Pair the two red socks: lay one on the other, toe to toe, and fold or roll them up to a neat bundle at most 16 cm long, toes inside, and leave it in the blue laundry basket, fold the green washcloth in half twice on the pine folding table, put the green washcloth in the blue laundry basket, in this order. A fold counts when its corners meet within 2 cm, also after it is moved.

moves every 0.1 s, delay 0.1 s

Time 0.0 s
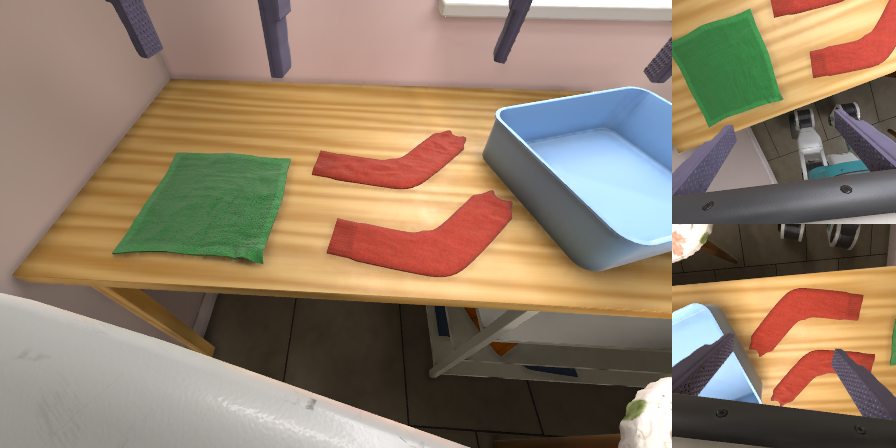C553 R557534324500600500404500529128e586480256 L469532322500600500596500472128e405480287

hold
B501500496
B505500487
B511500474
R502501501 B516499461
L502501501 B520499450
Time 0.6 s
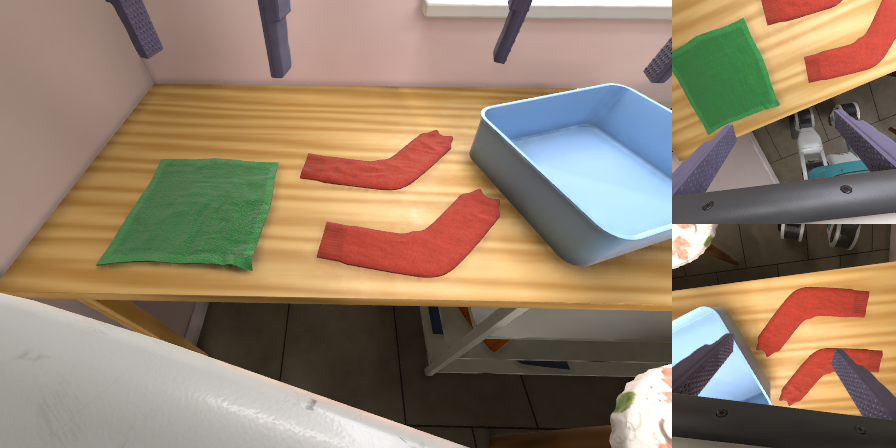C553 R557534324500600500404500529128e586480256 L469532322500600500596500472128e405480287

L502500500 B523499441
R501500499 B526499434
B529498429
L501500501 B530498425
B530498425
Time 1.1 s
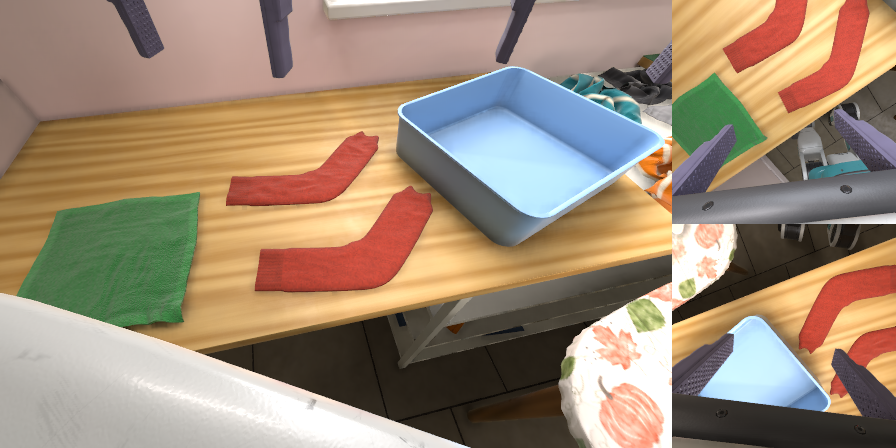C553 R558534324500600500404500529128e585480257 L470532322500600500596500472128e402480283

B529498427
B527498431
B525498437
B521499446
B517499456
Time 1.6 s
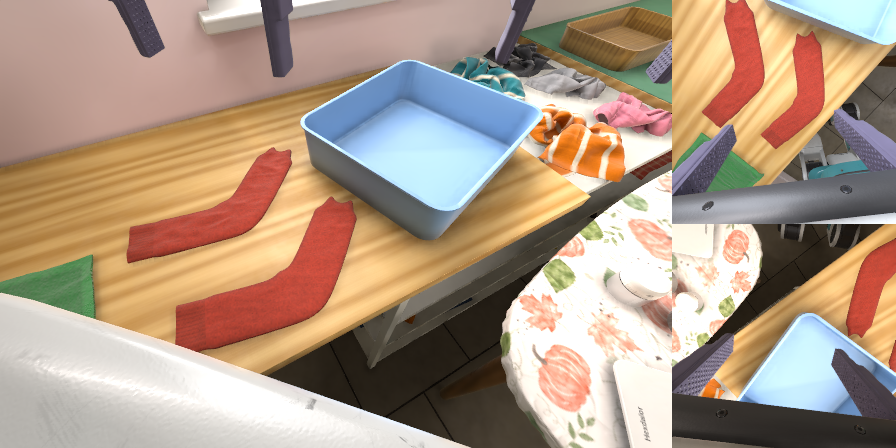C553 R558534324500600500404500529128e586480256 L470532322500600500596500472128e405479287

B513500468
R499499500 L499500499 B508500480
L498500499
R498500500 B500500504
B500500514
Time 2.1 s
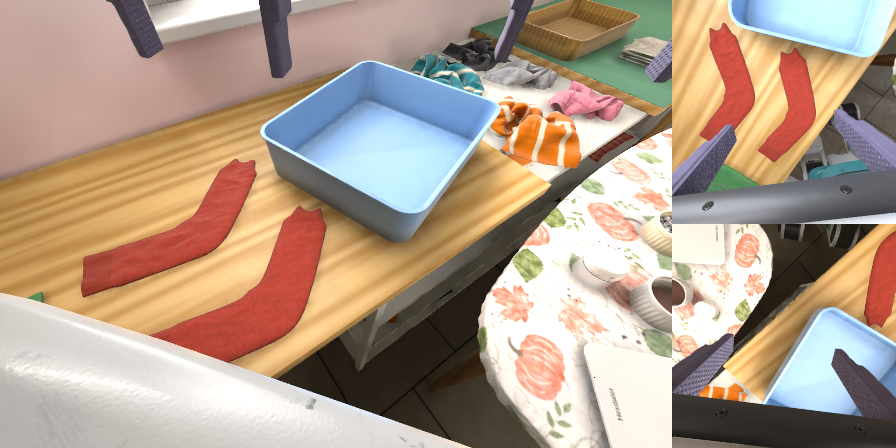C553 R557534324500600500404500529128e586480256 L469532322500600500596500472128e405480287

B500500523
B500500531
R499500500 L499500500 B500500538
B500500546
L499500500 B500500553
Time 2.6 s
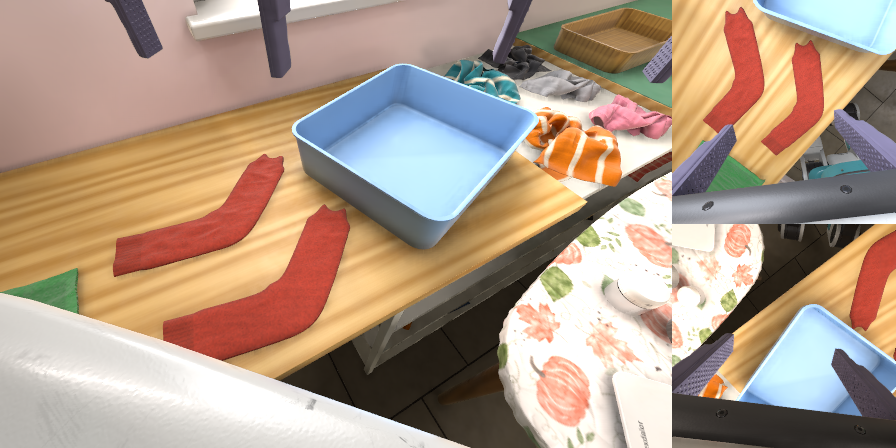C553 R557534325500600500404500529128e586480256 L469532322500600500596500472128e404480287

B500500559
R499499500 B500500565
B500500570
L499500500 B500500575
B500500578
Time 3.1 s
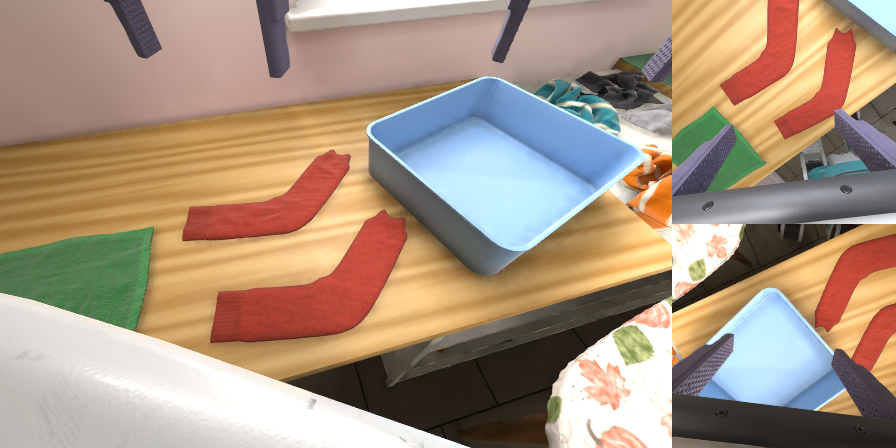C553 R557534325500600500404500529128e587480254 L469532322500600500596500472128e406480290

B500500580
R500500500 B500500581
B500500581
B500500581
B500500580
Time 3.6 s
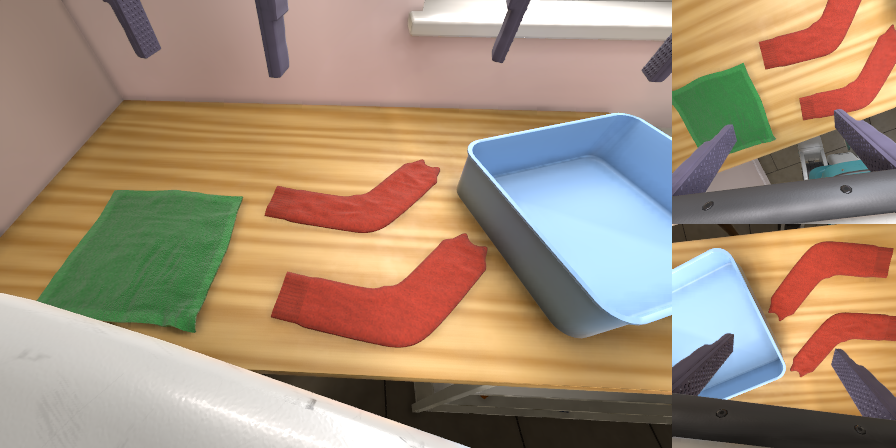C553 R557534325500600500404500529128e585480257 L469532322500600500596500472128e404480287

B500500577
B500500574
B500500570
B500500564
B500500558
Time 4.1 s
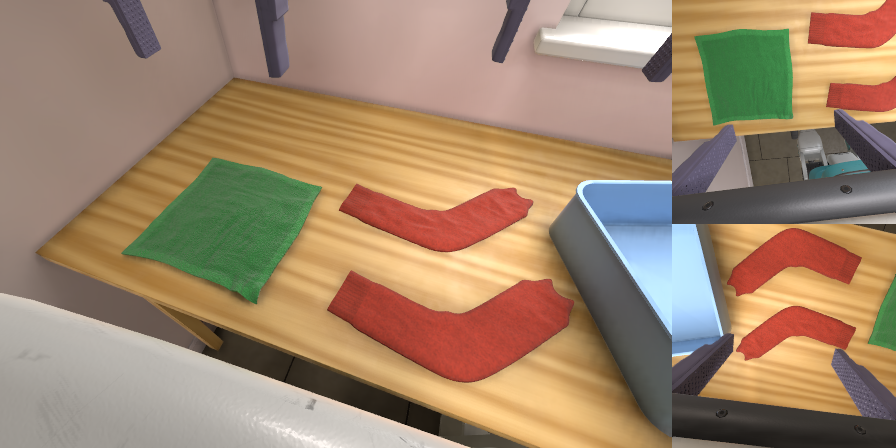C553 R557534325500600500404500529128e586480257 L469532322500600500596500472128e404480287

L501500500 B500500552
B500500546
R501500500 B500500538
B500500529
L501500500 B500500520
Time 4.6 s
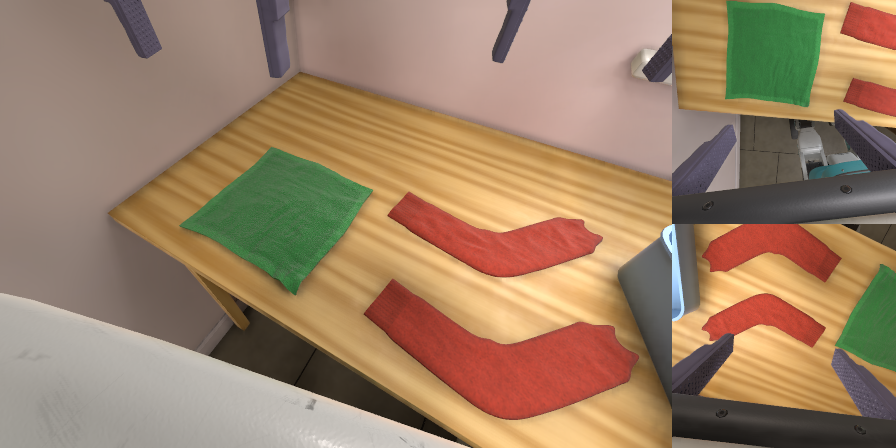C553 R557534325500600500404500529128e586480257 L469532322500600500596500472128e404480287

B500500512
R501500499 L501500500
hold
hold
hold
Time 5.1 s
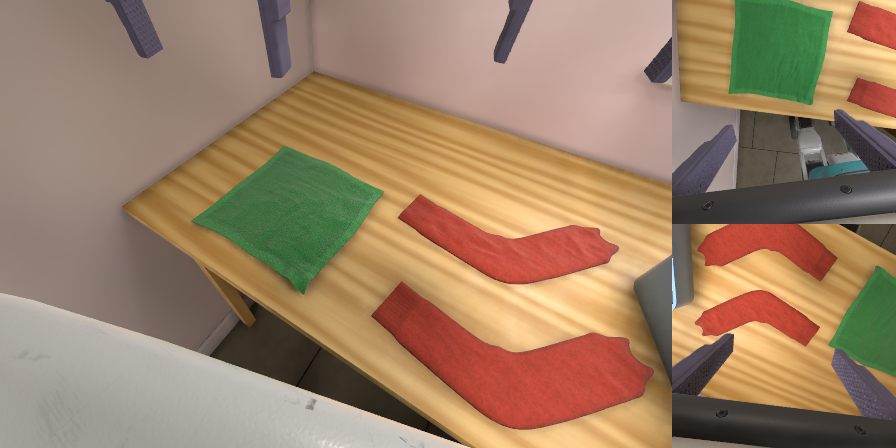C553 R557534324500600500404500529128e586480256 L469532322500600500596500472128e404480287

hold
R507509494500506500491 L508510497500495500491e503505508
R515520487499513500471 L518521494500490500471e508505512
R523532479499520500500 L530532490499485501500
R529540474499525500460 L537540488499480501460
R532544470499528500464e538514476 L540546486499478501460
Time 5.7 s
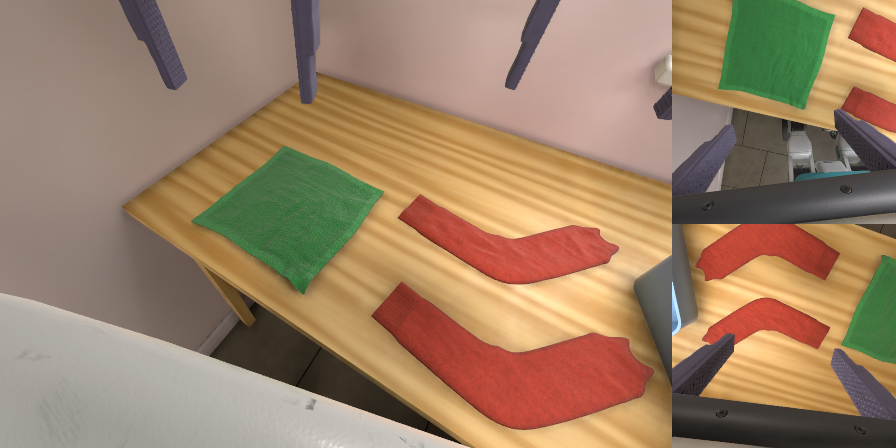C553 R565544318500600499413501550105e597481248 L479543319499600499599501489120e412480292

R533545470498529500466e542524478 L542547486500477500460e534502518
R532546470498529500500e542531479 L543547486500477500472e539504518
R532546470498529500484e538533477 L542547486499477500460e545502513
R533545469498529499500e535536475 L542547485499477501460
R533545470498530499488e532538473 L542547486500477501460
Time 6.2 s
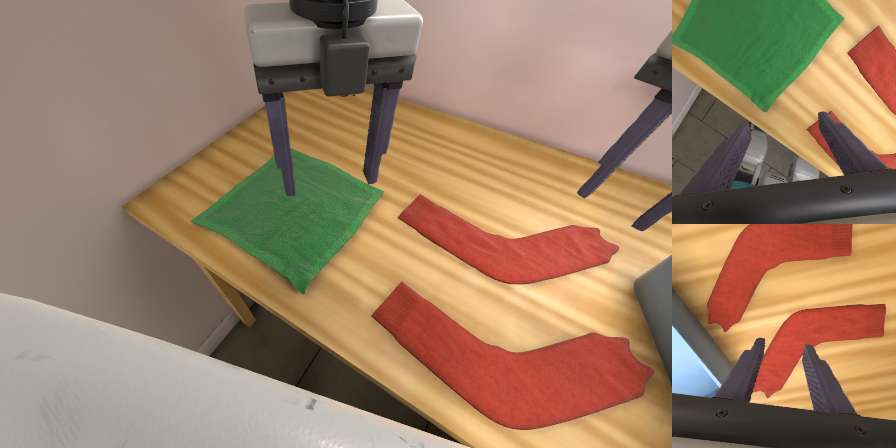C553 R582569301499600497452502588044e619498235 L501568311497600497595504532080e435480300

R533546470498530499500e528541472 L542547487500477500462e552512509
R532546470498529499495e523539471 L542547487500477500478e549522512
R530546472498527498500e518538471 L540547487500478500500
R527544475498524498500 L536546488500481500500
R521536481499518499500 L527538491501486500500
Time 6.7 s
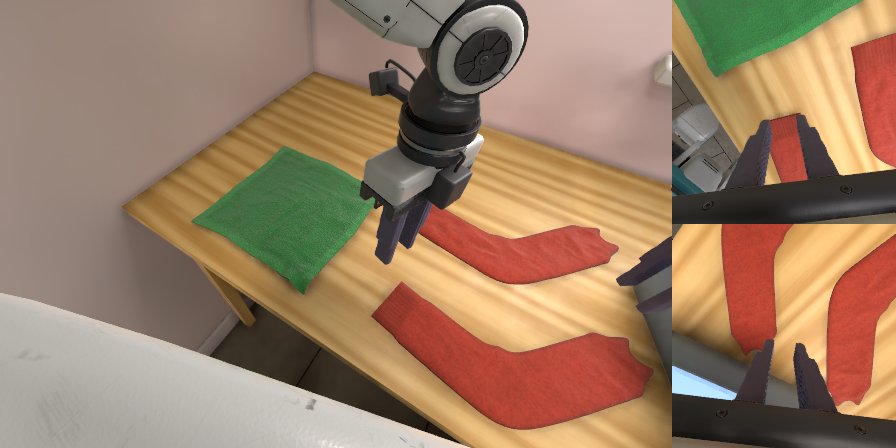C553 R598592287499600495499505600027e629515222 L521592304496600495576506565026e458488304

R514525488500512499500e505519485 L519527495501490500500
R507513493499506499500 L509514498
L503504500
R500500501500500500500
hold
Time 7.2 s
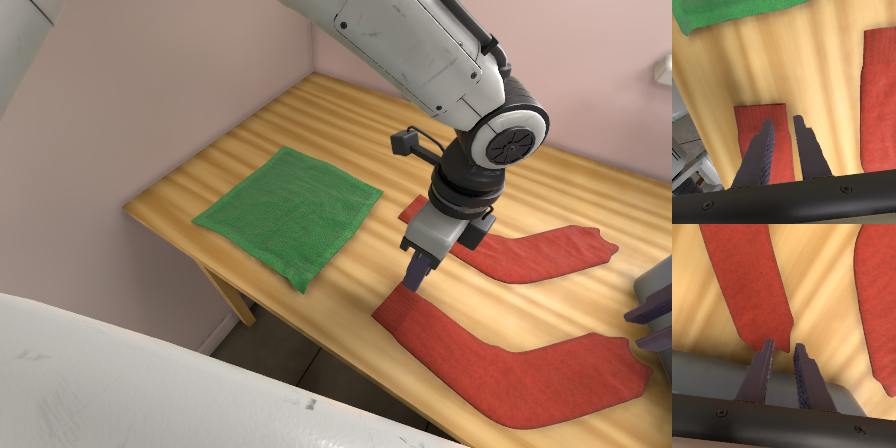C553 R605604281499600493519507598027e632523216 L530604301496600495564507576026e470495304

R500501500 L500501500
R499508500 L499508500
R498516500 L498515501
R498521500 L498521501
R499522500 L499522501
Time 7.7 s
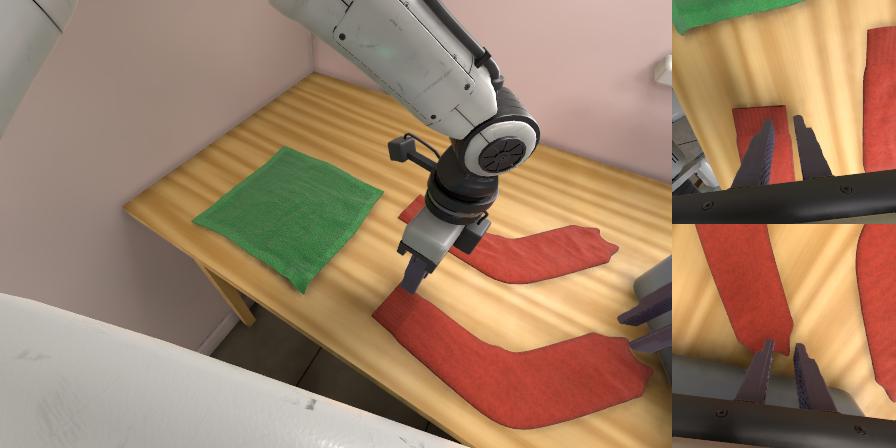C553 R605607281499600493519507598027e632524217 L529607302496600495565506576026e471497304

R500518500 L500519499e502515507
R500512500 L500513500e499513507
R499506500 L499506501
R499503500500500500493 L499502500500500500493
R499503499 L499502499499500501500
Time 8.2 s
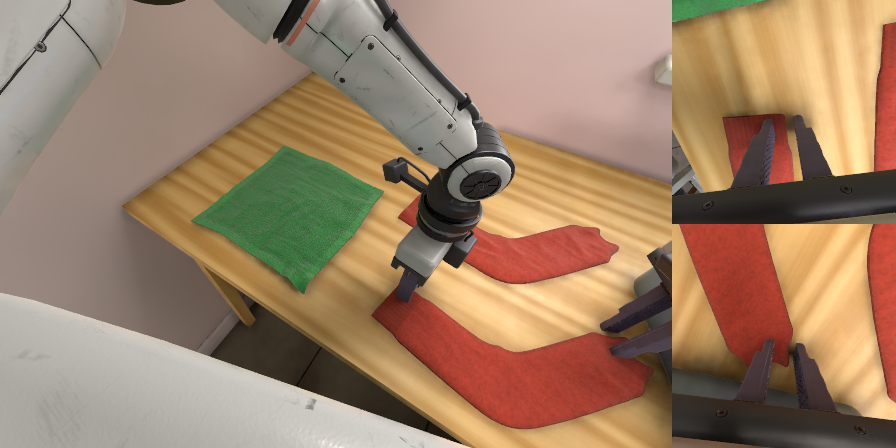C553 R605615281499600494519507598026e632526219 L529615302496600495565506576026e472502307

R499503497498500501487 L498502498498500501487
R499503496497500501500 L497502497498500502500
R498503494496500501473 L497502497498500502493
R499502494 L497502496498500502494
R500503496 L497502497499500501495
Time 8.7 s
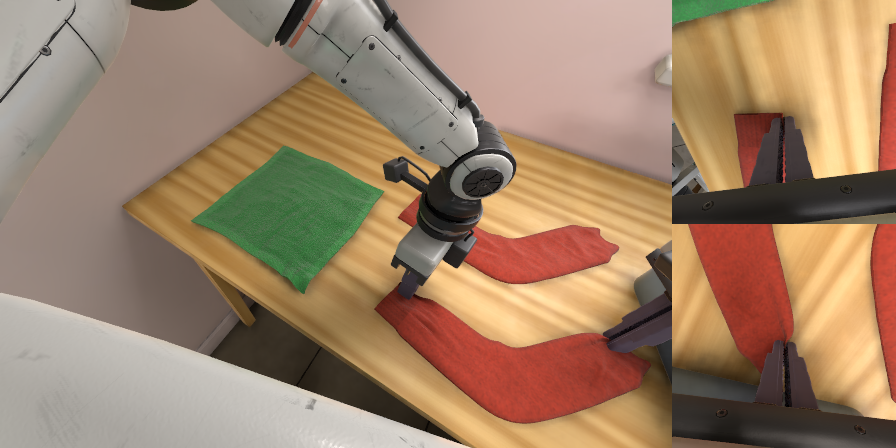C553 R604615280498600491519509598002e632526219 L528615301494600493564509576003e472503308

R500503496
R499502496 L498502498
hold
R500503498
hold
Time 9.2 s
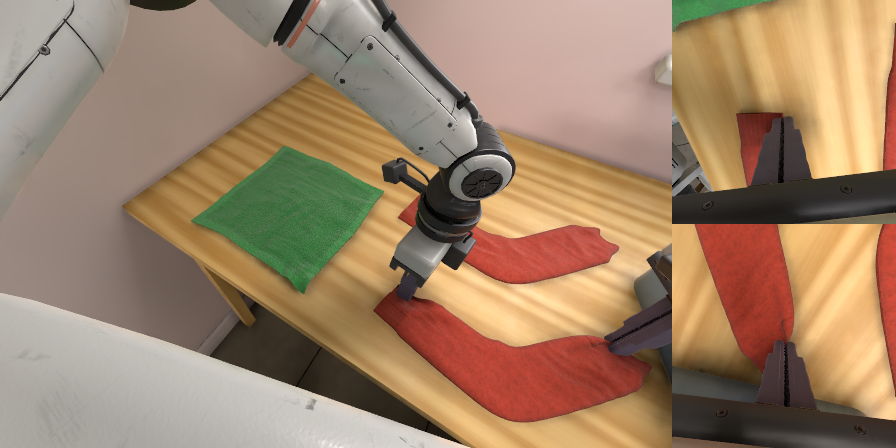C553 R604615279498600490519510598002e632526219 L528615300493599492564510576002e472503308

hold
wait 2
R500493499501500500500 L499492499501499499500
R500482500503500499500 L500481500502496499500
R500468502505501499500 L501467501503493499500
R501459504505502499500 L501459502503491498500
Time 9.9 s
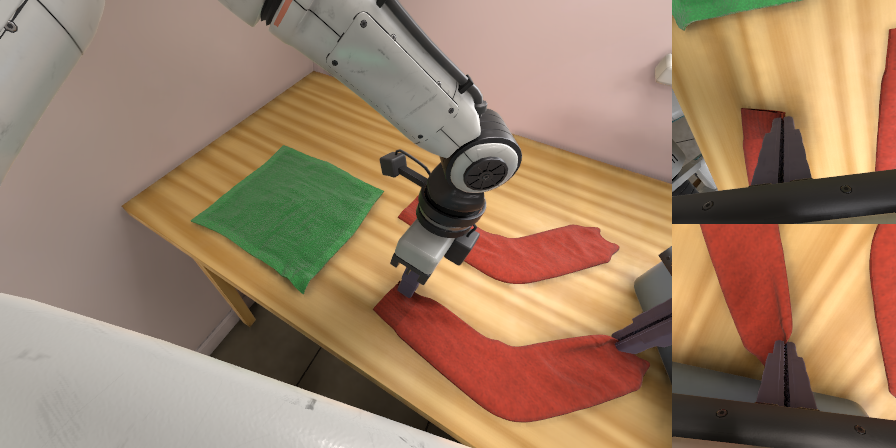C553 R604609279499600494520507598002e632526216 L527609300495600494561508579002e470500307

R503455508 L504456506501490499500e488475490
R503455513500502500500 L507456510499489500500
R505458518497502500500 L511458514498487501500
R506460520495502501500 L513459516497486501500
R505461521494502501500 L513461517496487502500
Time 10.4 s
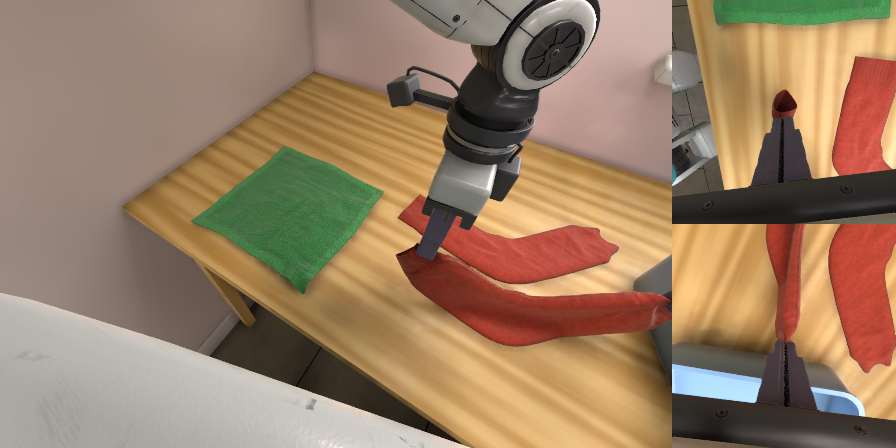C553 R606584286498600493524507597002e630518219 L532584306497600492541508591002e465489302

R505463519495502501500e490478527 L512464516496488502500
R504471516496501501500 L509472512497490501500
R503480511497501501500 L507480508498493500500
R502490505 L504490504
hold
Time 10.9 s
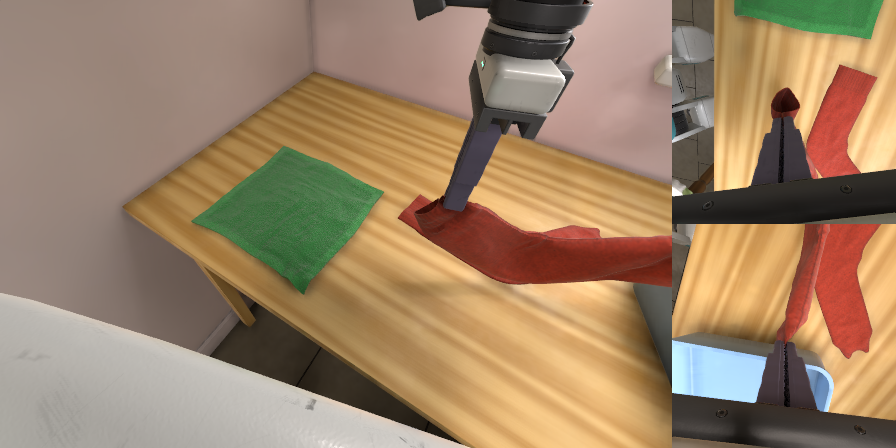C553 R608570294496599486526514596002e627511229 L536570312497599487526514596002e467490301

R500501500 L500500500
hold
hold
R500500500
hold
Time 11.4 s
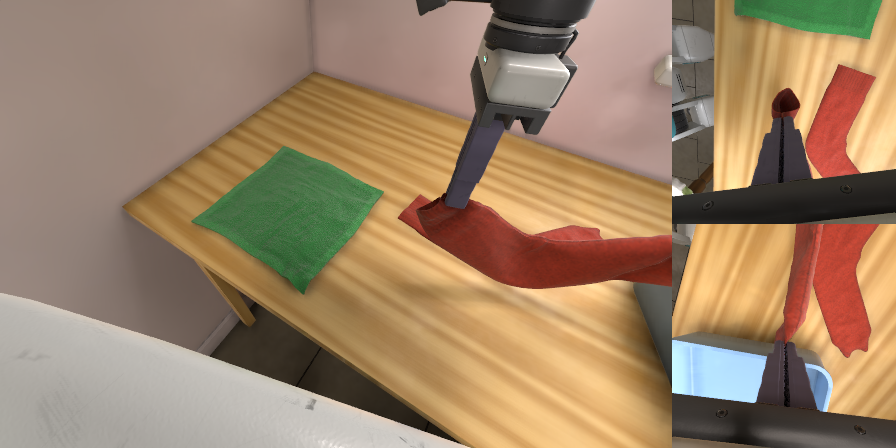C553 R608570294496599487526514596002e626511230 L536570312497599487526514595002e467490301

hold
hold
hold
hold
hold
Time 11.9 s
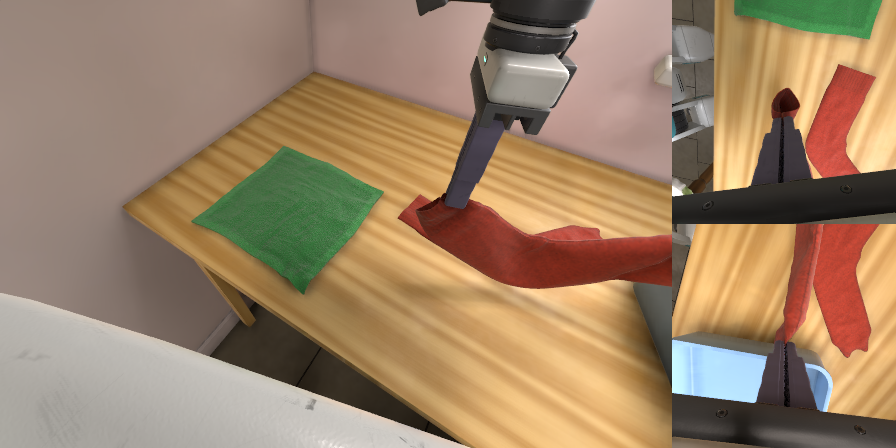C553 R608570294496599487526514596002e626511230 L536570312497599487526514596002e467490301

R502508507499500500500 L502508507499499501500
R505516514497500500500 L504516514497499501500e509522511
R508524522496500501500 L507525522496500501500e512532514
R509529527496500501500 L508529527497502500500e514537514
R510532529497499501500 L507532529498506498500e512538513
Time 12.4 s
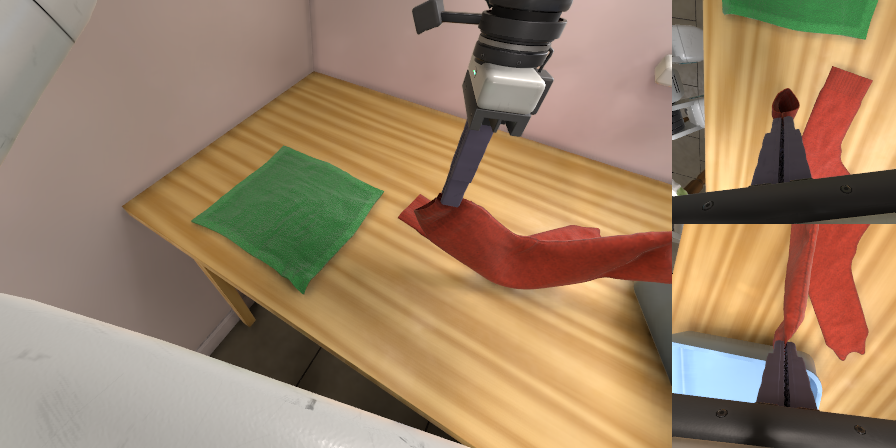C553 R611579302495598481525520595002e623513240 L539579320495598482527519595002e472502307

R511534530497498501500 L506533530500509496500e510535511
R511534530498497501500 L505534531501512495500e508532507
R511533529499497500500 L505533532502514494500e507529504
R511531527500498500500 L504531530503514493500
R510528525500498499500 L504528527504512494500
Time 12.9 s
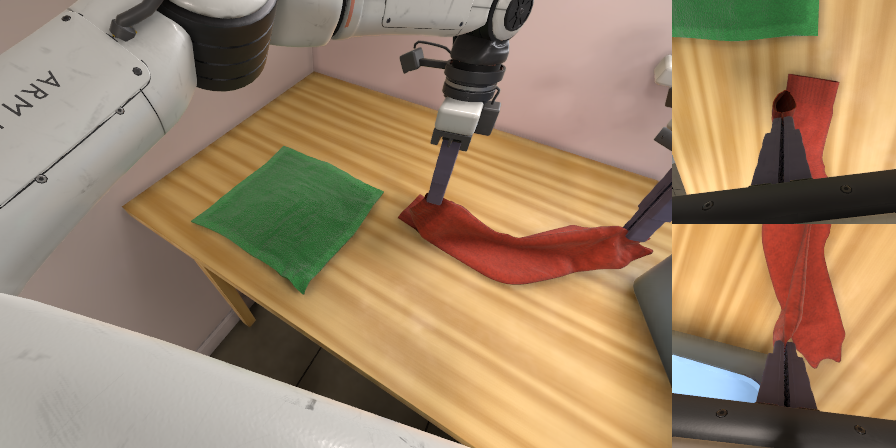C553 R616598318493597476521525595002e613523260 L542598337501599483549514586002e477520310

R508524522501498498500 L504524523504509495500
R506520519502498497500 L504520519504508495500
R506518518504498496500 L504518517505506494500
R505518518505498496500 L504518517505505494500
R505518516505499496500 L504517516505504495500
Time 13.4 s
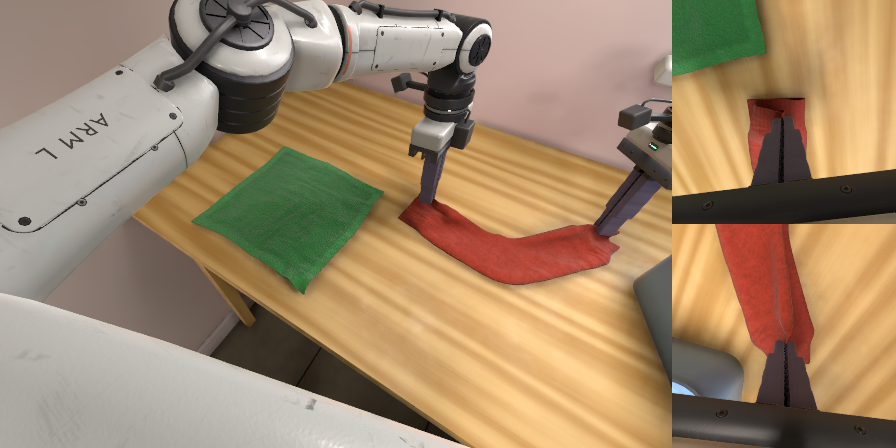C553 R620608328498598480519520596002e605530268 L543608347508599490560503580002e478528311

R504515514504499496518 L504515514505504495518
R503507508503499497500 L503508509
L501501503
hold
R500499500
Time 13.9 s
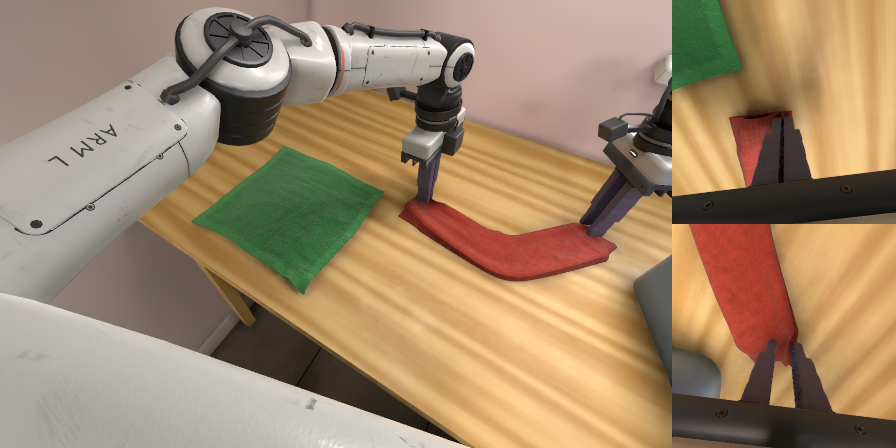C553 R621613332503599485518514597020e603533270 L545613352513599494564496577020e476531312

hold
hold
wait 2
R500489500 L500488500
R500477500500501500503 L498476500
R500471499501506500500 L484469499501500500500e477470508
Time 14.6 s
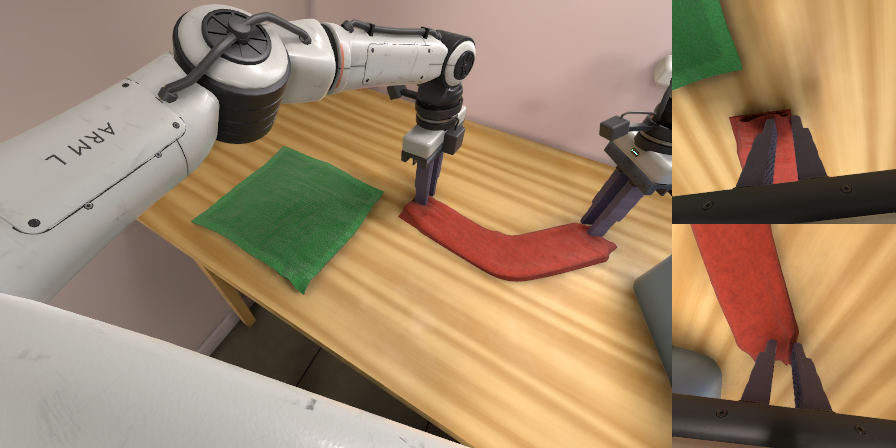C553 R621610332503599485518514597020e604530270 L545609352513599494564496577020e475528312

R501474497501511499509 L469469499e461461511
R502484496502516499500 L453477498501501501500
R502494497502520499505 L444486497502501501500
R502500497502522500500 L441491498502501501500
R501500496503521500505 L440491498502501502500e445480499
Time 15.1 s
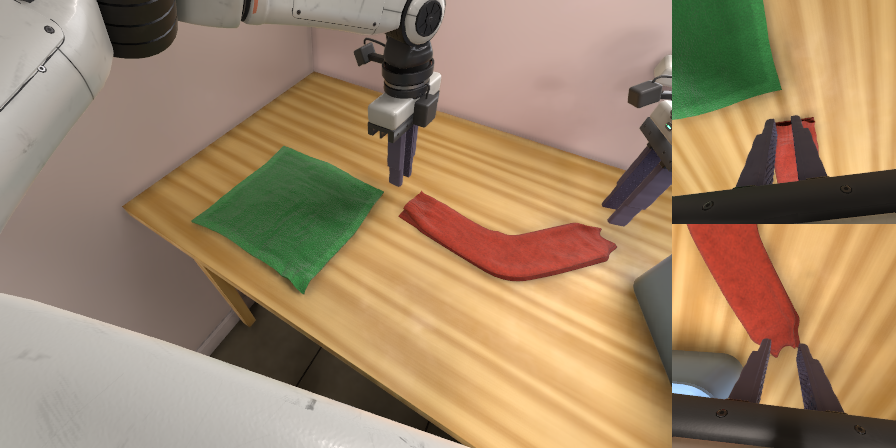C553 R622600331501599487544511589034e608526266 L523597351512599498565493576020e447511318

R502500495503521499500 L440491498502501502500e448481494
R503500496502522500505 L441491497502501502503
R502500497502522500500e507496492 L440492498502501502500
R502501497502521500503 L440492498501501502500e446501488
R502500496502521501500 L440491498501501503500e447506485
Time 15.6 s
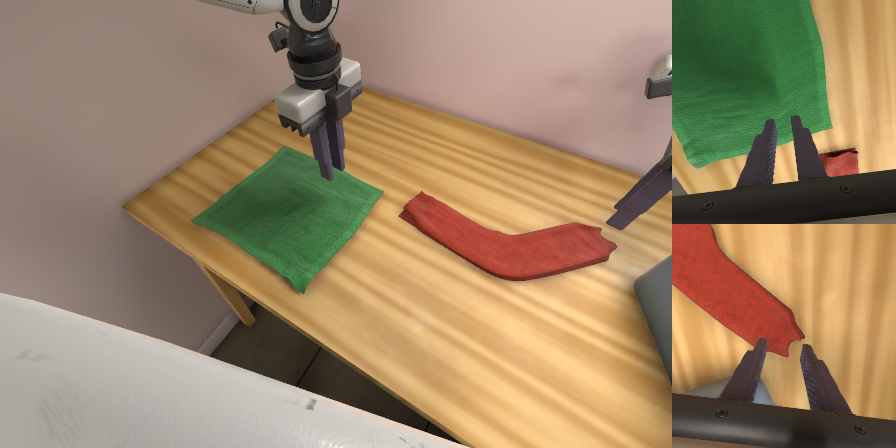C553 R623600329497600492574507567044e612524261 L494592350511599502566491575023e423504314

R502501496502521501500 L440491498502500503500
R502504496502521501500 L442492498502500502500e452511479
R502506496502519501500 L446492498502501502500e456514478
R501507498501515501500 L457494499
R501507499500510500503 L471496500501500502500
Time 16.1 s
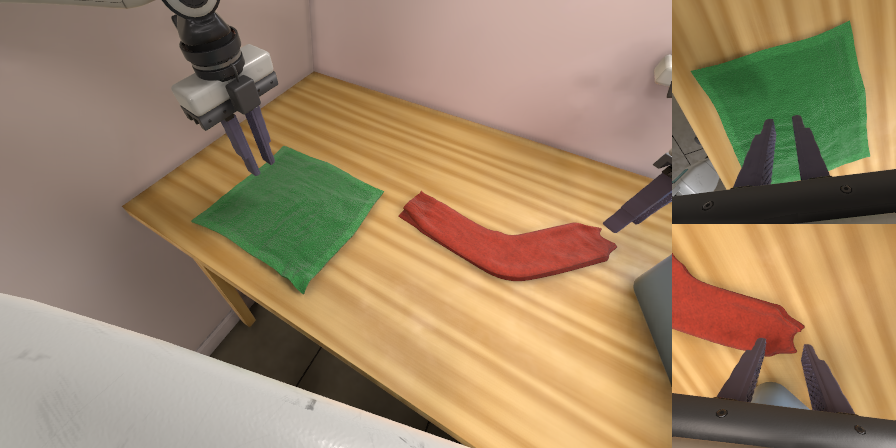C553 R624602327494600497594507534047e617523255 L462588348508599506567490573023e395509303

R501505499500505500500 L485498501
hold
hold
R500500500500500500500
hold
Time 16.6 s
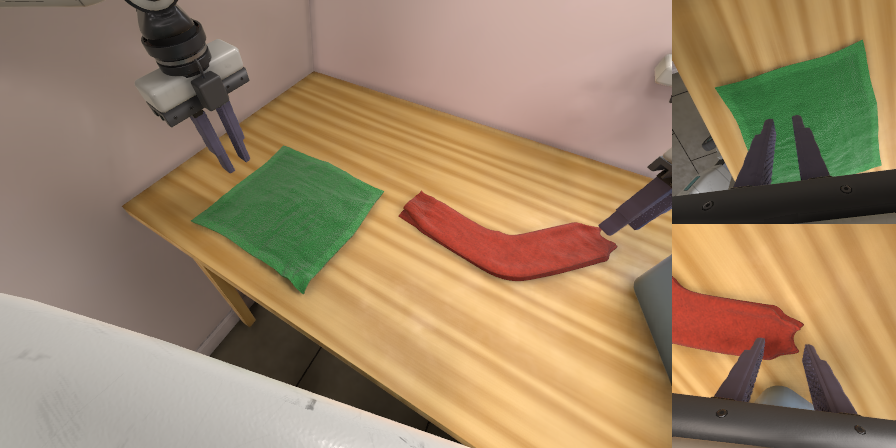C553 R624604327493600498597507525050e617524255 L455586348507600507567490573023e390510299

hold
R500508502
R500516503500501500500
R500521503
R500521503
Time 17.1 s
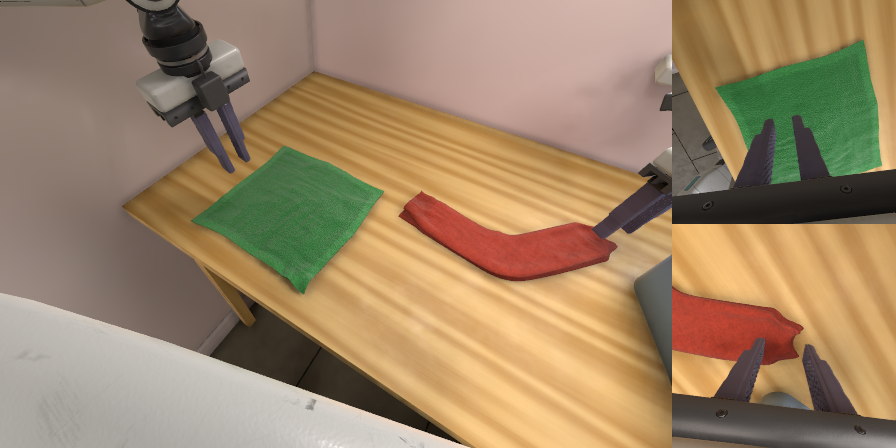C553 R624608327493600498597507524050e617526255 L455586348506600507567491573023e390510299

R500518502
R500513501
R500506500
R500503500500500500490
R498503500500500501500
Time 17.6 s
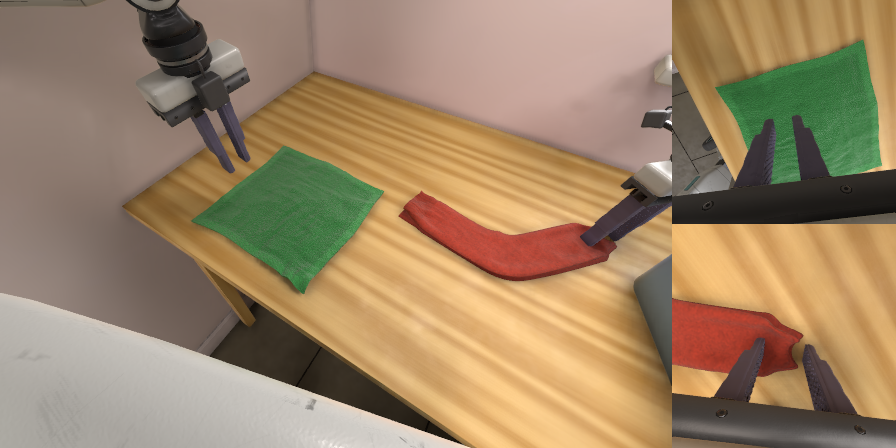C553 R624615328493600498597507524050e616530257 L455586348506600507567490573023e390510299

R496503499500500501481
R494503499499500502500
R492503498499500503472
R494502498499500504500
R495503497499500504490
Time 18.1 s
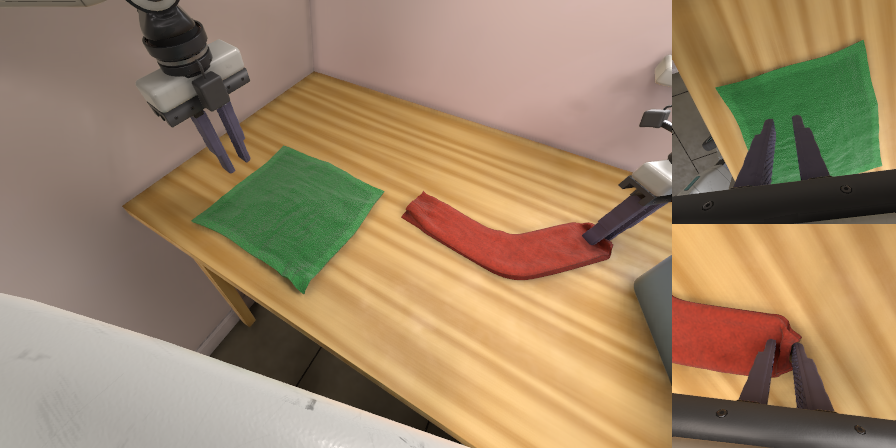C553 R622615328490600498597510524022e616530257 L455587348506600507567490573023e390510299

R494503498498500505500
R495503498498500506494 L500500500
R495502498499500505494
R497502498
R497502498
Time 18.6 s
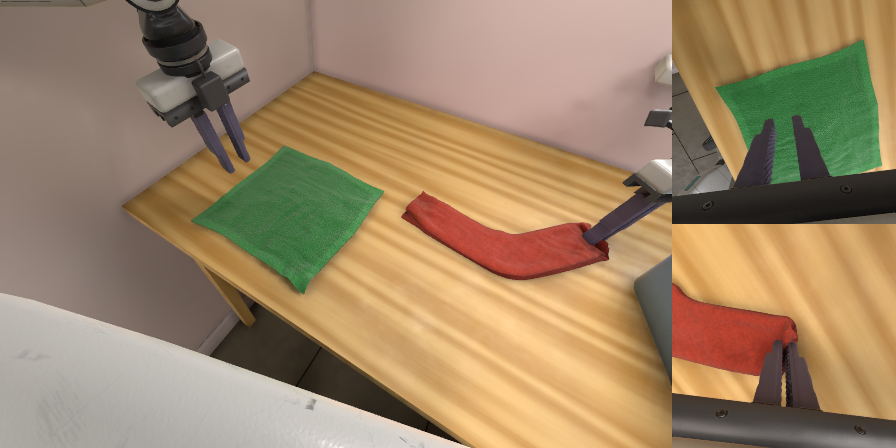C553 R619615327482598496595519524006e615532258 L455586348506600507567490573023e390510299

hold
R499502499499500500490
hold
hold
R494496500501502497500
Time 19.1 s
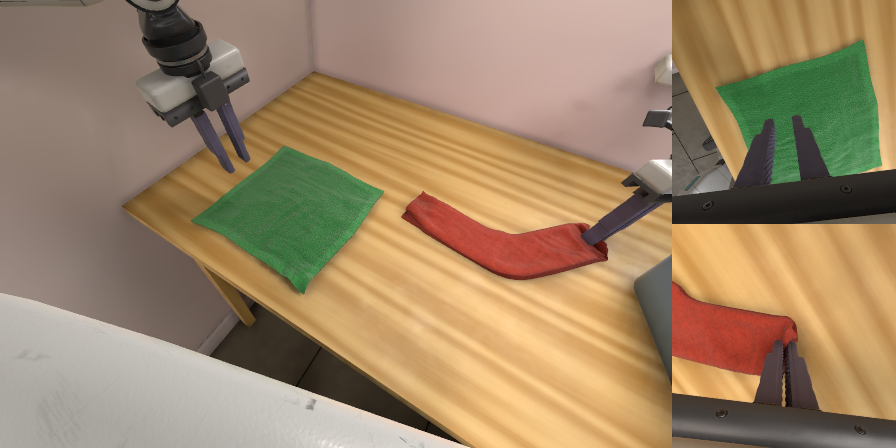C553 R619614327482598496595519524005e615532258 L455586348506600507567490573023e390510299

R487489501501504493500e505482491
R481480502501506490500e502474494
R475473504501508489500
R470472505500511489500
R468473505499514491500
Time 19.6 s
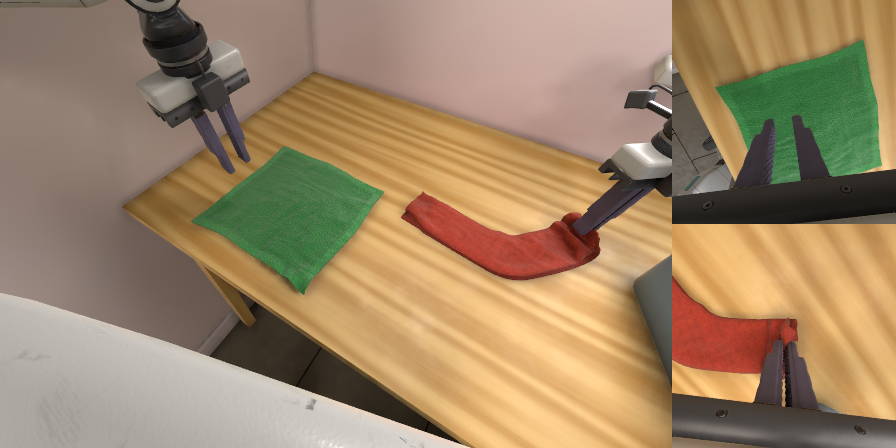C553 R607604329499600499599501511005e615520256 L455587348506600507567490573023e390510299

R468474505498516493500
R468475505497516495500
R468477504497516496500
R471479504497515496500
R477483504498512497500
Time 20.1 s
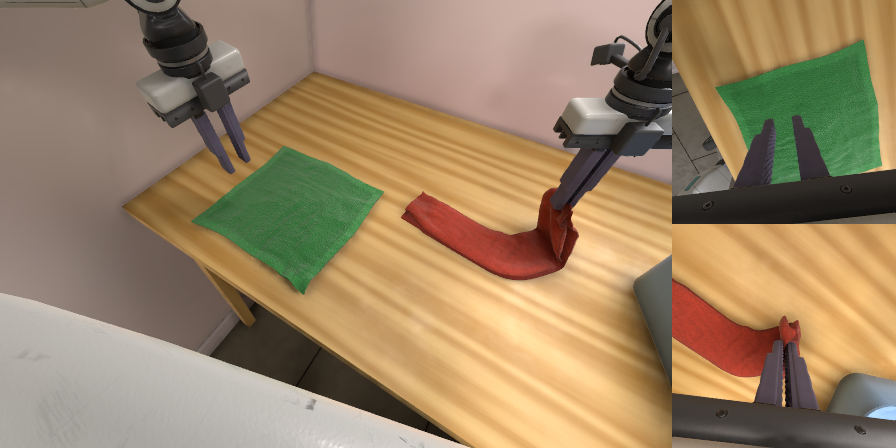C553 R590591331508599493598491483005e605511264 L455587348506600507567491573023e390510299

R484488503499509498500
R491494501
hold
R500500500500501500500
hold
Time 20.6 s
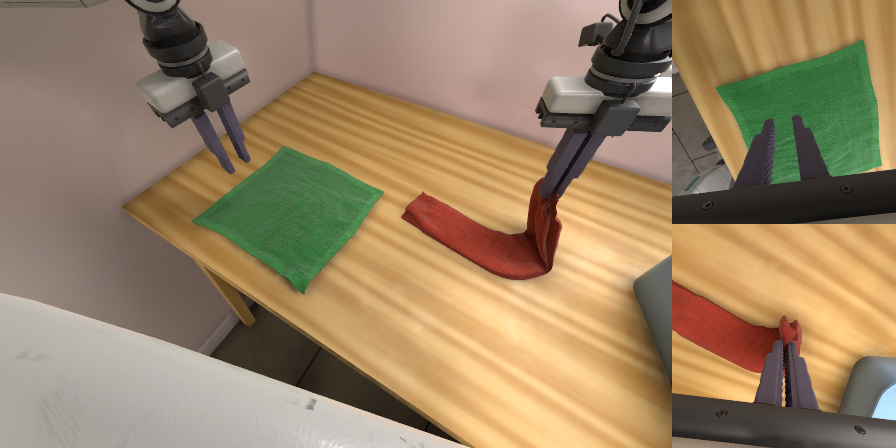C553 R586587332509599491596489476005e602509266 L455587348506600507567490573023e390510299

hold
hold
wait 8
R492504502500504498500
R483508503499508497500e485499511
R473513504499511495500e477500516
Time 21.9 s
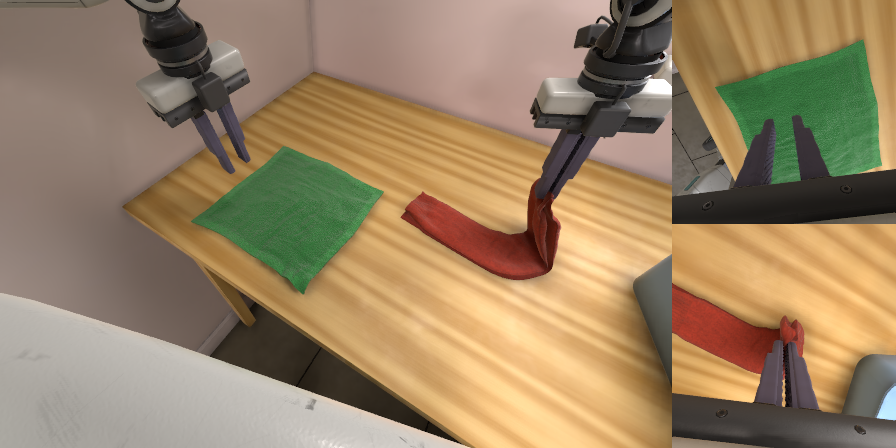C553 R583589332511599491595487472005e601509267 L455587348506600507567490573023e390510299

R466515505499514495500
R463517506499515494500
R464517506499515494500
R468517505499514495500
R474515504500511497500
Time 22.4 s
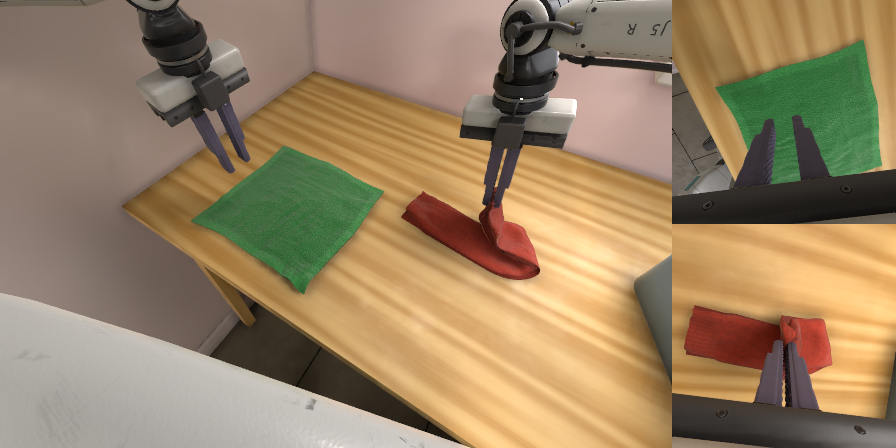C553 R564598335518597484582476447005e582514280 L455586348506600507567490573023e390510299

R479515503501509498500
R481516503501507498500
R483517503501506498500
R485518502501506499500
R487516502501505499500
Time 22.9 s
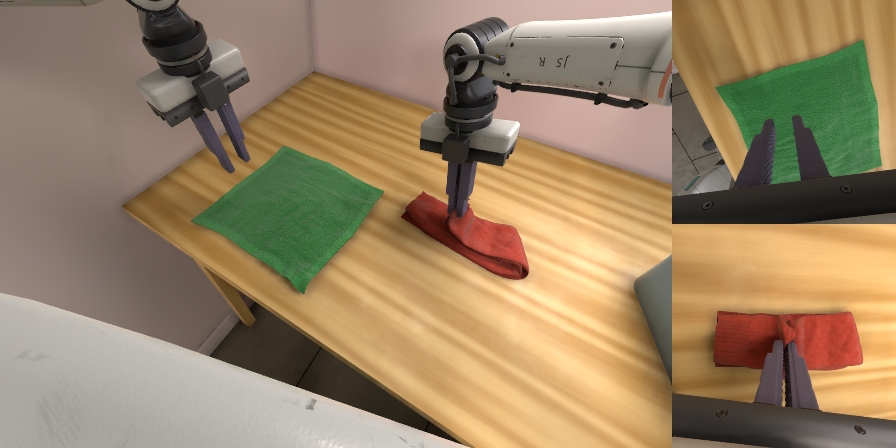C553 R554606336519597483574474438005e574519283 L455586348506600507567490573023e390510299

R489514502501503499522
R493507502501502500500
R497501501500501500500
hold
hold
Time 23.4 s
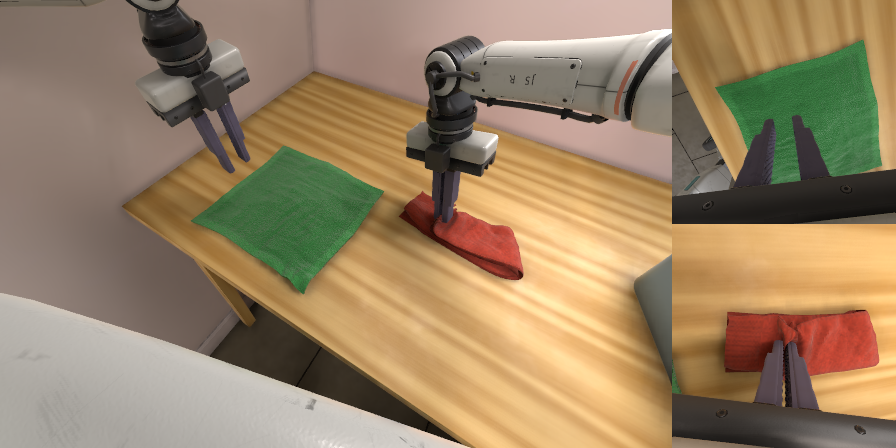C553 R550610337519597482571474434014e570523285 L455586348506600507567490573023e390510299

hold
hold
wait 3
R502487498501500501500
R506476495502500502510
R515481487505500505500
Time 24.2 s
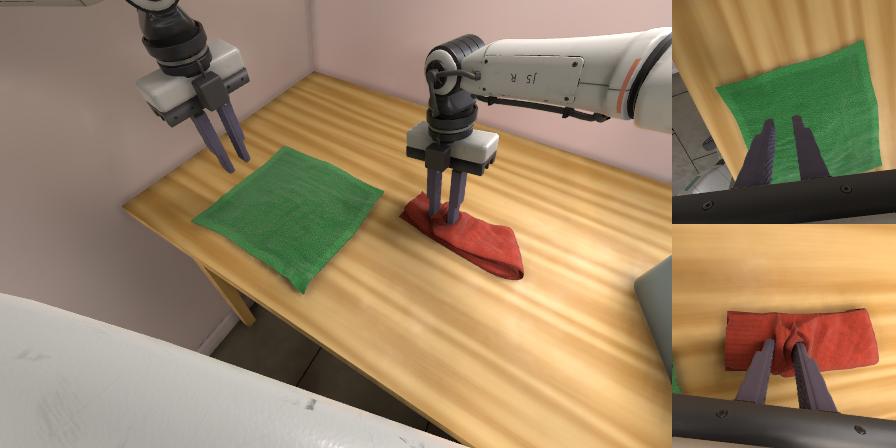C553 R551607336518597484571475434027e574518283 L455586348506600507567491573023e390510299

R524493478508500509500
R531497472509500511517e565477462
R536499466511500513500
R536501464512500514500
R529503469510500512500
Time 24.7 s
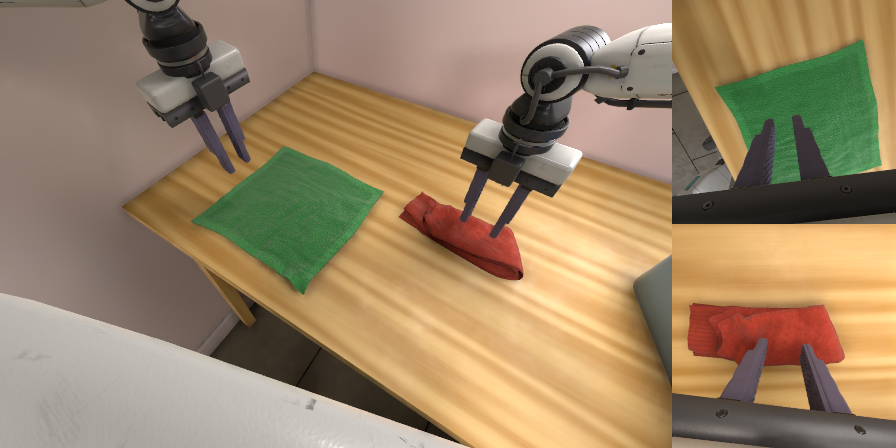C553 R566603323500600502573501432044e609509260 L455587348507600507567490573023e390511299

R520503478506500508500
R510502489502500504500
hold
hold
hold
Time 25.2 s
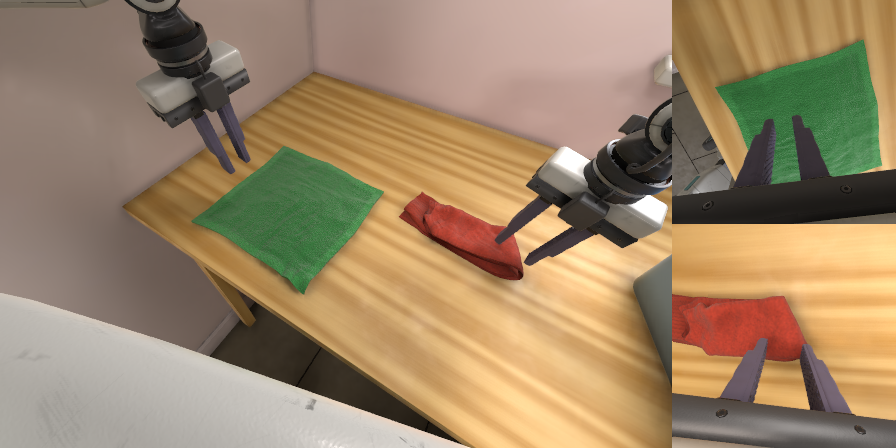C553 R574604315489599510572515433044e618511249 L455587348506600507567490573023e390510299

R506504506500497500500
R511509511500494500500
R510518509500495500500
R505524505
R502521502500499500500e501516505
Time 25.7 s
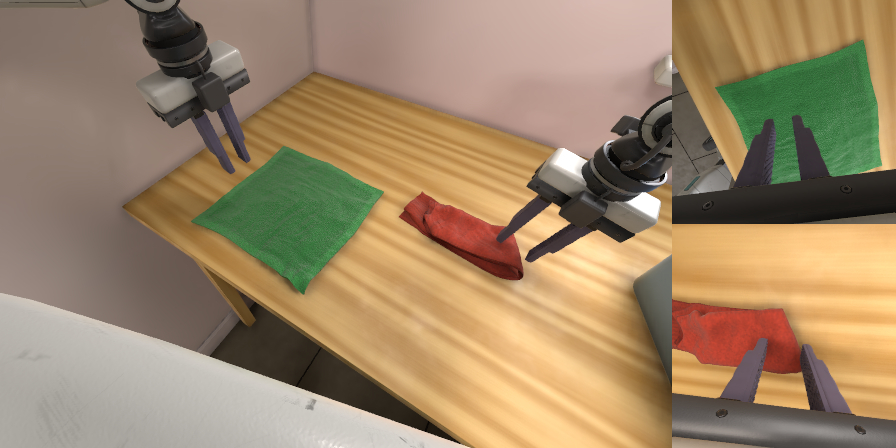C553 R577608318489599509576515437044e618514250 L455587348506600507567490573023e390510299

R501515500e503514501
hold
R500503500501500500490
R498503501501500501500
R496503503502500503490
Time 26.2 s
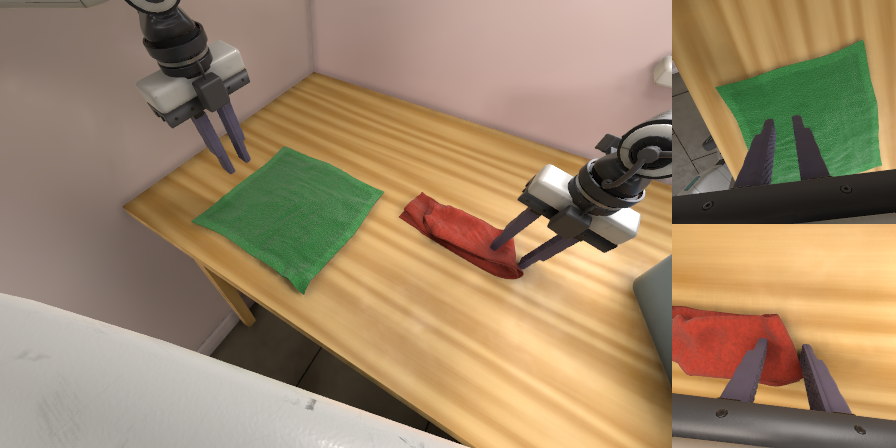C553 R577614319488599510577515438044e619519251 L455587348506600507567490573023e390511299

R495503504504500505500
R495503504505500505490
R494503505504500505490
R492503506503500504490
R493503506502500503490
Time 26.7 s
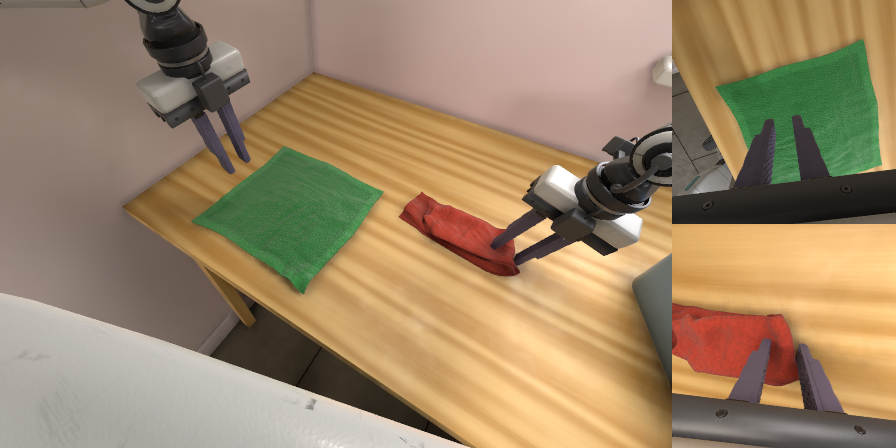C553 R576614320482597515576523439033e621521249 L455587348506600507567490573023e390511300

R495502504501500502490
R496502503501500501490
R496502502501500500490
R498502501500500500493
R500502500500500500493
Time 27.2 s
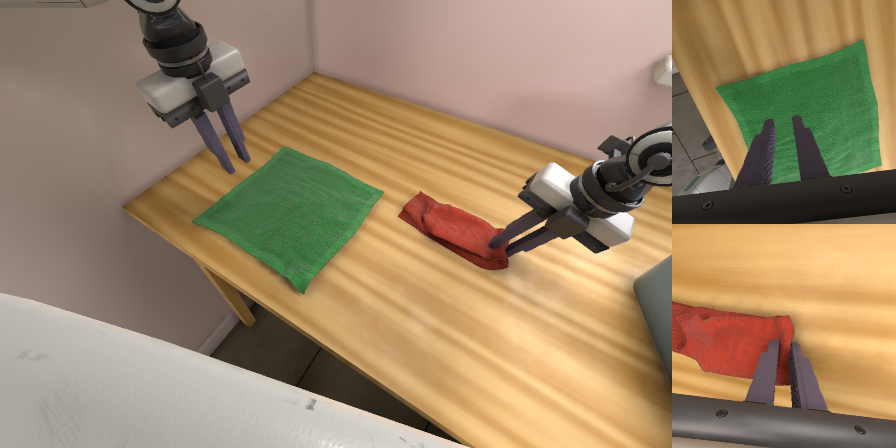C553 R574614322480597517575526439015e621521249 L455587348506600507567490573023e390510299

R500502500500500500493
R500502499500500500495
R500503500499500500495
R500503500499500500495
hold
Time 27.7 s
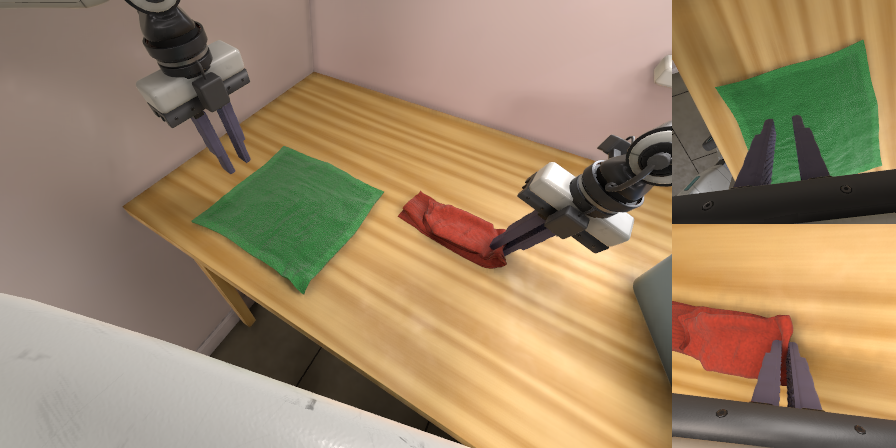C553 R574614322480597516575526440008e620522250 L455587348506600507567490573023e390510299

hold
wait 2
R498500501498501497500
R496495503495501494500
R492490506492500491500
R488484509491500489500
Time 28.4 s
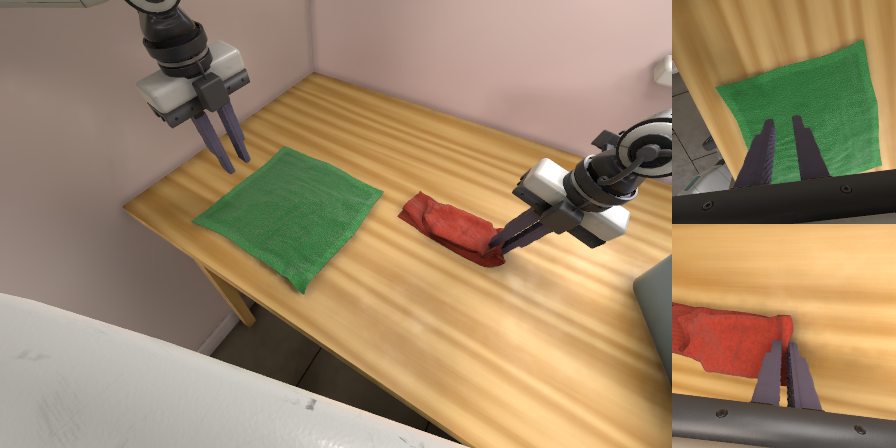C553 R573613323484598513576521438008e618520253 L455587348506600507567490573023e390510299

R483477513490500487500
R479472516491500488500
R477471517492500490500
R477472516494500492500
R481477513496500495500
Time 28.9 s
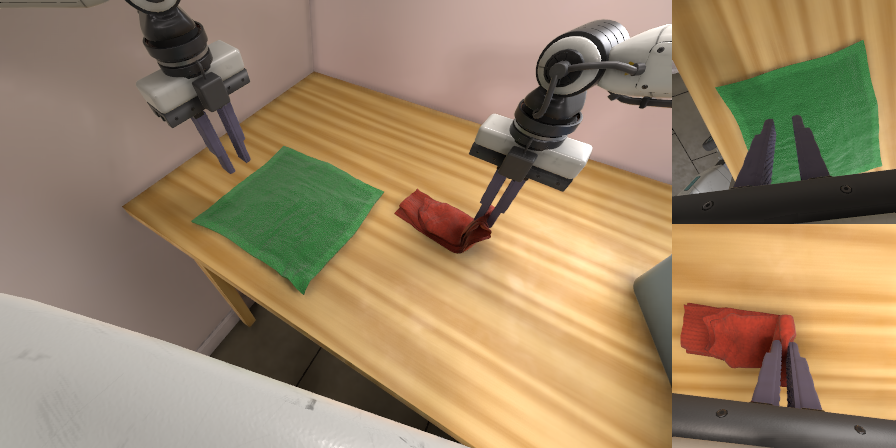C553 R563601330504600496578494437008e598512271 L455587348506600507567491573023e390510299

R486484510498500497500
R493492505499500498500
hold
hold
hold
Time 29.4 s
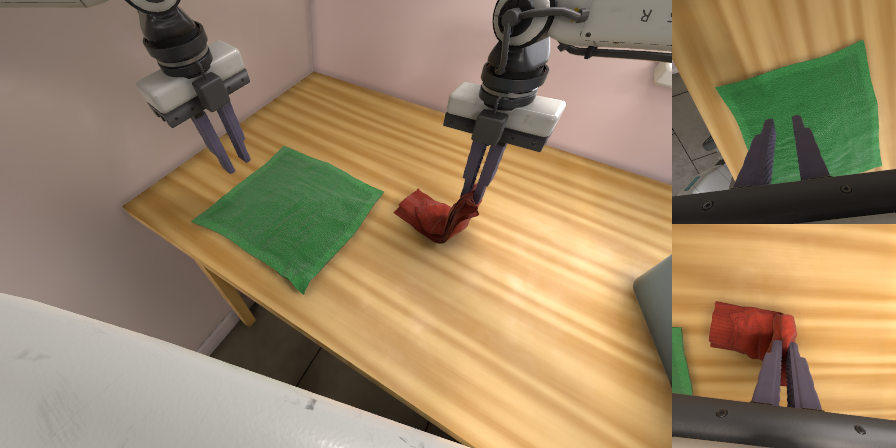C553 R557593334510599492577487437008e587510276 L455587348506600507567490573023e390510299

hold
hold
R501501500
hold
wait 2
R493503506498500498500
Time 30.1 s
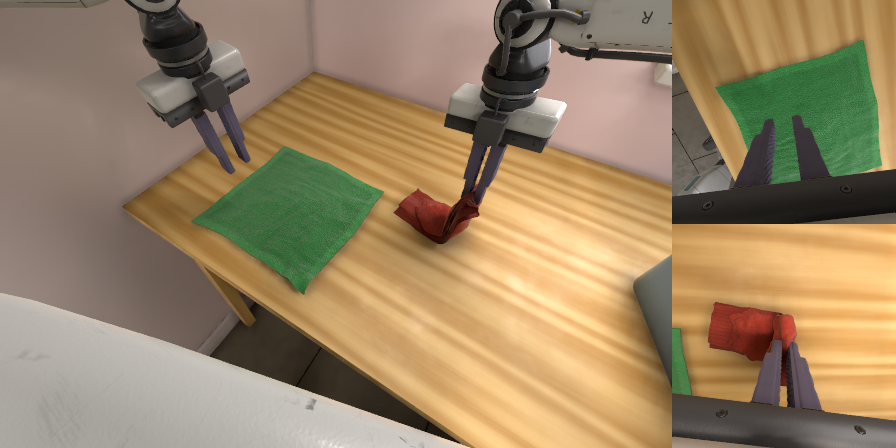C553 R557593334510599492577487437008e587510276 L455587348506600507567490573023e390510299

R485506512497500496500
R477509518496500494500
R474512520496500494500
R475514518498500495500
R479515515501499496500
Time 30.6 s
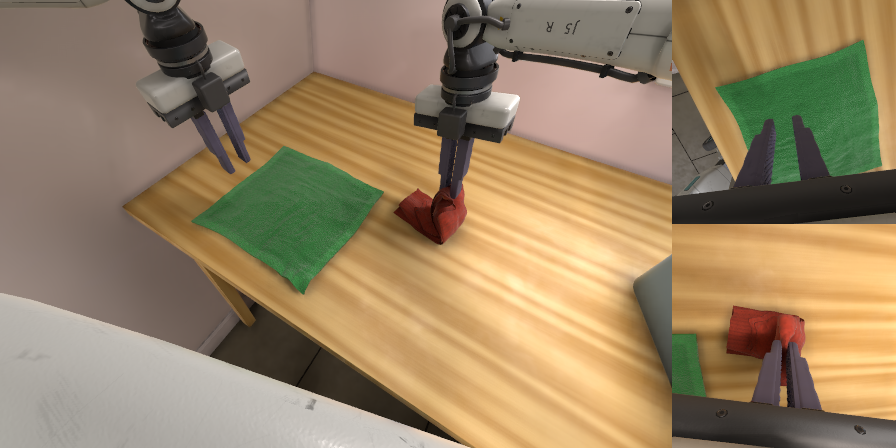C553 R547598342517597486575477438008e565520285 L455587348506600507567490573023e390510299

R484516512503499498500
R487517511504500499500
R488517510505500499500
R490515508505499500524
R494508504
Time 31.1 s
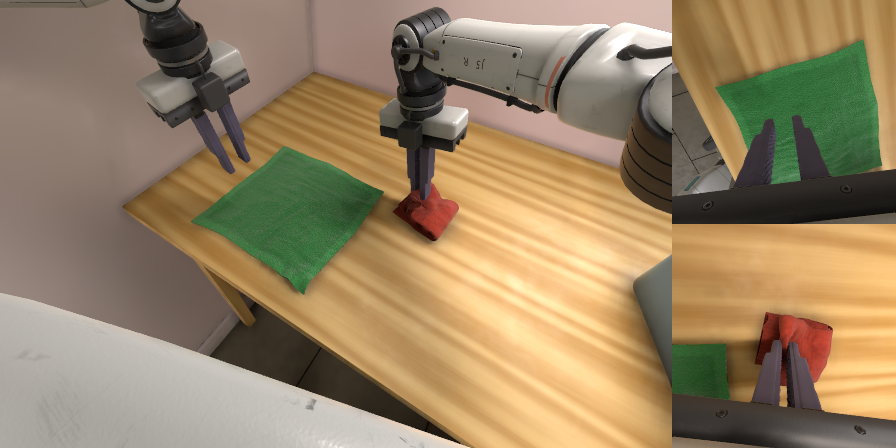C553 R539606348521597491575478438008e557526287 L455587348506600507567490573023e390510299

R498501501
hold
hold
hold
hold
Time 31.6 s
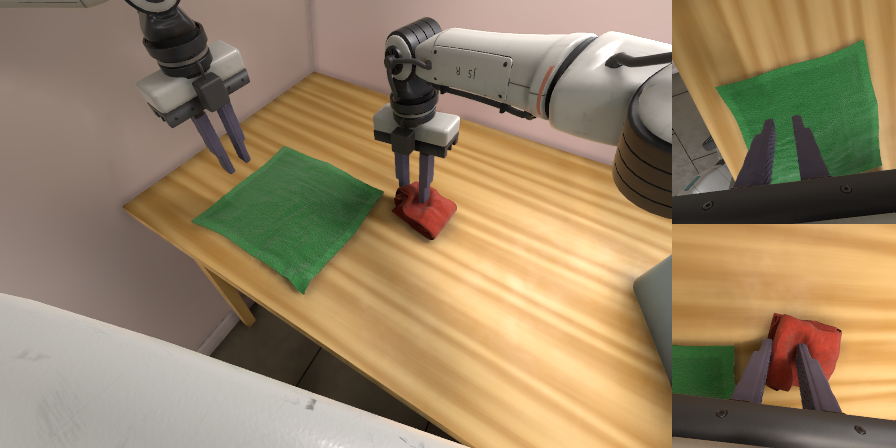C553 R538608349520598494576480438032e556527287 L455587348506600507567490573023e390510299

hold
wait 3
R501488500500499500503
R501477500499496501521
R502480498498485503500
R503491497497475504532
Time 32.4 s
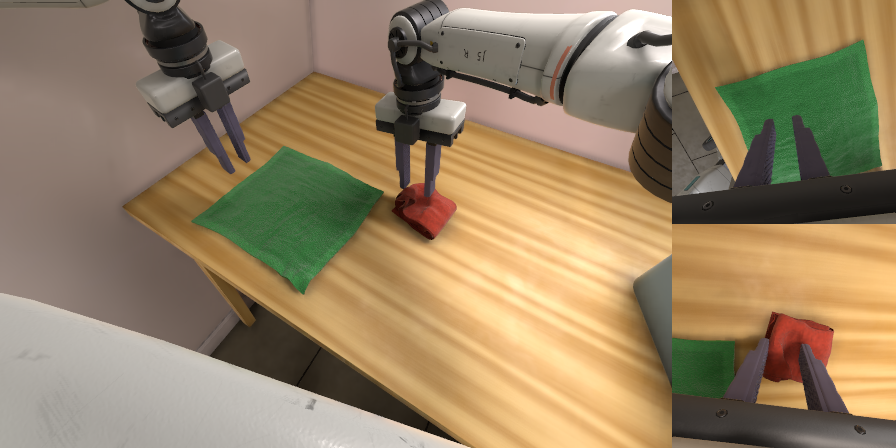C553 R538601348519598494582481446053e559523286 L455587348506600507567490573023e390510299

R504497497496470505500
R504500497496469506519
R504500497497468506500
R505500497497468505517
R504500496497468505500
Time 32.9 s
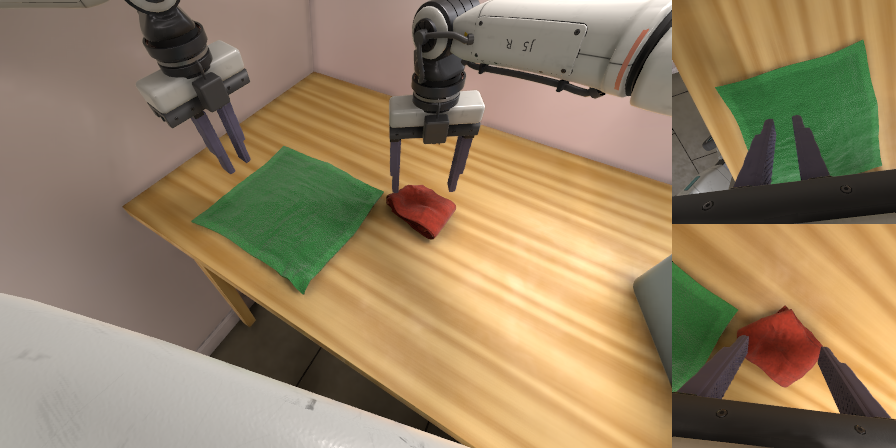C553 R540600347512599497599488503109e570520285 L455587348506600507567490573023e390510299

R504500496498468505512e516496496
R504500497499468505500
R504500497499468505507
R504501497499469505500
R504500497499471504500
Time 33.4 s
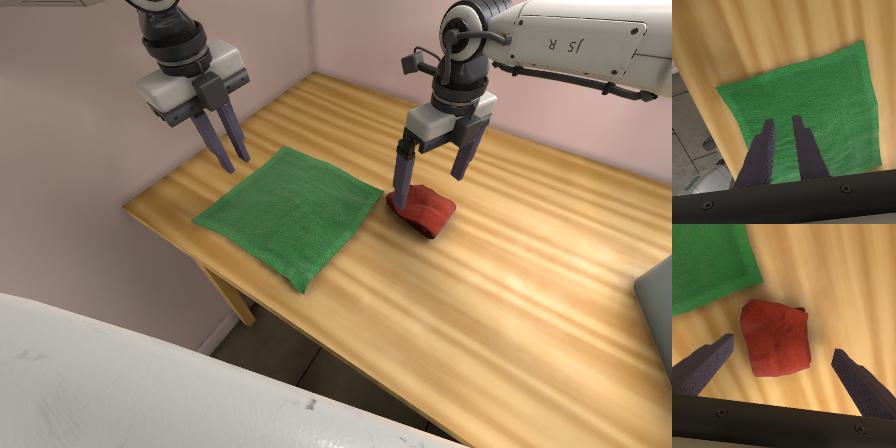C553 R542600345503600499581498559128e579520282 L455586348506600507567490573023e390510299

R503500497500477503500
R502500498500484502500
R501500499500492501500
hold
hold
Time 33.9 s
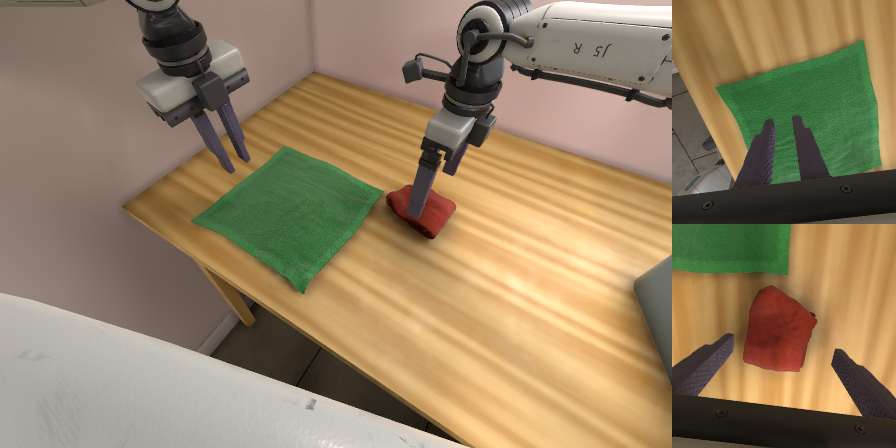C553 R543600344500600500563500578128e582520281 L455586348506600507567490573023e390510299

hold
R495509499
R491518497
R493528497
R497531499
R500527500
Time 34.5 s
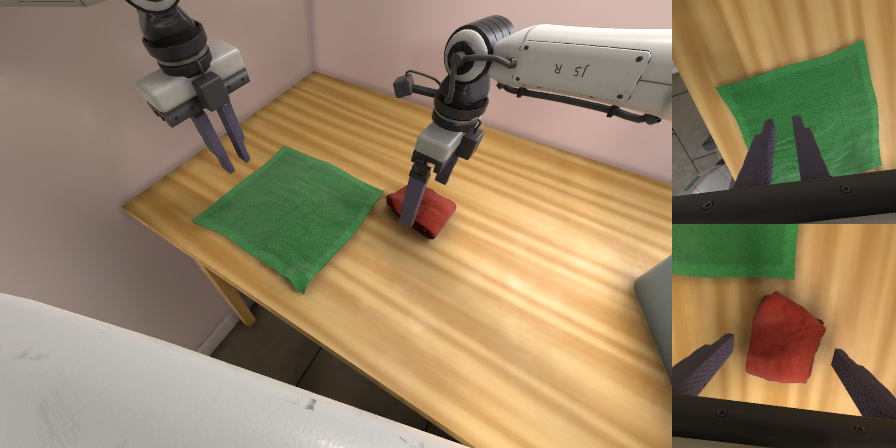C553 R541609343500600500563500578128e581526282 L455586348506600507567490573023e390510299

R500517501
R500508500
R500503500500500500460
R500500501500500500460
R499500501500500500460
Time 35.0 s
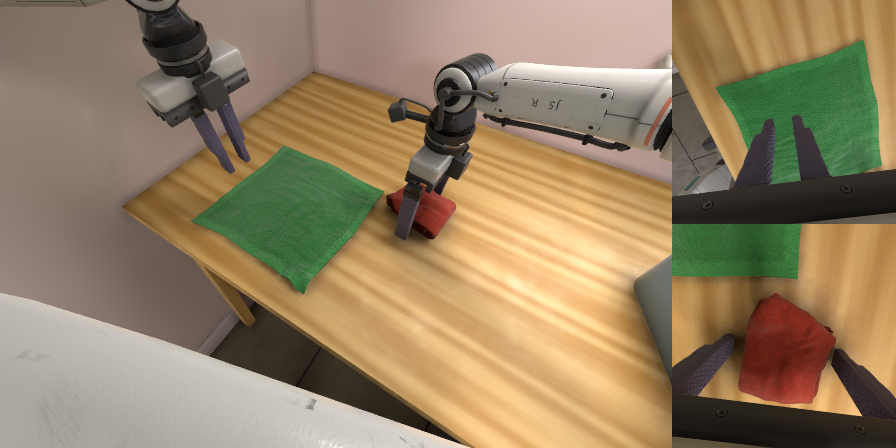C553 R541615343500600500563500578128e580529283 L455586348506600507567490573023e390510299

R498500502
R497500502
R498500501500500500460
R499500500500500500490
R500500500500500500490
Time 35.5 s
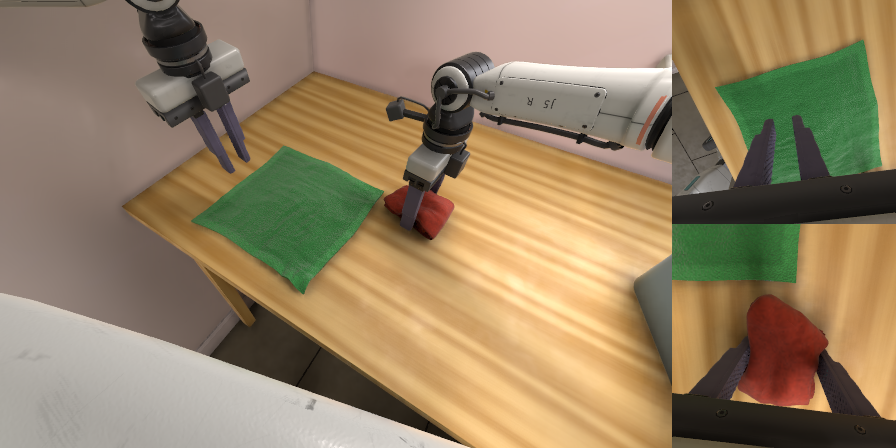C553 R540615344500600500563500578071e579529283 L455587348506600507567490573023e390510299

R500500500500500500490
R500500500500500500490
R500500500500500500490
R500500500500500500490
R500500500500500500490
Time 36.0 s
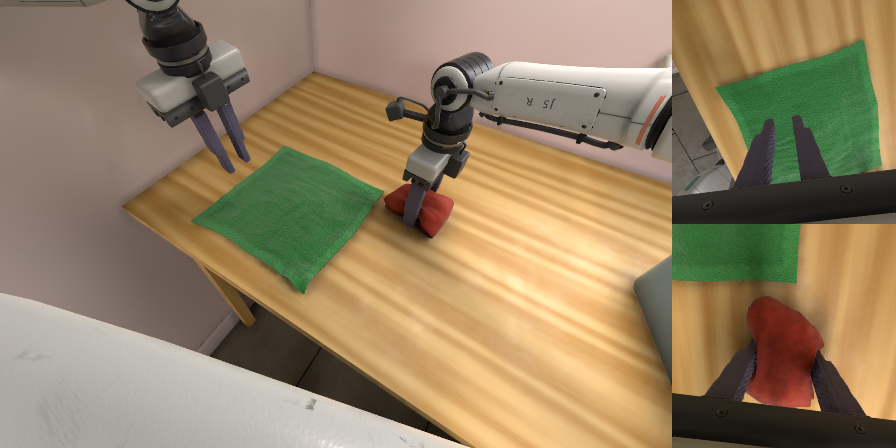C553 R540615344500600500563500578068e579529283 L455586348506600507567490573023e390510299

R500500500500500500490
R500500500500500500490
R500500500500500500490
R500500500500500500490
R500500500500500500490
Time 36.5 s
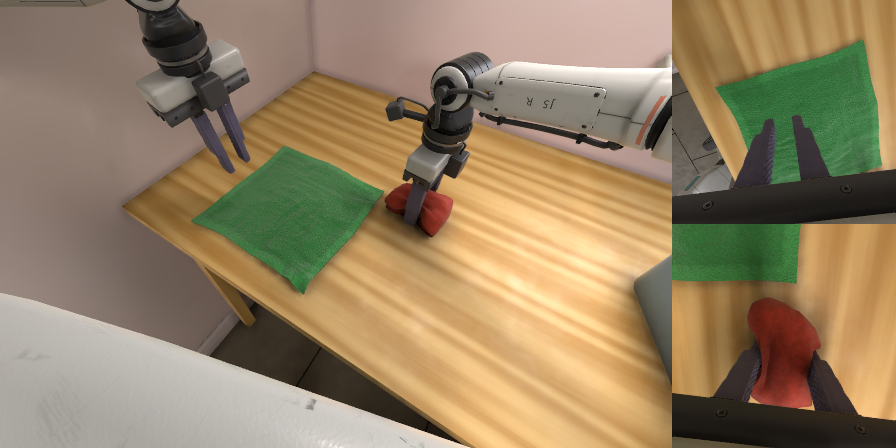C553 R540615344500600500563500578059e579529283 L455586348506600507567490573023e390510299

R500500500500500500490
R500500500500500500490
R500500500500500500490
R500500500500500500490
R500500500500500500490
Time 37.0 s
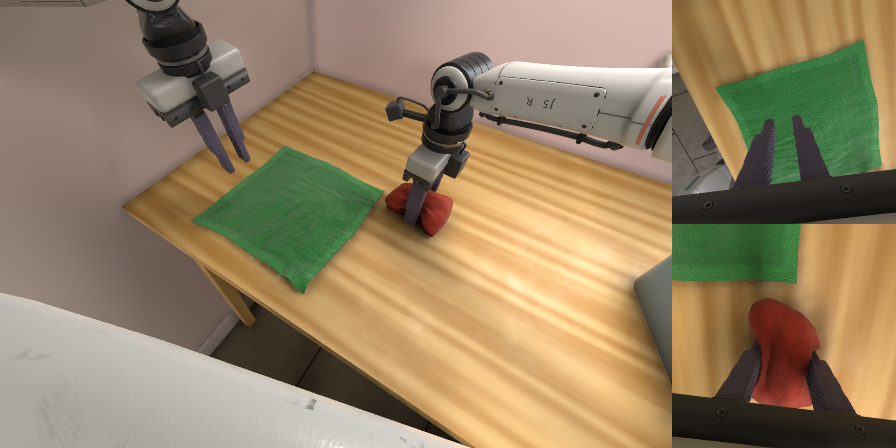C553 R540615344500600500563500578039e579529283 L455586348506600507567490573023e390510299

R500500500500500500490
R500501500500500500490
R500499500500500500490
R501489500500500500490
R502477499501500500490
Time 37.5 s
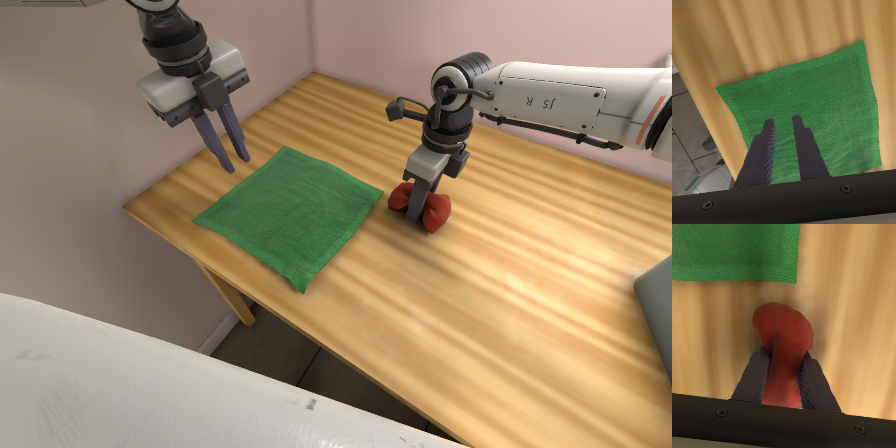C553 R540615344500600500563500578023e579529283 L455586348506600507567490573023e390510299

R509465495500500500490
R517459490500500500490
R526461485500500500490
R533465482499500500490e530476479
R536467481499500500490
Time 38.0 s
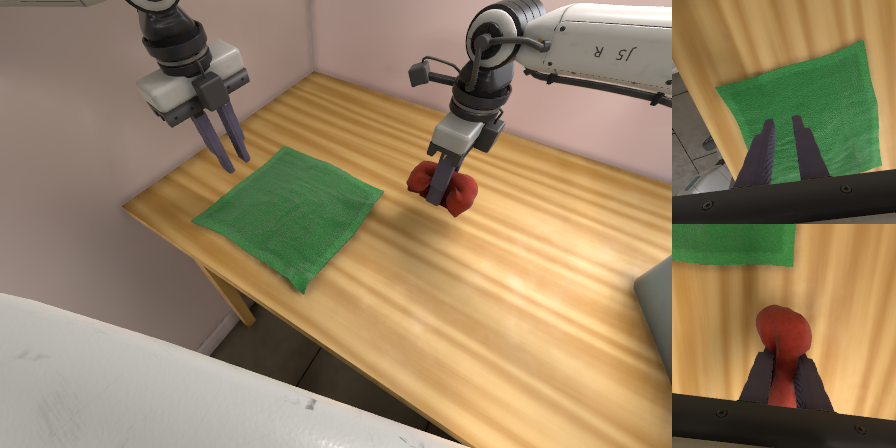C553 R547598340500600501563499578022e588518278 L455587348506600507567490573023e390510299

R536468480499500500490
R538471479499500500491
R539474478499500500491
R541482477500500500491
R544489476
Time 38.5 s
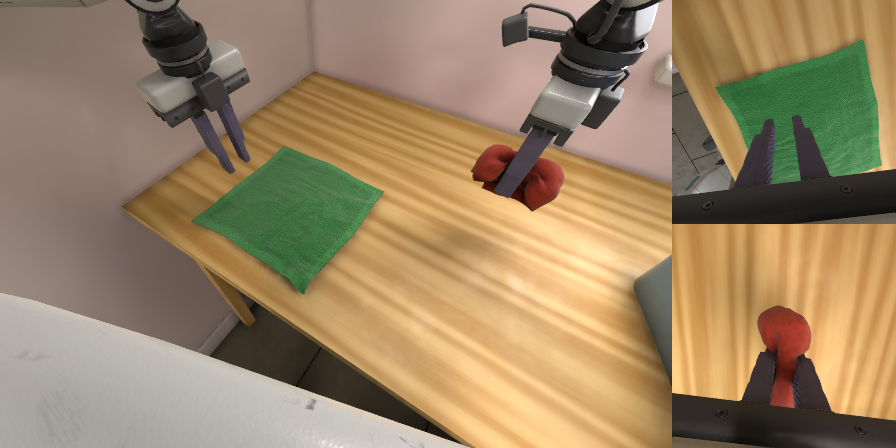C553 R567581329500600500563500578019e605509264 L455587348506600507567490573023e390510299

R546495475e526500468
R546499475e523500468
R545500476
R546500475
R546500475
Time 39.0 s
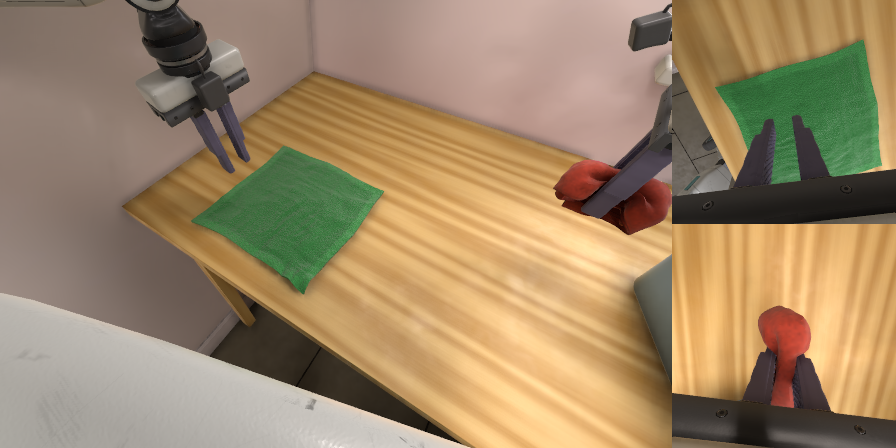C553 R592578316500600501563499578018e620510245 L455586348506600507567490573023e390510299

R546500475
R545500475
R546500475
R546500475
R546500475e507508475
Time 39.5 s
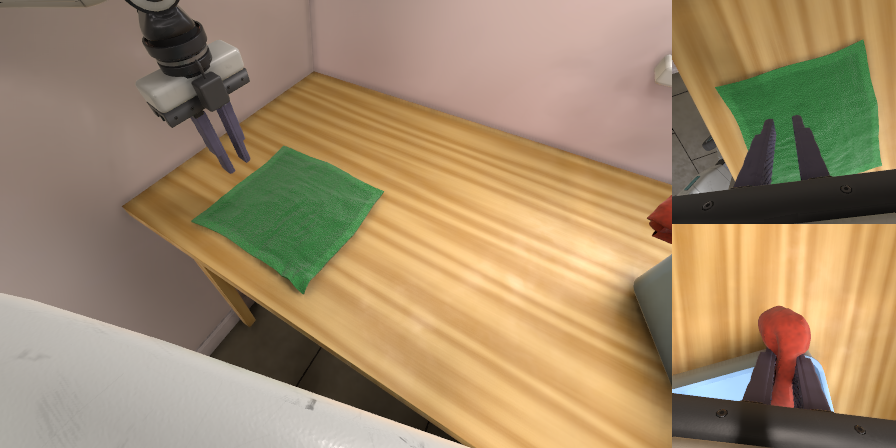C553 R620578300500600501563500578018e629517224 L455587348506600507567490573023e390510299

R545500475e505506477
R545500475e504507479
R546500475e503507482
R546500475
R546500476
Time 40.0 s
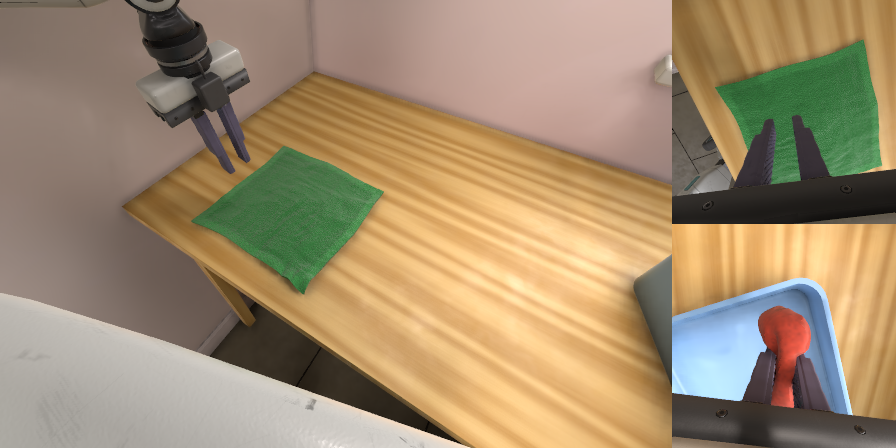C553 R645578287500600501563500578018e631521212 L455587348506600507567490573023e390510299

R545500475
R546500475
R546500476
R545500476
R542500477
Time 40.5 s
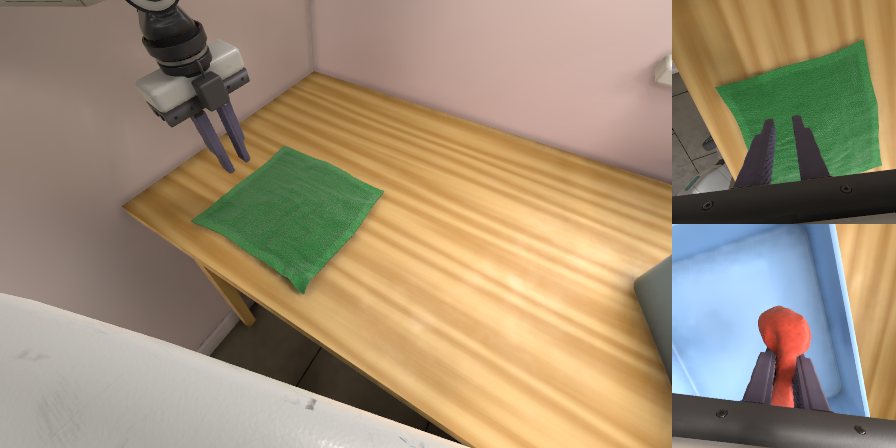C553 R667578274499600501563500578018e632523209 L455586348506600507567490573023e390510299

R534500481499500499500
R525499487
R513499494
hold
hold
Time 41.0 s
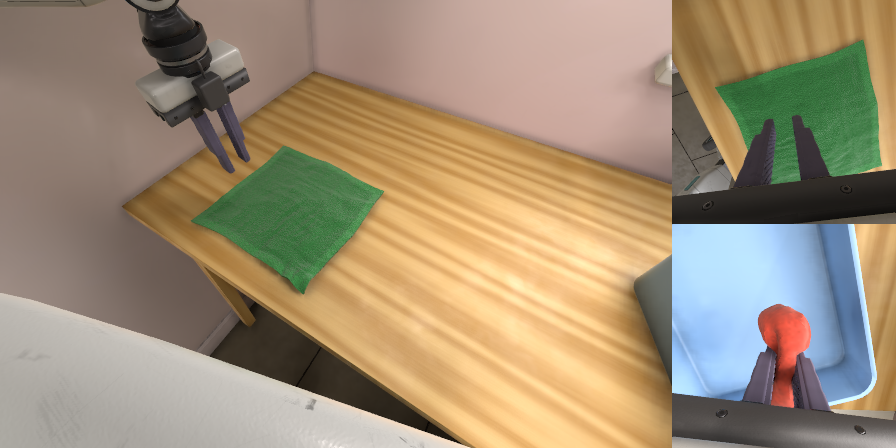C553 R683578266500600500563500578018e632523212 L455586348506600507567490573023e390510299

hold
hold
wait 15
R501509500
R501520500
R500532500e501507495
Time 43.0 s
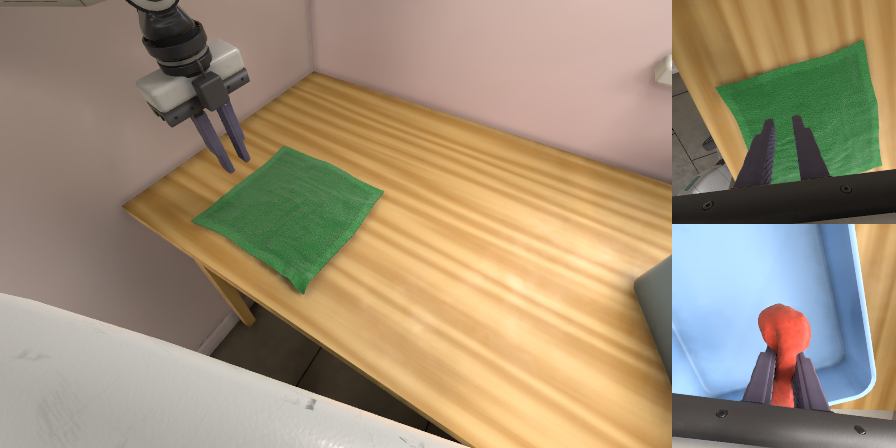C553 R684579266500600500563500578018e632523212 L455586348506600507567490573023e390510299

R500539500e501509495
R500542500e501509497
R500541500
R500532500
R500524500
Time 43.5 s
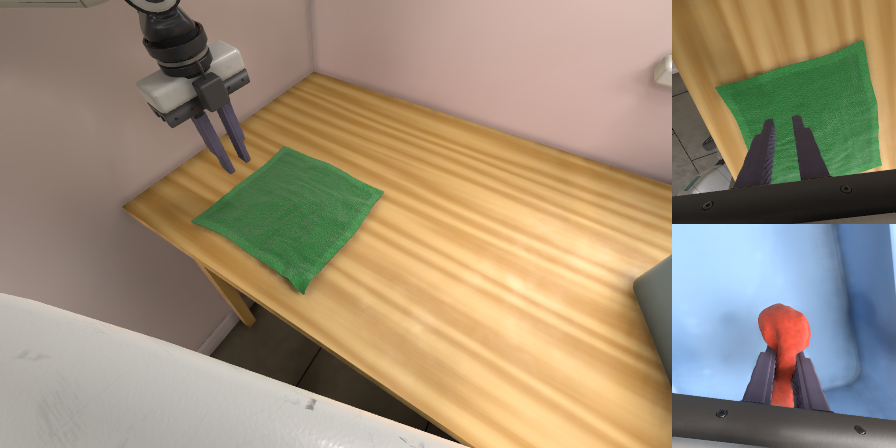C553 R683602266500600499563500578018e632529211 L455587348506600507567490573023e390511299

R500519500
R500517501
R500516501
R500515500500500500540
R499509500500500500540
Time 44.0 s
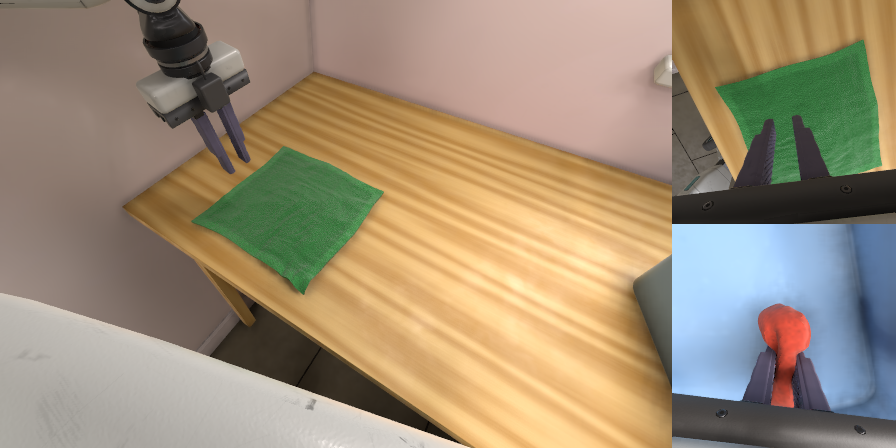C553 R683612266500600500563500578018e632531212 L455587348506600507567490573023e390510299

R499502501500500500540
R499499501500500500540
R499498501500501500540
R500498500500501500540
R500499500500500500532
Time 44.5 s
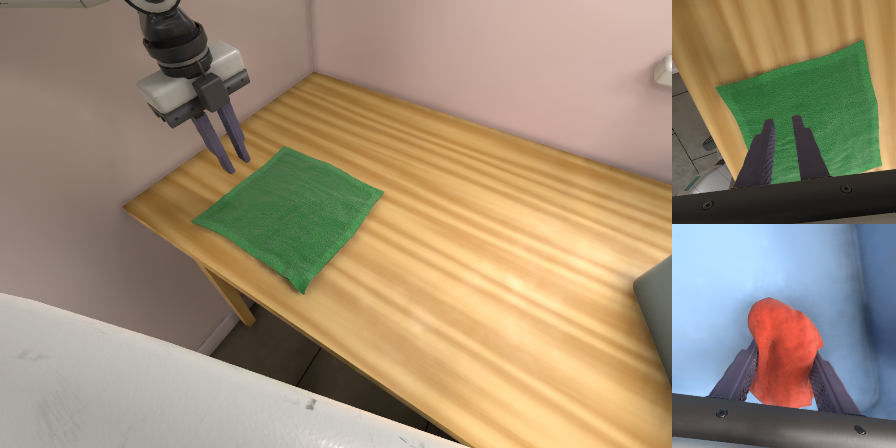C553 R683613266500600500563500578058e632531213 L455587348506600507567490573023e390510299

hold
R500500500
hold
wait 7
R499487499
R499472500
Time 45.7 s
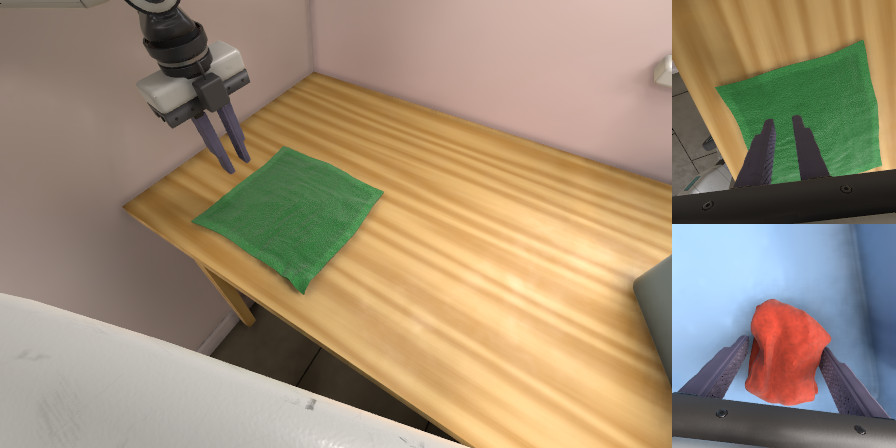C553 R683613266500600500563500578090e632531212 L455587348506600507567490573023e390510299

R500456500
R500446500
R499440500
R494442501500500500493
R474462506 L499502500
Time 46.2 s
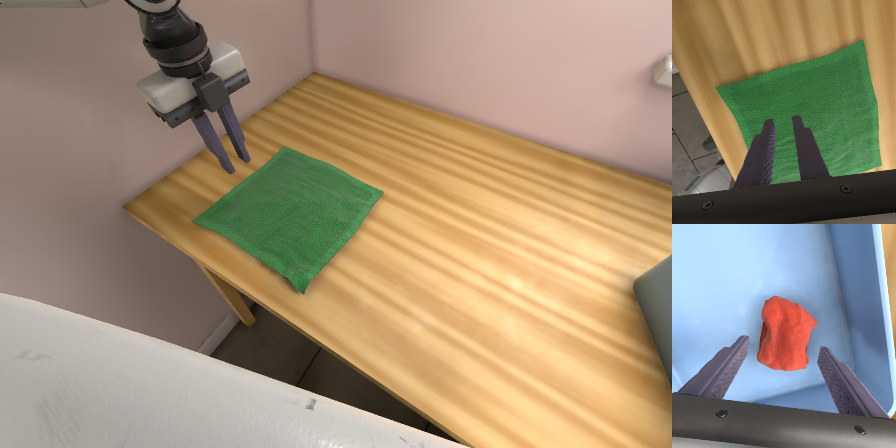C553 R683589266500600500563500578090e632526210 L455587348506600507567490573023e390511299

R453484510500500500487e499501478 L499504499
R442496511500501500500e499504477 L499505498
R438499512500501500485 L499505499
R437501512 L499505499
R436501513501500501493 L499505499
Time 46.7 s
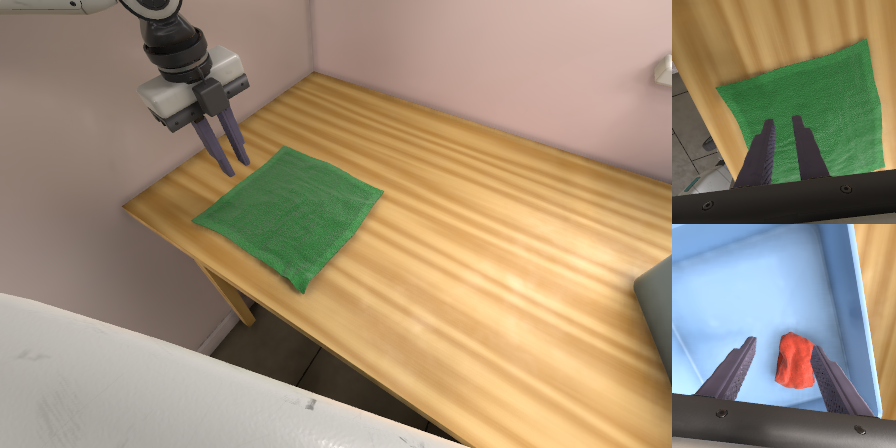C553 R659578271502600501564498577072e632526202 L454588348506600507567491573023e390511299

R436502513501501501500 L499504499
R436502512501501501494 L498504499
R436501513 L498505499
R435501513500500501494 L499505499
R435502513500501501500e499482522 L499505499
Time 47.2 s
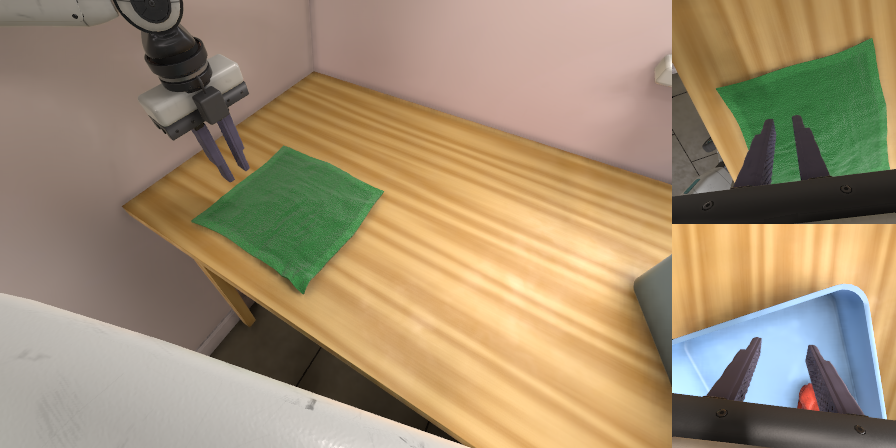C553 R622577278503600503564496576052e632524205 L453591347506600507567490573023e389513299

R436502512501501501493 L499505499
R436501512 L499505499
R435502513500500501494 L499505499
R435502513500501501500e488475543 L499505499
R435501512501501501496 L498504499
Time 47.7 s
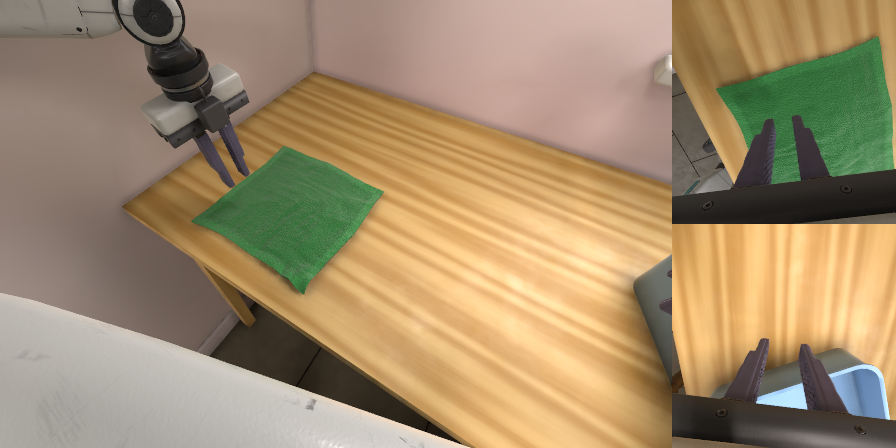C553 R588578285505600504565494576040e628512224 L453594346506600507567491573023e388514299

R435501512 L498504499
R435502512501500501496 L499505499
R435502512e466478550 L499505499
R435501512500501501496e460479548 L499505499
R436501512e455484546 L499505498e497507499
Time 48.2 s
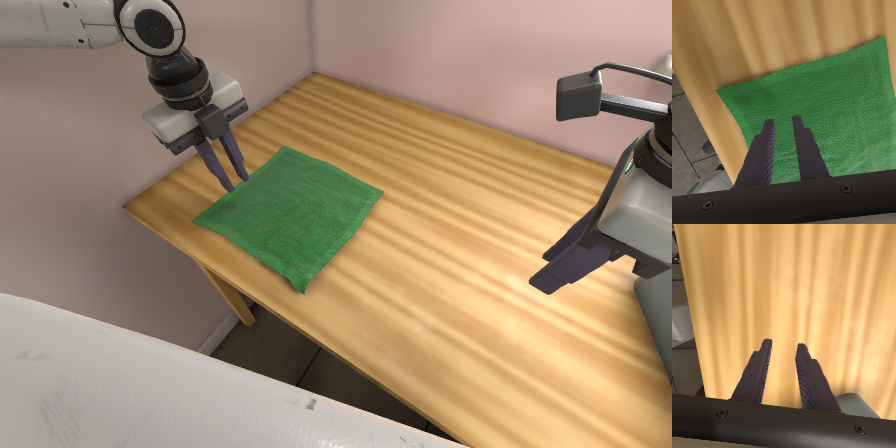C553 R558578291506600505566492575032e616502245 L452596346506600507567491573023e388515298

R435502512500501501497 L499505498e496509499
R435506512501501501500 L499504499
R437512511 L498504499
R441521511501500501500 L499504499
R444529511 L499504499
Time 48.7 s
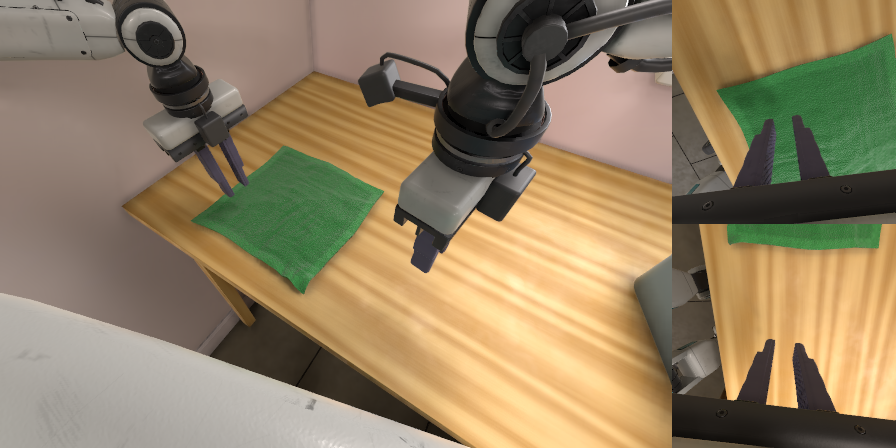C553 R521581298507600506567491574025e583497272 L451599345506600507567491573023e386517298

R449537509501501501500 L499504500
R455540508 L499504500
R466535506
R476526504 L500502499
R487514502
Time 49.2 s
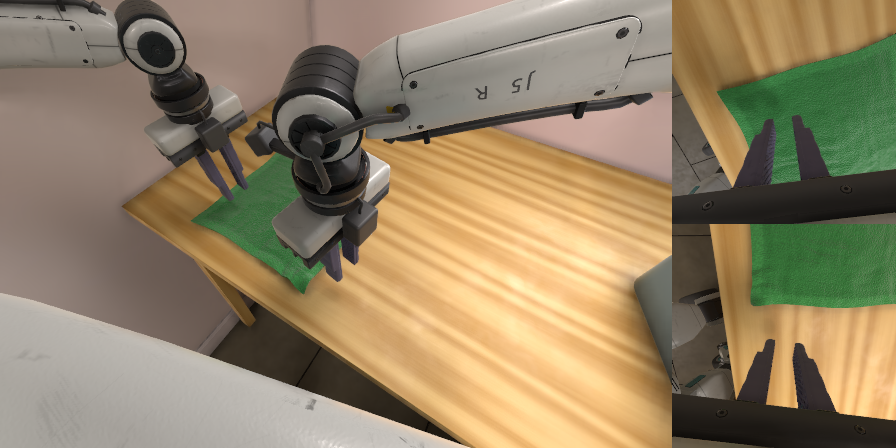C553 R499599303507600507568490573025e562507282 L451601345506600507567490573023e386518298

R495505501
R499501500501500500500
hold
hold
hold
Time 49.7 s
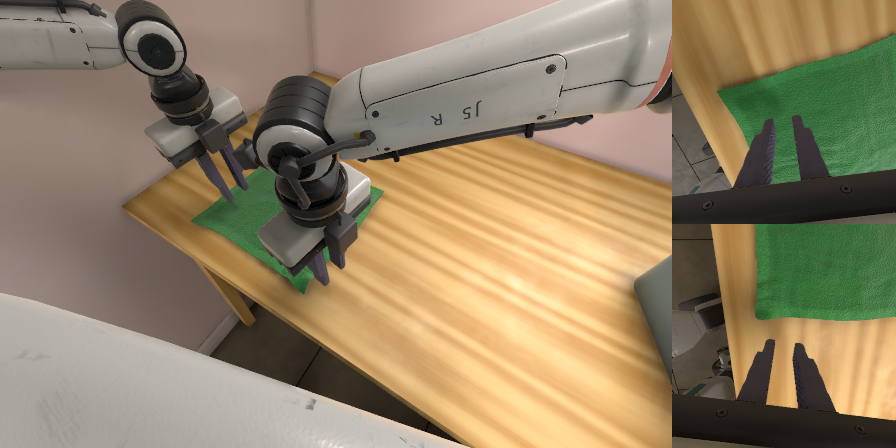C553 R496601303507599507568490573025e560508282 L451601345506600507567490573023e386518298

B500500510
B500500527
R499500500 L499500500 B500500543
R498500500 L498500500 B500500549
B500500543
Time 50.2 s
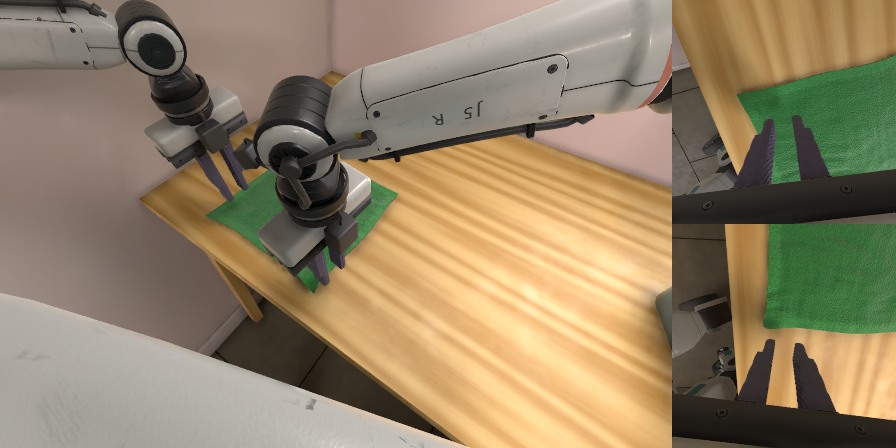C553 R496601303507600507568490573025e560508282 L451601345506600507567491573023e386518298

B500500528
R501500500
L502500500
hold
hold
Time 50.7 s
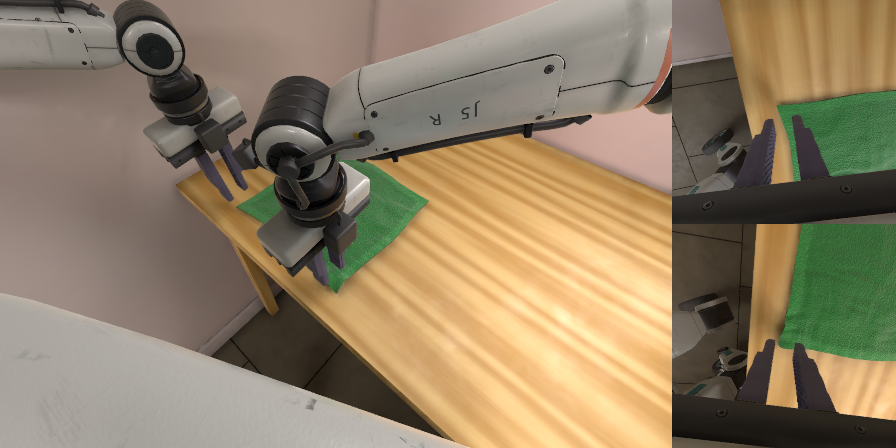C553 R496601303507599507568490573025e560508282 L451601345506600507567490573023e386518298

R500500500
Re499497499
hold
R500500500
hold
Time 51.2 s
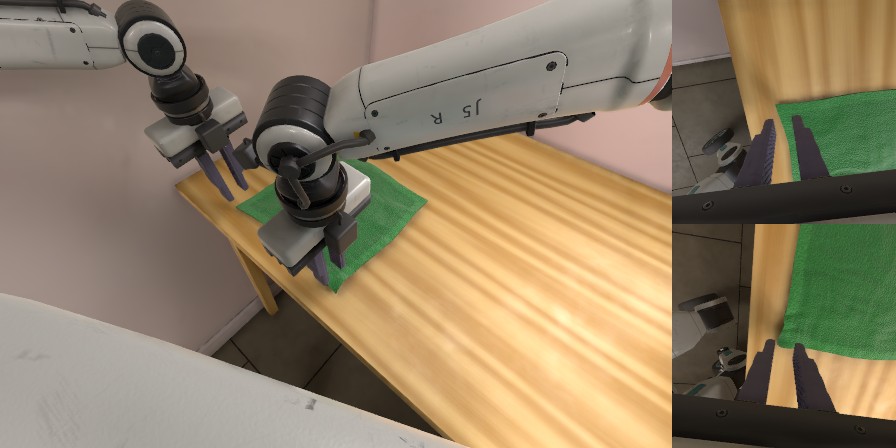C553 R496601303507599508568490573025e560507282 L451601345506600507567490573023e386518298

hold
R500509498 L498509500
R500519496499500501500 L497519500
R500527497 L497527501e498514502
R500528498 L498529501e499517503
R500523499 L499523500e501511503
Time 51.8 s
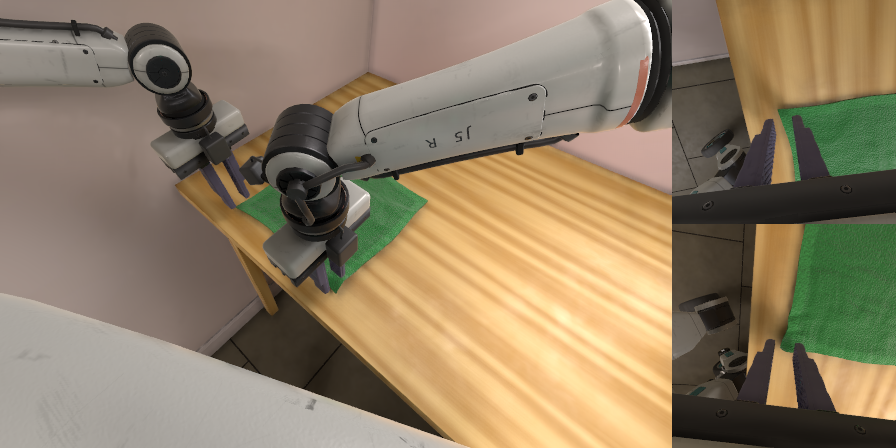C553 R496608302506600507568491573025e560511283 L450608345506600507567491573023e386521299

R500516500 L500515500e501505502
R500508500 L501507500e502501502
R500503500500500500495 L500502500500500500495
R501503501500500499500 L501502501500500499500
R502503502501500498489 L501502502501500498490
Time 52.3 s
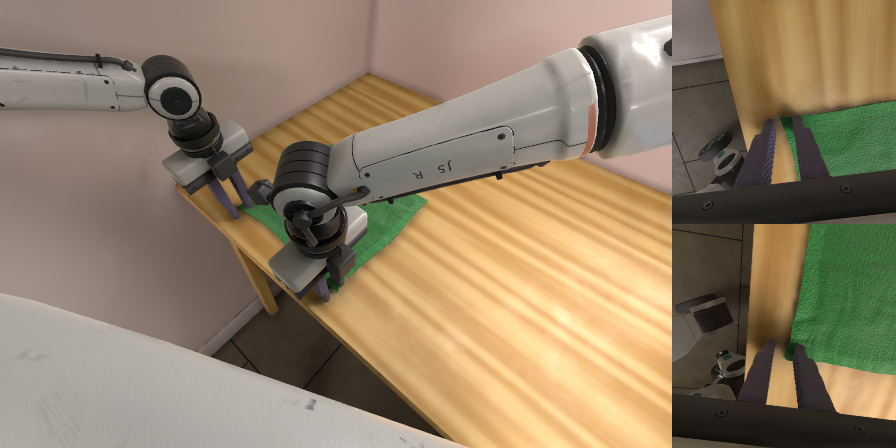C553 R496615302506600507568491573025e558514285 L450615345506600507567490573023e387524300

R503503504503500498500 L502502502502500498500
R504503505503500497477 L503502503503501498478
R503502504 L503502502
R503503503 L501505503
L500506503
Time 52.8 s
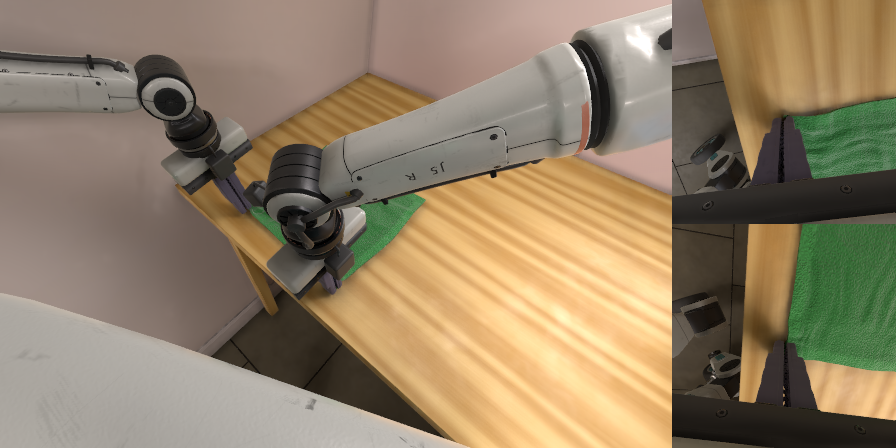C553 R497614303509599511567486573003e556513285 L451614346510599511567485572002e385525300

R502504502 L499506502
hold
hold
R505494505497500502500 L502497505497499503500
R510484510495500504500 L507486510495499505500
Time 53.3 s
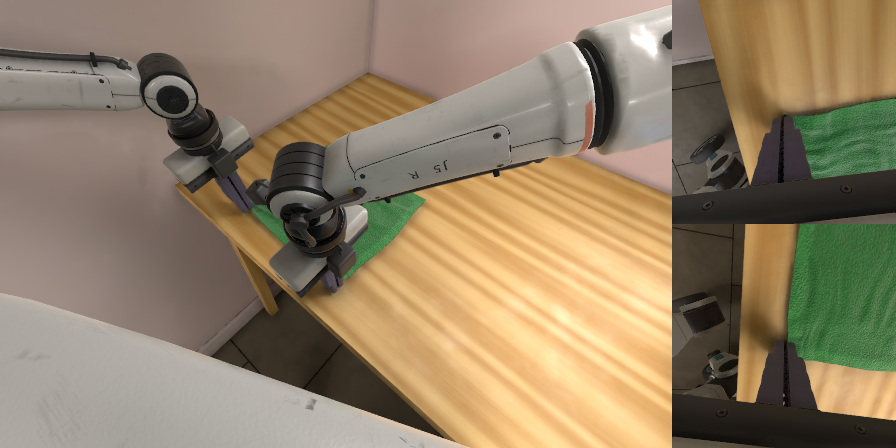C553 R498613304508599509567488573002e559513285 L452613347508599509567488573002e387524301

R516473517494500506500 L515474516493500506500
R521458526496500506500 L520463519494500506500
R524457530498500504500 L525462523496500505500
R527460528498500502500 L527465526e537483517
R522474521 L521475521e528487511
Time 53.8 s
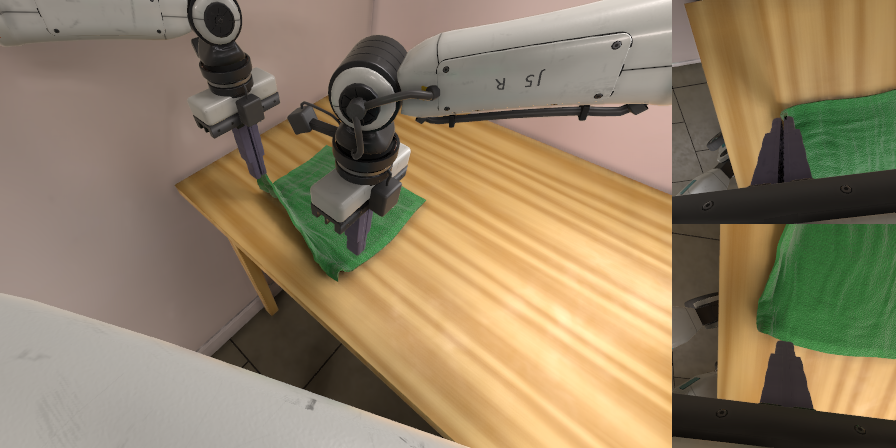C553 R508598314500600501568499574000e571511282 L462597357500600500567500574002e401518310

R510488510 L510488510
hold
R499501500
hold
R500500500500500500510 L500500500
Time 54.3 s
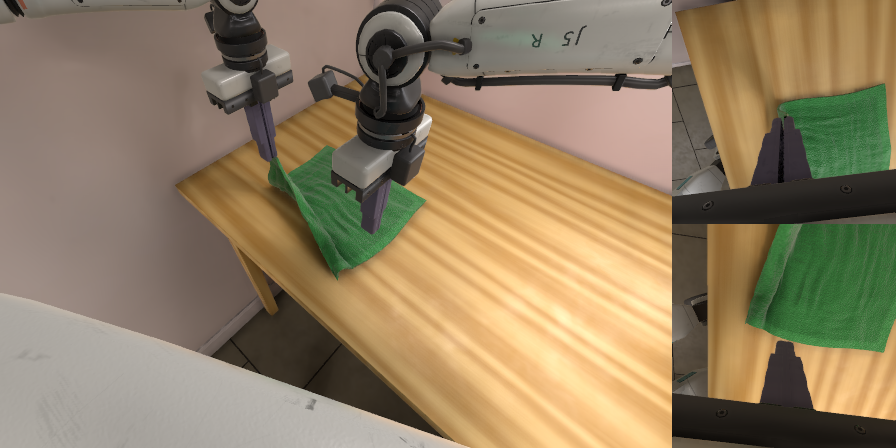C553 R512593318500600500568500574000e575509280 L466593361500600500568500574002e409514313

R495502497500501500500 L500501500
R489504493501503499525 L499503499
R481509488502505498500 L499506499
R475512485503506497528 L498508498
R474515484502507497500 L498508498
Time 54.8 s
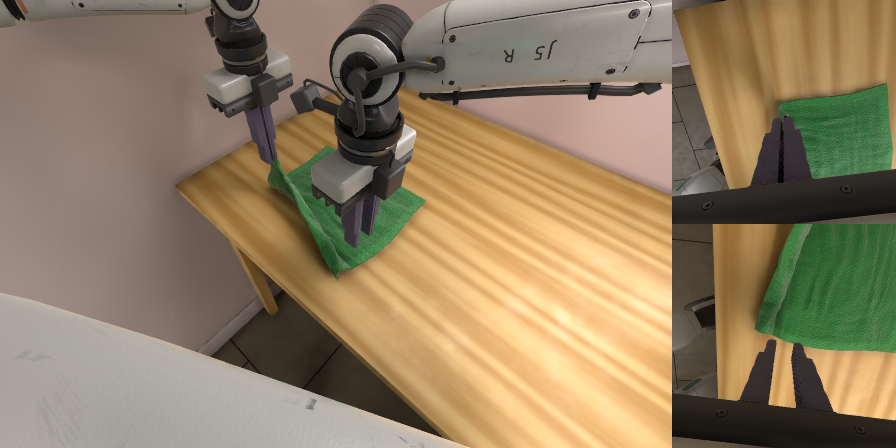C553 R504596313503600503572496569028e568508282 L466595360500600500567500574002e408515313

R475516484502507497500 L499508498
R480515487502505498500 L500506499
R485511491502503499500 L499504499
R492506495501502500500
L500501500
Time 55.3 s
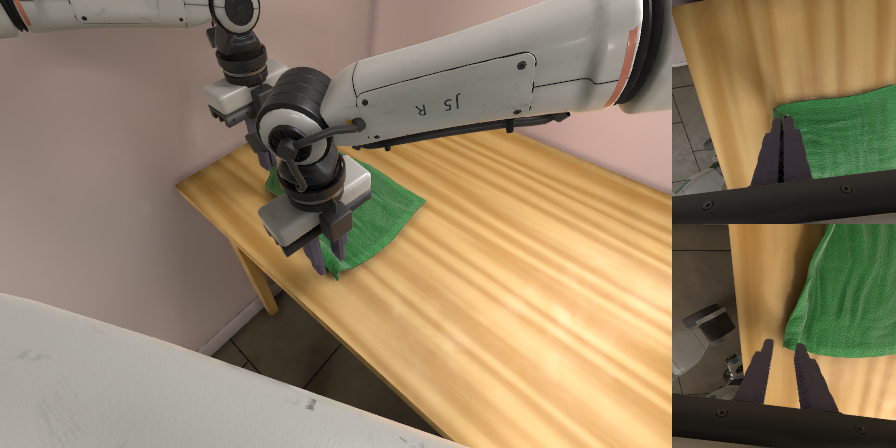C553 R495603307507600505577491563028e558509283 L465598360500600500567500574002e408516313

hold
hold
hold
hold
R500510500
R501519499
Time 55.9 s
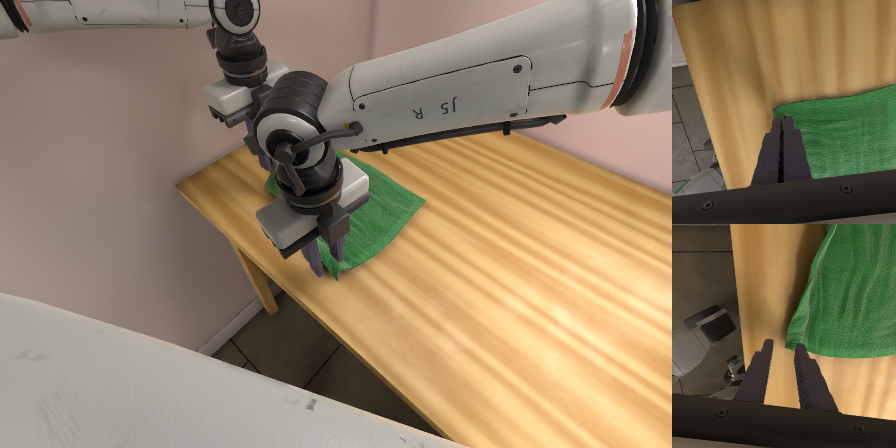C553 R495604307506600505578492562028e558510283 L465598360500600500567500574002e408517313

R502520499
R503515501
R504512503
R505510504
R504510503
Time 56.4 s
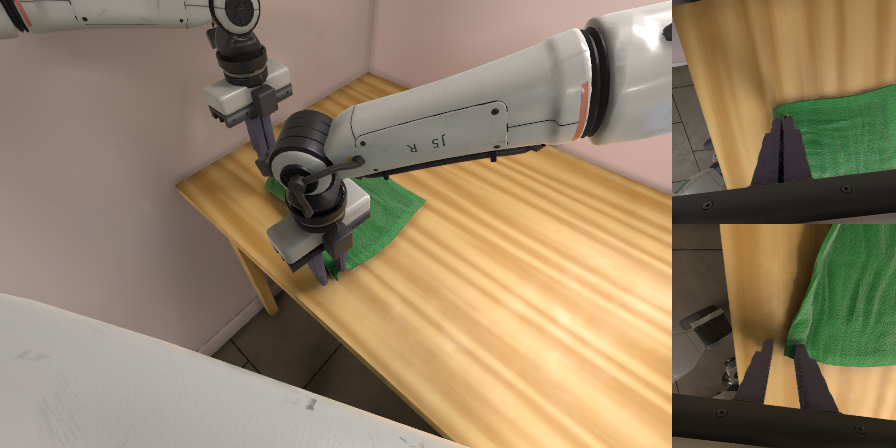C553 R497613308506600505578492562028e558514285 L465598360500600500567500574002e408517313

R503510502
R502507501
R501503501500500500494
R503503502500500499500
R504503503501500498485
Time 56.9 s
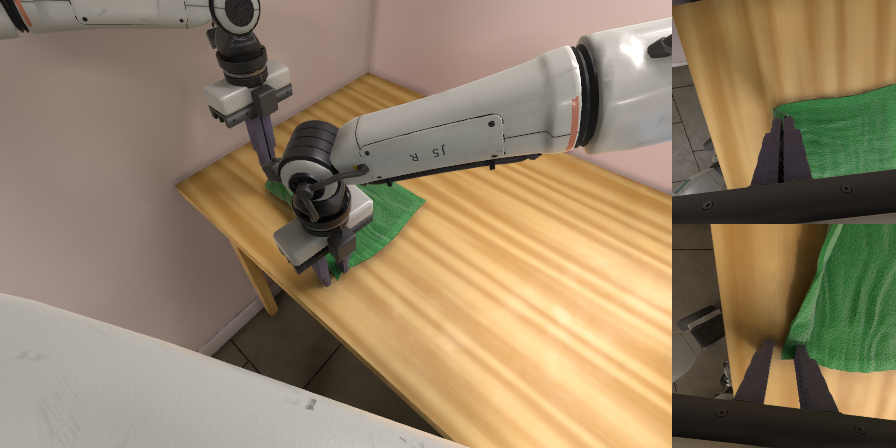C553 R498615309507600505578492562022e558516285 L465598360500600501567500574002e408517313

R504502503502500497500
R504502503503500496493
R504502503502500497494 L500500500
R505502504501500499495
hold
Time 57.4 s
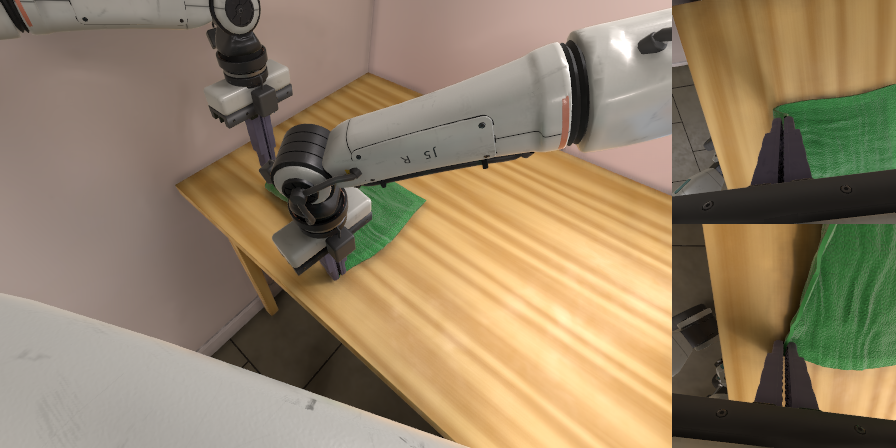C553 R499615310511599508577487562004e556515285 L465598360500600500568500574002e408517313

R505502504
R505502504
hold
hold
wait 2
R503498503497500504500
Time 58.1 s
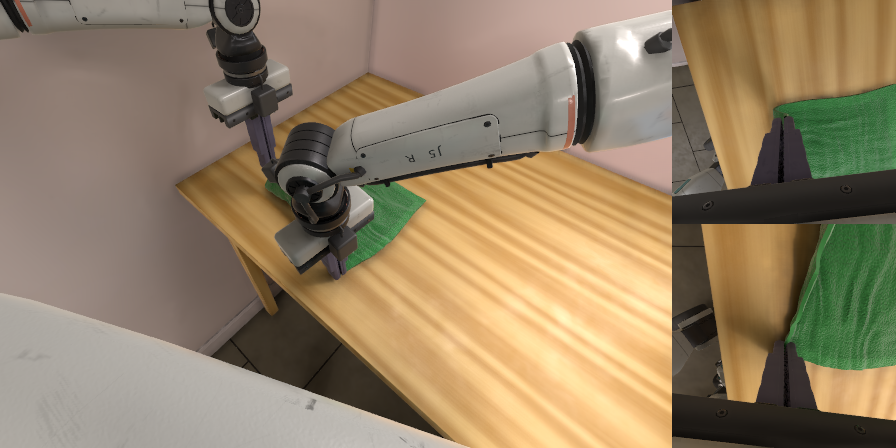C553 R499615310510599508577487562003e557515285 L465598360500600501567500574002e408517313

R502492501493500509500
R502485499494500508500
R502480499498500503500
R501482501
hold
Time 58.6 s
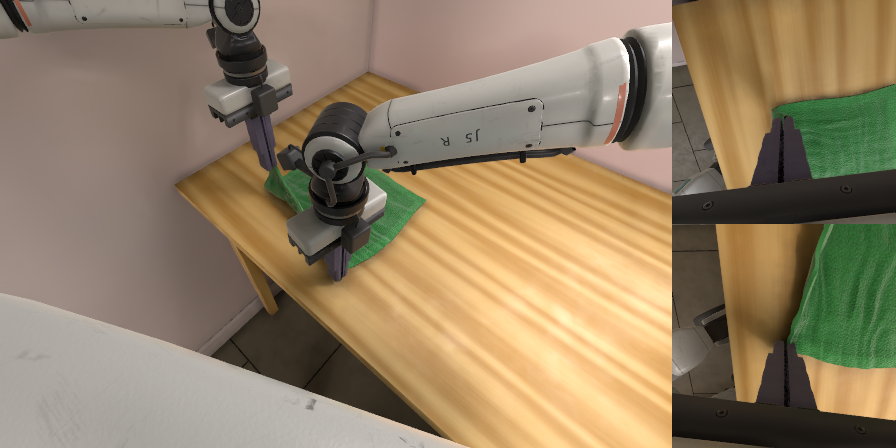C553 R499611308500600500578500563002e565516284 L465598359500600500568500574002e408516312

hold
hold
R499495503501499501500 L494508496
R498499500501497501500 L488515493
R497502497501496500500 L485518491
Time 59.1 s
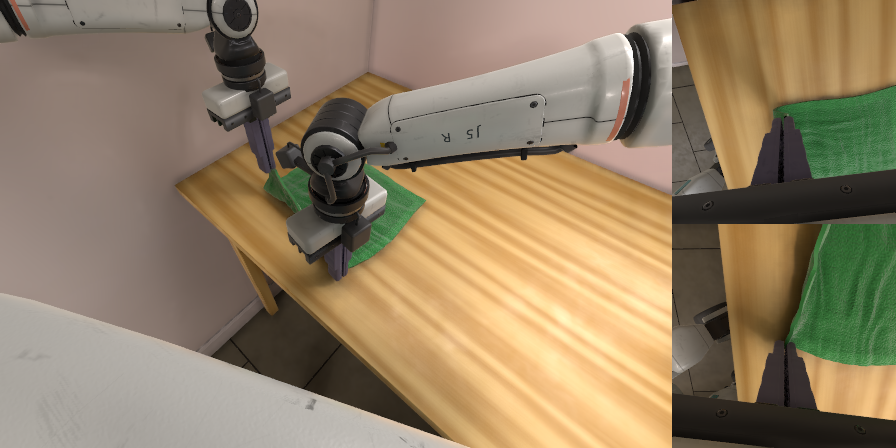C553 R499611307500600499576501565002e565516284 L463601358500600500567500574002e405518312

R496505495501496500500 L486517490
R496505494501496500500 L488513490
R497503494500497500500 L490508490
R497501495499498500500 L491506490
R496500495499498500500 L491506490
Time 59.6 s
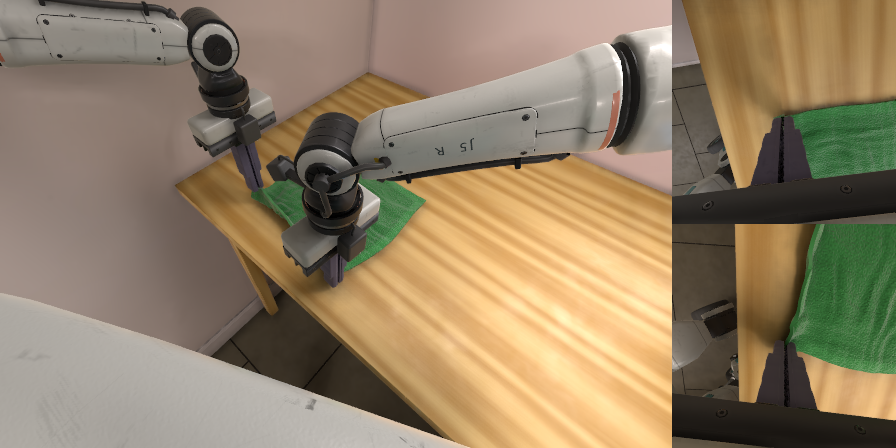C553 R497613305500600500573500569002e564516285 L457607353500600501567500574002e400520309

R496500495500497500500 L491506490e491499494
R495500494 L491506490
R494499493499498501500 L491505490
R493499492499497501500 L490506489
R492498490499497501500 L491506489
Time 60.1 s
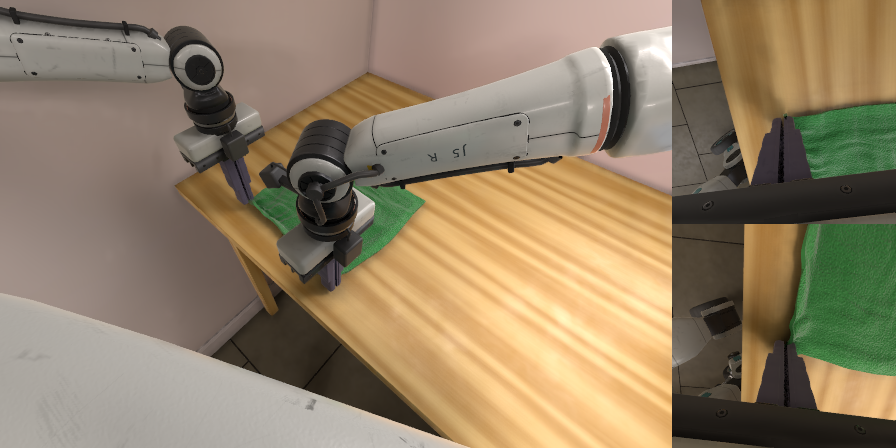C553 R496614303501600501570499572002e562516285 L451611347500600501567500574002e393522305

R492498490499497501500 L492505490
L495503494
hold
hold
hold
R494498494 L499500499
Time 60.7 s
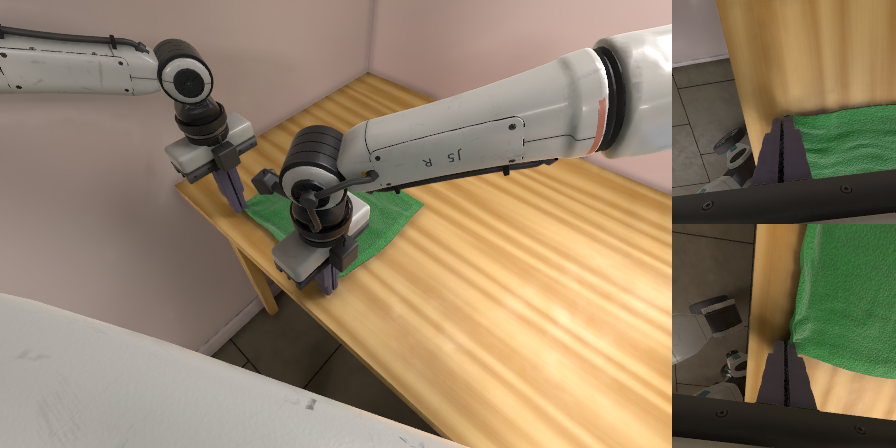C553 R495614302501600502568498573002e561516285 L449612345500600500567500574002e390522303

R493498493 L497500497
R492498491 L496500496
R492498491 L496499496
R492498491 L496499495
R491498491 L496500495
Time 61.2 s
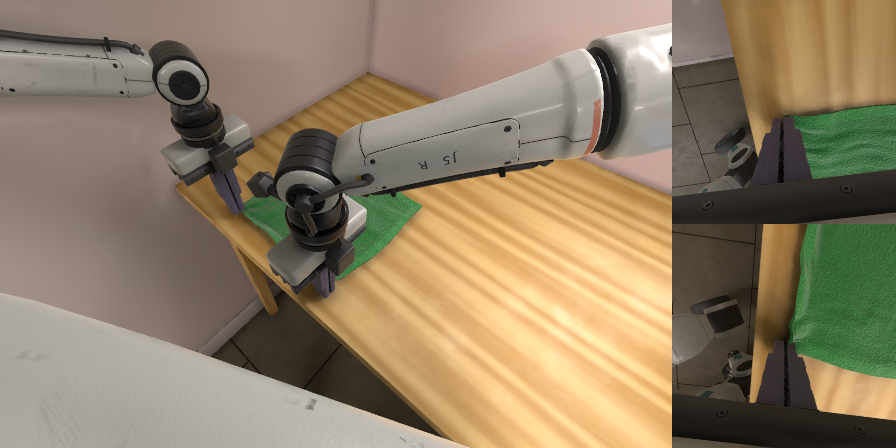C553 R494614300501600502568498573002e560516285 L448612343500600500567500574002e388523302

R491498491 L496500496
R491498491 L496500496
R492498491 L496499495
R492498491 L496499495
R491498491 L496500495
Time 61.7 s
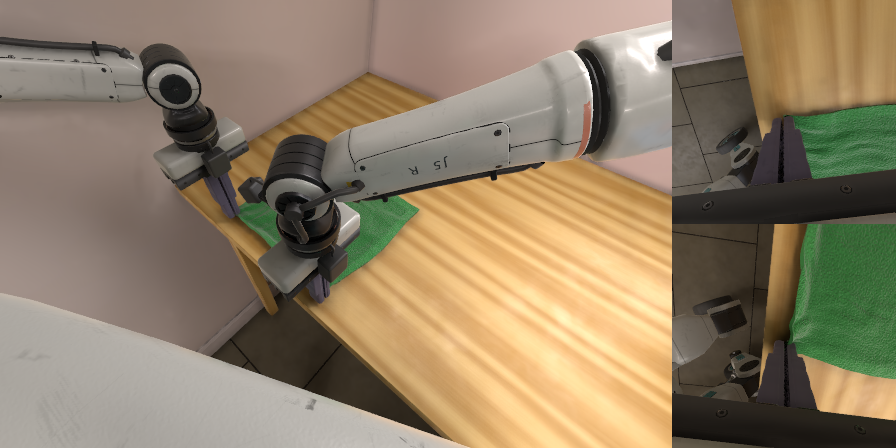C553 R491614298501600502568498573002e558516285 L446612341500600500568500574002e386523300

R491498490 L496500495
R491498490 L496499496
R491498491 L496499496
R491498491e496497499 L496500496
R491498491 L496500496
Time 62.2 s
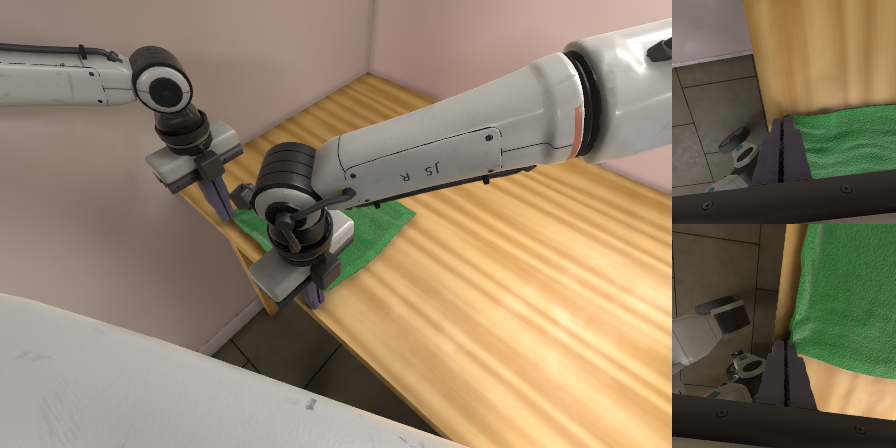C553 R489614296501600502568498573002e556516285 L444612339500600500567500574002e384524298

R492498491 L496500495
R492498491 L496500495
R491498491 L496500495
R491498491 L496500495
R491498491 L496500496
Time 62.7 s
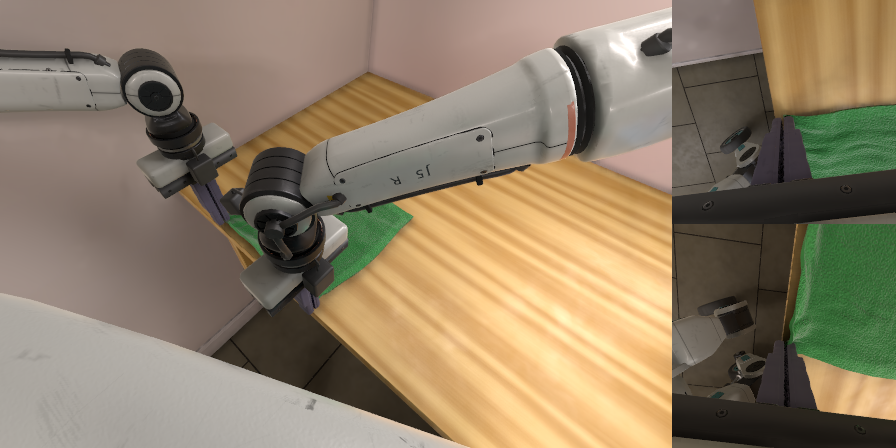C553 R487613294501600502568498573002e554514284 L442612337500600501567500574002e382525296

R492498491 L496500496e498497497
R492498491 L496500495
R491498490 L496499495
R491498490 L496500496
R490498489 L496500496
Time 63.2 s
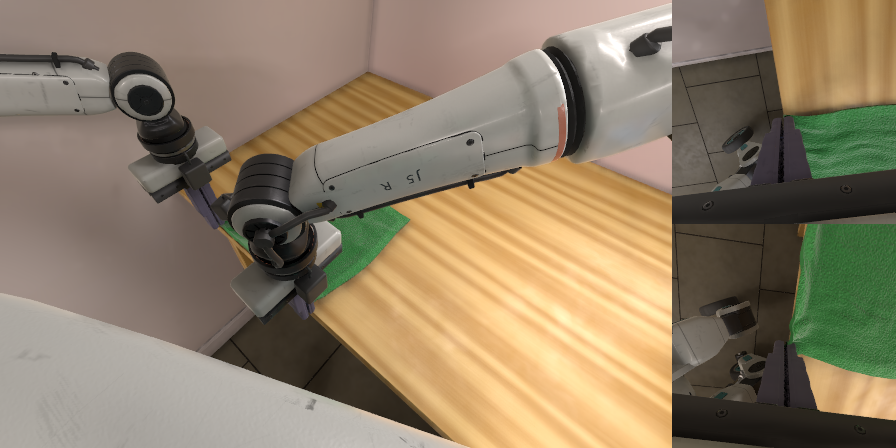C553 R486613292502600502568497573002e552514284 L440612334500600500567500574002e380524293

R491498490 L496499496
R490498490 L496499496
R491498491 L497499496
hold
R500500500
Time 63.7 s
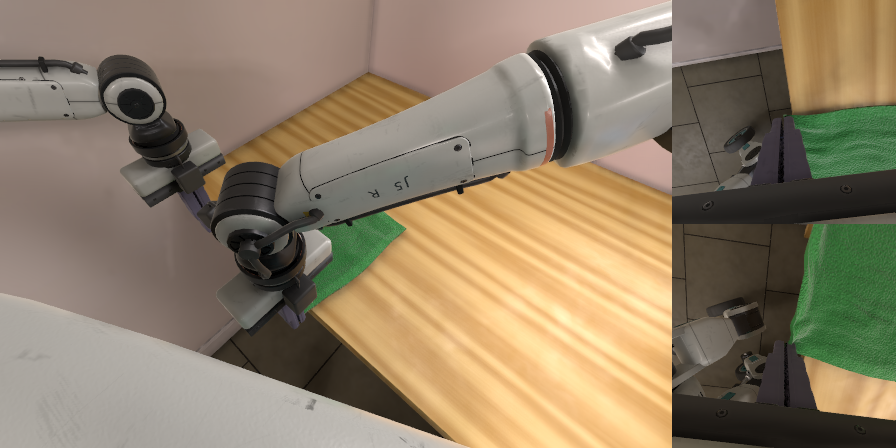C553 R482613288500600500568500574002e551514285 L439612332500600501568499574002e378525291

hold
hold
R504490504500501500500 L504492504499501500500
R509480509500502500500 L509483509499503500500
R516472515499503500500 L516474515500504500500
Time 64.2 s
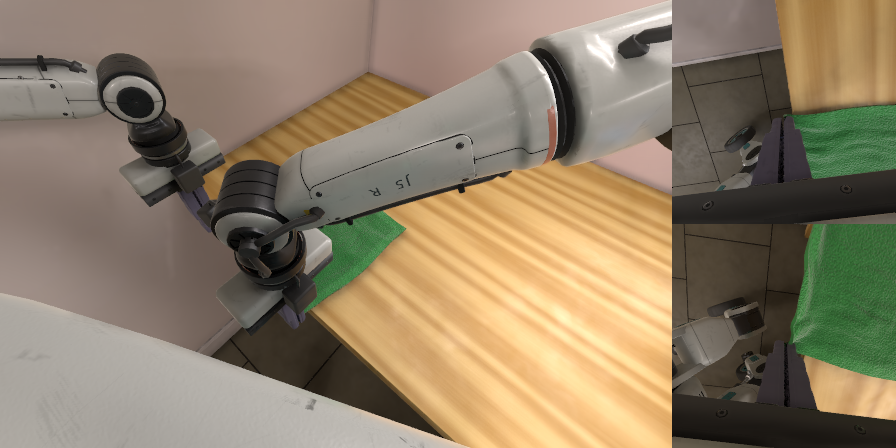C553 R483610289500600500569500573002e553512284 L440609334500600500568500573002e380524293

R521468520499503500500 L520469520500503501500
R524466524 L525467524
R527468526 L527468526500501500500
R528470527 L527470526
R526472526 L526472525
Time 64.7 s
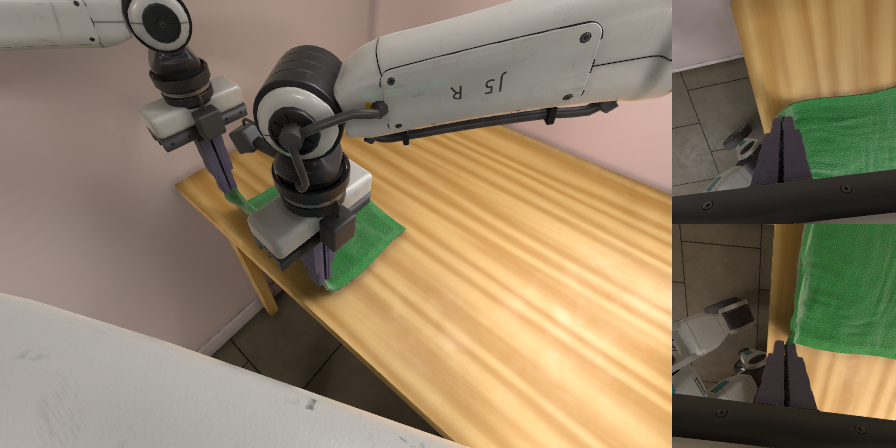C553 R494595300500600500571501571002e565507282 L450594344500600500571501570002e390517301

R520477520 L522478521
R515484514 L515485514
R507492507 L507492507
R502498502
hold
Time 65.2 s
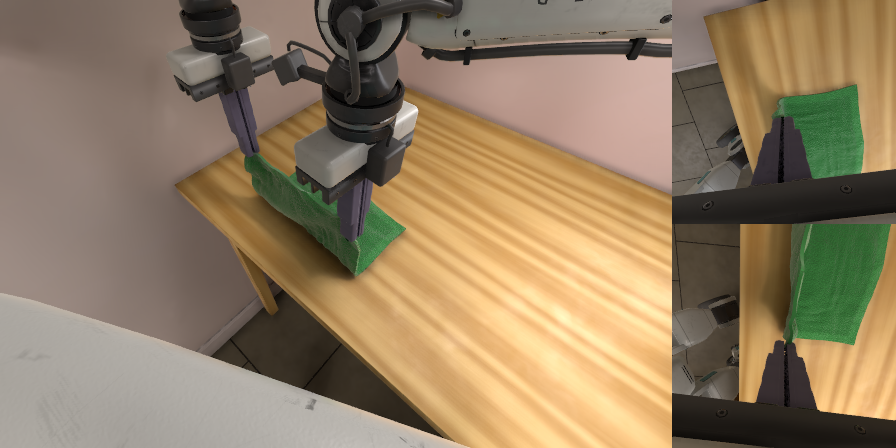C553 R504584309500600499571501571002e572504279 L460584354500600500571500570002e401512308

hold
R500500500
hold
hold
hold
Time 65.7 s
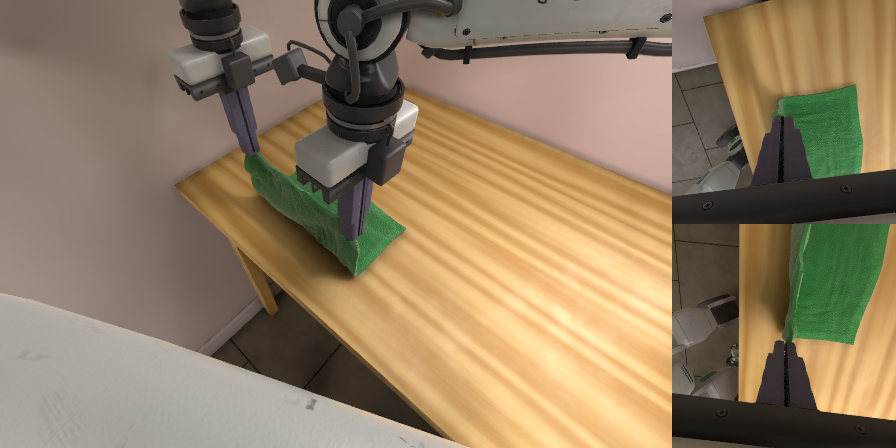C553 R504584309500600500571500571002e572504279 L460584354500600500571500570002e401512308

hold
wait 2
R506506505 L505505506
R512512511 L512512512
R519518517 L519518517
R524522520 L524522521
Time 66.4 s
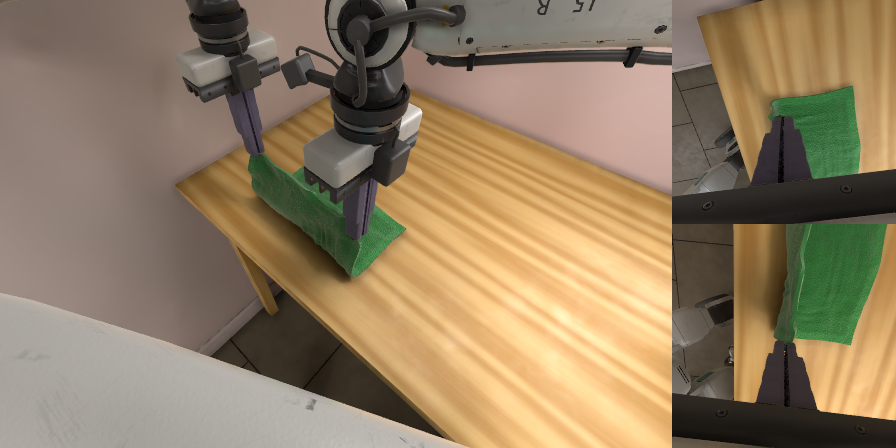C553 R507587313500600499571500571002e574507280 L464587357500600499571501570002e407514312

R526524522 L526524523e532510516
R526525522501501500500 L525525523e533510514
R522522519 L521522520
R518519515 L517519516
R515517513 L514517513
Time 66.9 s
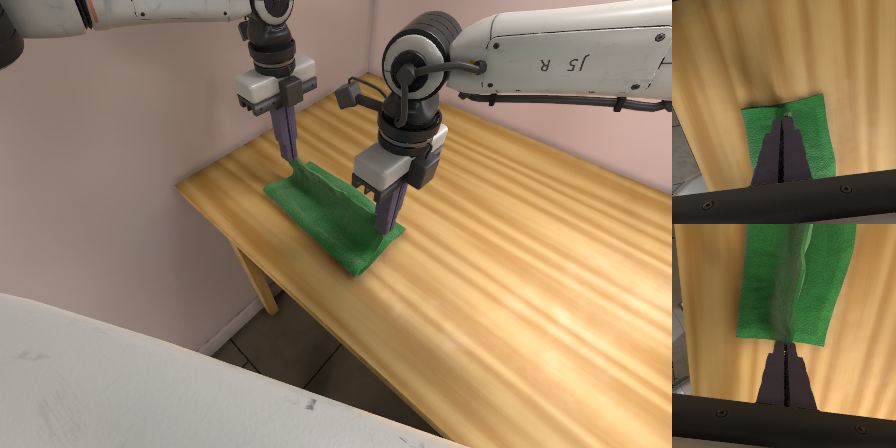C553 R520600324500600500571500570002e580516281 L476600368500600499571501570002e423520319

R514517512 L513517512
R512517511 L512517511
R511518510 L511518510
R510517509 L509517510
R508514507500500500518 L508514508501500500518
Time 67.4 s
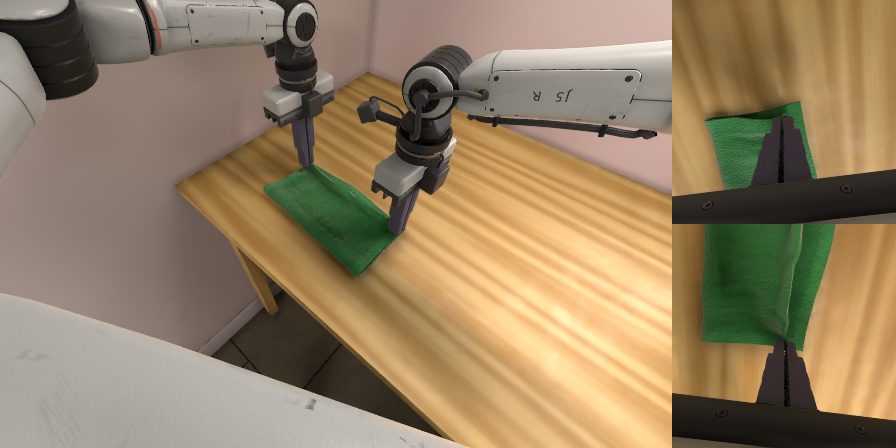C553 R527610330500600500571500570002e581522282 L483610374500600499571500570002e434528321

R505507504 L505507505
R502500501 L501500502
R500498500
hold
hold
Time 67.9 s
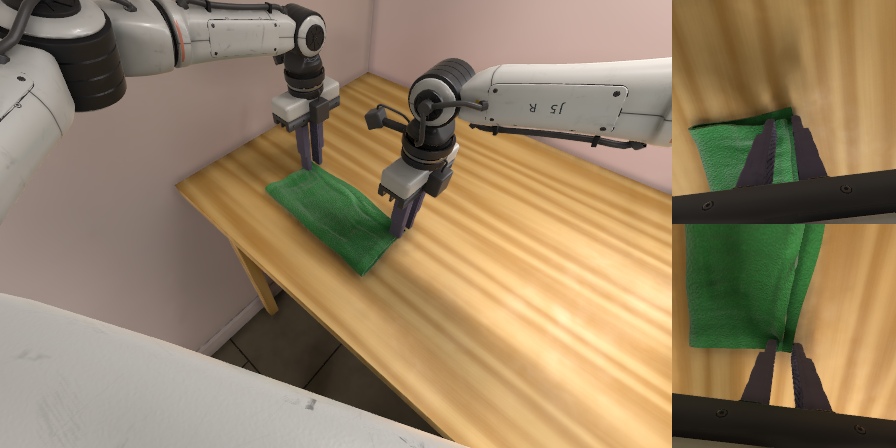C553 R529612331500600500571500570020e582523282 L485612376500600500571500570020e436529321

hold
hold
R500487500 L500487500
R502475497500502500513e503483496 L500475499500502500503
R512471484500512500500e517475488 L498474498499512499500e495485497
R523475469500522500530 L495481496499523498507
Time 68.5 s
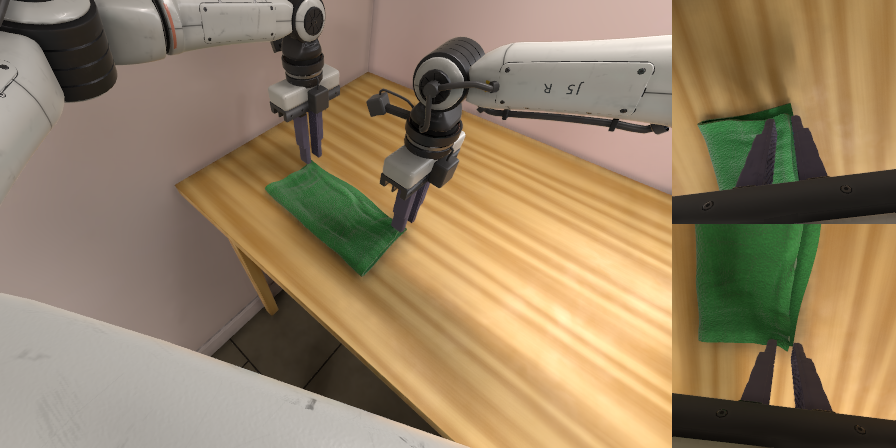C553 R531604328500600500576500564020e585517279 L484604376501600500576500565020e434525321

R531481460500529500500 L494490495499529498500
R534487456499533500529 L492497495498532498505
R535490455499534500500 L492501495498533498500
R535490454499534500515 L492501495499533497503
R535490453499534500500 L493500494500533497500e488500498
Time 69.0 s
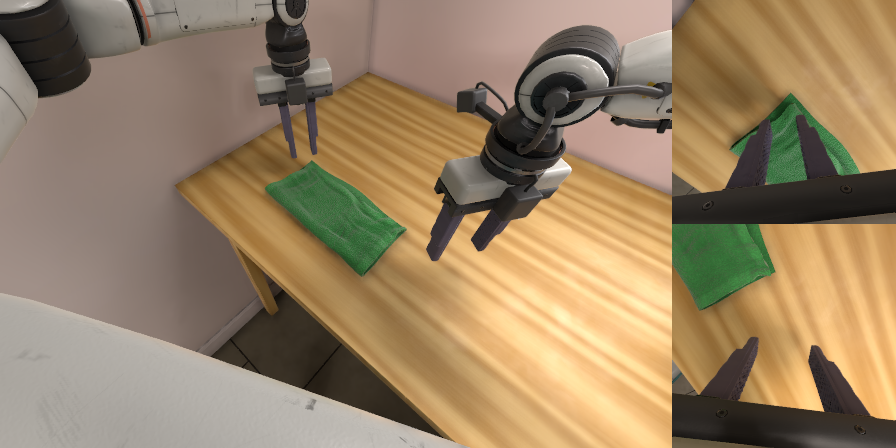C553 R547596308499600501599500517077e602508265 L481602373504600497598497517035e429525320

R535490454499533500511e531488455 L493500494500533497503e490499497
R535491454498533499500 L493500495500533497500e490501498
R535490454498534499506 L492501495500532496500e489502498
R534490455499533500500 L492502495500532496500
R532491458499531500500e526517444 L493503495500530496500
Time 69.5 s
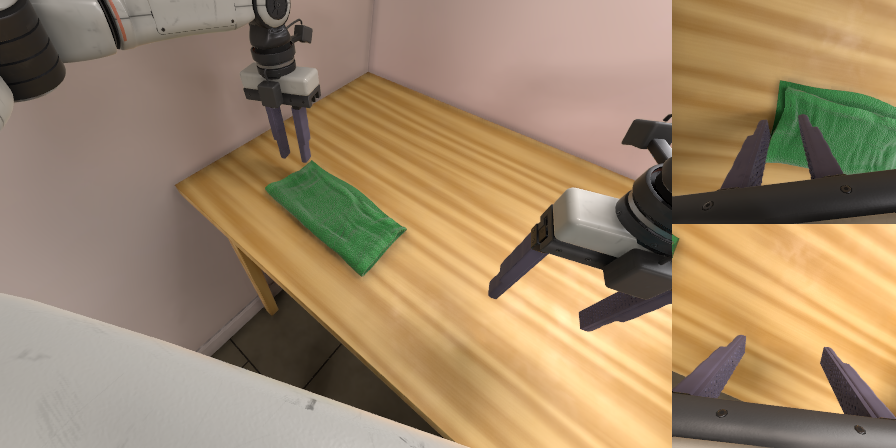C553 R566591283500600501590501456098e620503239 L477602371508599493590490457038e423525319

R525494466499525499500e519522456 L495505496500524497500
R518496477499518499500 L496506498501517498500
R510498488499509499500 L498504499501509499500
hold
hold
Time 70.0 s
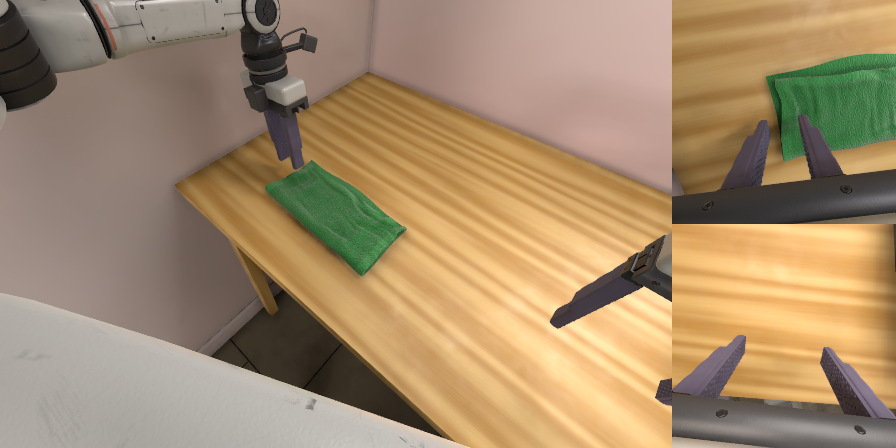C553 R575588270500600501570501429098e629512217 L475604369509599491570487430038e419528319

R500500500499500500500
hold
L500501500
L501507500500498500500
L501515499500497500500
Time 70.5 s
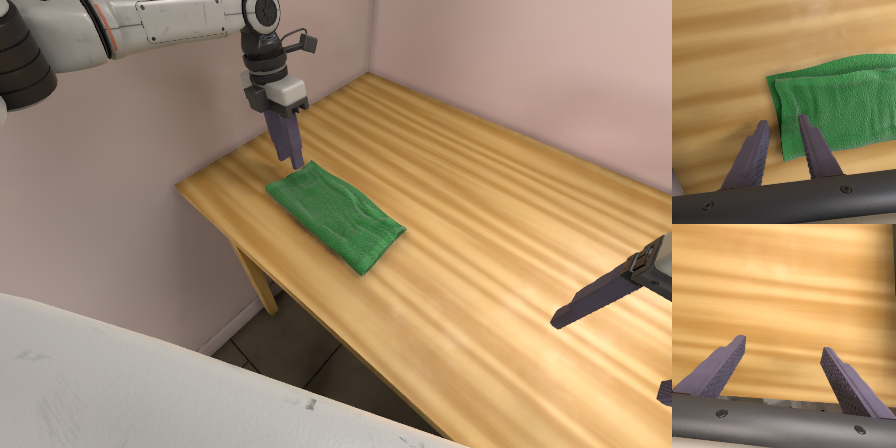C553 R575588270500600500570500429098e629511218 L475605369509599492571488431038e419528319

L501520498500496500500
L502521499500496500500
L501517500
L500513500
L500506500
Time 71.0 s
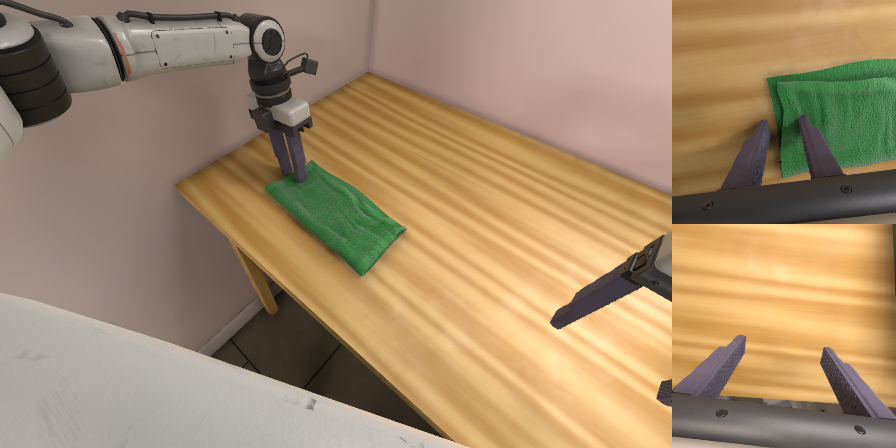C553 R575588270500600500570500429098e629511218 L475614369509599492574488434038e420532319

L500502500500500500493
L502502499499500499500
L503502497498500498484
L505502496496500496500
L505502495496500495483
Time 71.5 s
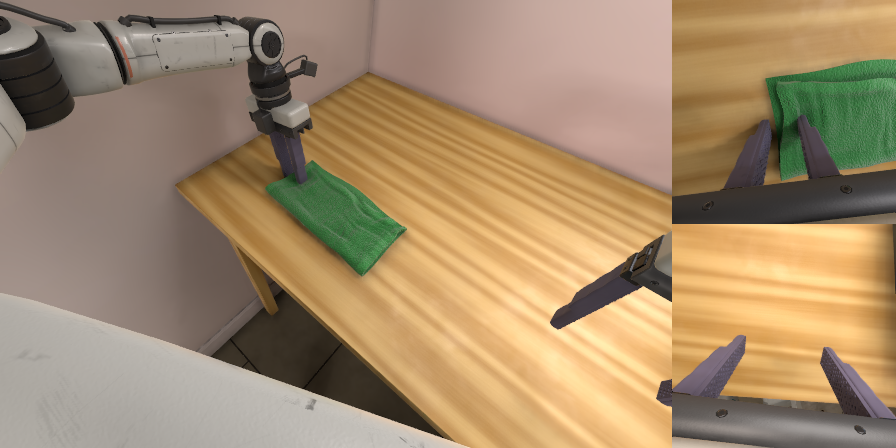C553 R575588270500600500570500429098e629511218 L476614368513599489574483435022e420534319

L503501497497500496500
L502502497497500497496
L502502497496500497500
L502502498497501497493
L503501498498501498493
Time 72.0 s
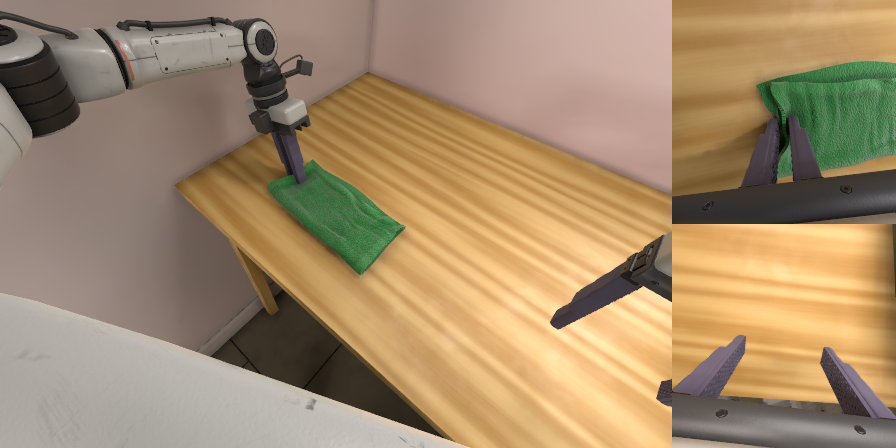C553 R575588270500600500570500429098e629511218 L478614367519597484573475436007e420535319

L502502497499500500500
L502502497
L502501498
hold
hold
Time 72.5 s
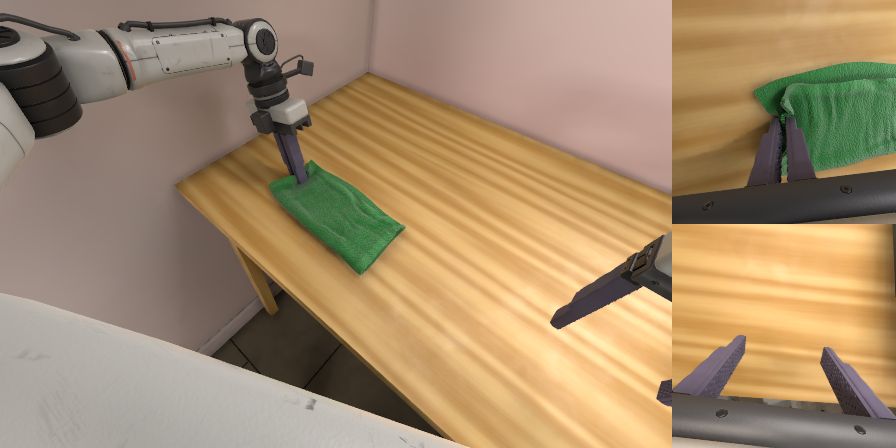C553 R575588270500600500570500429098e629511218 L479614366519597483573474436007e420536319

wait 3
L502497497502500502500
L505492494505500505500e499485499
L508485492507500508500
L509480490509500511500
L513475486510500512500
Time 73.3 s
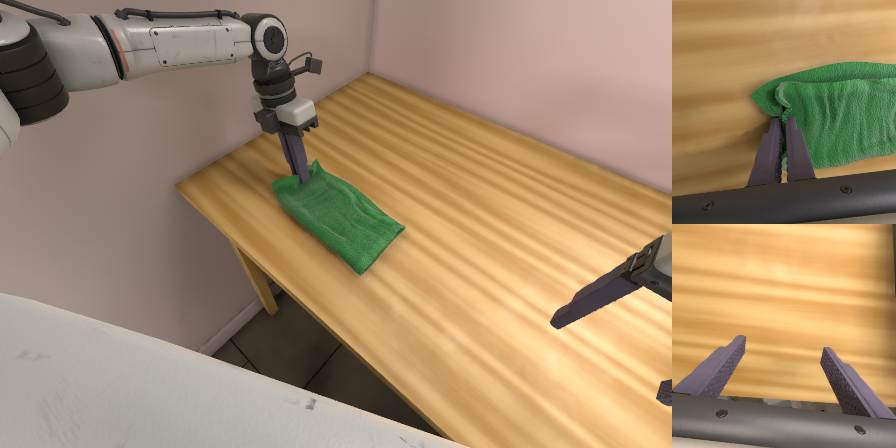C553 R575588270500600500570500429098e629511218 L481611364513599489574483435006e420531319

L516472483510500512500
L518470480509500510500
L519470479509500509500
L519471479508500508500
L519474480507500507500e523476497
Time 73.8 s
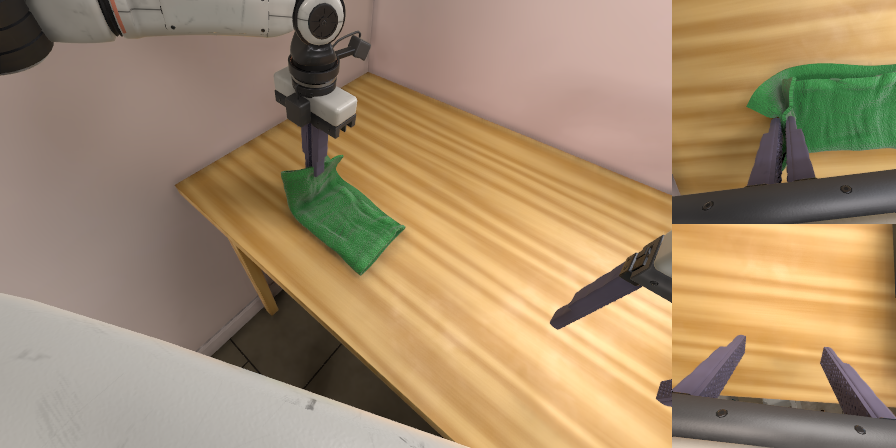C553 R575588270500600500570500429098e629511218 L489596354493599508575511434006e426518319

L515479484505500506500
L510485489503500504500
L505493495
L501498499500500501500
L500500500
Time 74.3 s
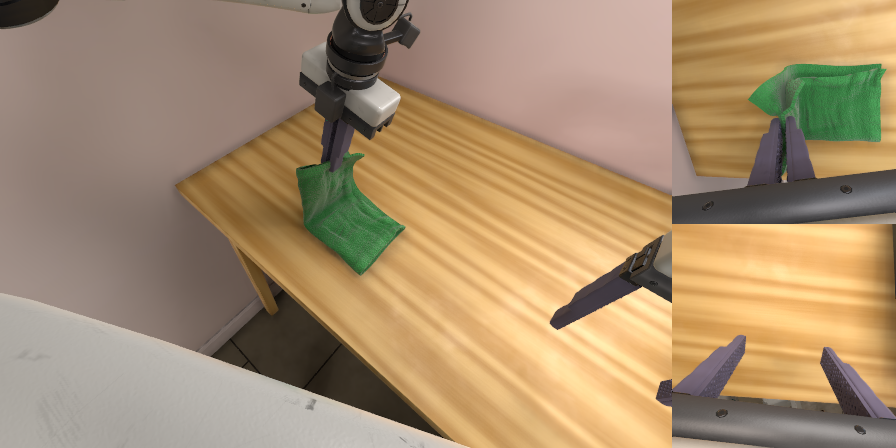C553 R575588270500600500570500429098e629511218 L496586347484597517573523436006e435509318

hold
hold
hold
hold
hold
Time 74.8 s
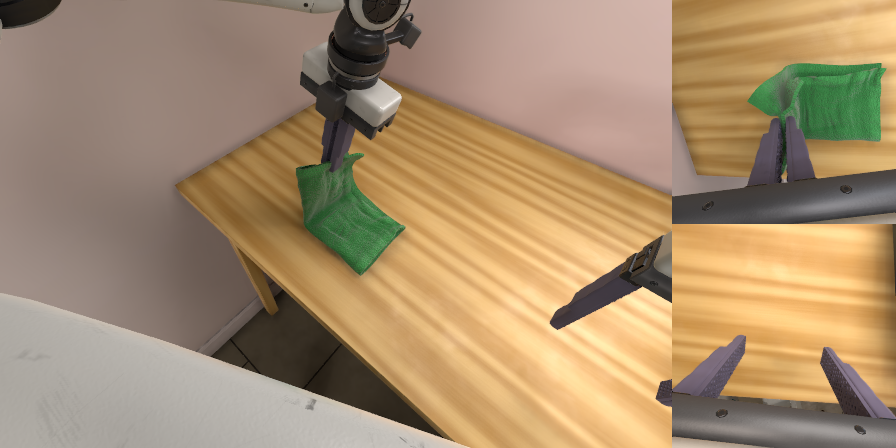C553 R575588270500600500570500429098e629511218 L496586347483597516573523436006e435509318

hold
hold
hold
L506505494503500502500
L512511487505500504500
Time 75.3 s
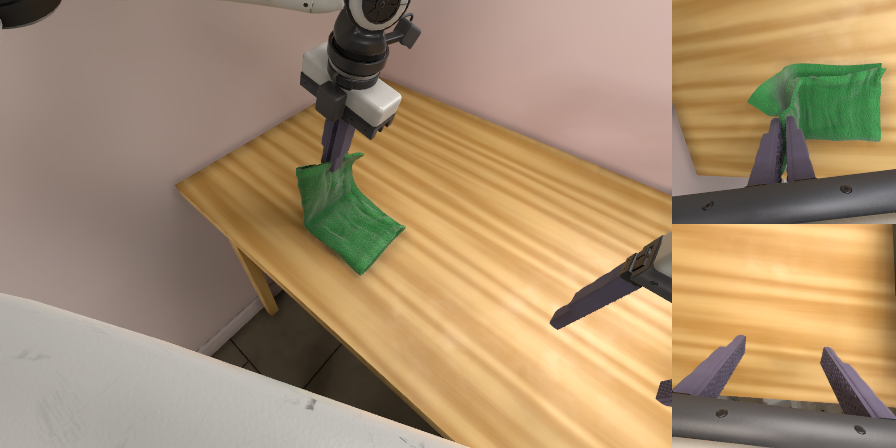C553 R575588270500600500570500429098e629511218 L496586347483597516573523436006e435509318

L519517480506500507500
L522521477508500508500
L522522476508500507500
L520521478506500506500
L517519482504500505500
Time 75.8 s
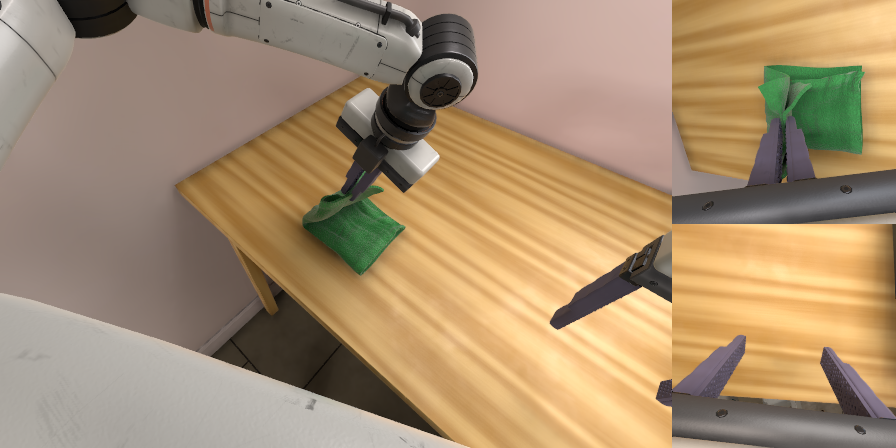C553 R575588270500600500570500429098e629511218 L507596335472591529569540440006e456512317

L514518485503500503500e526508495
L512518487e519508496
R500500500 L511518488e515509497
L510518490
L509515491500500500522
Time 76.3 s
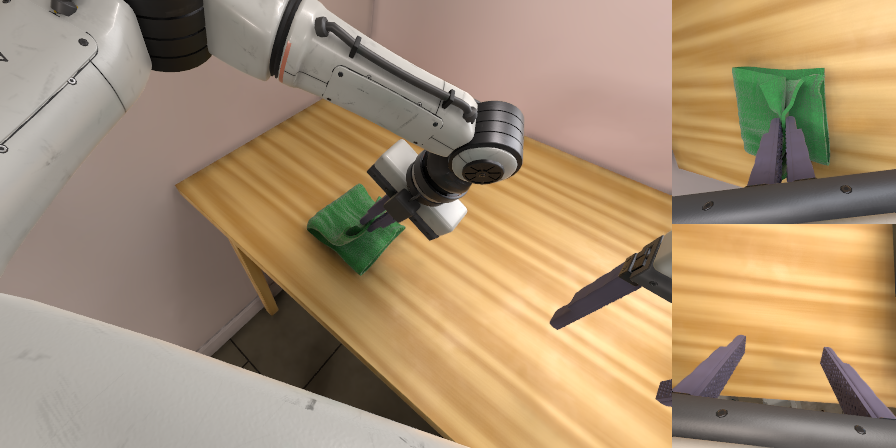C553 R576588270500600500570500429098e629511218 L514606328468589532568545442006e468518315

L505508495
L502501498
hold
L500499500
hold
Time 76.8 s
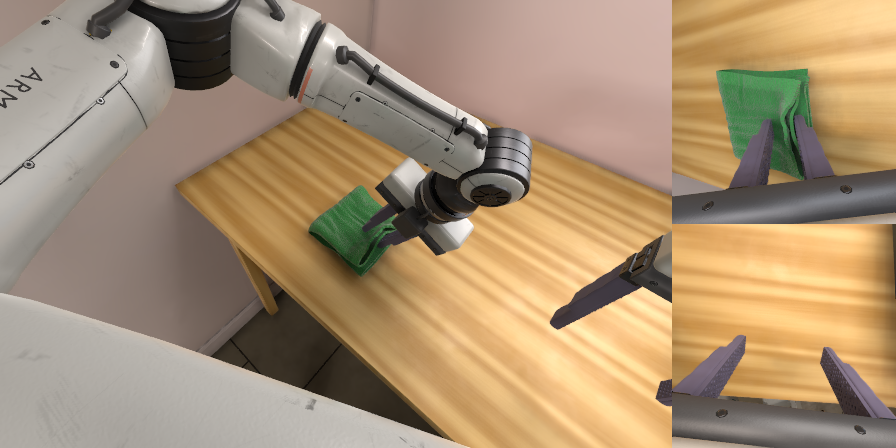C553 R576588270500600500570500429098e629511218 L516609326468589532568545442028e469519314

hold
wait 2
L503489497
R498500502 L504477495
R488502511 L499471500498501498500
R476504522500500500503 L491472509495500495500
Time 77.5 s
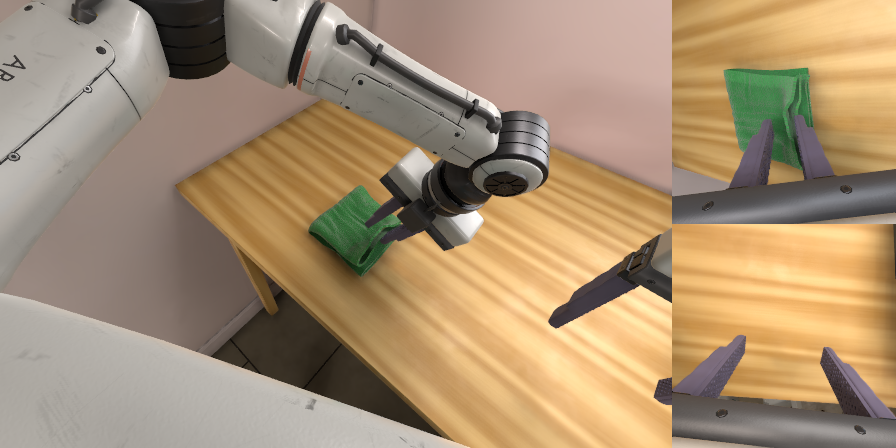C553 R575588271500600500570500429098e628511218 L517603325469589532568545441028e469517314

R465506532 L482480519492500492500e458488510
R458507538500500500505 L476488525490500491500e451493510
R456508541 L474491527490500491500e448501509
R455508542 L473491527491500491500e450505506
R455508541 L473491527491500491500e454506503
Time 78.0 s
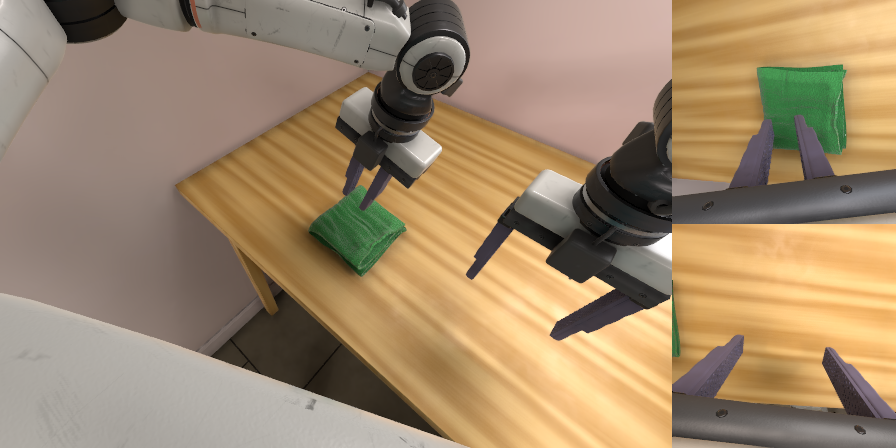C553 R554592290501600499570499429103e615502247 L506594336483597517573524436028e447512318

R456507541501500501503 L474491527490500491500e458507500
R456507542 L474491527490500491500
R456508542 L474492526491500491500
R456508542 L473492526491500491500
R457508541 L473491527491500491500
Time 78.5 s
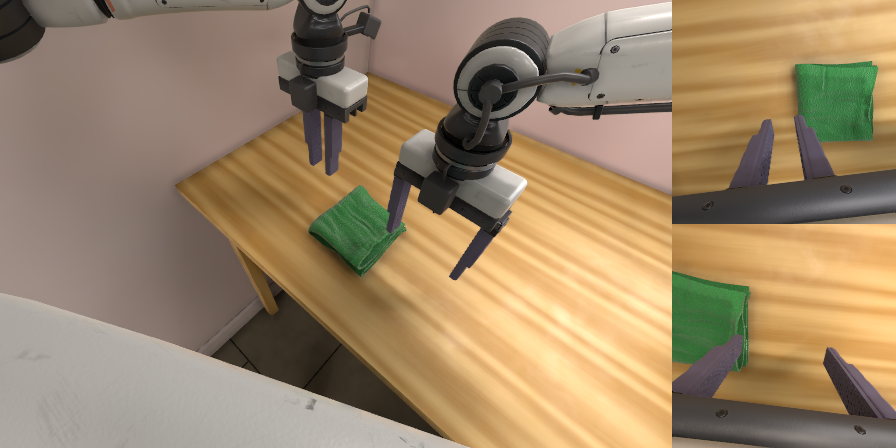C553 R530596312500600499570499429106e592505271 L491589351501600499575499434028e425517318

R458507540 L475491526491500491500
R461506538501500500503 L477492524492500492500
R469505530 L481494519494500494500
R479504521 L487496513496500496500
R491501511 L494498506498500498500
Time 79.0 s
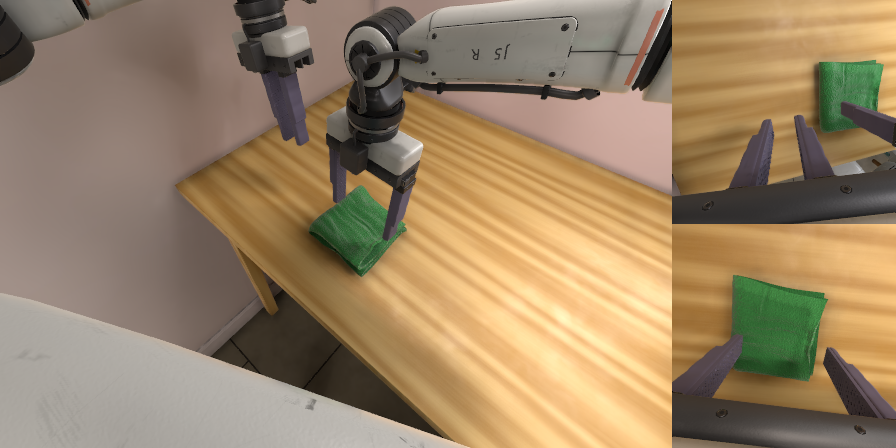C553 R509600330500600499570499429106e567514284 L479585363516597484573478436028e419522318

R498500504502500500503
hold
hold
hold
hold
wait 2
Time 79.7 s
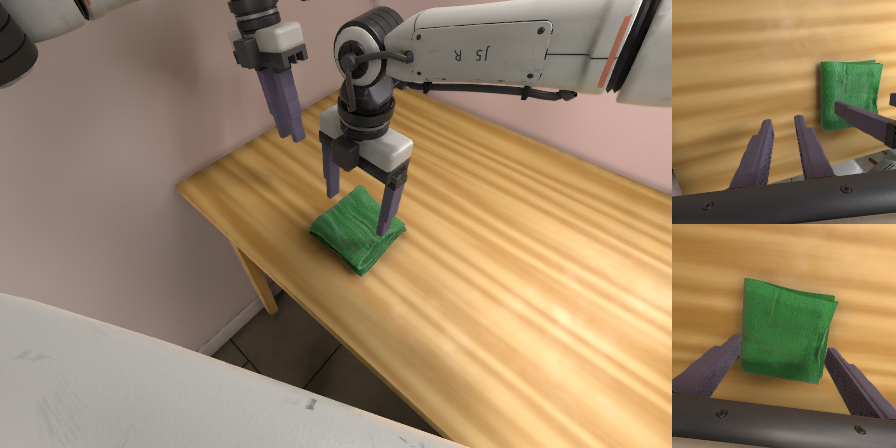C553 R508600332500600500570500429109e563515284 L478584364517597483573476436028e419522318

R501500501
R501500502
hold
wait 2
R500508499500500500491
R501517499500500500489
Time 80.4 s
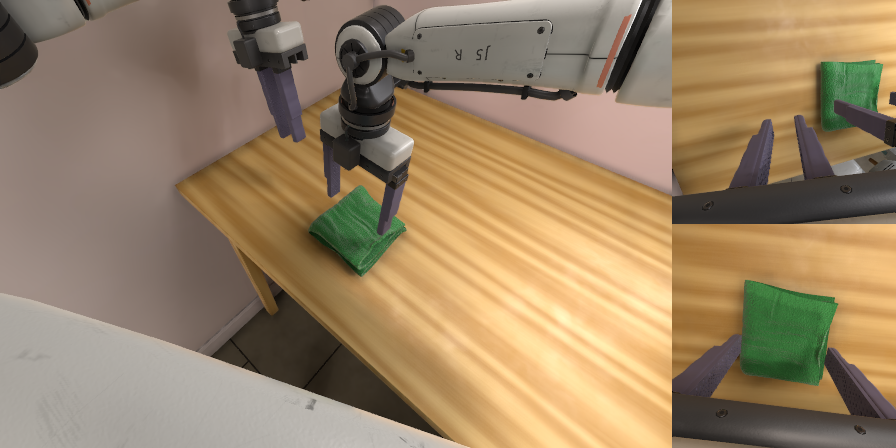C553 R508600332500600500570500429109e563515284 L478584364517597483573476436028e419522318

R502524500
R501526500
R500521500
R500514500
R500507500
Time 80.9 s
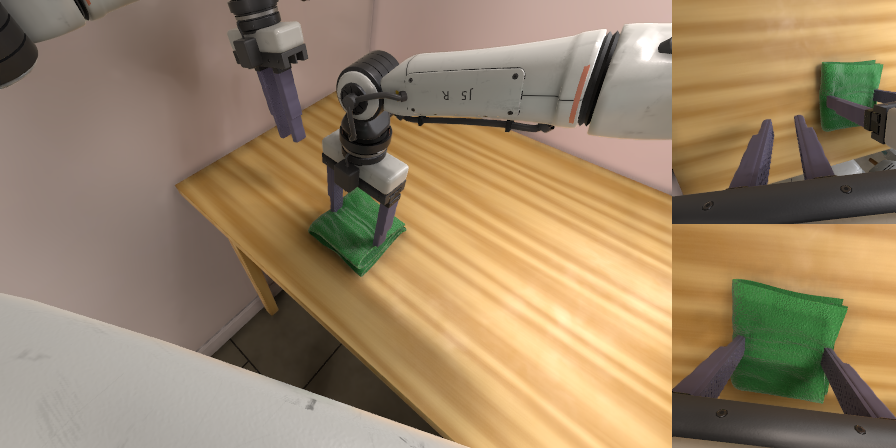C553 R508612332500600500570500429098e563522286 L478584364517597483573476436028e419522318

R500504500500500500490
R501503501499500500490
R502503502499500500490
R503503503500500500500
R503503503
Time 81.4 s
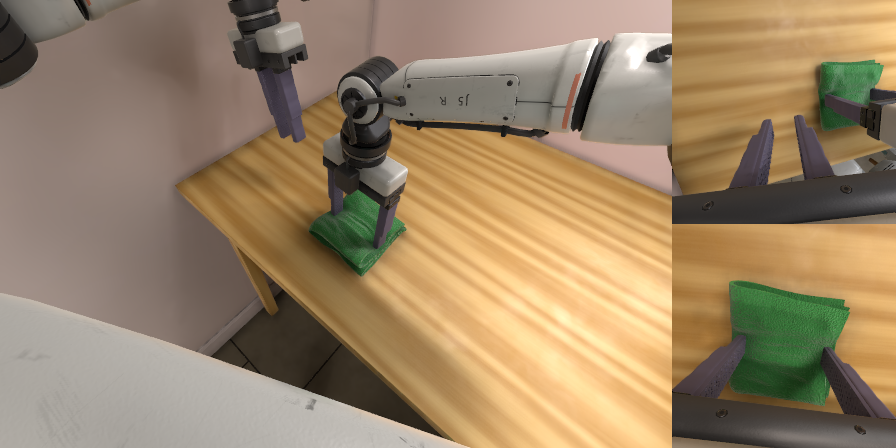C553 R508612333500600499570500429090e563522286 L478584364517597483573476436028e419523318

R502503502500500500490
R502503501500500500490
R502503501501500500490
hold
R502503501500500499500
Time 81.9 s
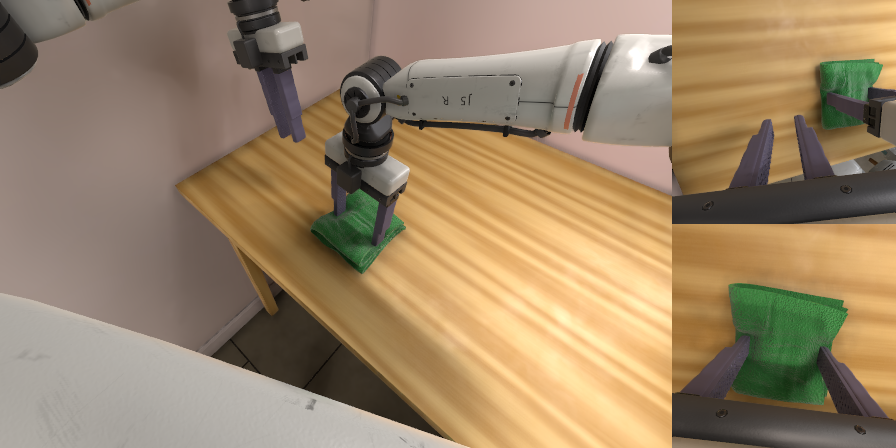C553 R509612333499600500570500429088e563522286 L478584364517597483573476436028e419522318

hold
R501503501500500500490
R501503500500500500490
R501503500500500500490
R501503500500500500490
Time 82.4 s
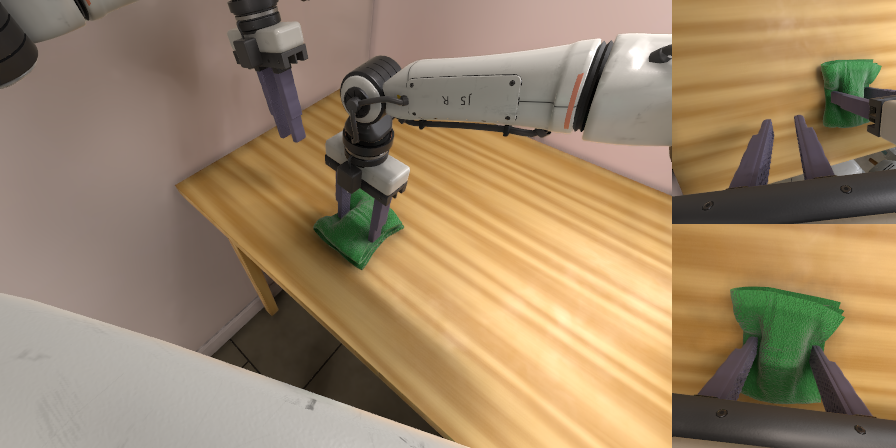C553 R509612333500600500570500429063e563522286 L478584364517597483573476436028e419522318

R500503500500500500490
R500503500500500500490
R500503500500500500490
R500503500500500500490
R501503499500499500490
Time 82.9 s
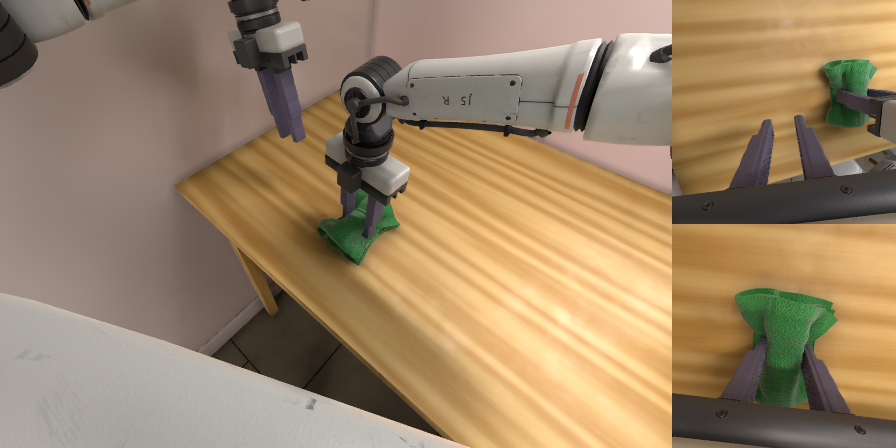C553 R509612333500600500570500429043e563522286 L478584364517597483573476436028e419522318

R501503499500499500490
R500503500499500500490
R500503500499500500490
R500503500500500500490
R500503499500500500490
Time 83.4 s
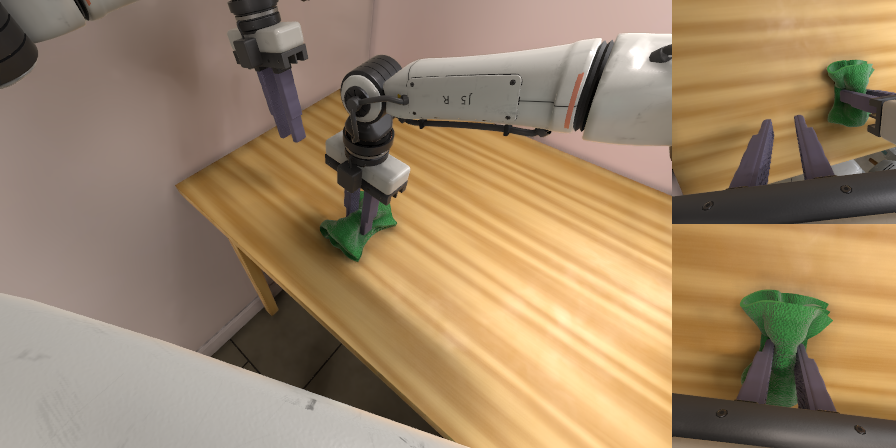C553 R509612333500600500570500429023e563522286 L478584364517597483573476436028e419522318

R500497499500500500490
R500487499500500500490
R504475495500500500490
R511465489
R518462483
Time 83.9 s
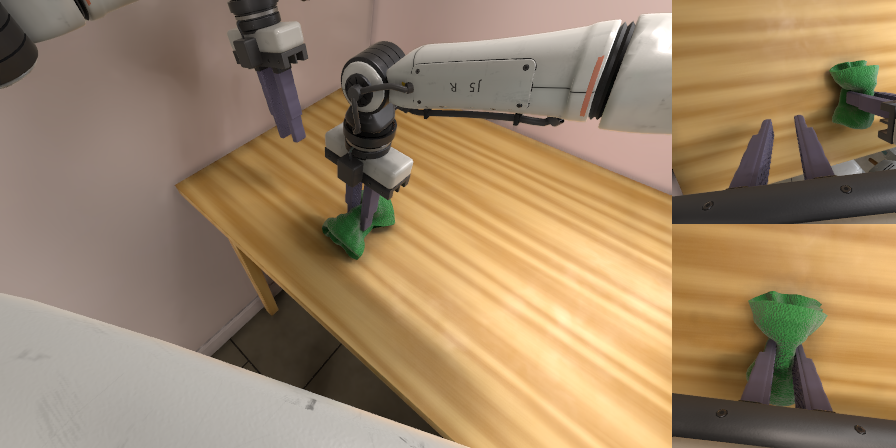C553 R510606332500600500571500429020e565518285 L478584364517597483573476436028e419522318

R525465479
R528468477
R528468476e530475480
R528469476e528477478
R528470477 Le501497500
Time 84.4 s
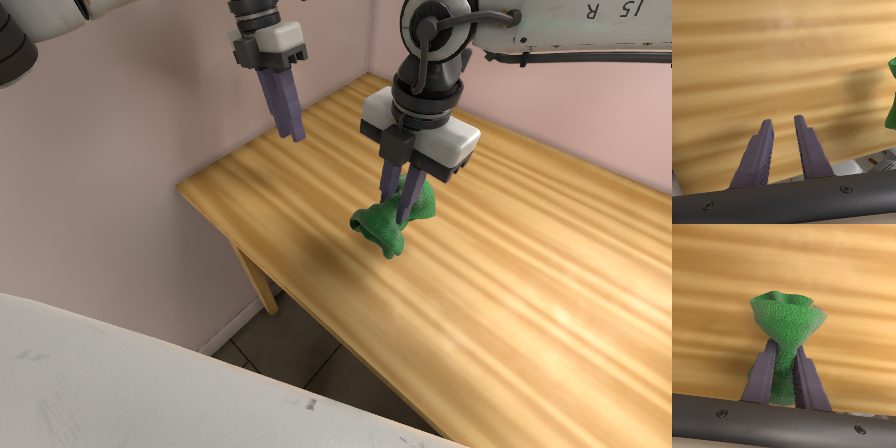C553 R524586320499600501571501429020e585502273 L478584364517597483573476436028e419523318

R523475480
R517481485
R510489491
hold
R501499500
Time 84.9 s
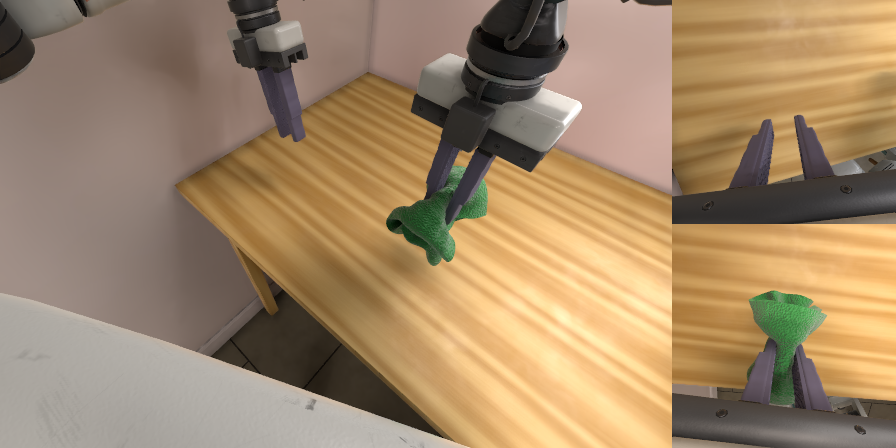C553 R533575312499600501571501429020e593497266 L478584364517597483573476436028e419521318

hold
hold
hold
B500500493
B500500479
L501500500 B500500462
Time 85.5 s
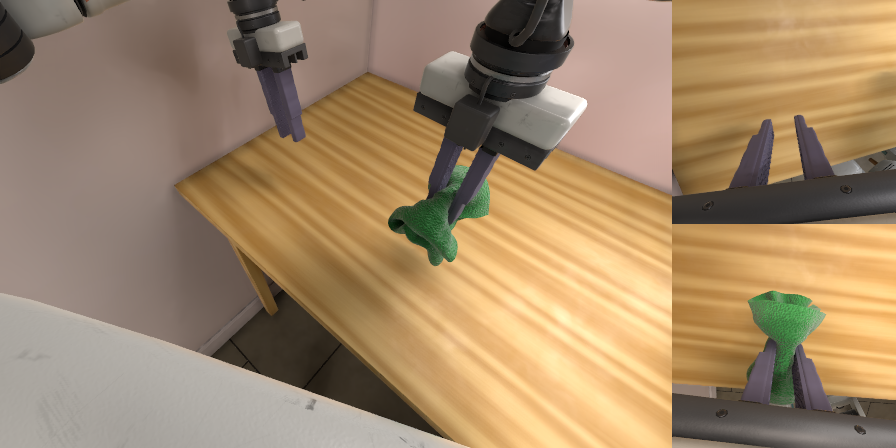C553 R534575312500600500571500429020e593497266 L478584364517597483573476436028e419522318

R502500499500501500500 L502500500 B500500448
L502500500 B500500438
R501500500 B500500435
R500500500500503500500 B500500437
L500500500 B500500444
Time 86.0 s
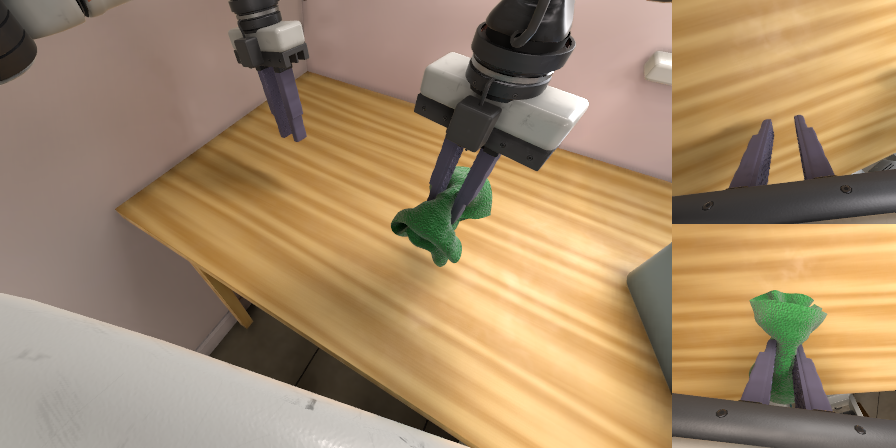C553 R534575312500600500571500430020e593497266 L479584364517597483573476436028e419522318

B500500455
L499500500 B500500471
R499500501 B500500488
L497500500
hold
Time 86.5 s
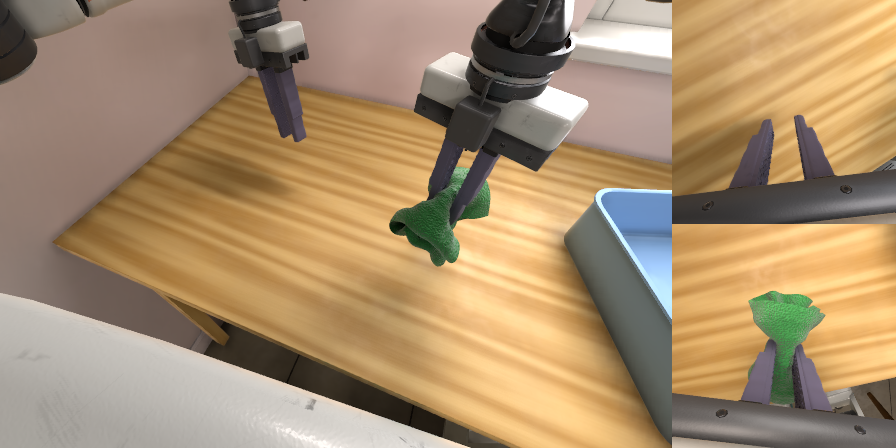C553 R534575312500600500571500430020e593497266 L478584364516597483573476436028e419522318

R500500500500503500500
hold
hold
hold
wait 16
R510500496
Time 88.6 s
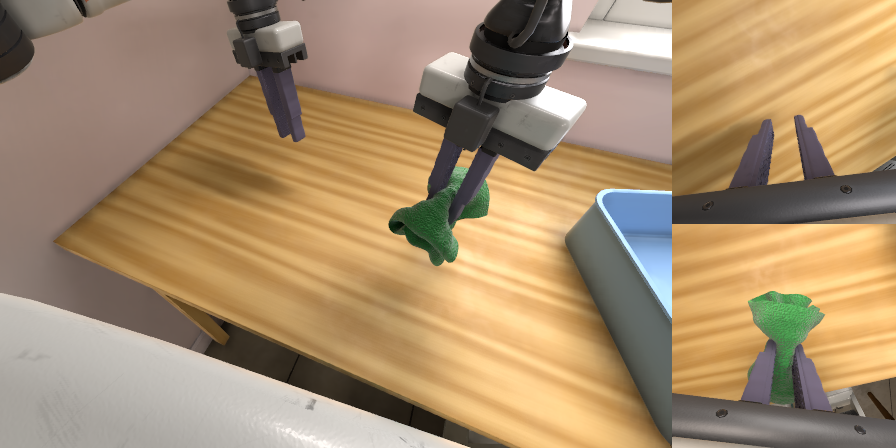C553 R534575312500600500571500429020e593497266 L478584364517597483573476436028e419522318

R522500491
R535500485
R543500482
R547499480
R549499479
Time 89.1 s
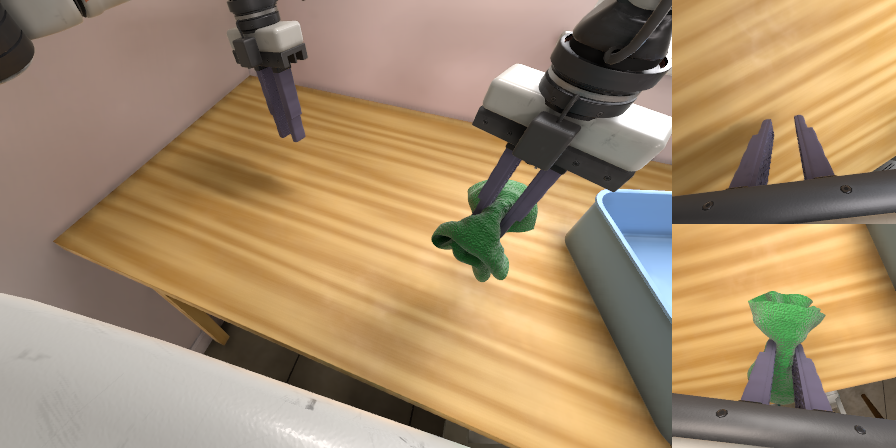C553 R550575305499600501571501429020e605498257 L478584364517597483573476436028e419522318

R549500479
R549500480e527510461
R549500480e524511460
R549500479e522514460
R549500479
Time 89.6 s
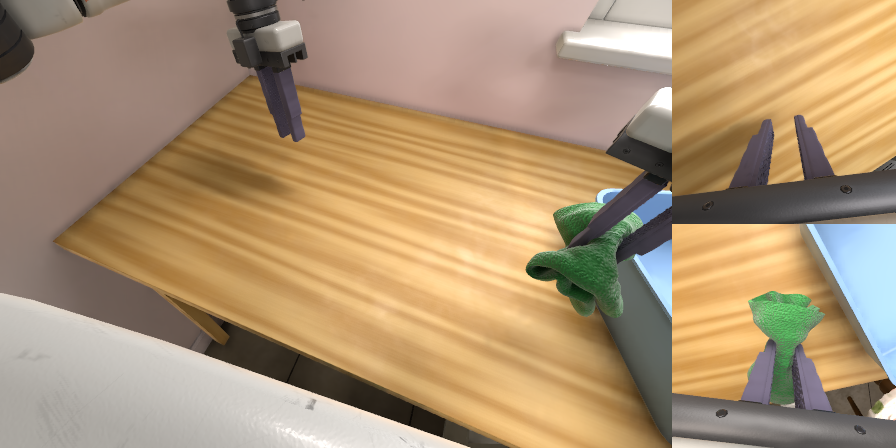C553 R577575294499600501571501429020e622504236 L478584364517597483573476436028e419522318

R549500479
R549500480
R549500480
R549500479
R549500480
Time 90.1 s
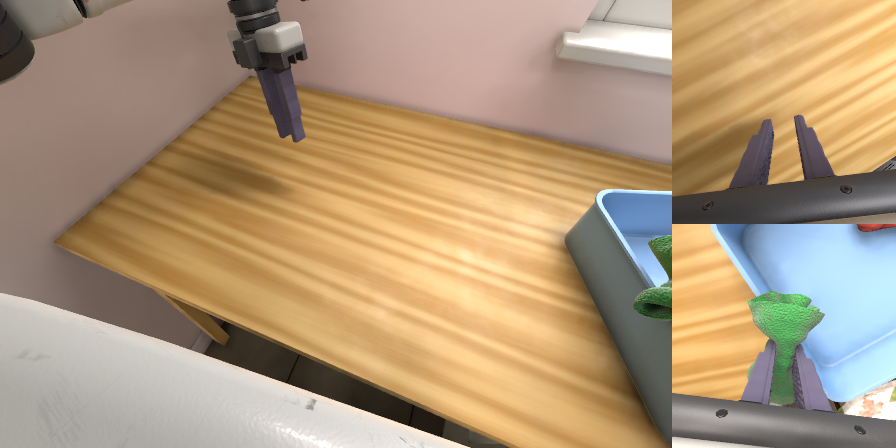C553 R606576281499600501571501429020e631518210 L478584364517597483573476436028e419522318

R549502480
R547507481
R541521484
R532534487
R519544492
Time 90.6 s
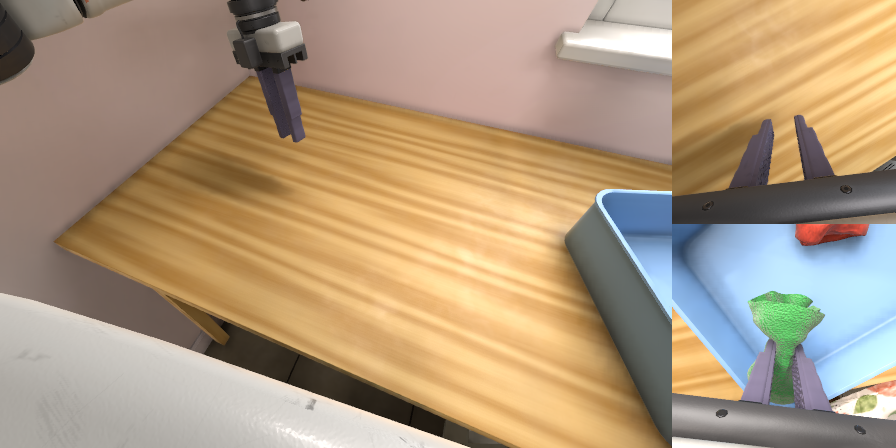C553 R629584272499600500571501429020e631529197 L478584364517597483573476436028e419522318

R508547497
R502541500500502499500
R500532500
R499524500
R500520500
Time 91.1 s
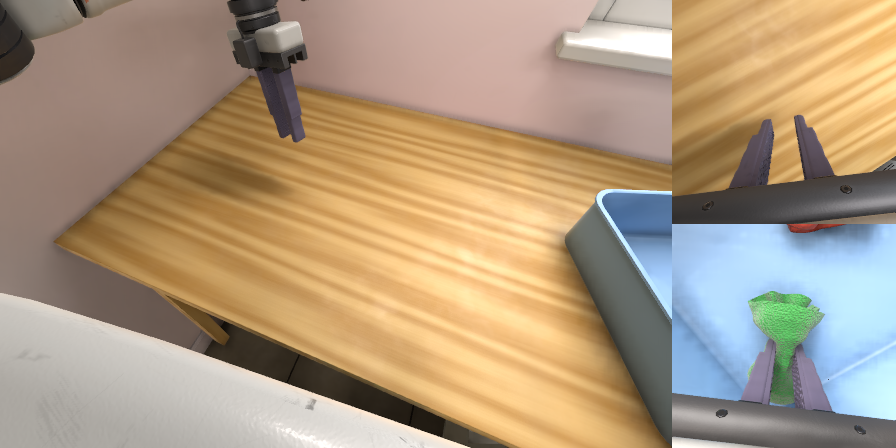C553 R631605271500600500571500429020e631532196 L478584364517597483573476436028e419522318

R500519501
R500517501500500500540
R501510501500500500540
R502505500500502500540
R502503500500502500540
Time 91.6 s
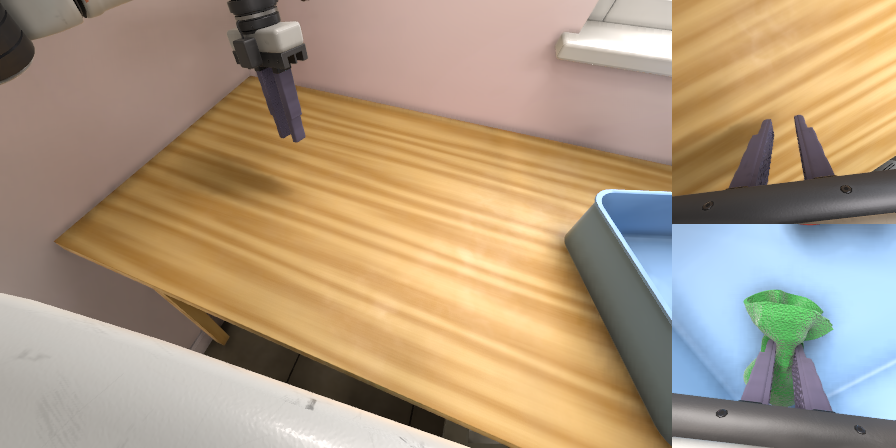C553 R632610271500600500572500430028e632533197 L478584364517597483573476436028e419522318

R501501500500501500540
R499499500500501500538
R499500500
hold
hold
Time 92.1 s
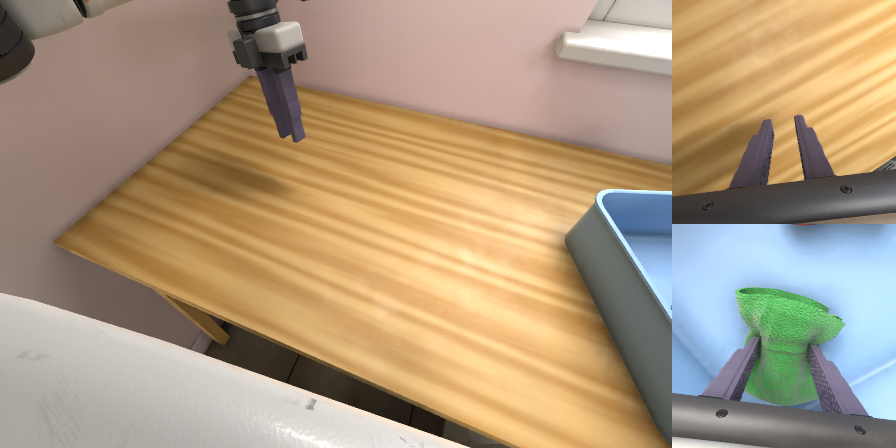C553 R632610271500600500570500429086e631533197 L478584364517597483573476436028e419522318

hold
hold
hold
R500492500
R500481500
R500470500
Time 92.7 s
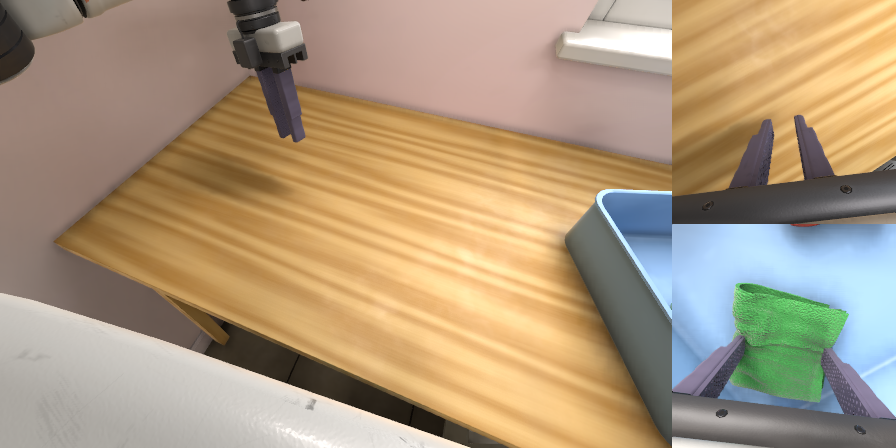C553 R632608271500600500570500429098e631533196 L478584364517597483573476436028e419522318

R500461500
R500456501
R500454500
R499454497
R497456493
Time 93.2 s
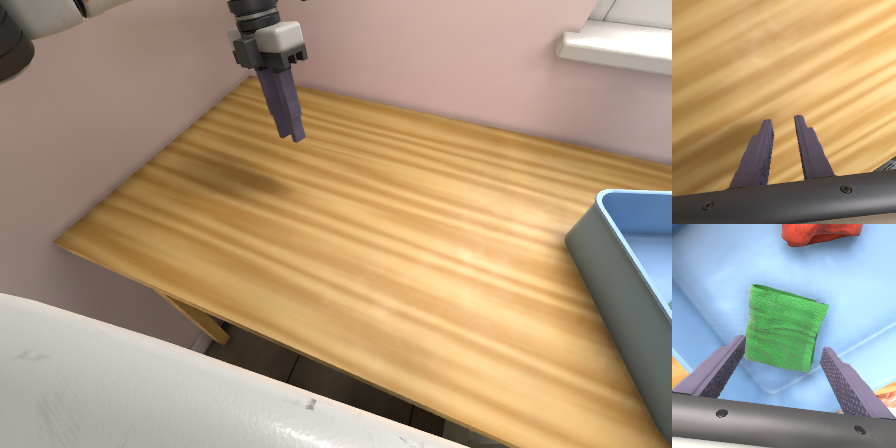C553 R632586271500600501570500429098e631531196 L478584364517597483573476436028e419522318

R495460488
R494464484
R494473484
R495482488
R497491494
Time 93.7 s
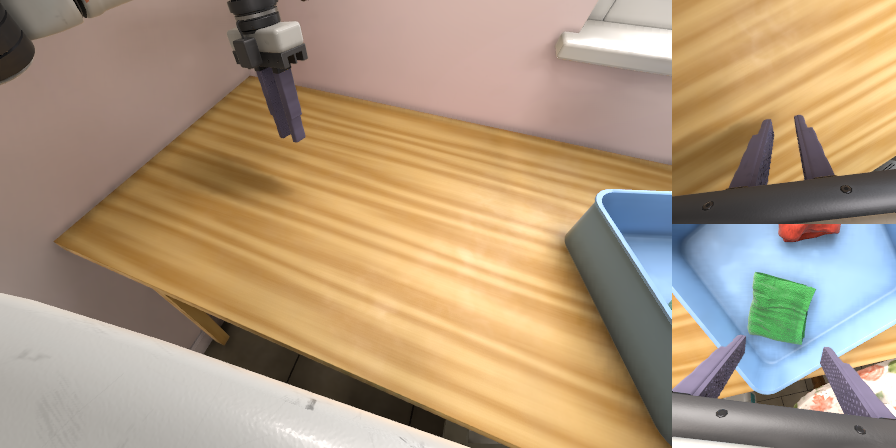C553 R629567264500600501570500429098e631529195 L478584364517597483573476436028e419522318

hold
hold
hold
hold
R509502503
R520505505
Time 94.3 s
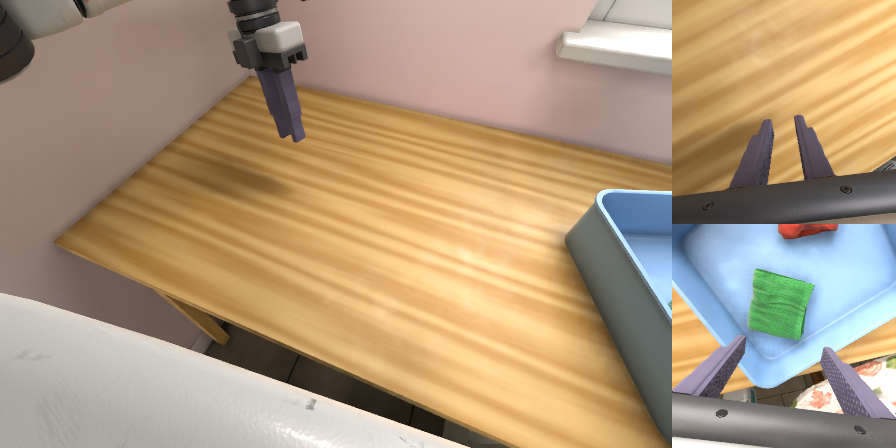C553 R629565263500600500571500429098e631529195 L478584364517597483573476436028e419522318

R531507508
R539508511
R544509512
R546510512
R547510512
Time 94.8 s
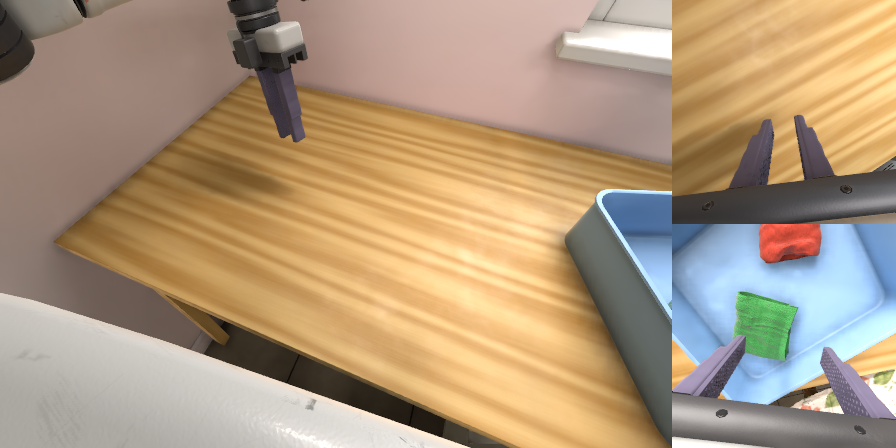C553 R648569269499600500570500429098e632527201 L478584364517597483573476436028e419522318

R547510512
R545509512
R542508512
R533507509e498491523
R523505506
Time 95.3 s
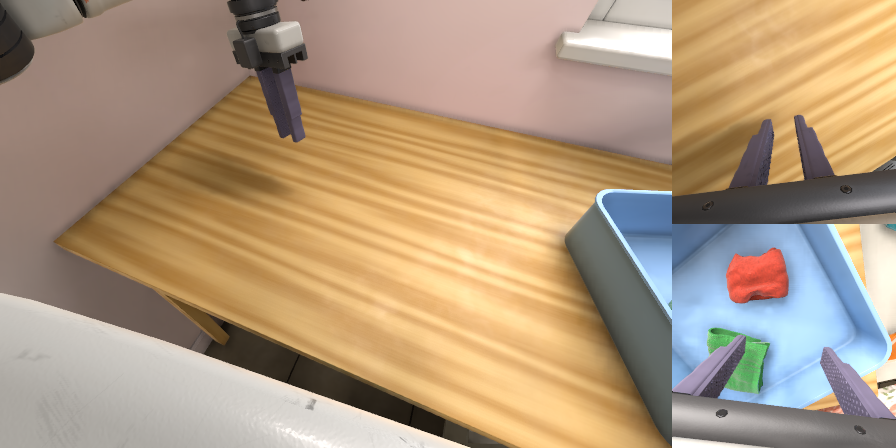C553 R672574275499600500570501429098e632523215 L478584364517597483573476436028e419522318

R513501504
hold
hold
hold
R490503502499501499494
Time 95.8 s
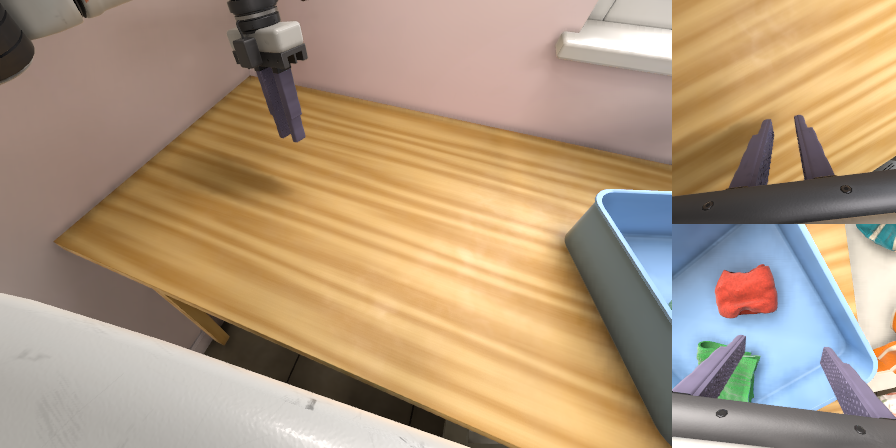C553 R676575276500600500571500429098e631522218 L478584364517597483573476436028e419522318

R478508505498502498482
R466512508497503498500
R457514510496504498469
R452516512496504497500
R451517512496505497472
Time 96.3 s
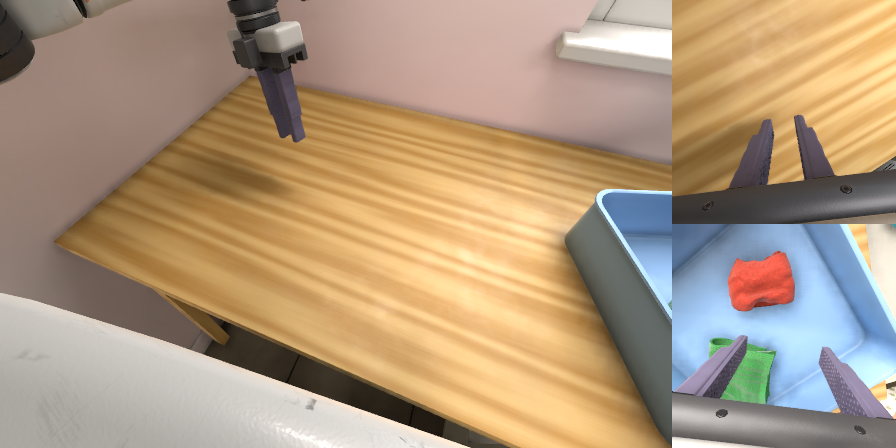C553 R663580279504600496567494426083e632524214 L478584364517597483573476436028e419522318

R451518511496505497500
R452519512496505498492e499498514
R456524511497504498500e498496516
R461527509497504498497e498501516
R471524507498503499500e498503515
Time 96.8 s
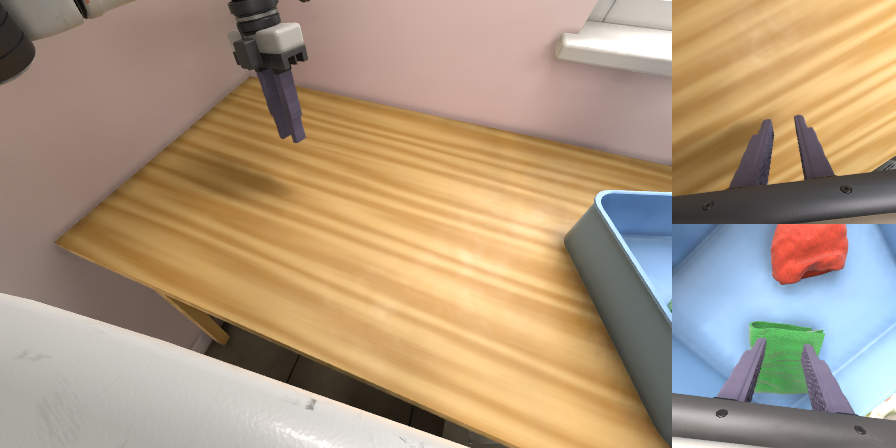C553 R637591285510599488560484422047e631524218 L478585364517597483573476436028e419522318

R480518505499502500500
R490510502499501500500
hold
hold
hold
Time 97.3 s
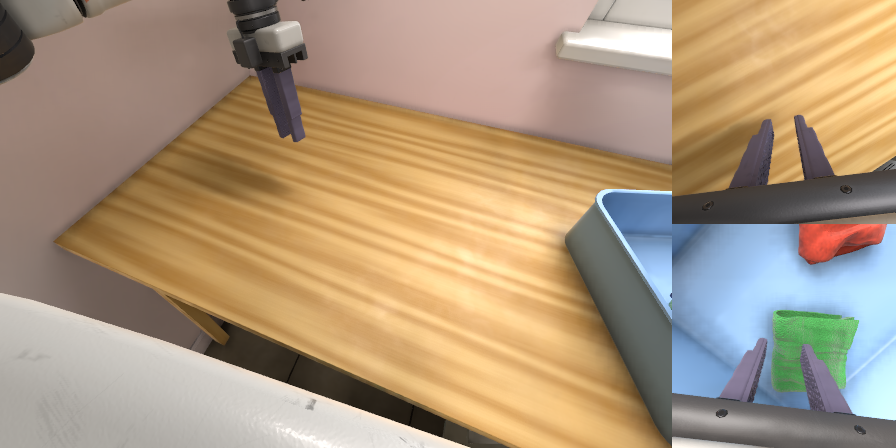C553 R627599288511598485557481420044e631525224 L478584364517597483573476436028e419522318

R500510500
R501520500
R501526499
R501526499
R500522499
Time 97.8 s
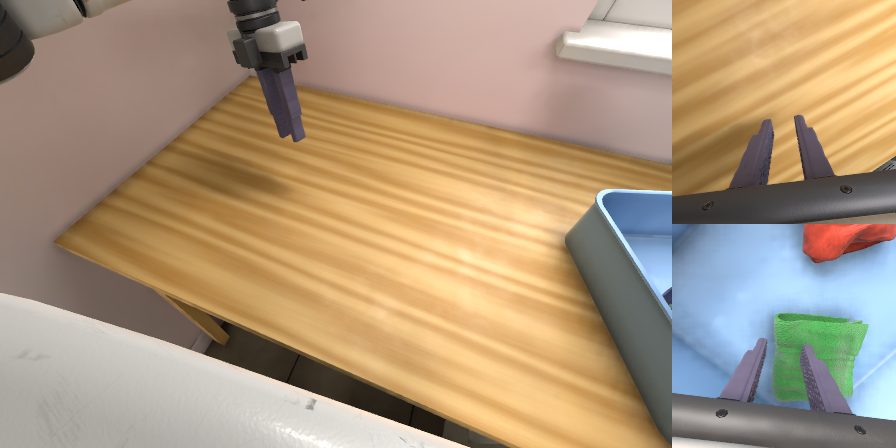C553 R628606287511598485557481420044e631527224 L478584364517597483573476436028e419522318

R500516500
R500508500
R500503500500500500489
R501502498
R503501496501500500479
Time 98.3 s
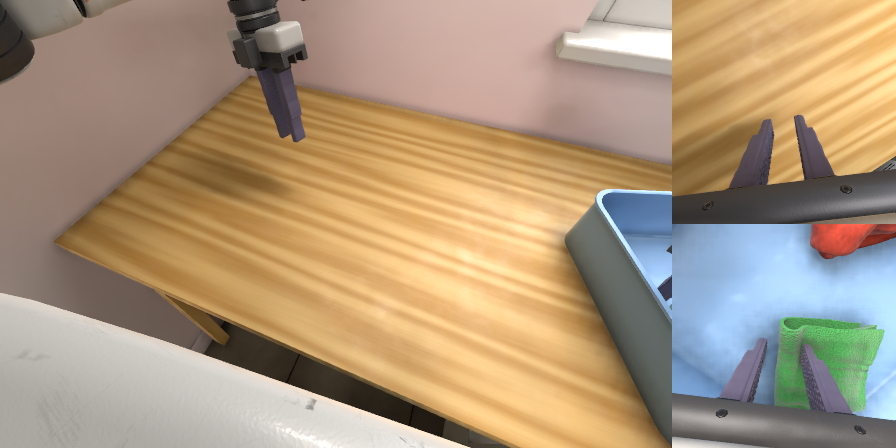C553 R628612287511598484557481420044e631529226 L478584364517597483573476436028e419522318

R503501496
R504502495500500501490
R504502494
R504502494500500500493
R504502495500500500493
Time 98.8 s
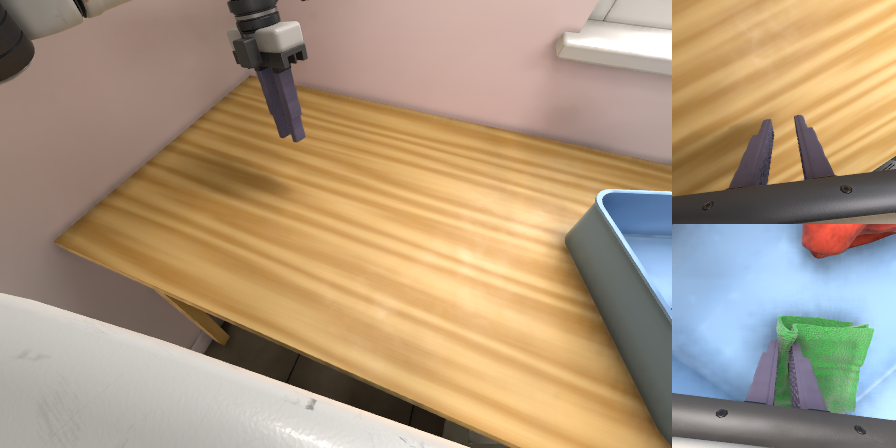C553 R629612285511598485557481420009e632529222 L478584364517597483573476436028e419522318

R503502495500500500495
R502502496500500500495
R502502497
hold
hold
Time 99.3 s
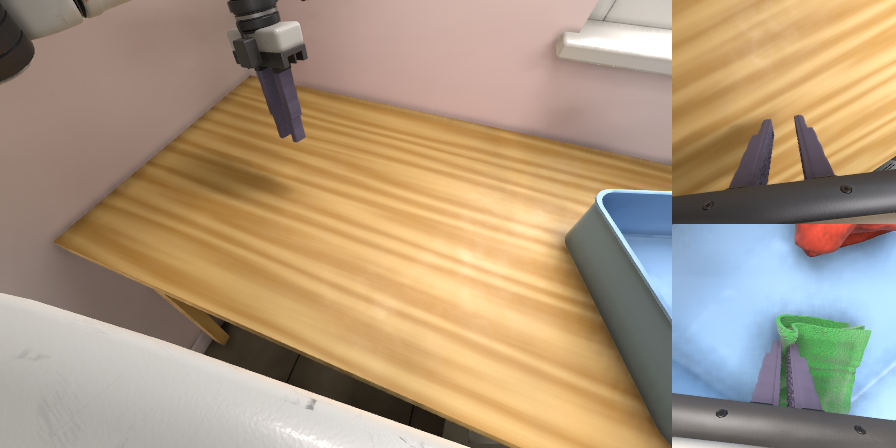C553 R630611284511598486558482420008e632529220 L478584364517597483573476436028e419522318

hold
R500498501504500504500
R499493504508500506500
R498493508508501506500
R496496512506500504500
R495498514504500503500
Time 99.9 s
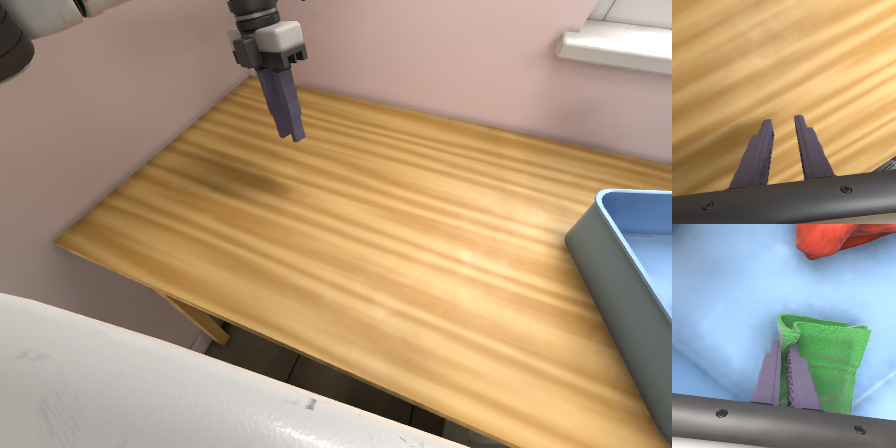C553 R630609286504600495558493419008e632530216 L478584364517597483573476436028e419522318

R495499514503500502500
R496499514503500502500
R496499513503500502500
R497500508
R499500503501500501500
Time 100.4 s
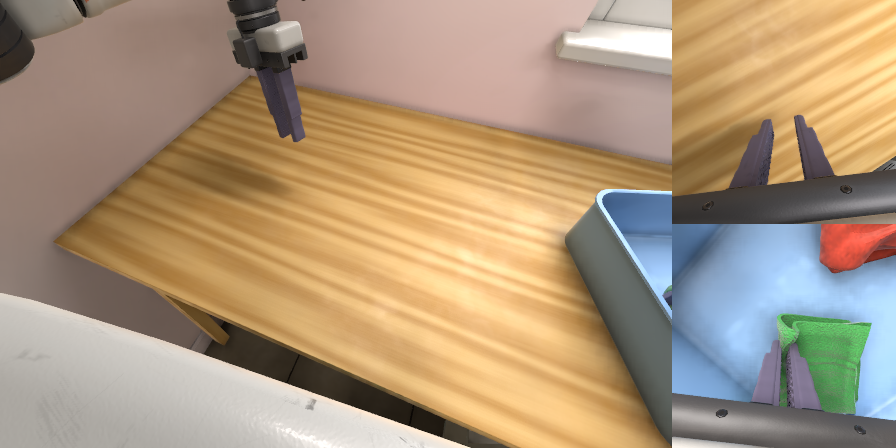C553 R627609293501600499558499419008e632530219 L478584364517597483573476436028e419522318

R500500500
hold
hold
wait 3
R500500499
hold
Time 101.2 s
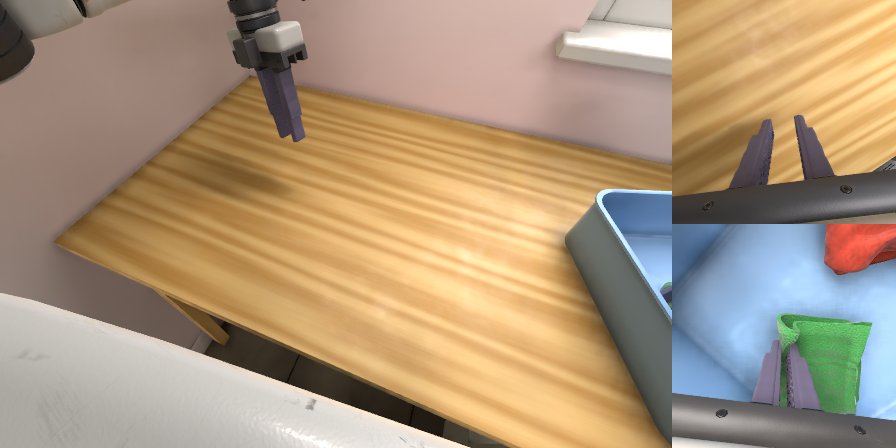C553 R627609293500600499558499419008e632530219 L478584364517597483573476436028e419522318

R500500500
hold
R499501501
R498503503
R497503504501500500528
R496501506
R496499505
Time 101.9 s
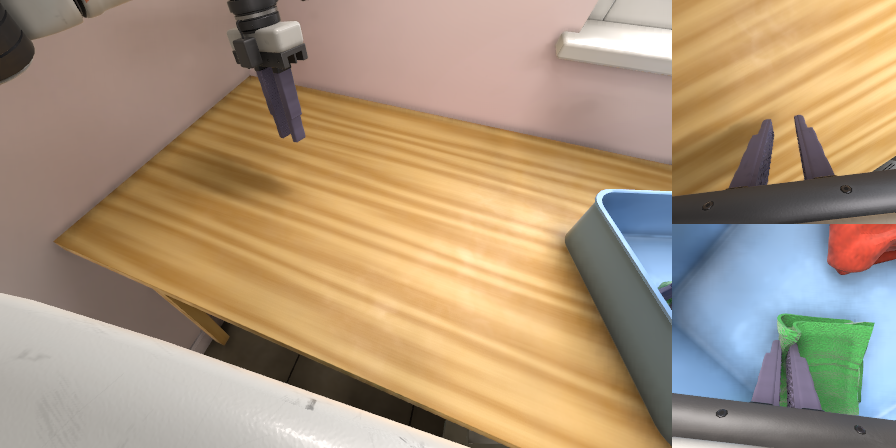C553 R627610294501600500558499419008e632530220 L478584364517597483573476436028e419522318

R498499503
hold
hold
hold
hold
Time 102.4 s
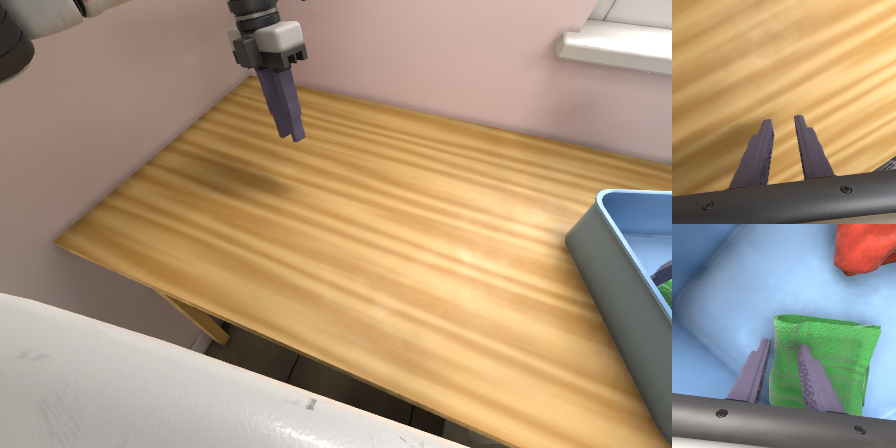C553 R626609295500600500558500419036e632530221 L478584364517597483573476436028e419522318

hold
R500488500
R500476500499502500500e499489500
R503472498498510501500e499489501
R506475497496519501500
R509486495495526501500
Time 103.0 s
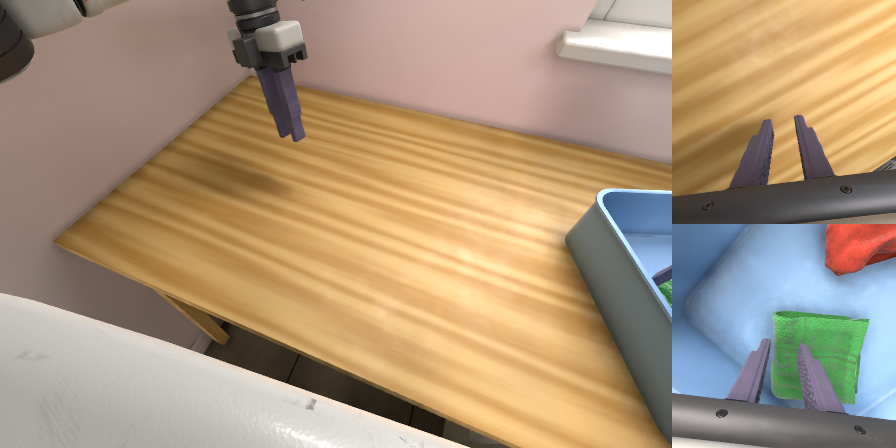C553 R626601295500600499553499415036e631526221 L478584364517597483573476436028e419522318

R510496495494530500500
R510501495493531501500
R510501495494532501500
R510501495494532500500
R511501495494531500500
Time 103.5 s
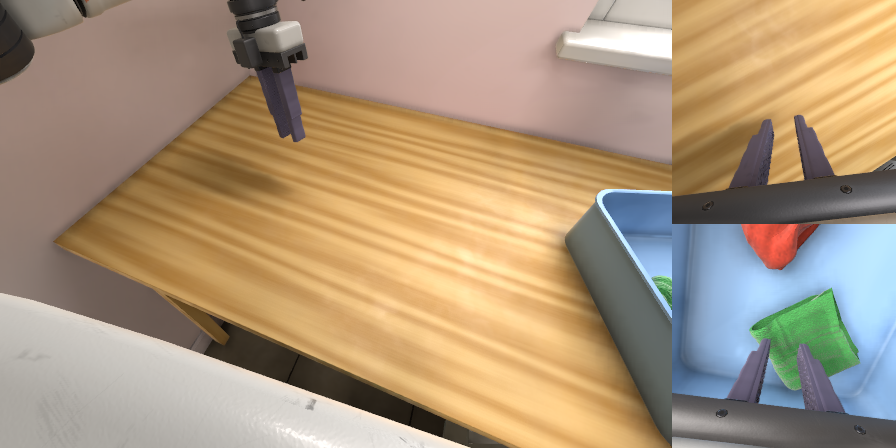C553 R631598292495599490501490401036e631526224 L478584364517597483573476436028e419522318

R510501495494531501500
R510501494494532501500e499498505
R510501495494531500500
R510500495494530500500
R508501496495524501500
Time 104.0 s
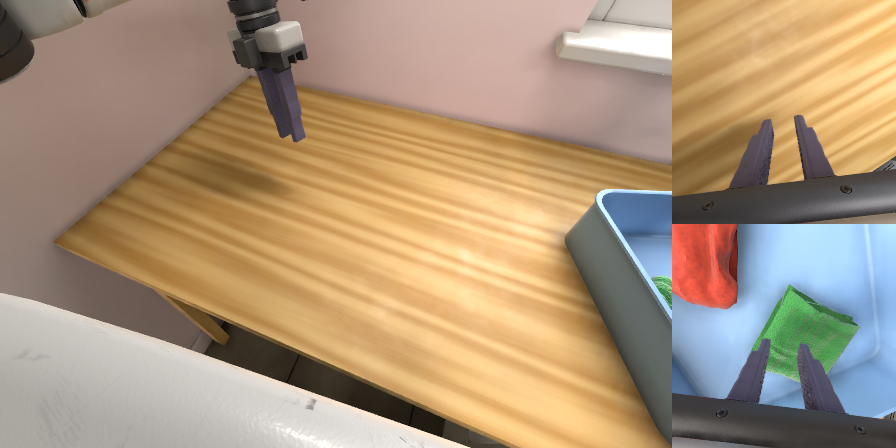C553 R637598289484597484441478423036e630526228 L478584364517597483573476436028e419522318

R506501497497517501500
R503500499498509500500
hold
R500500500
hold
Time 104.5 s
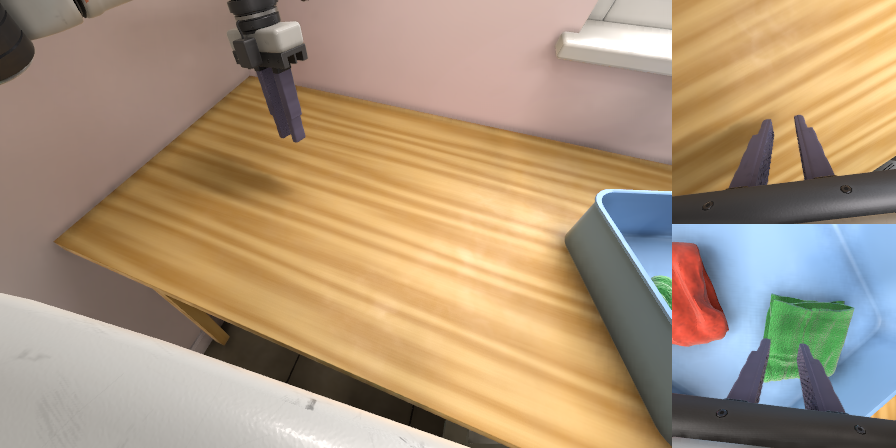C553 R639598288480596483425474439036e630526229 L478584364517597483573476436028e419522318

R500502500500500500503
R500510501
R500520503
R500527503500501500500
R500528503
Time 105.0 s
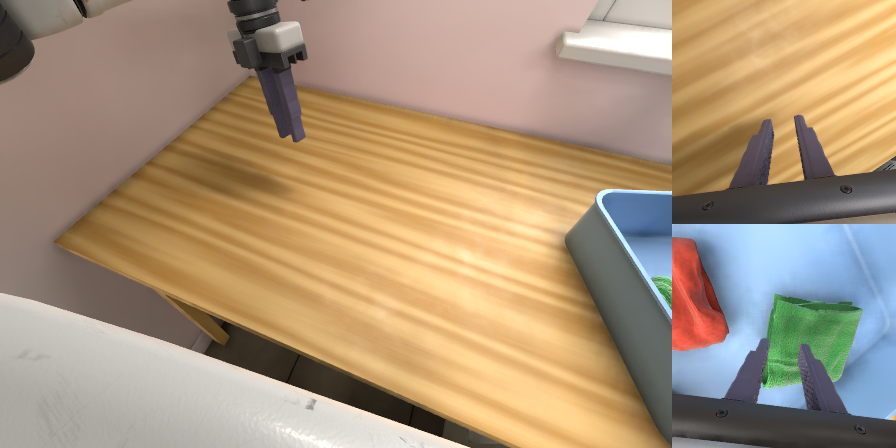C553 R639604289480596483425473439039e630528230 L478584364517597483573476436028e419522318

R500523502501501499500
R500516501
R501508500
R500504500500500500492
R499503499
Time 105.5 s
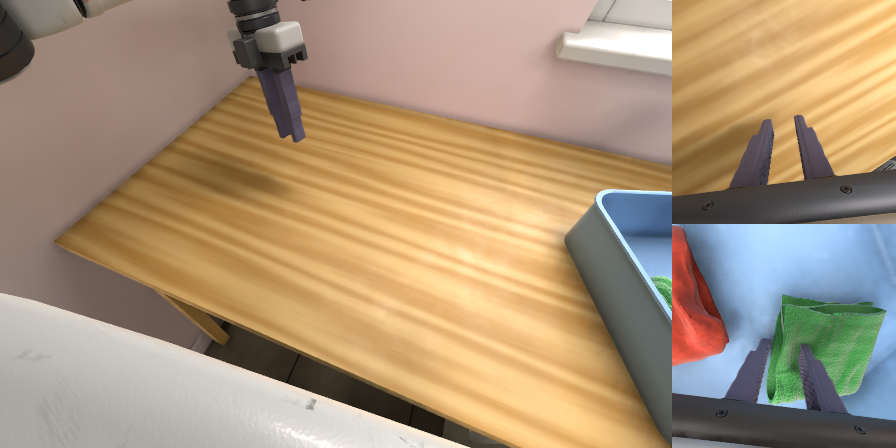C553 R640613290480597484424474440039e630531231 L478584364517597483573476436028e419522318

R497503498500500500483
R496502497
R495501496500500501480
R497502496500500500500
R496503496499500500493
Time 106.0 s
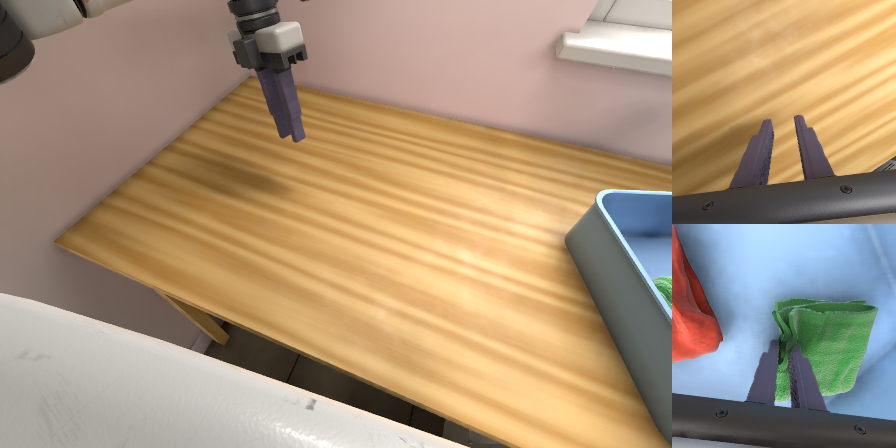C553 R638612289480597484424475440014e630531229 L478584364517597483573476436028e419522318

R496502496499500500493
R497503496
R498503496
R498503497
hold
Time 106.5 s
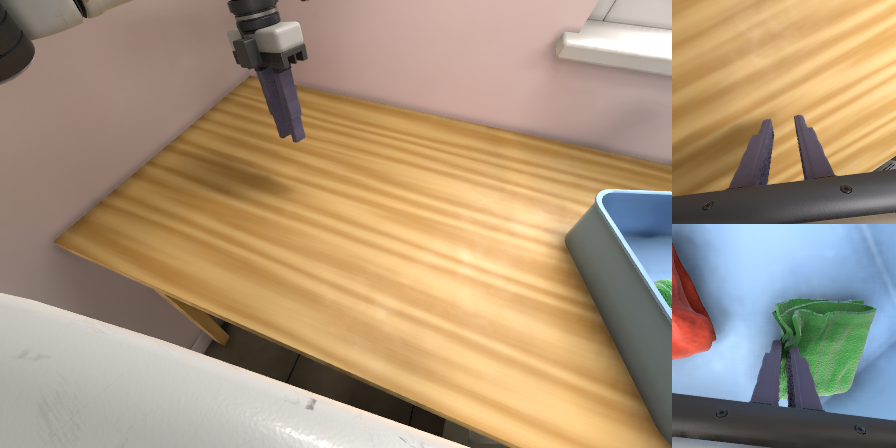C553 R637612288480597484424475440009e631531227 L478584364517597483573476436028e419522318

hold
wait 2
R498493497497500503500
R497483497495500506500
R497478498495500507500
R497478498496500506500
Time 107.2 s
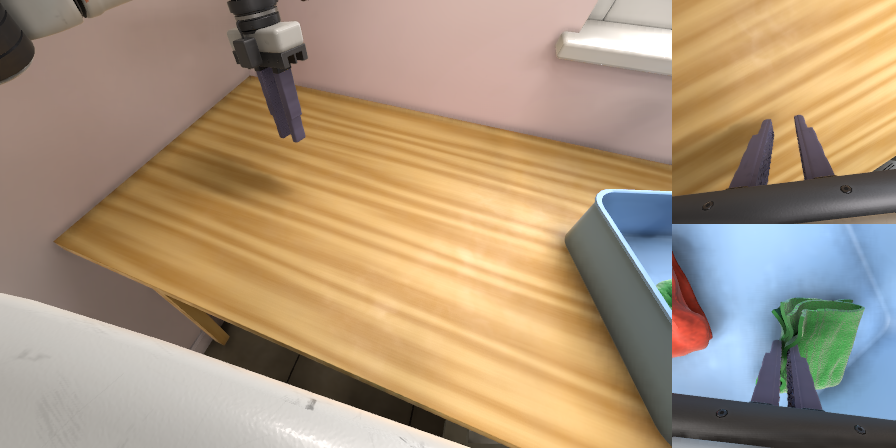C553 R635606287474594479426466441008e630530230 L478584364517597483573476436028e419522318

R498486499497500503500
hold
hold
hold
hold
R501505501499500502500
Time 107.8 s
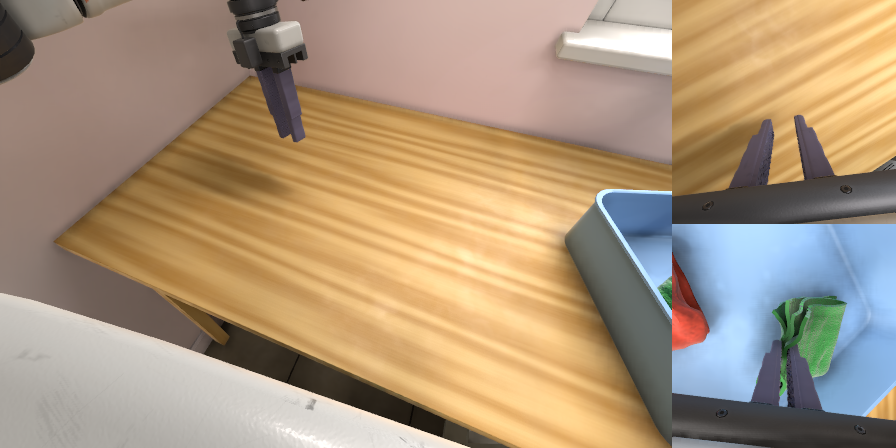C553 R635602287471593477427463442008e629529232 L478584364517597483573476436028e419522318

R502511502498500503500
R502513503497500503500
R501512503498500502500
R501511504498500502500
R502510504498500502522
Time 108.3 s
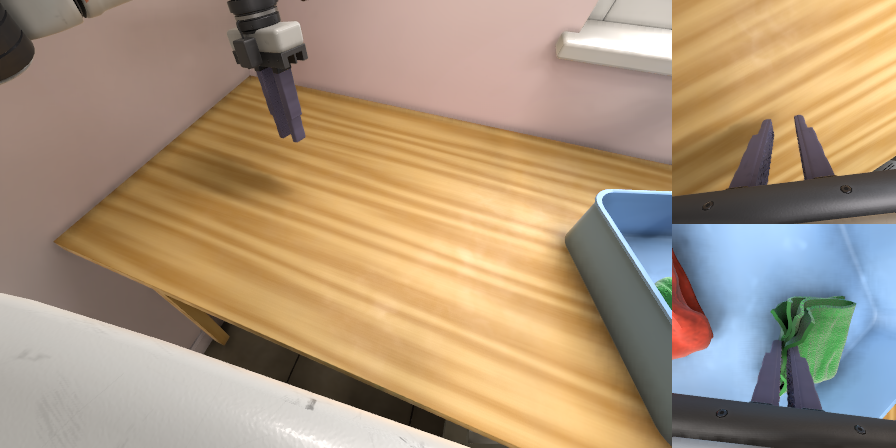C553 R636608288467591474429458444008e627532238 L478584364517597483573476436028e419522318

R501506502
R500500500
hold
hold
hold
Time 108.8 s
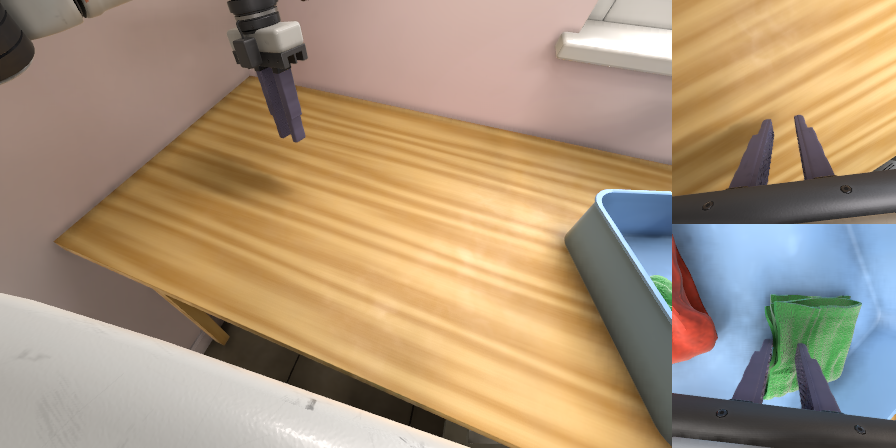C553 R636609289466590473429456444030e626534241 L478584364517597483573476436028e419522318

hold
hold
R503491503
R507481506500500500503
R510475507501499500500
R512473505502499498514
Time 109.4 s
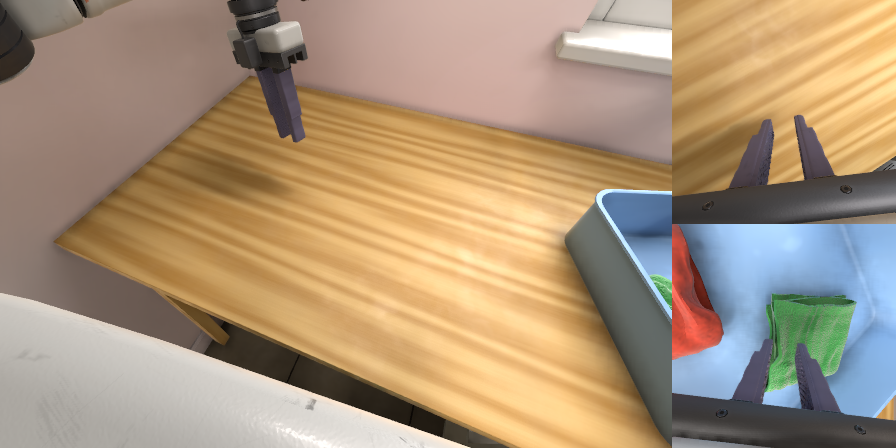C553 R638604290466590473429456444030e625533243 L478584364517597483573476436028e419522318

R515470501504500495500e503480493
R519467497506500493528
R523464493508500490500
R524462491508500489508
R520468492507500491500
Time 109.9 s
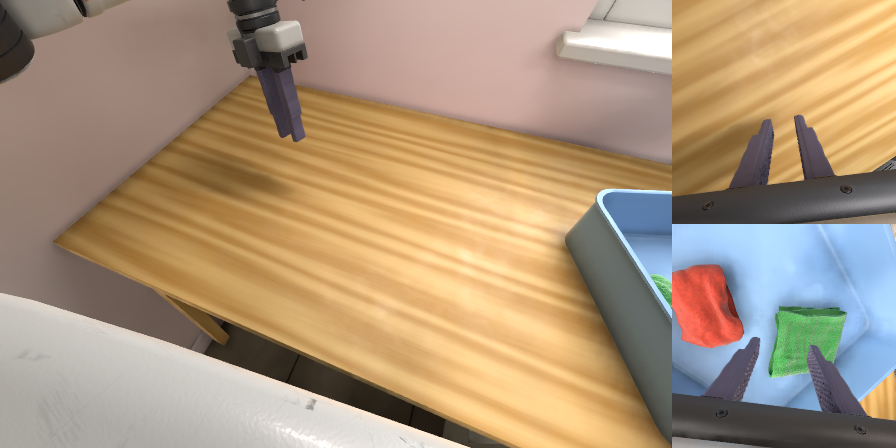C553 R648586289478596483425472440070e627523237 L478584364517597483573476436028e419522318

R514478495505500493500
R508489498503500496500
hold
hold
hold
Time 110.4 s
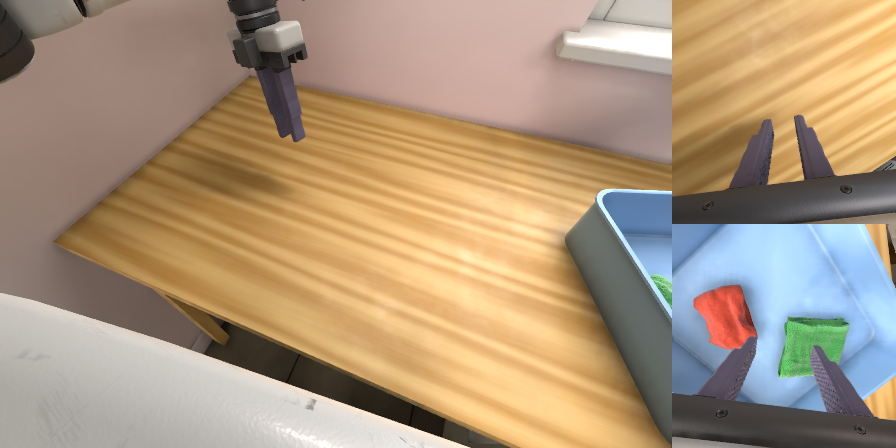C553 R654578287487599490423483438070e629519228 L478584364517597483573476436028e419522318

hold
hold
hold
hold
hold
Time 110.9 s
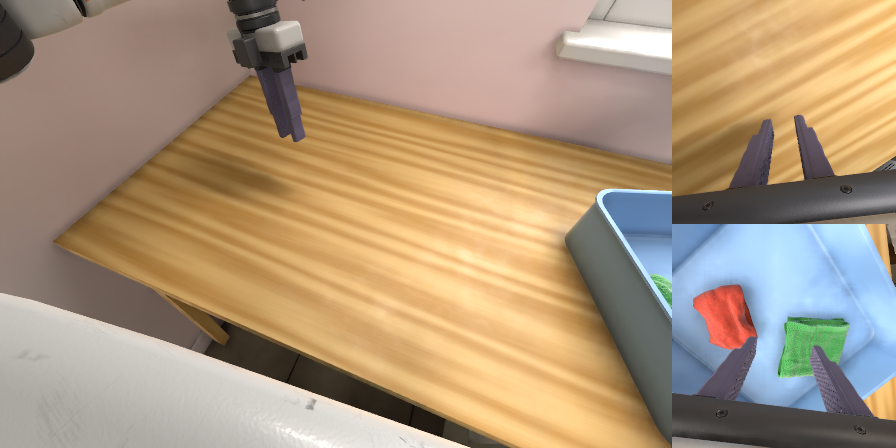C553 R654578287487599489423483438070e629519228 L478584364517597483573476436028e419522318

hold
hold
hold
hold
hold
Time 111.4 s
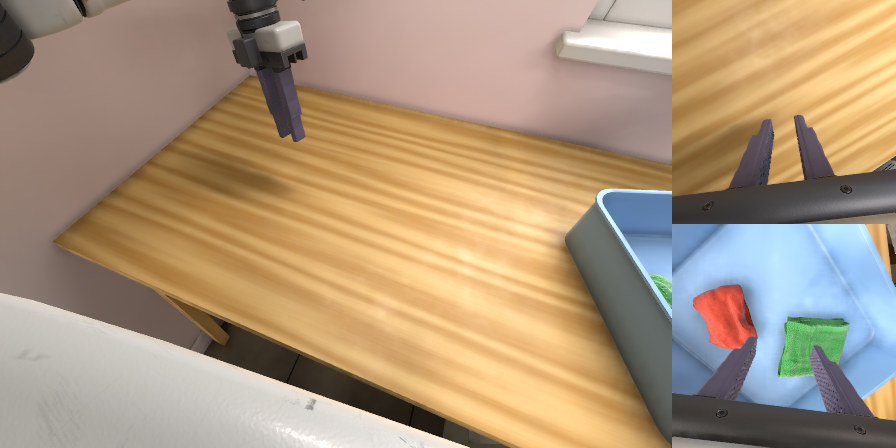C553 R654578287487599489423483438070e629519228 L478584364517597483573476436028e419522318

done
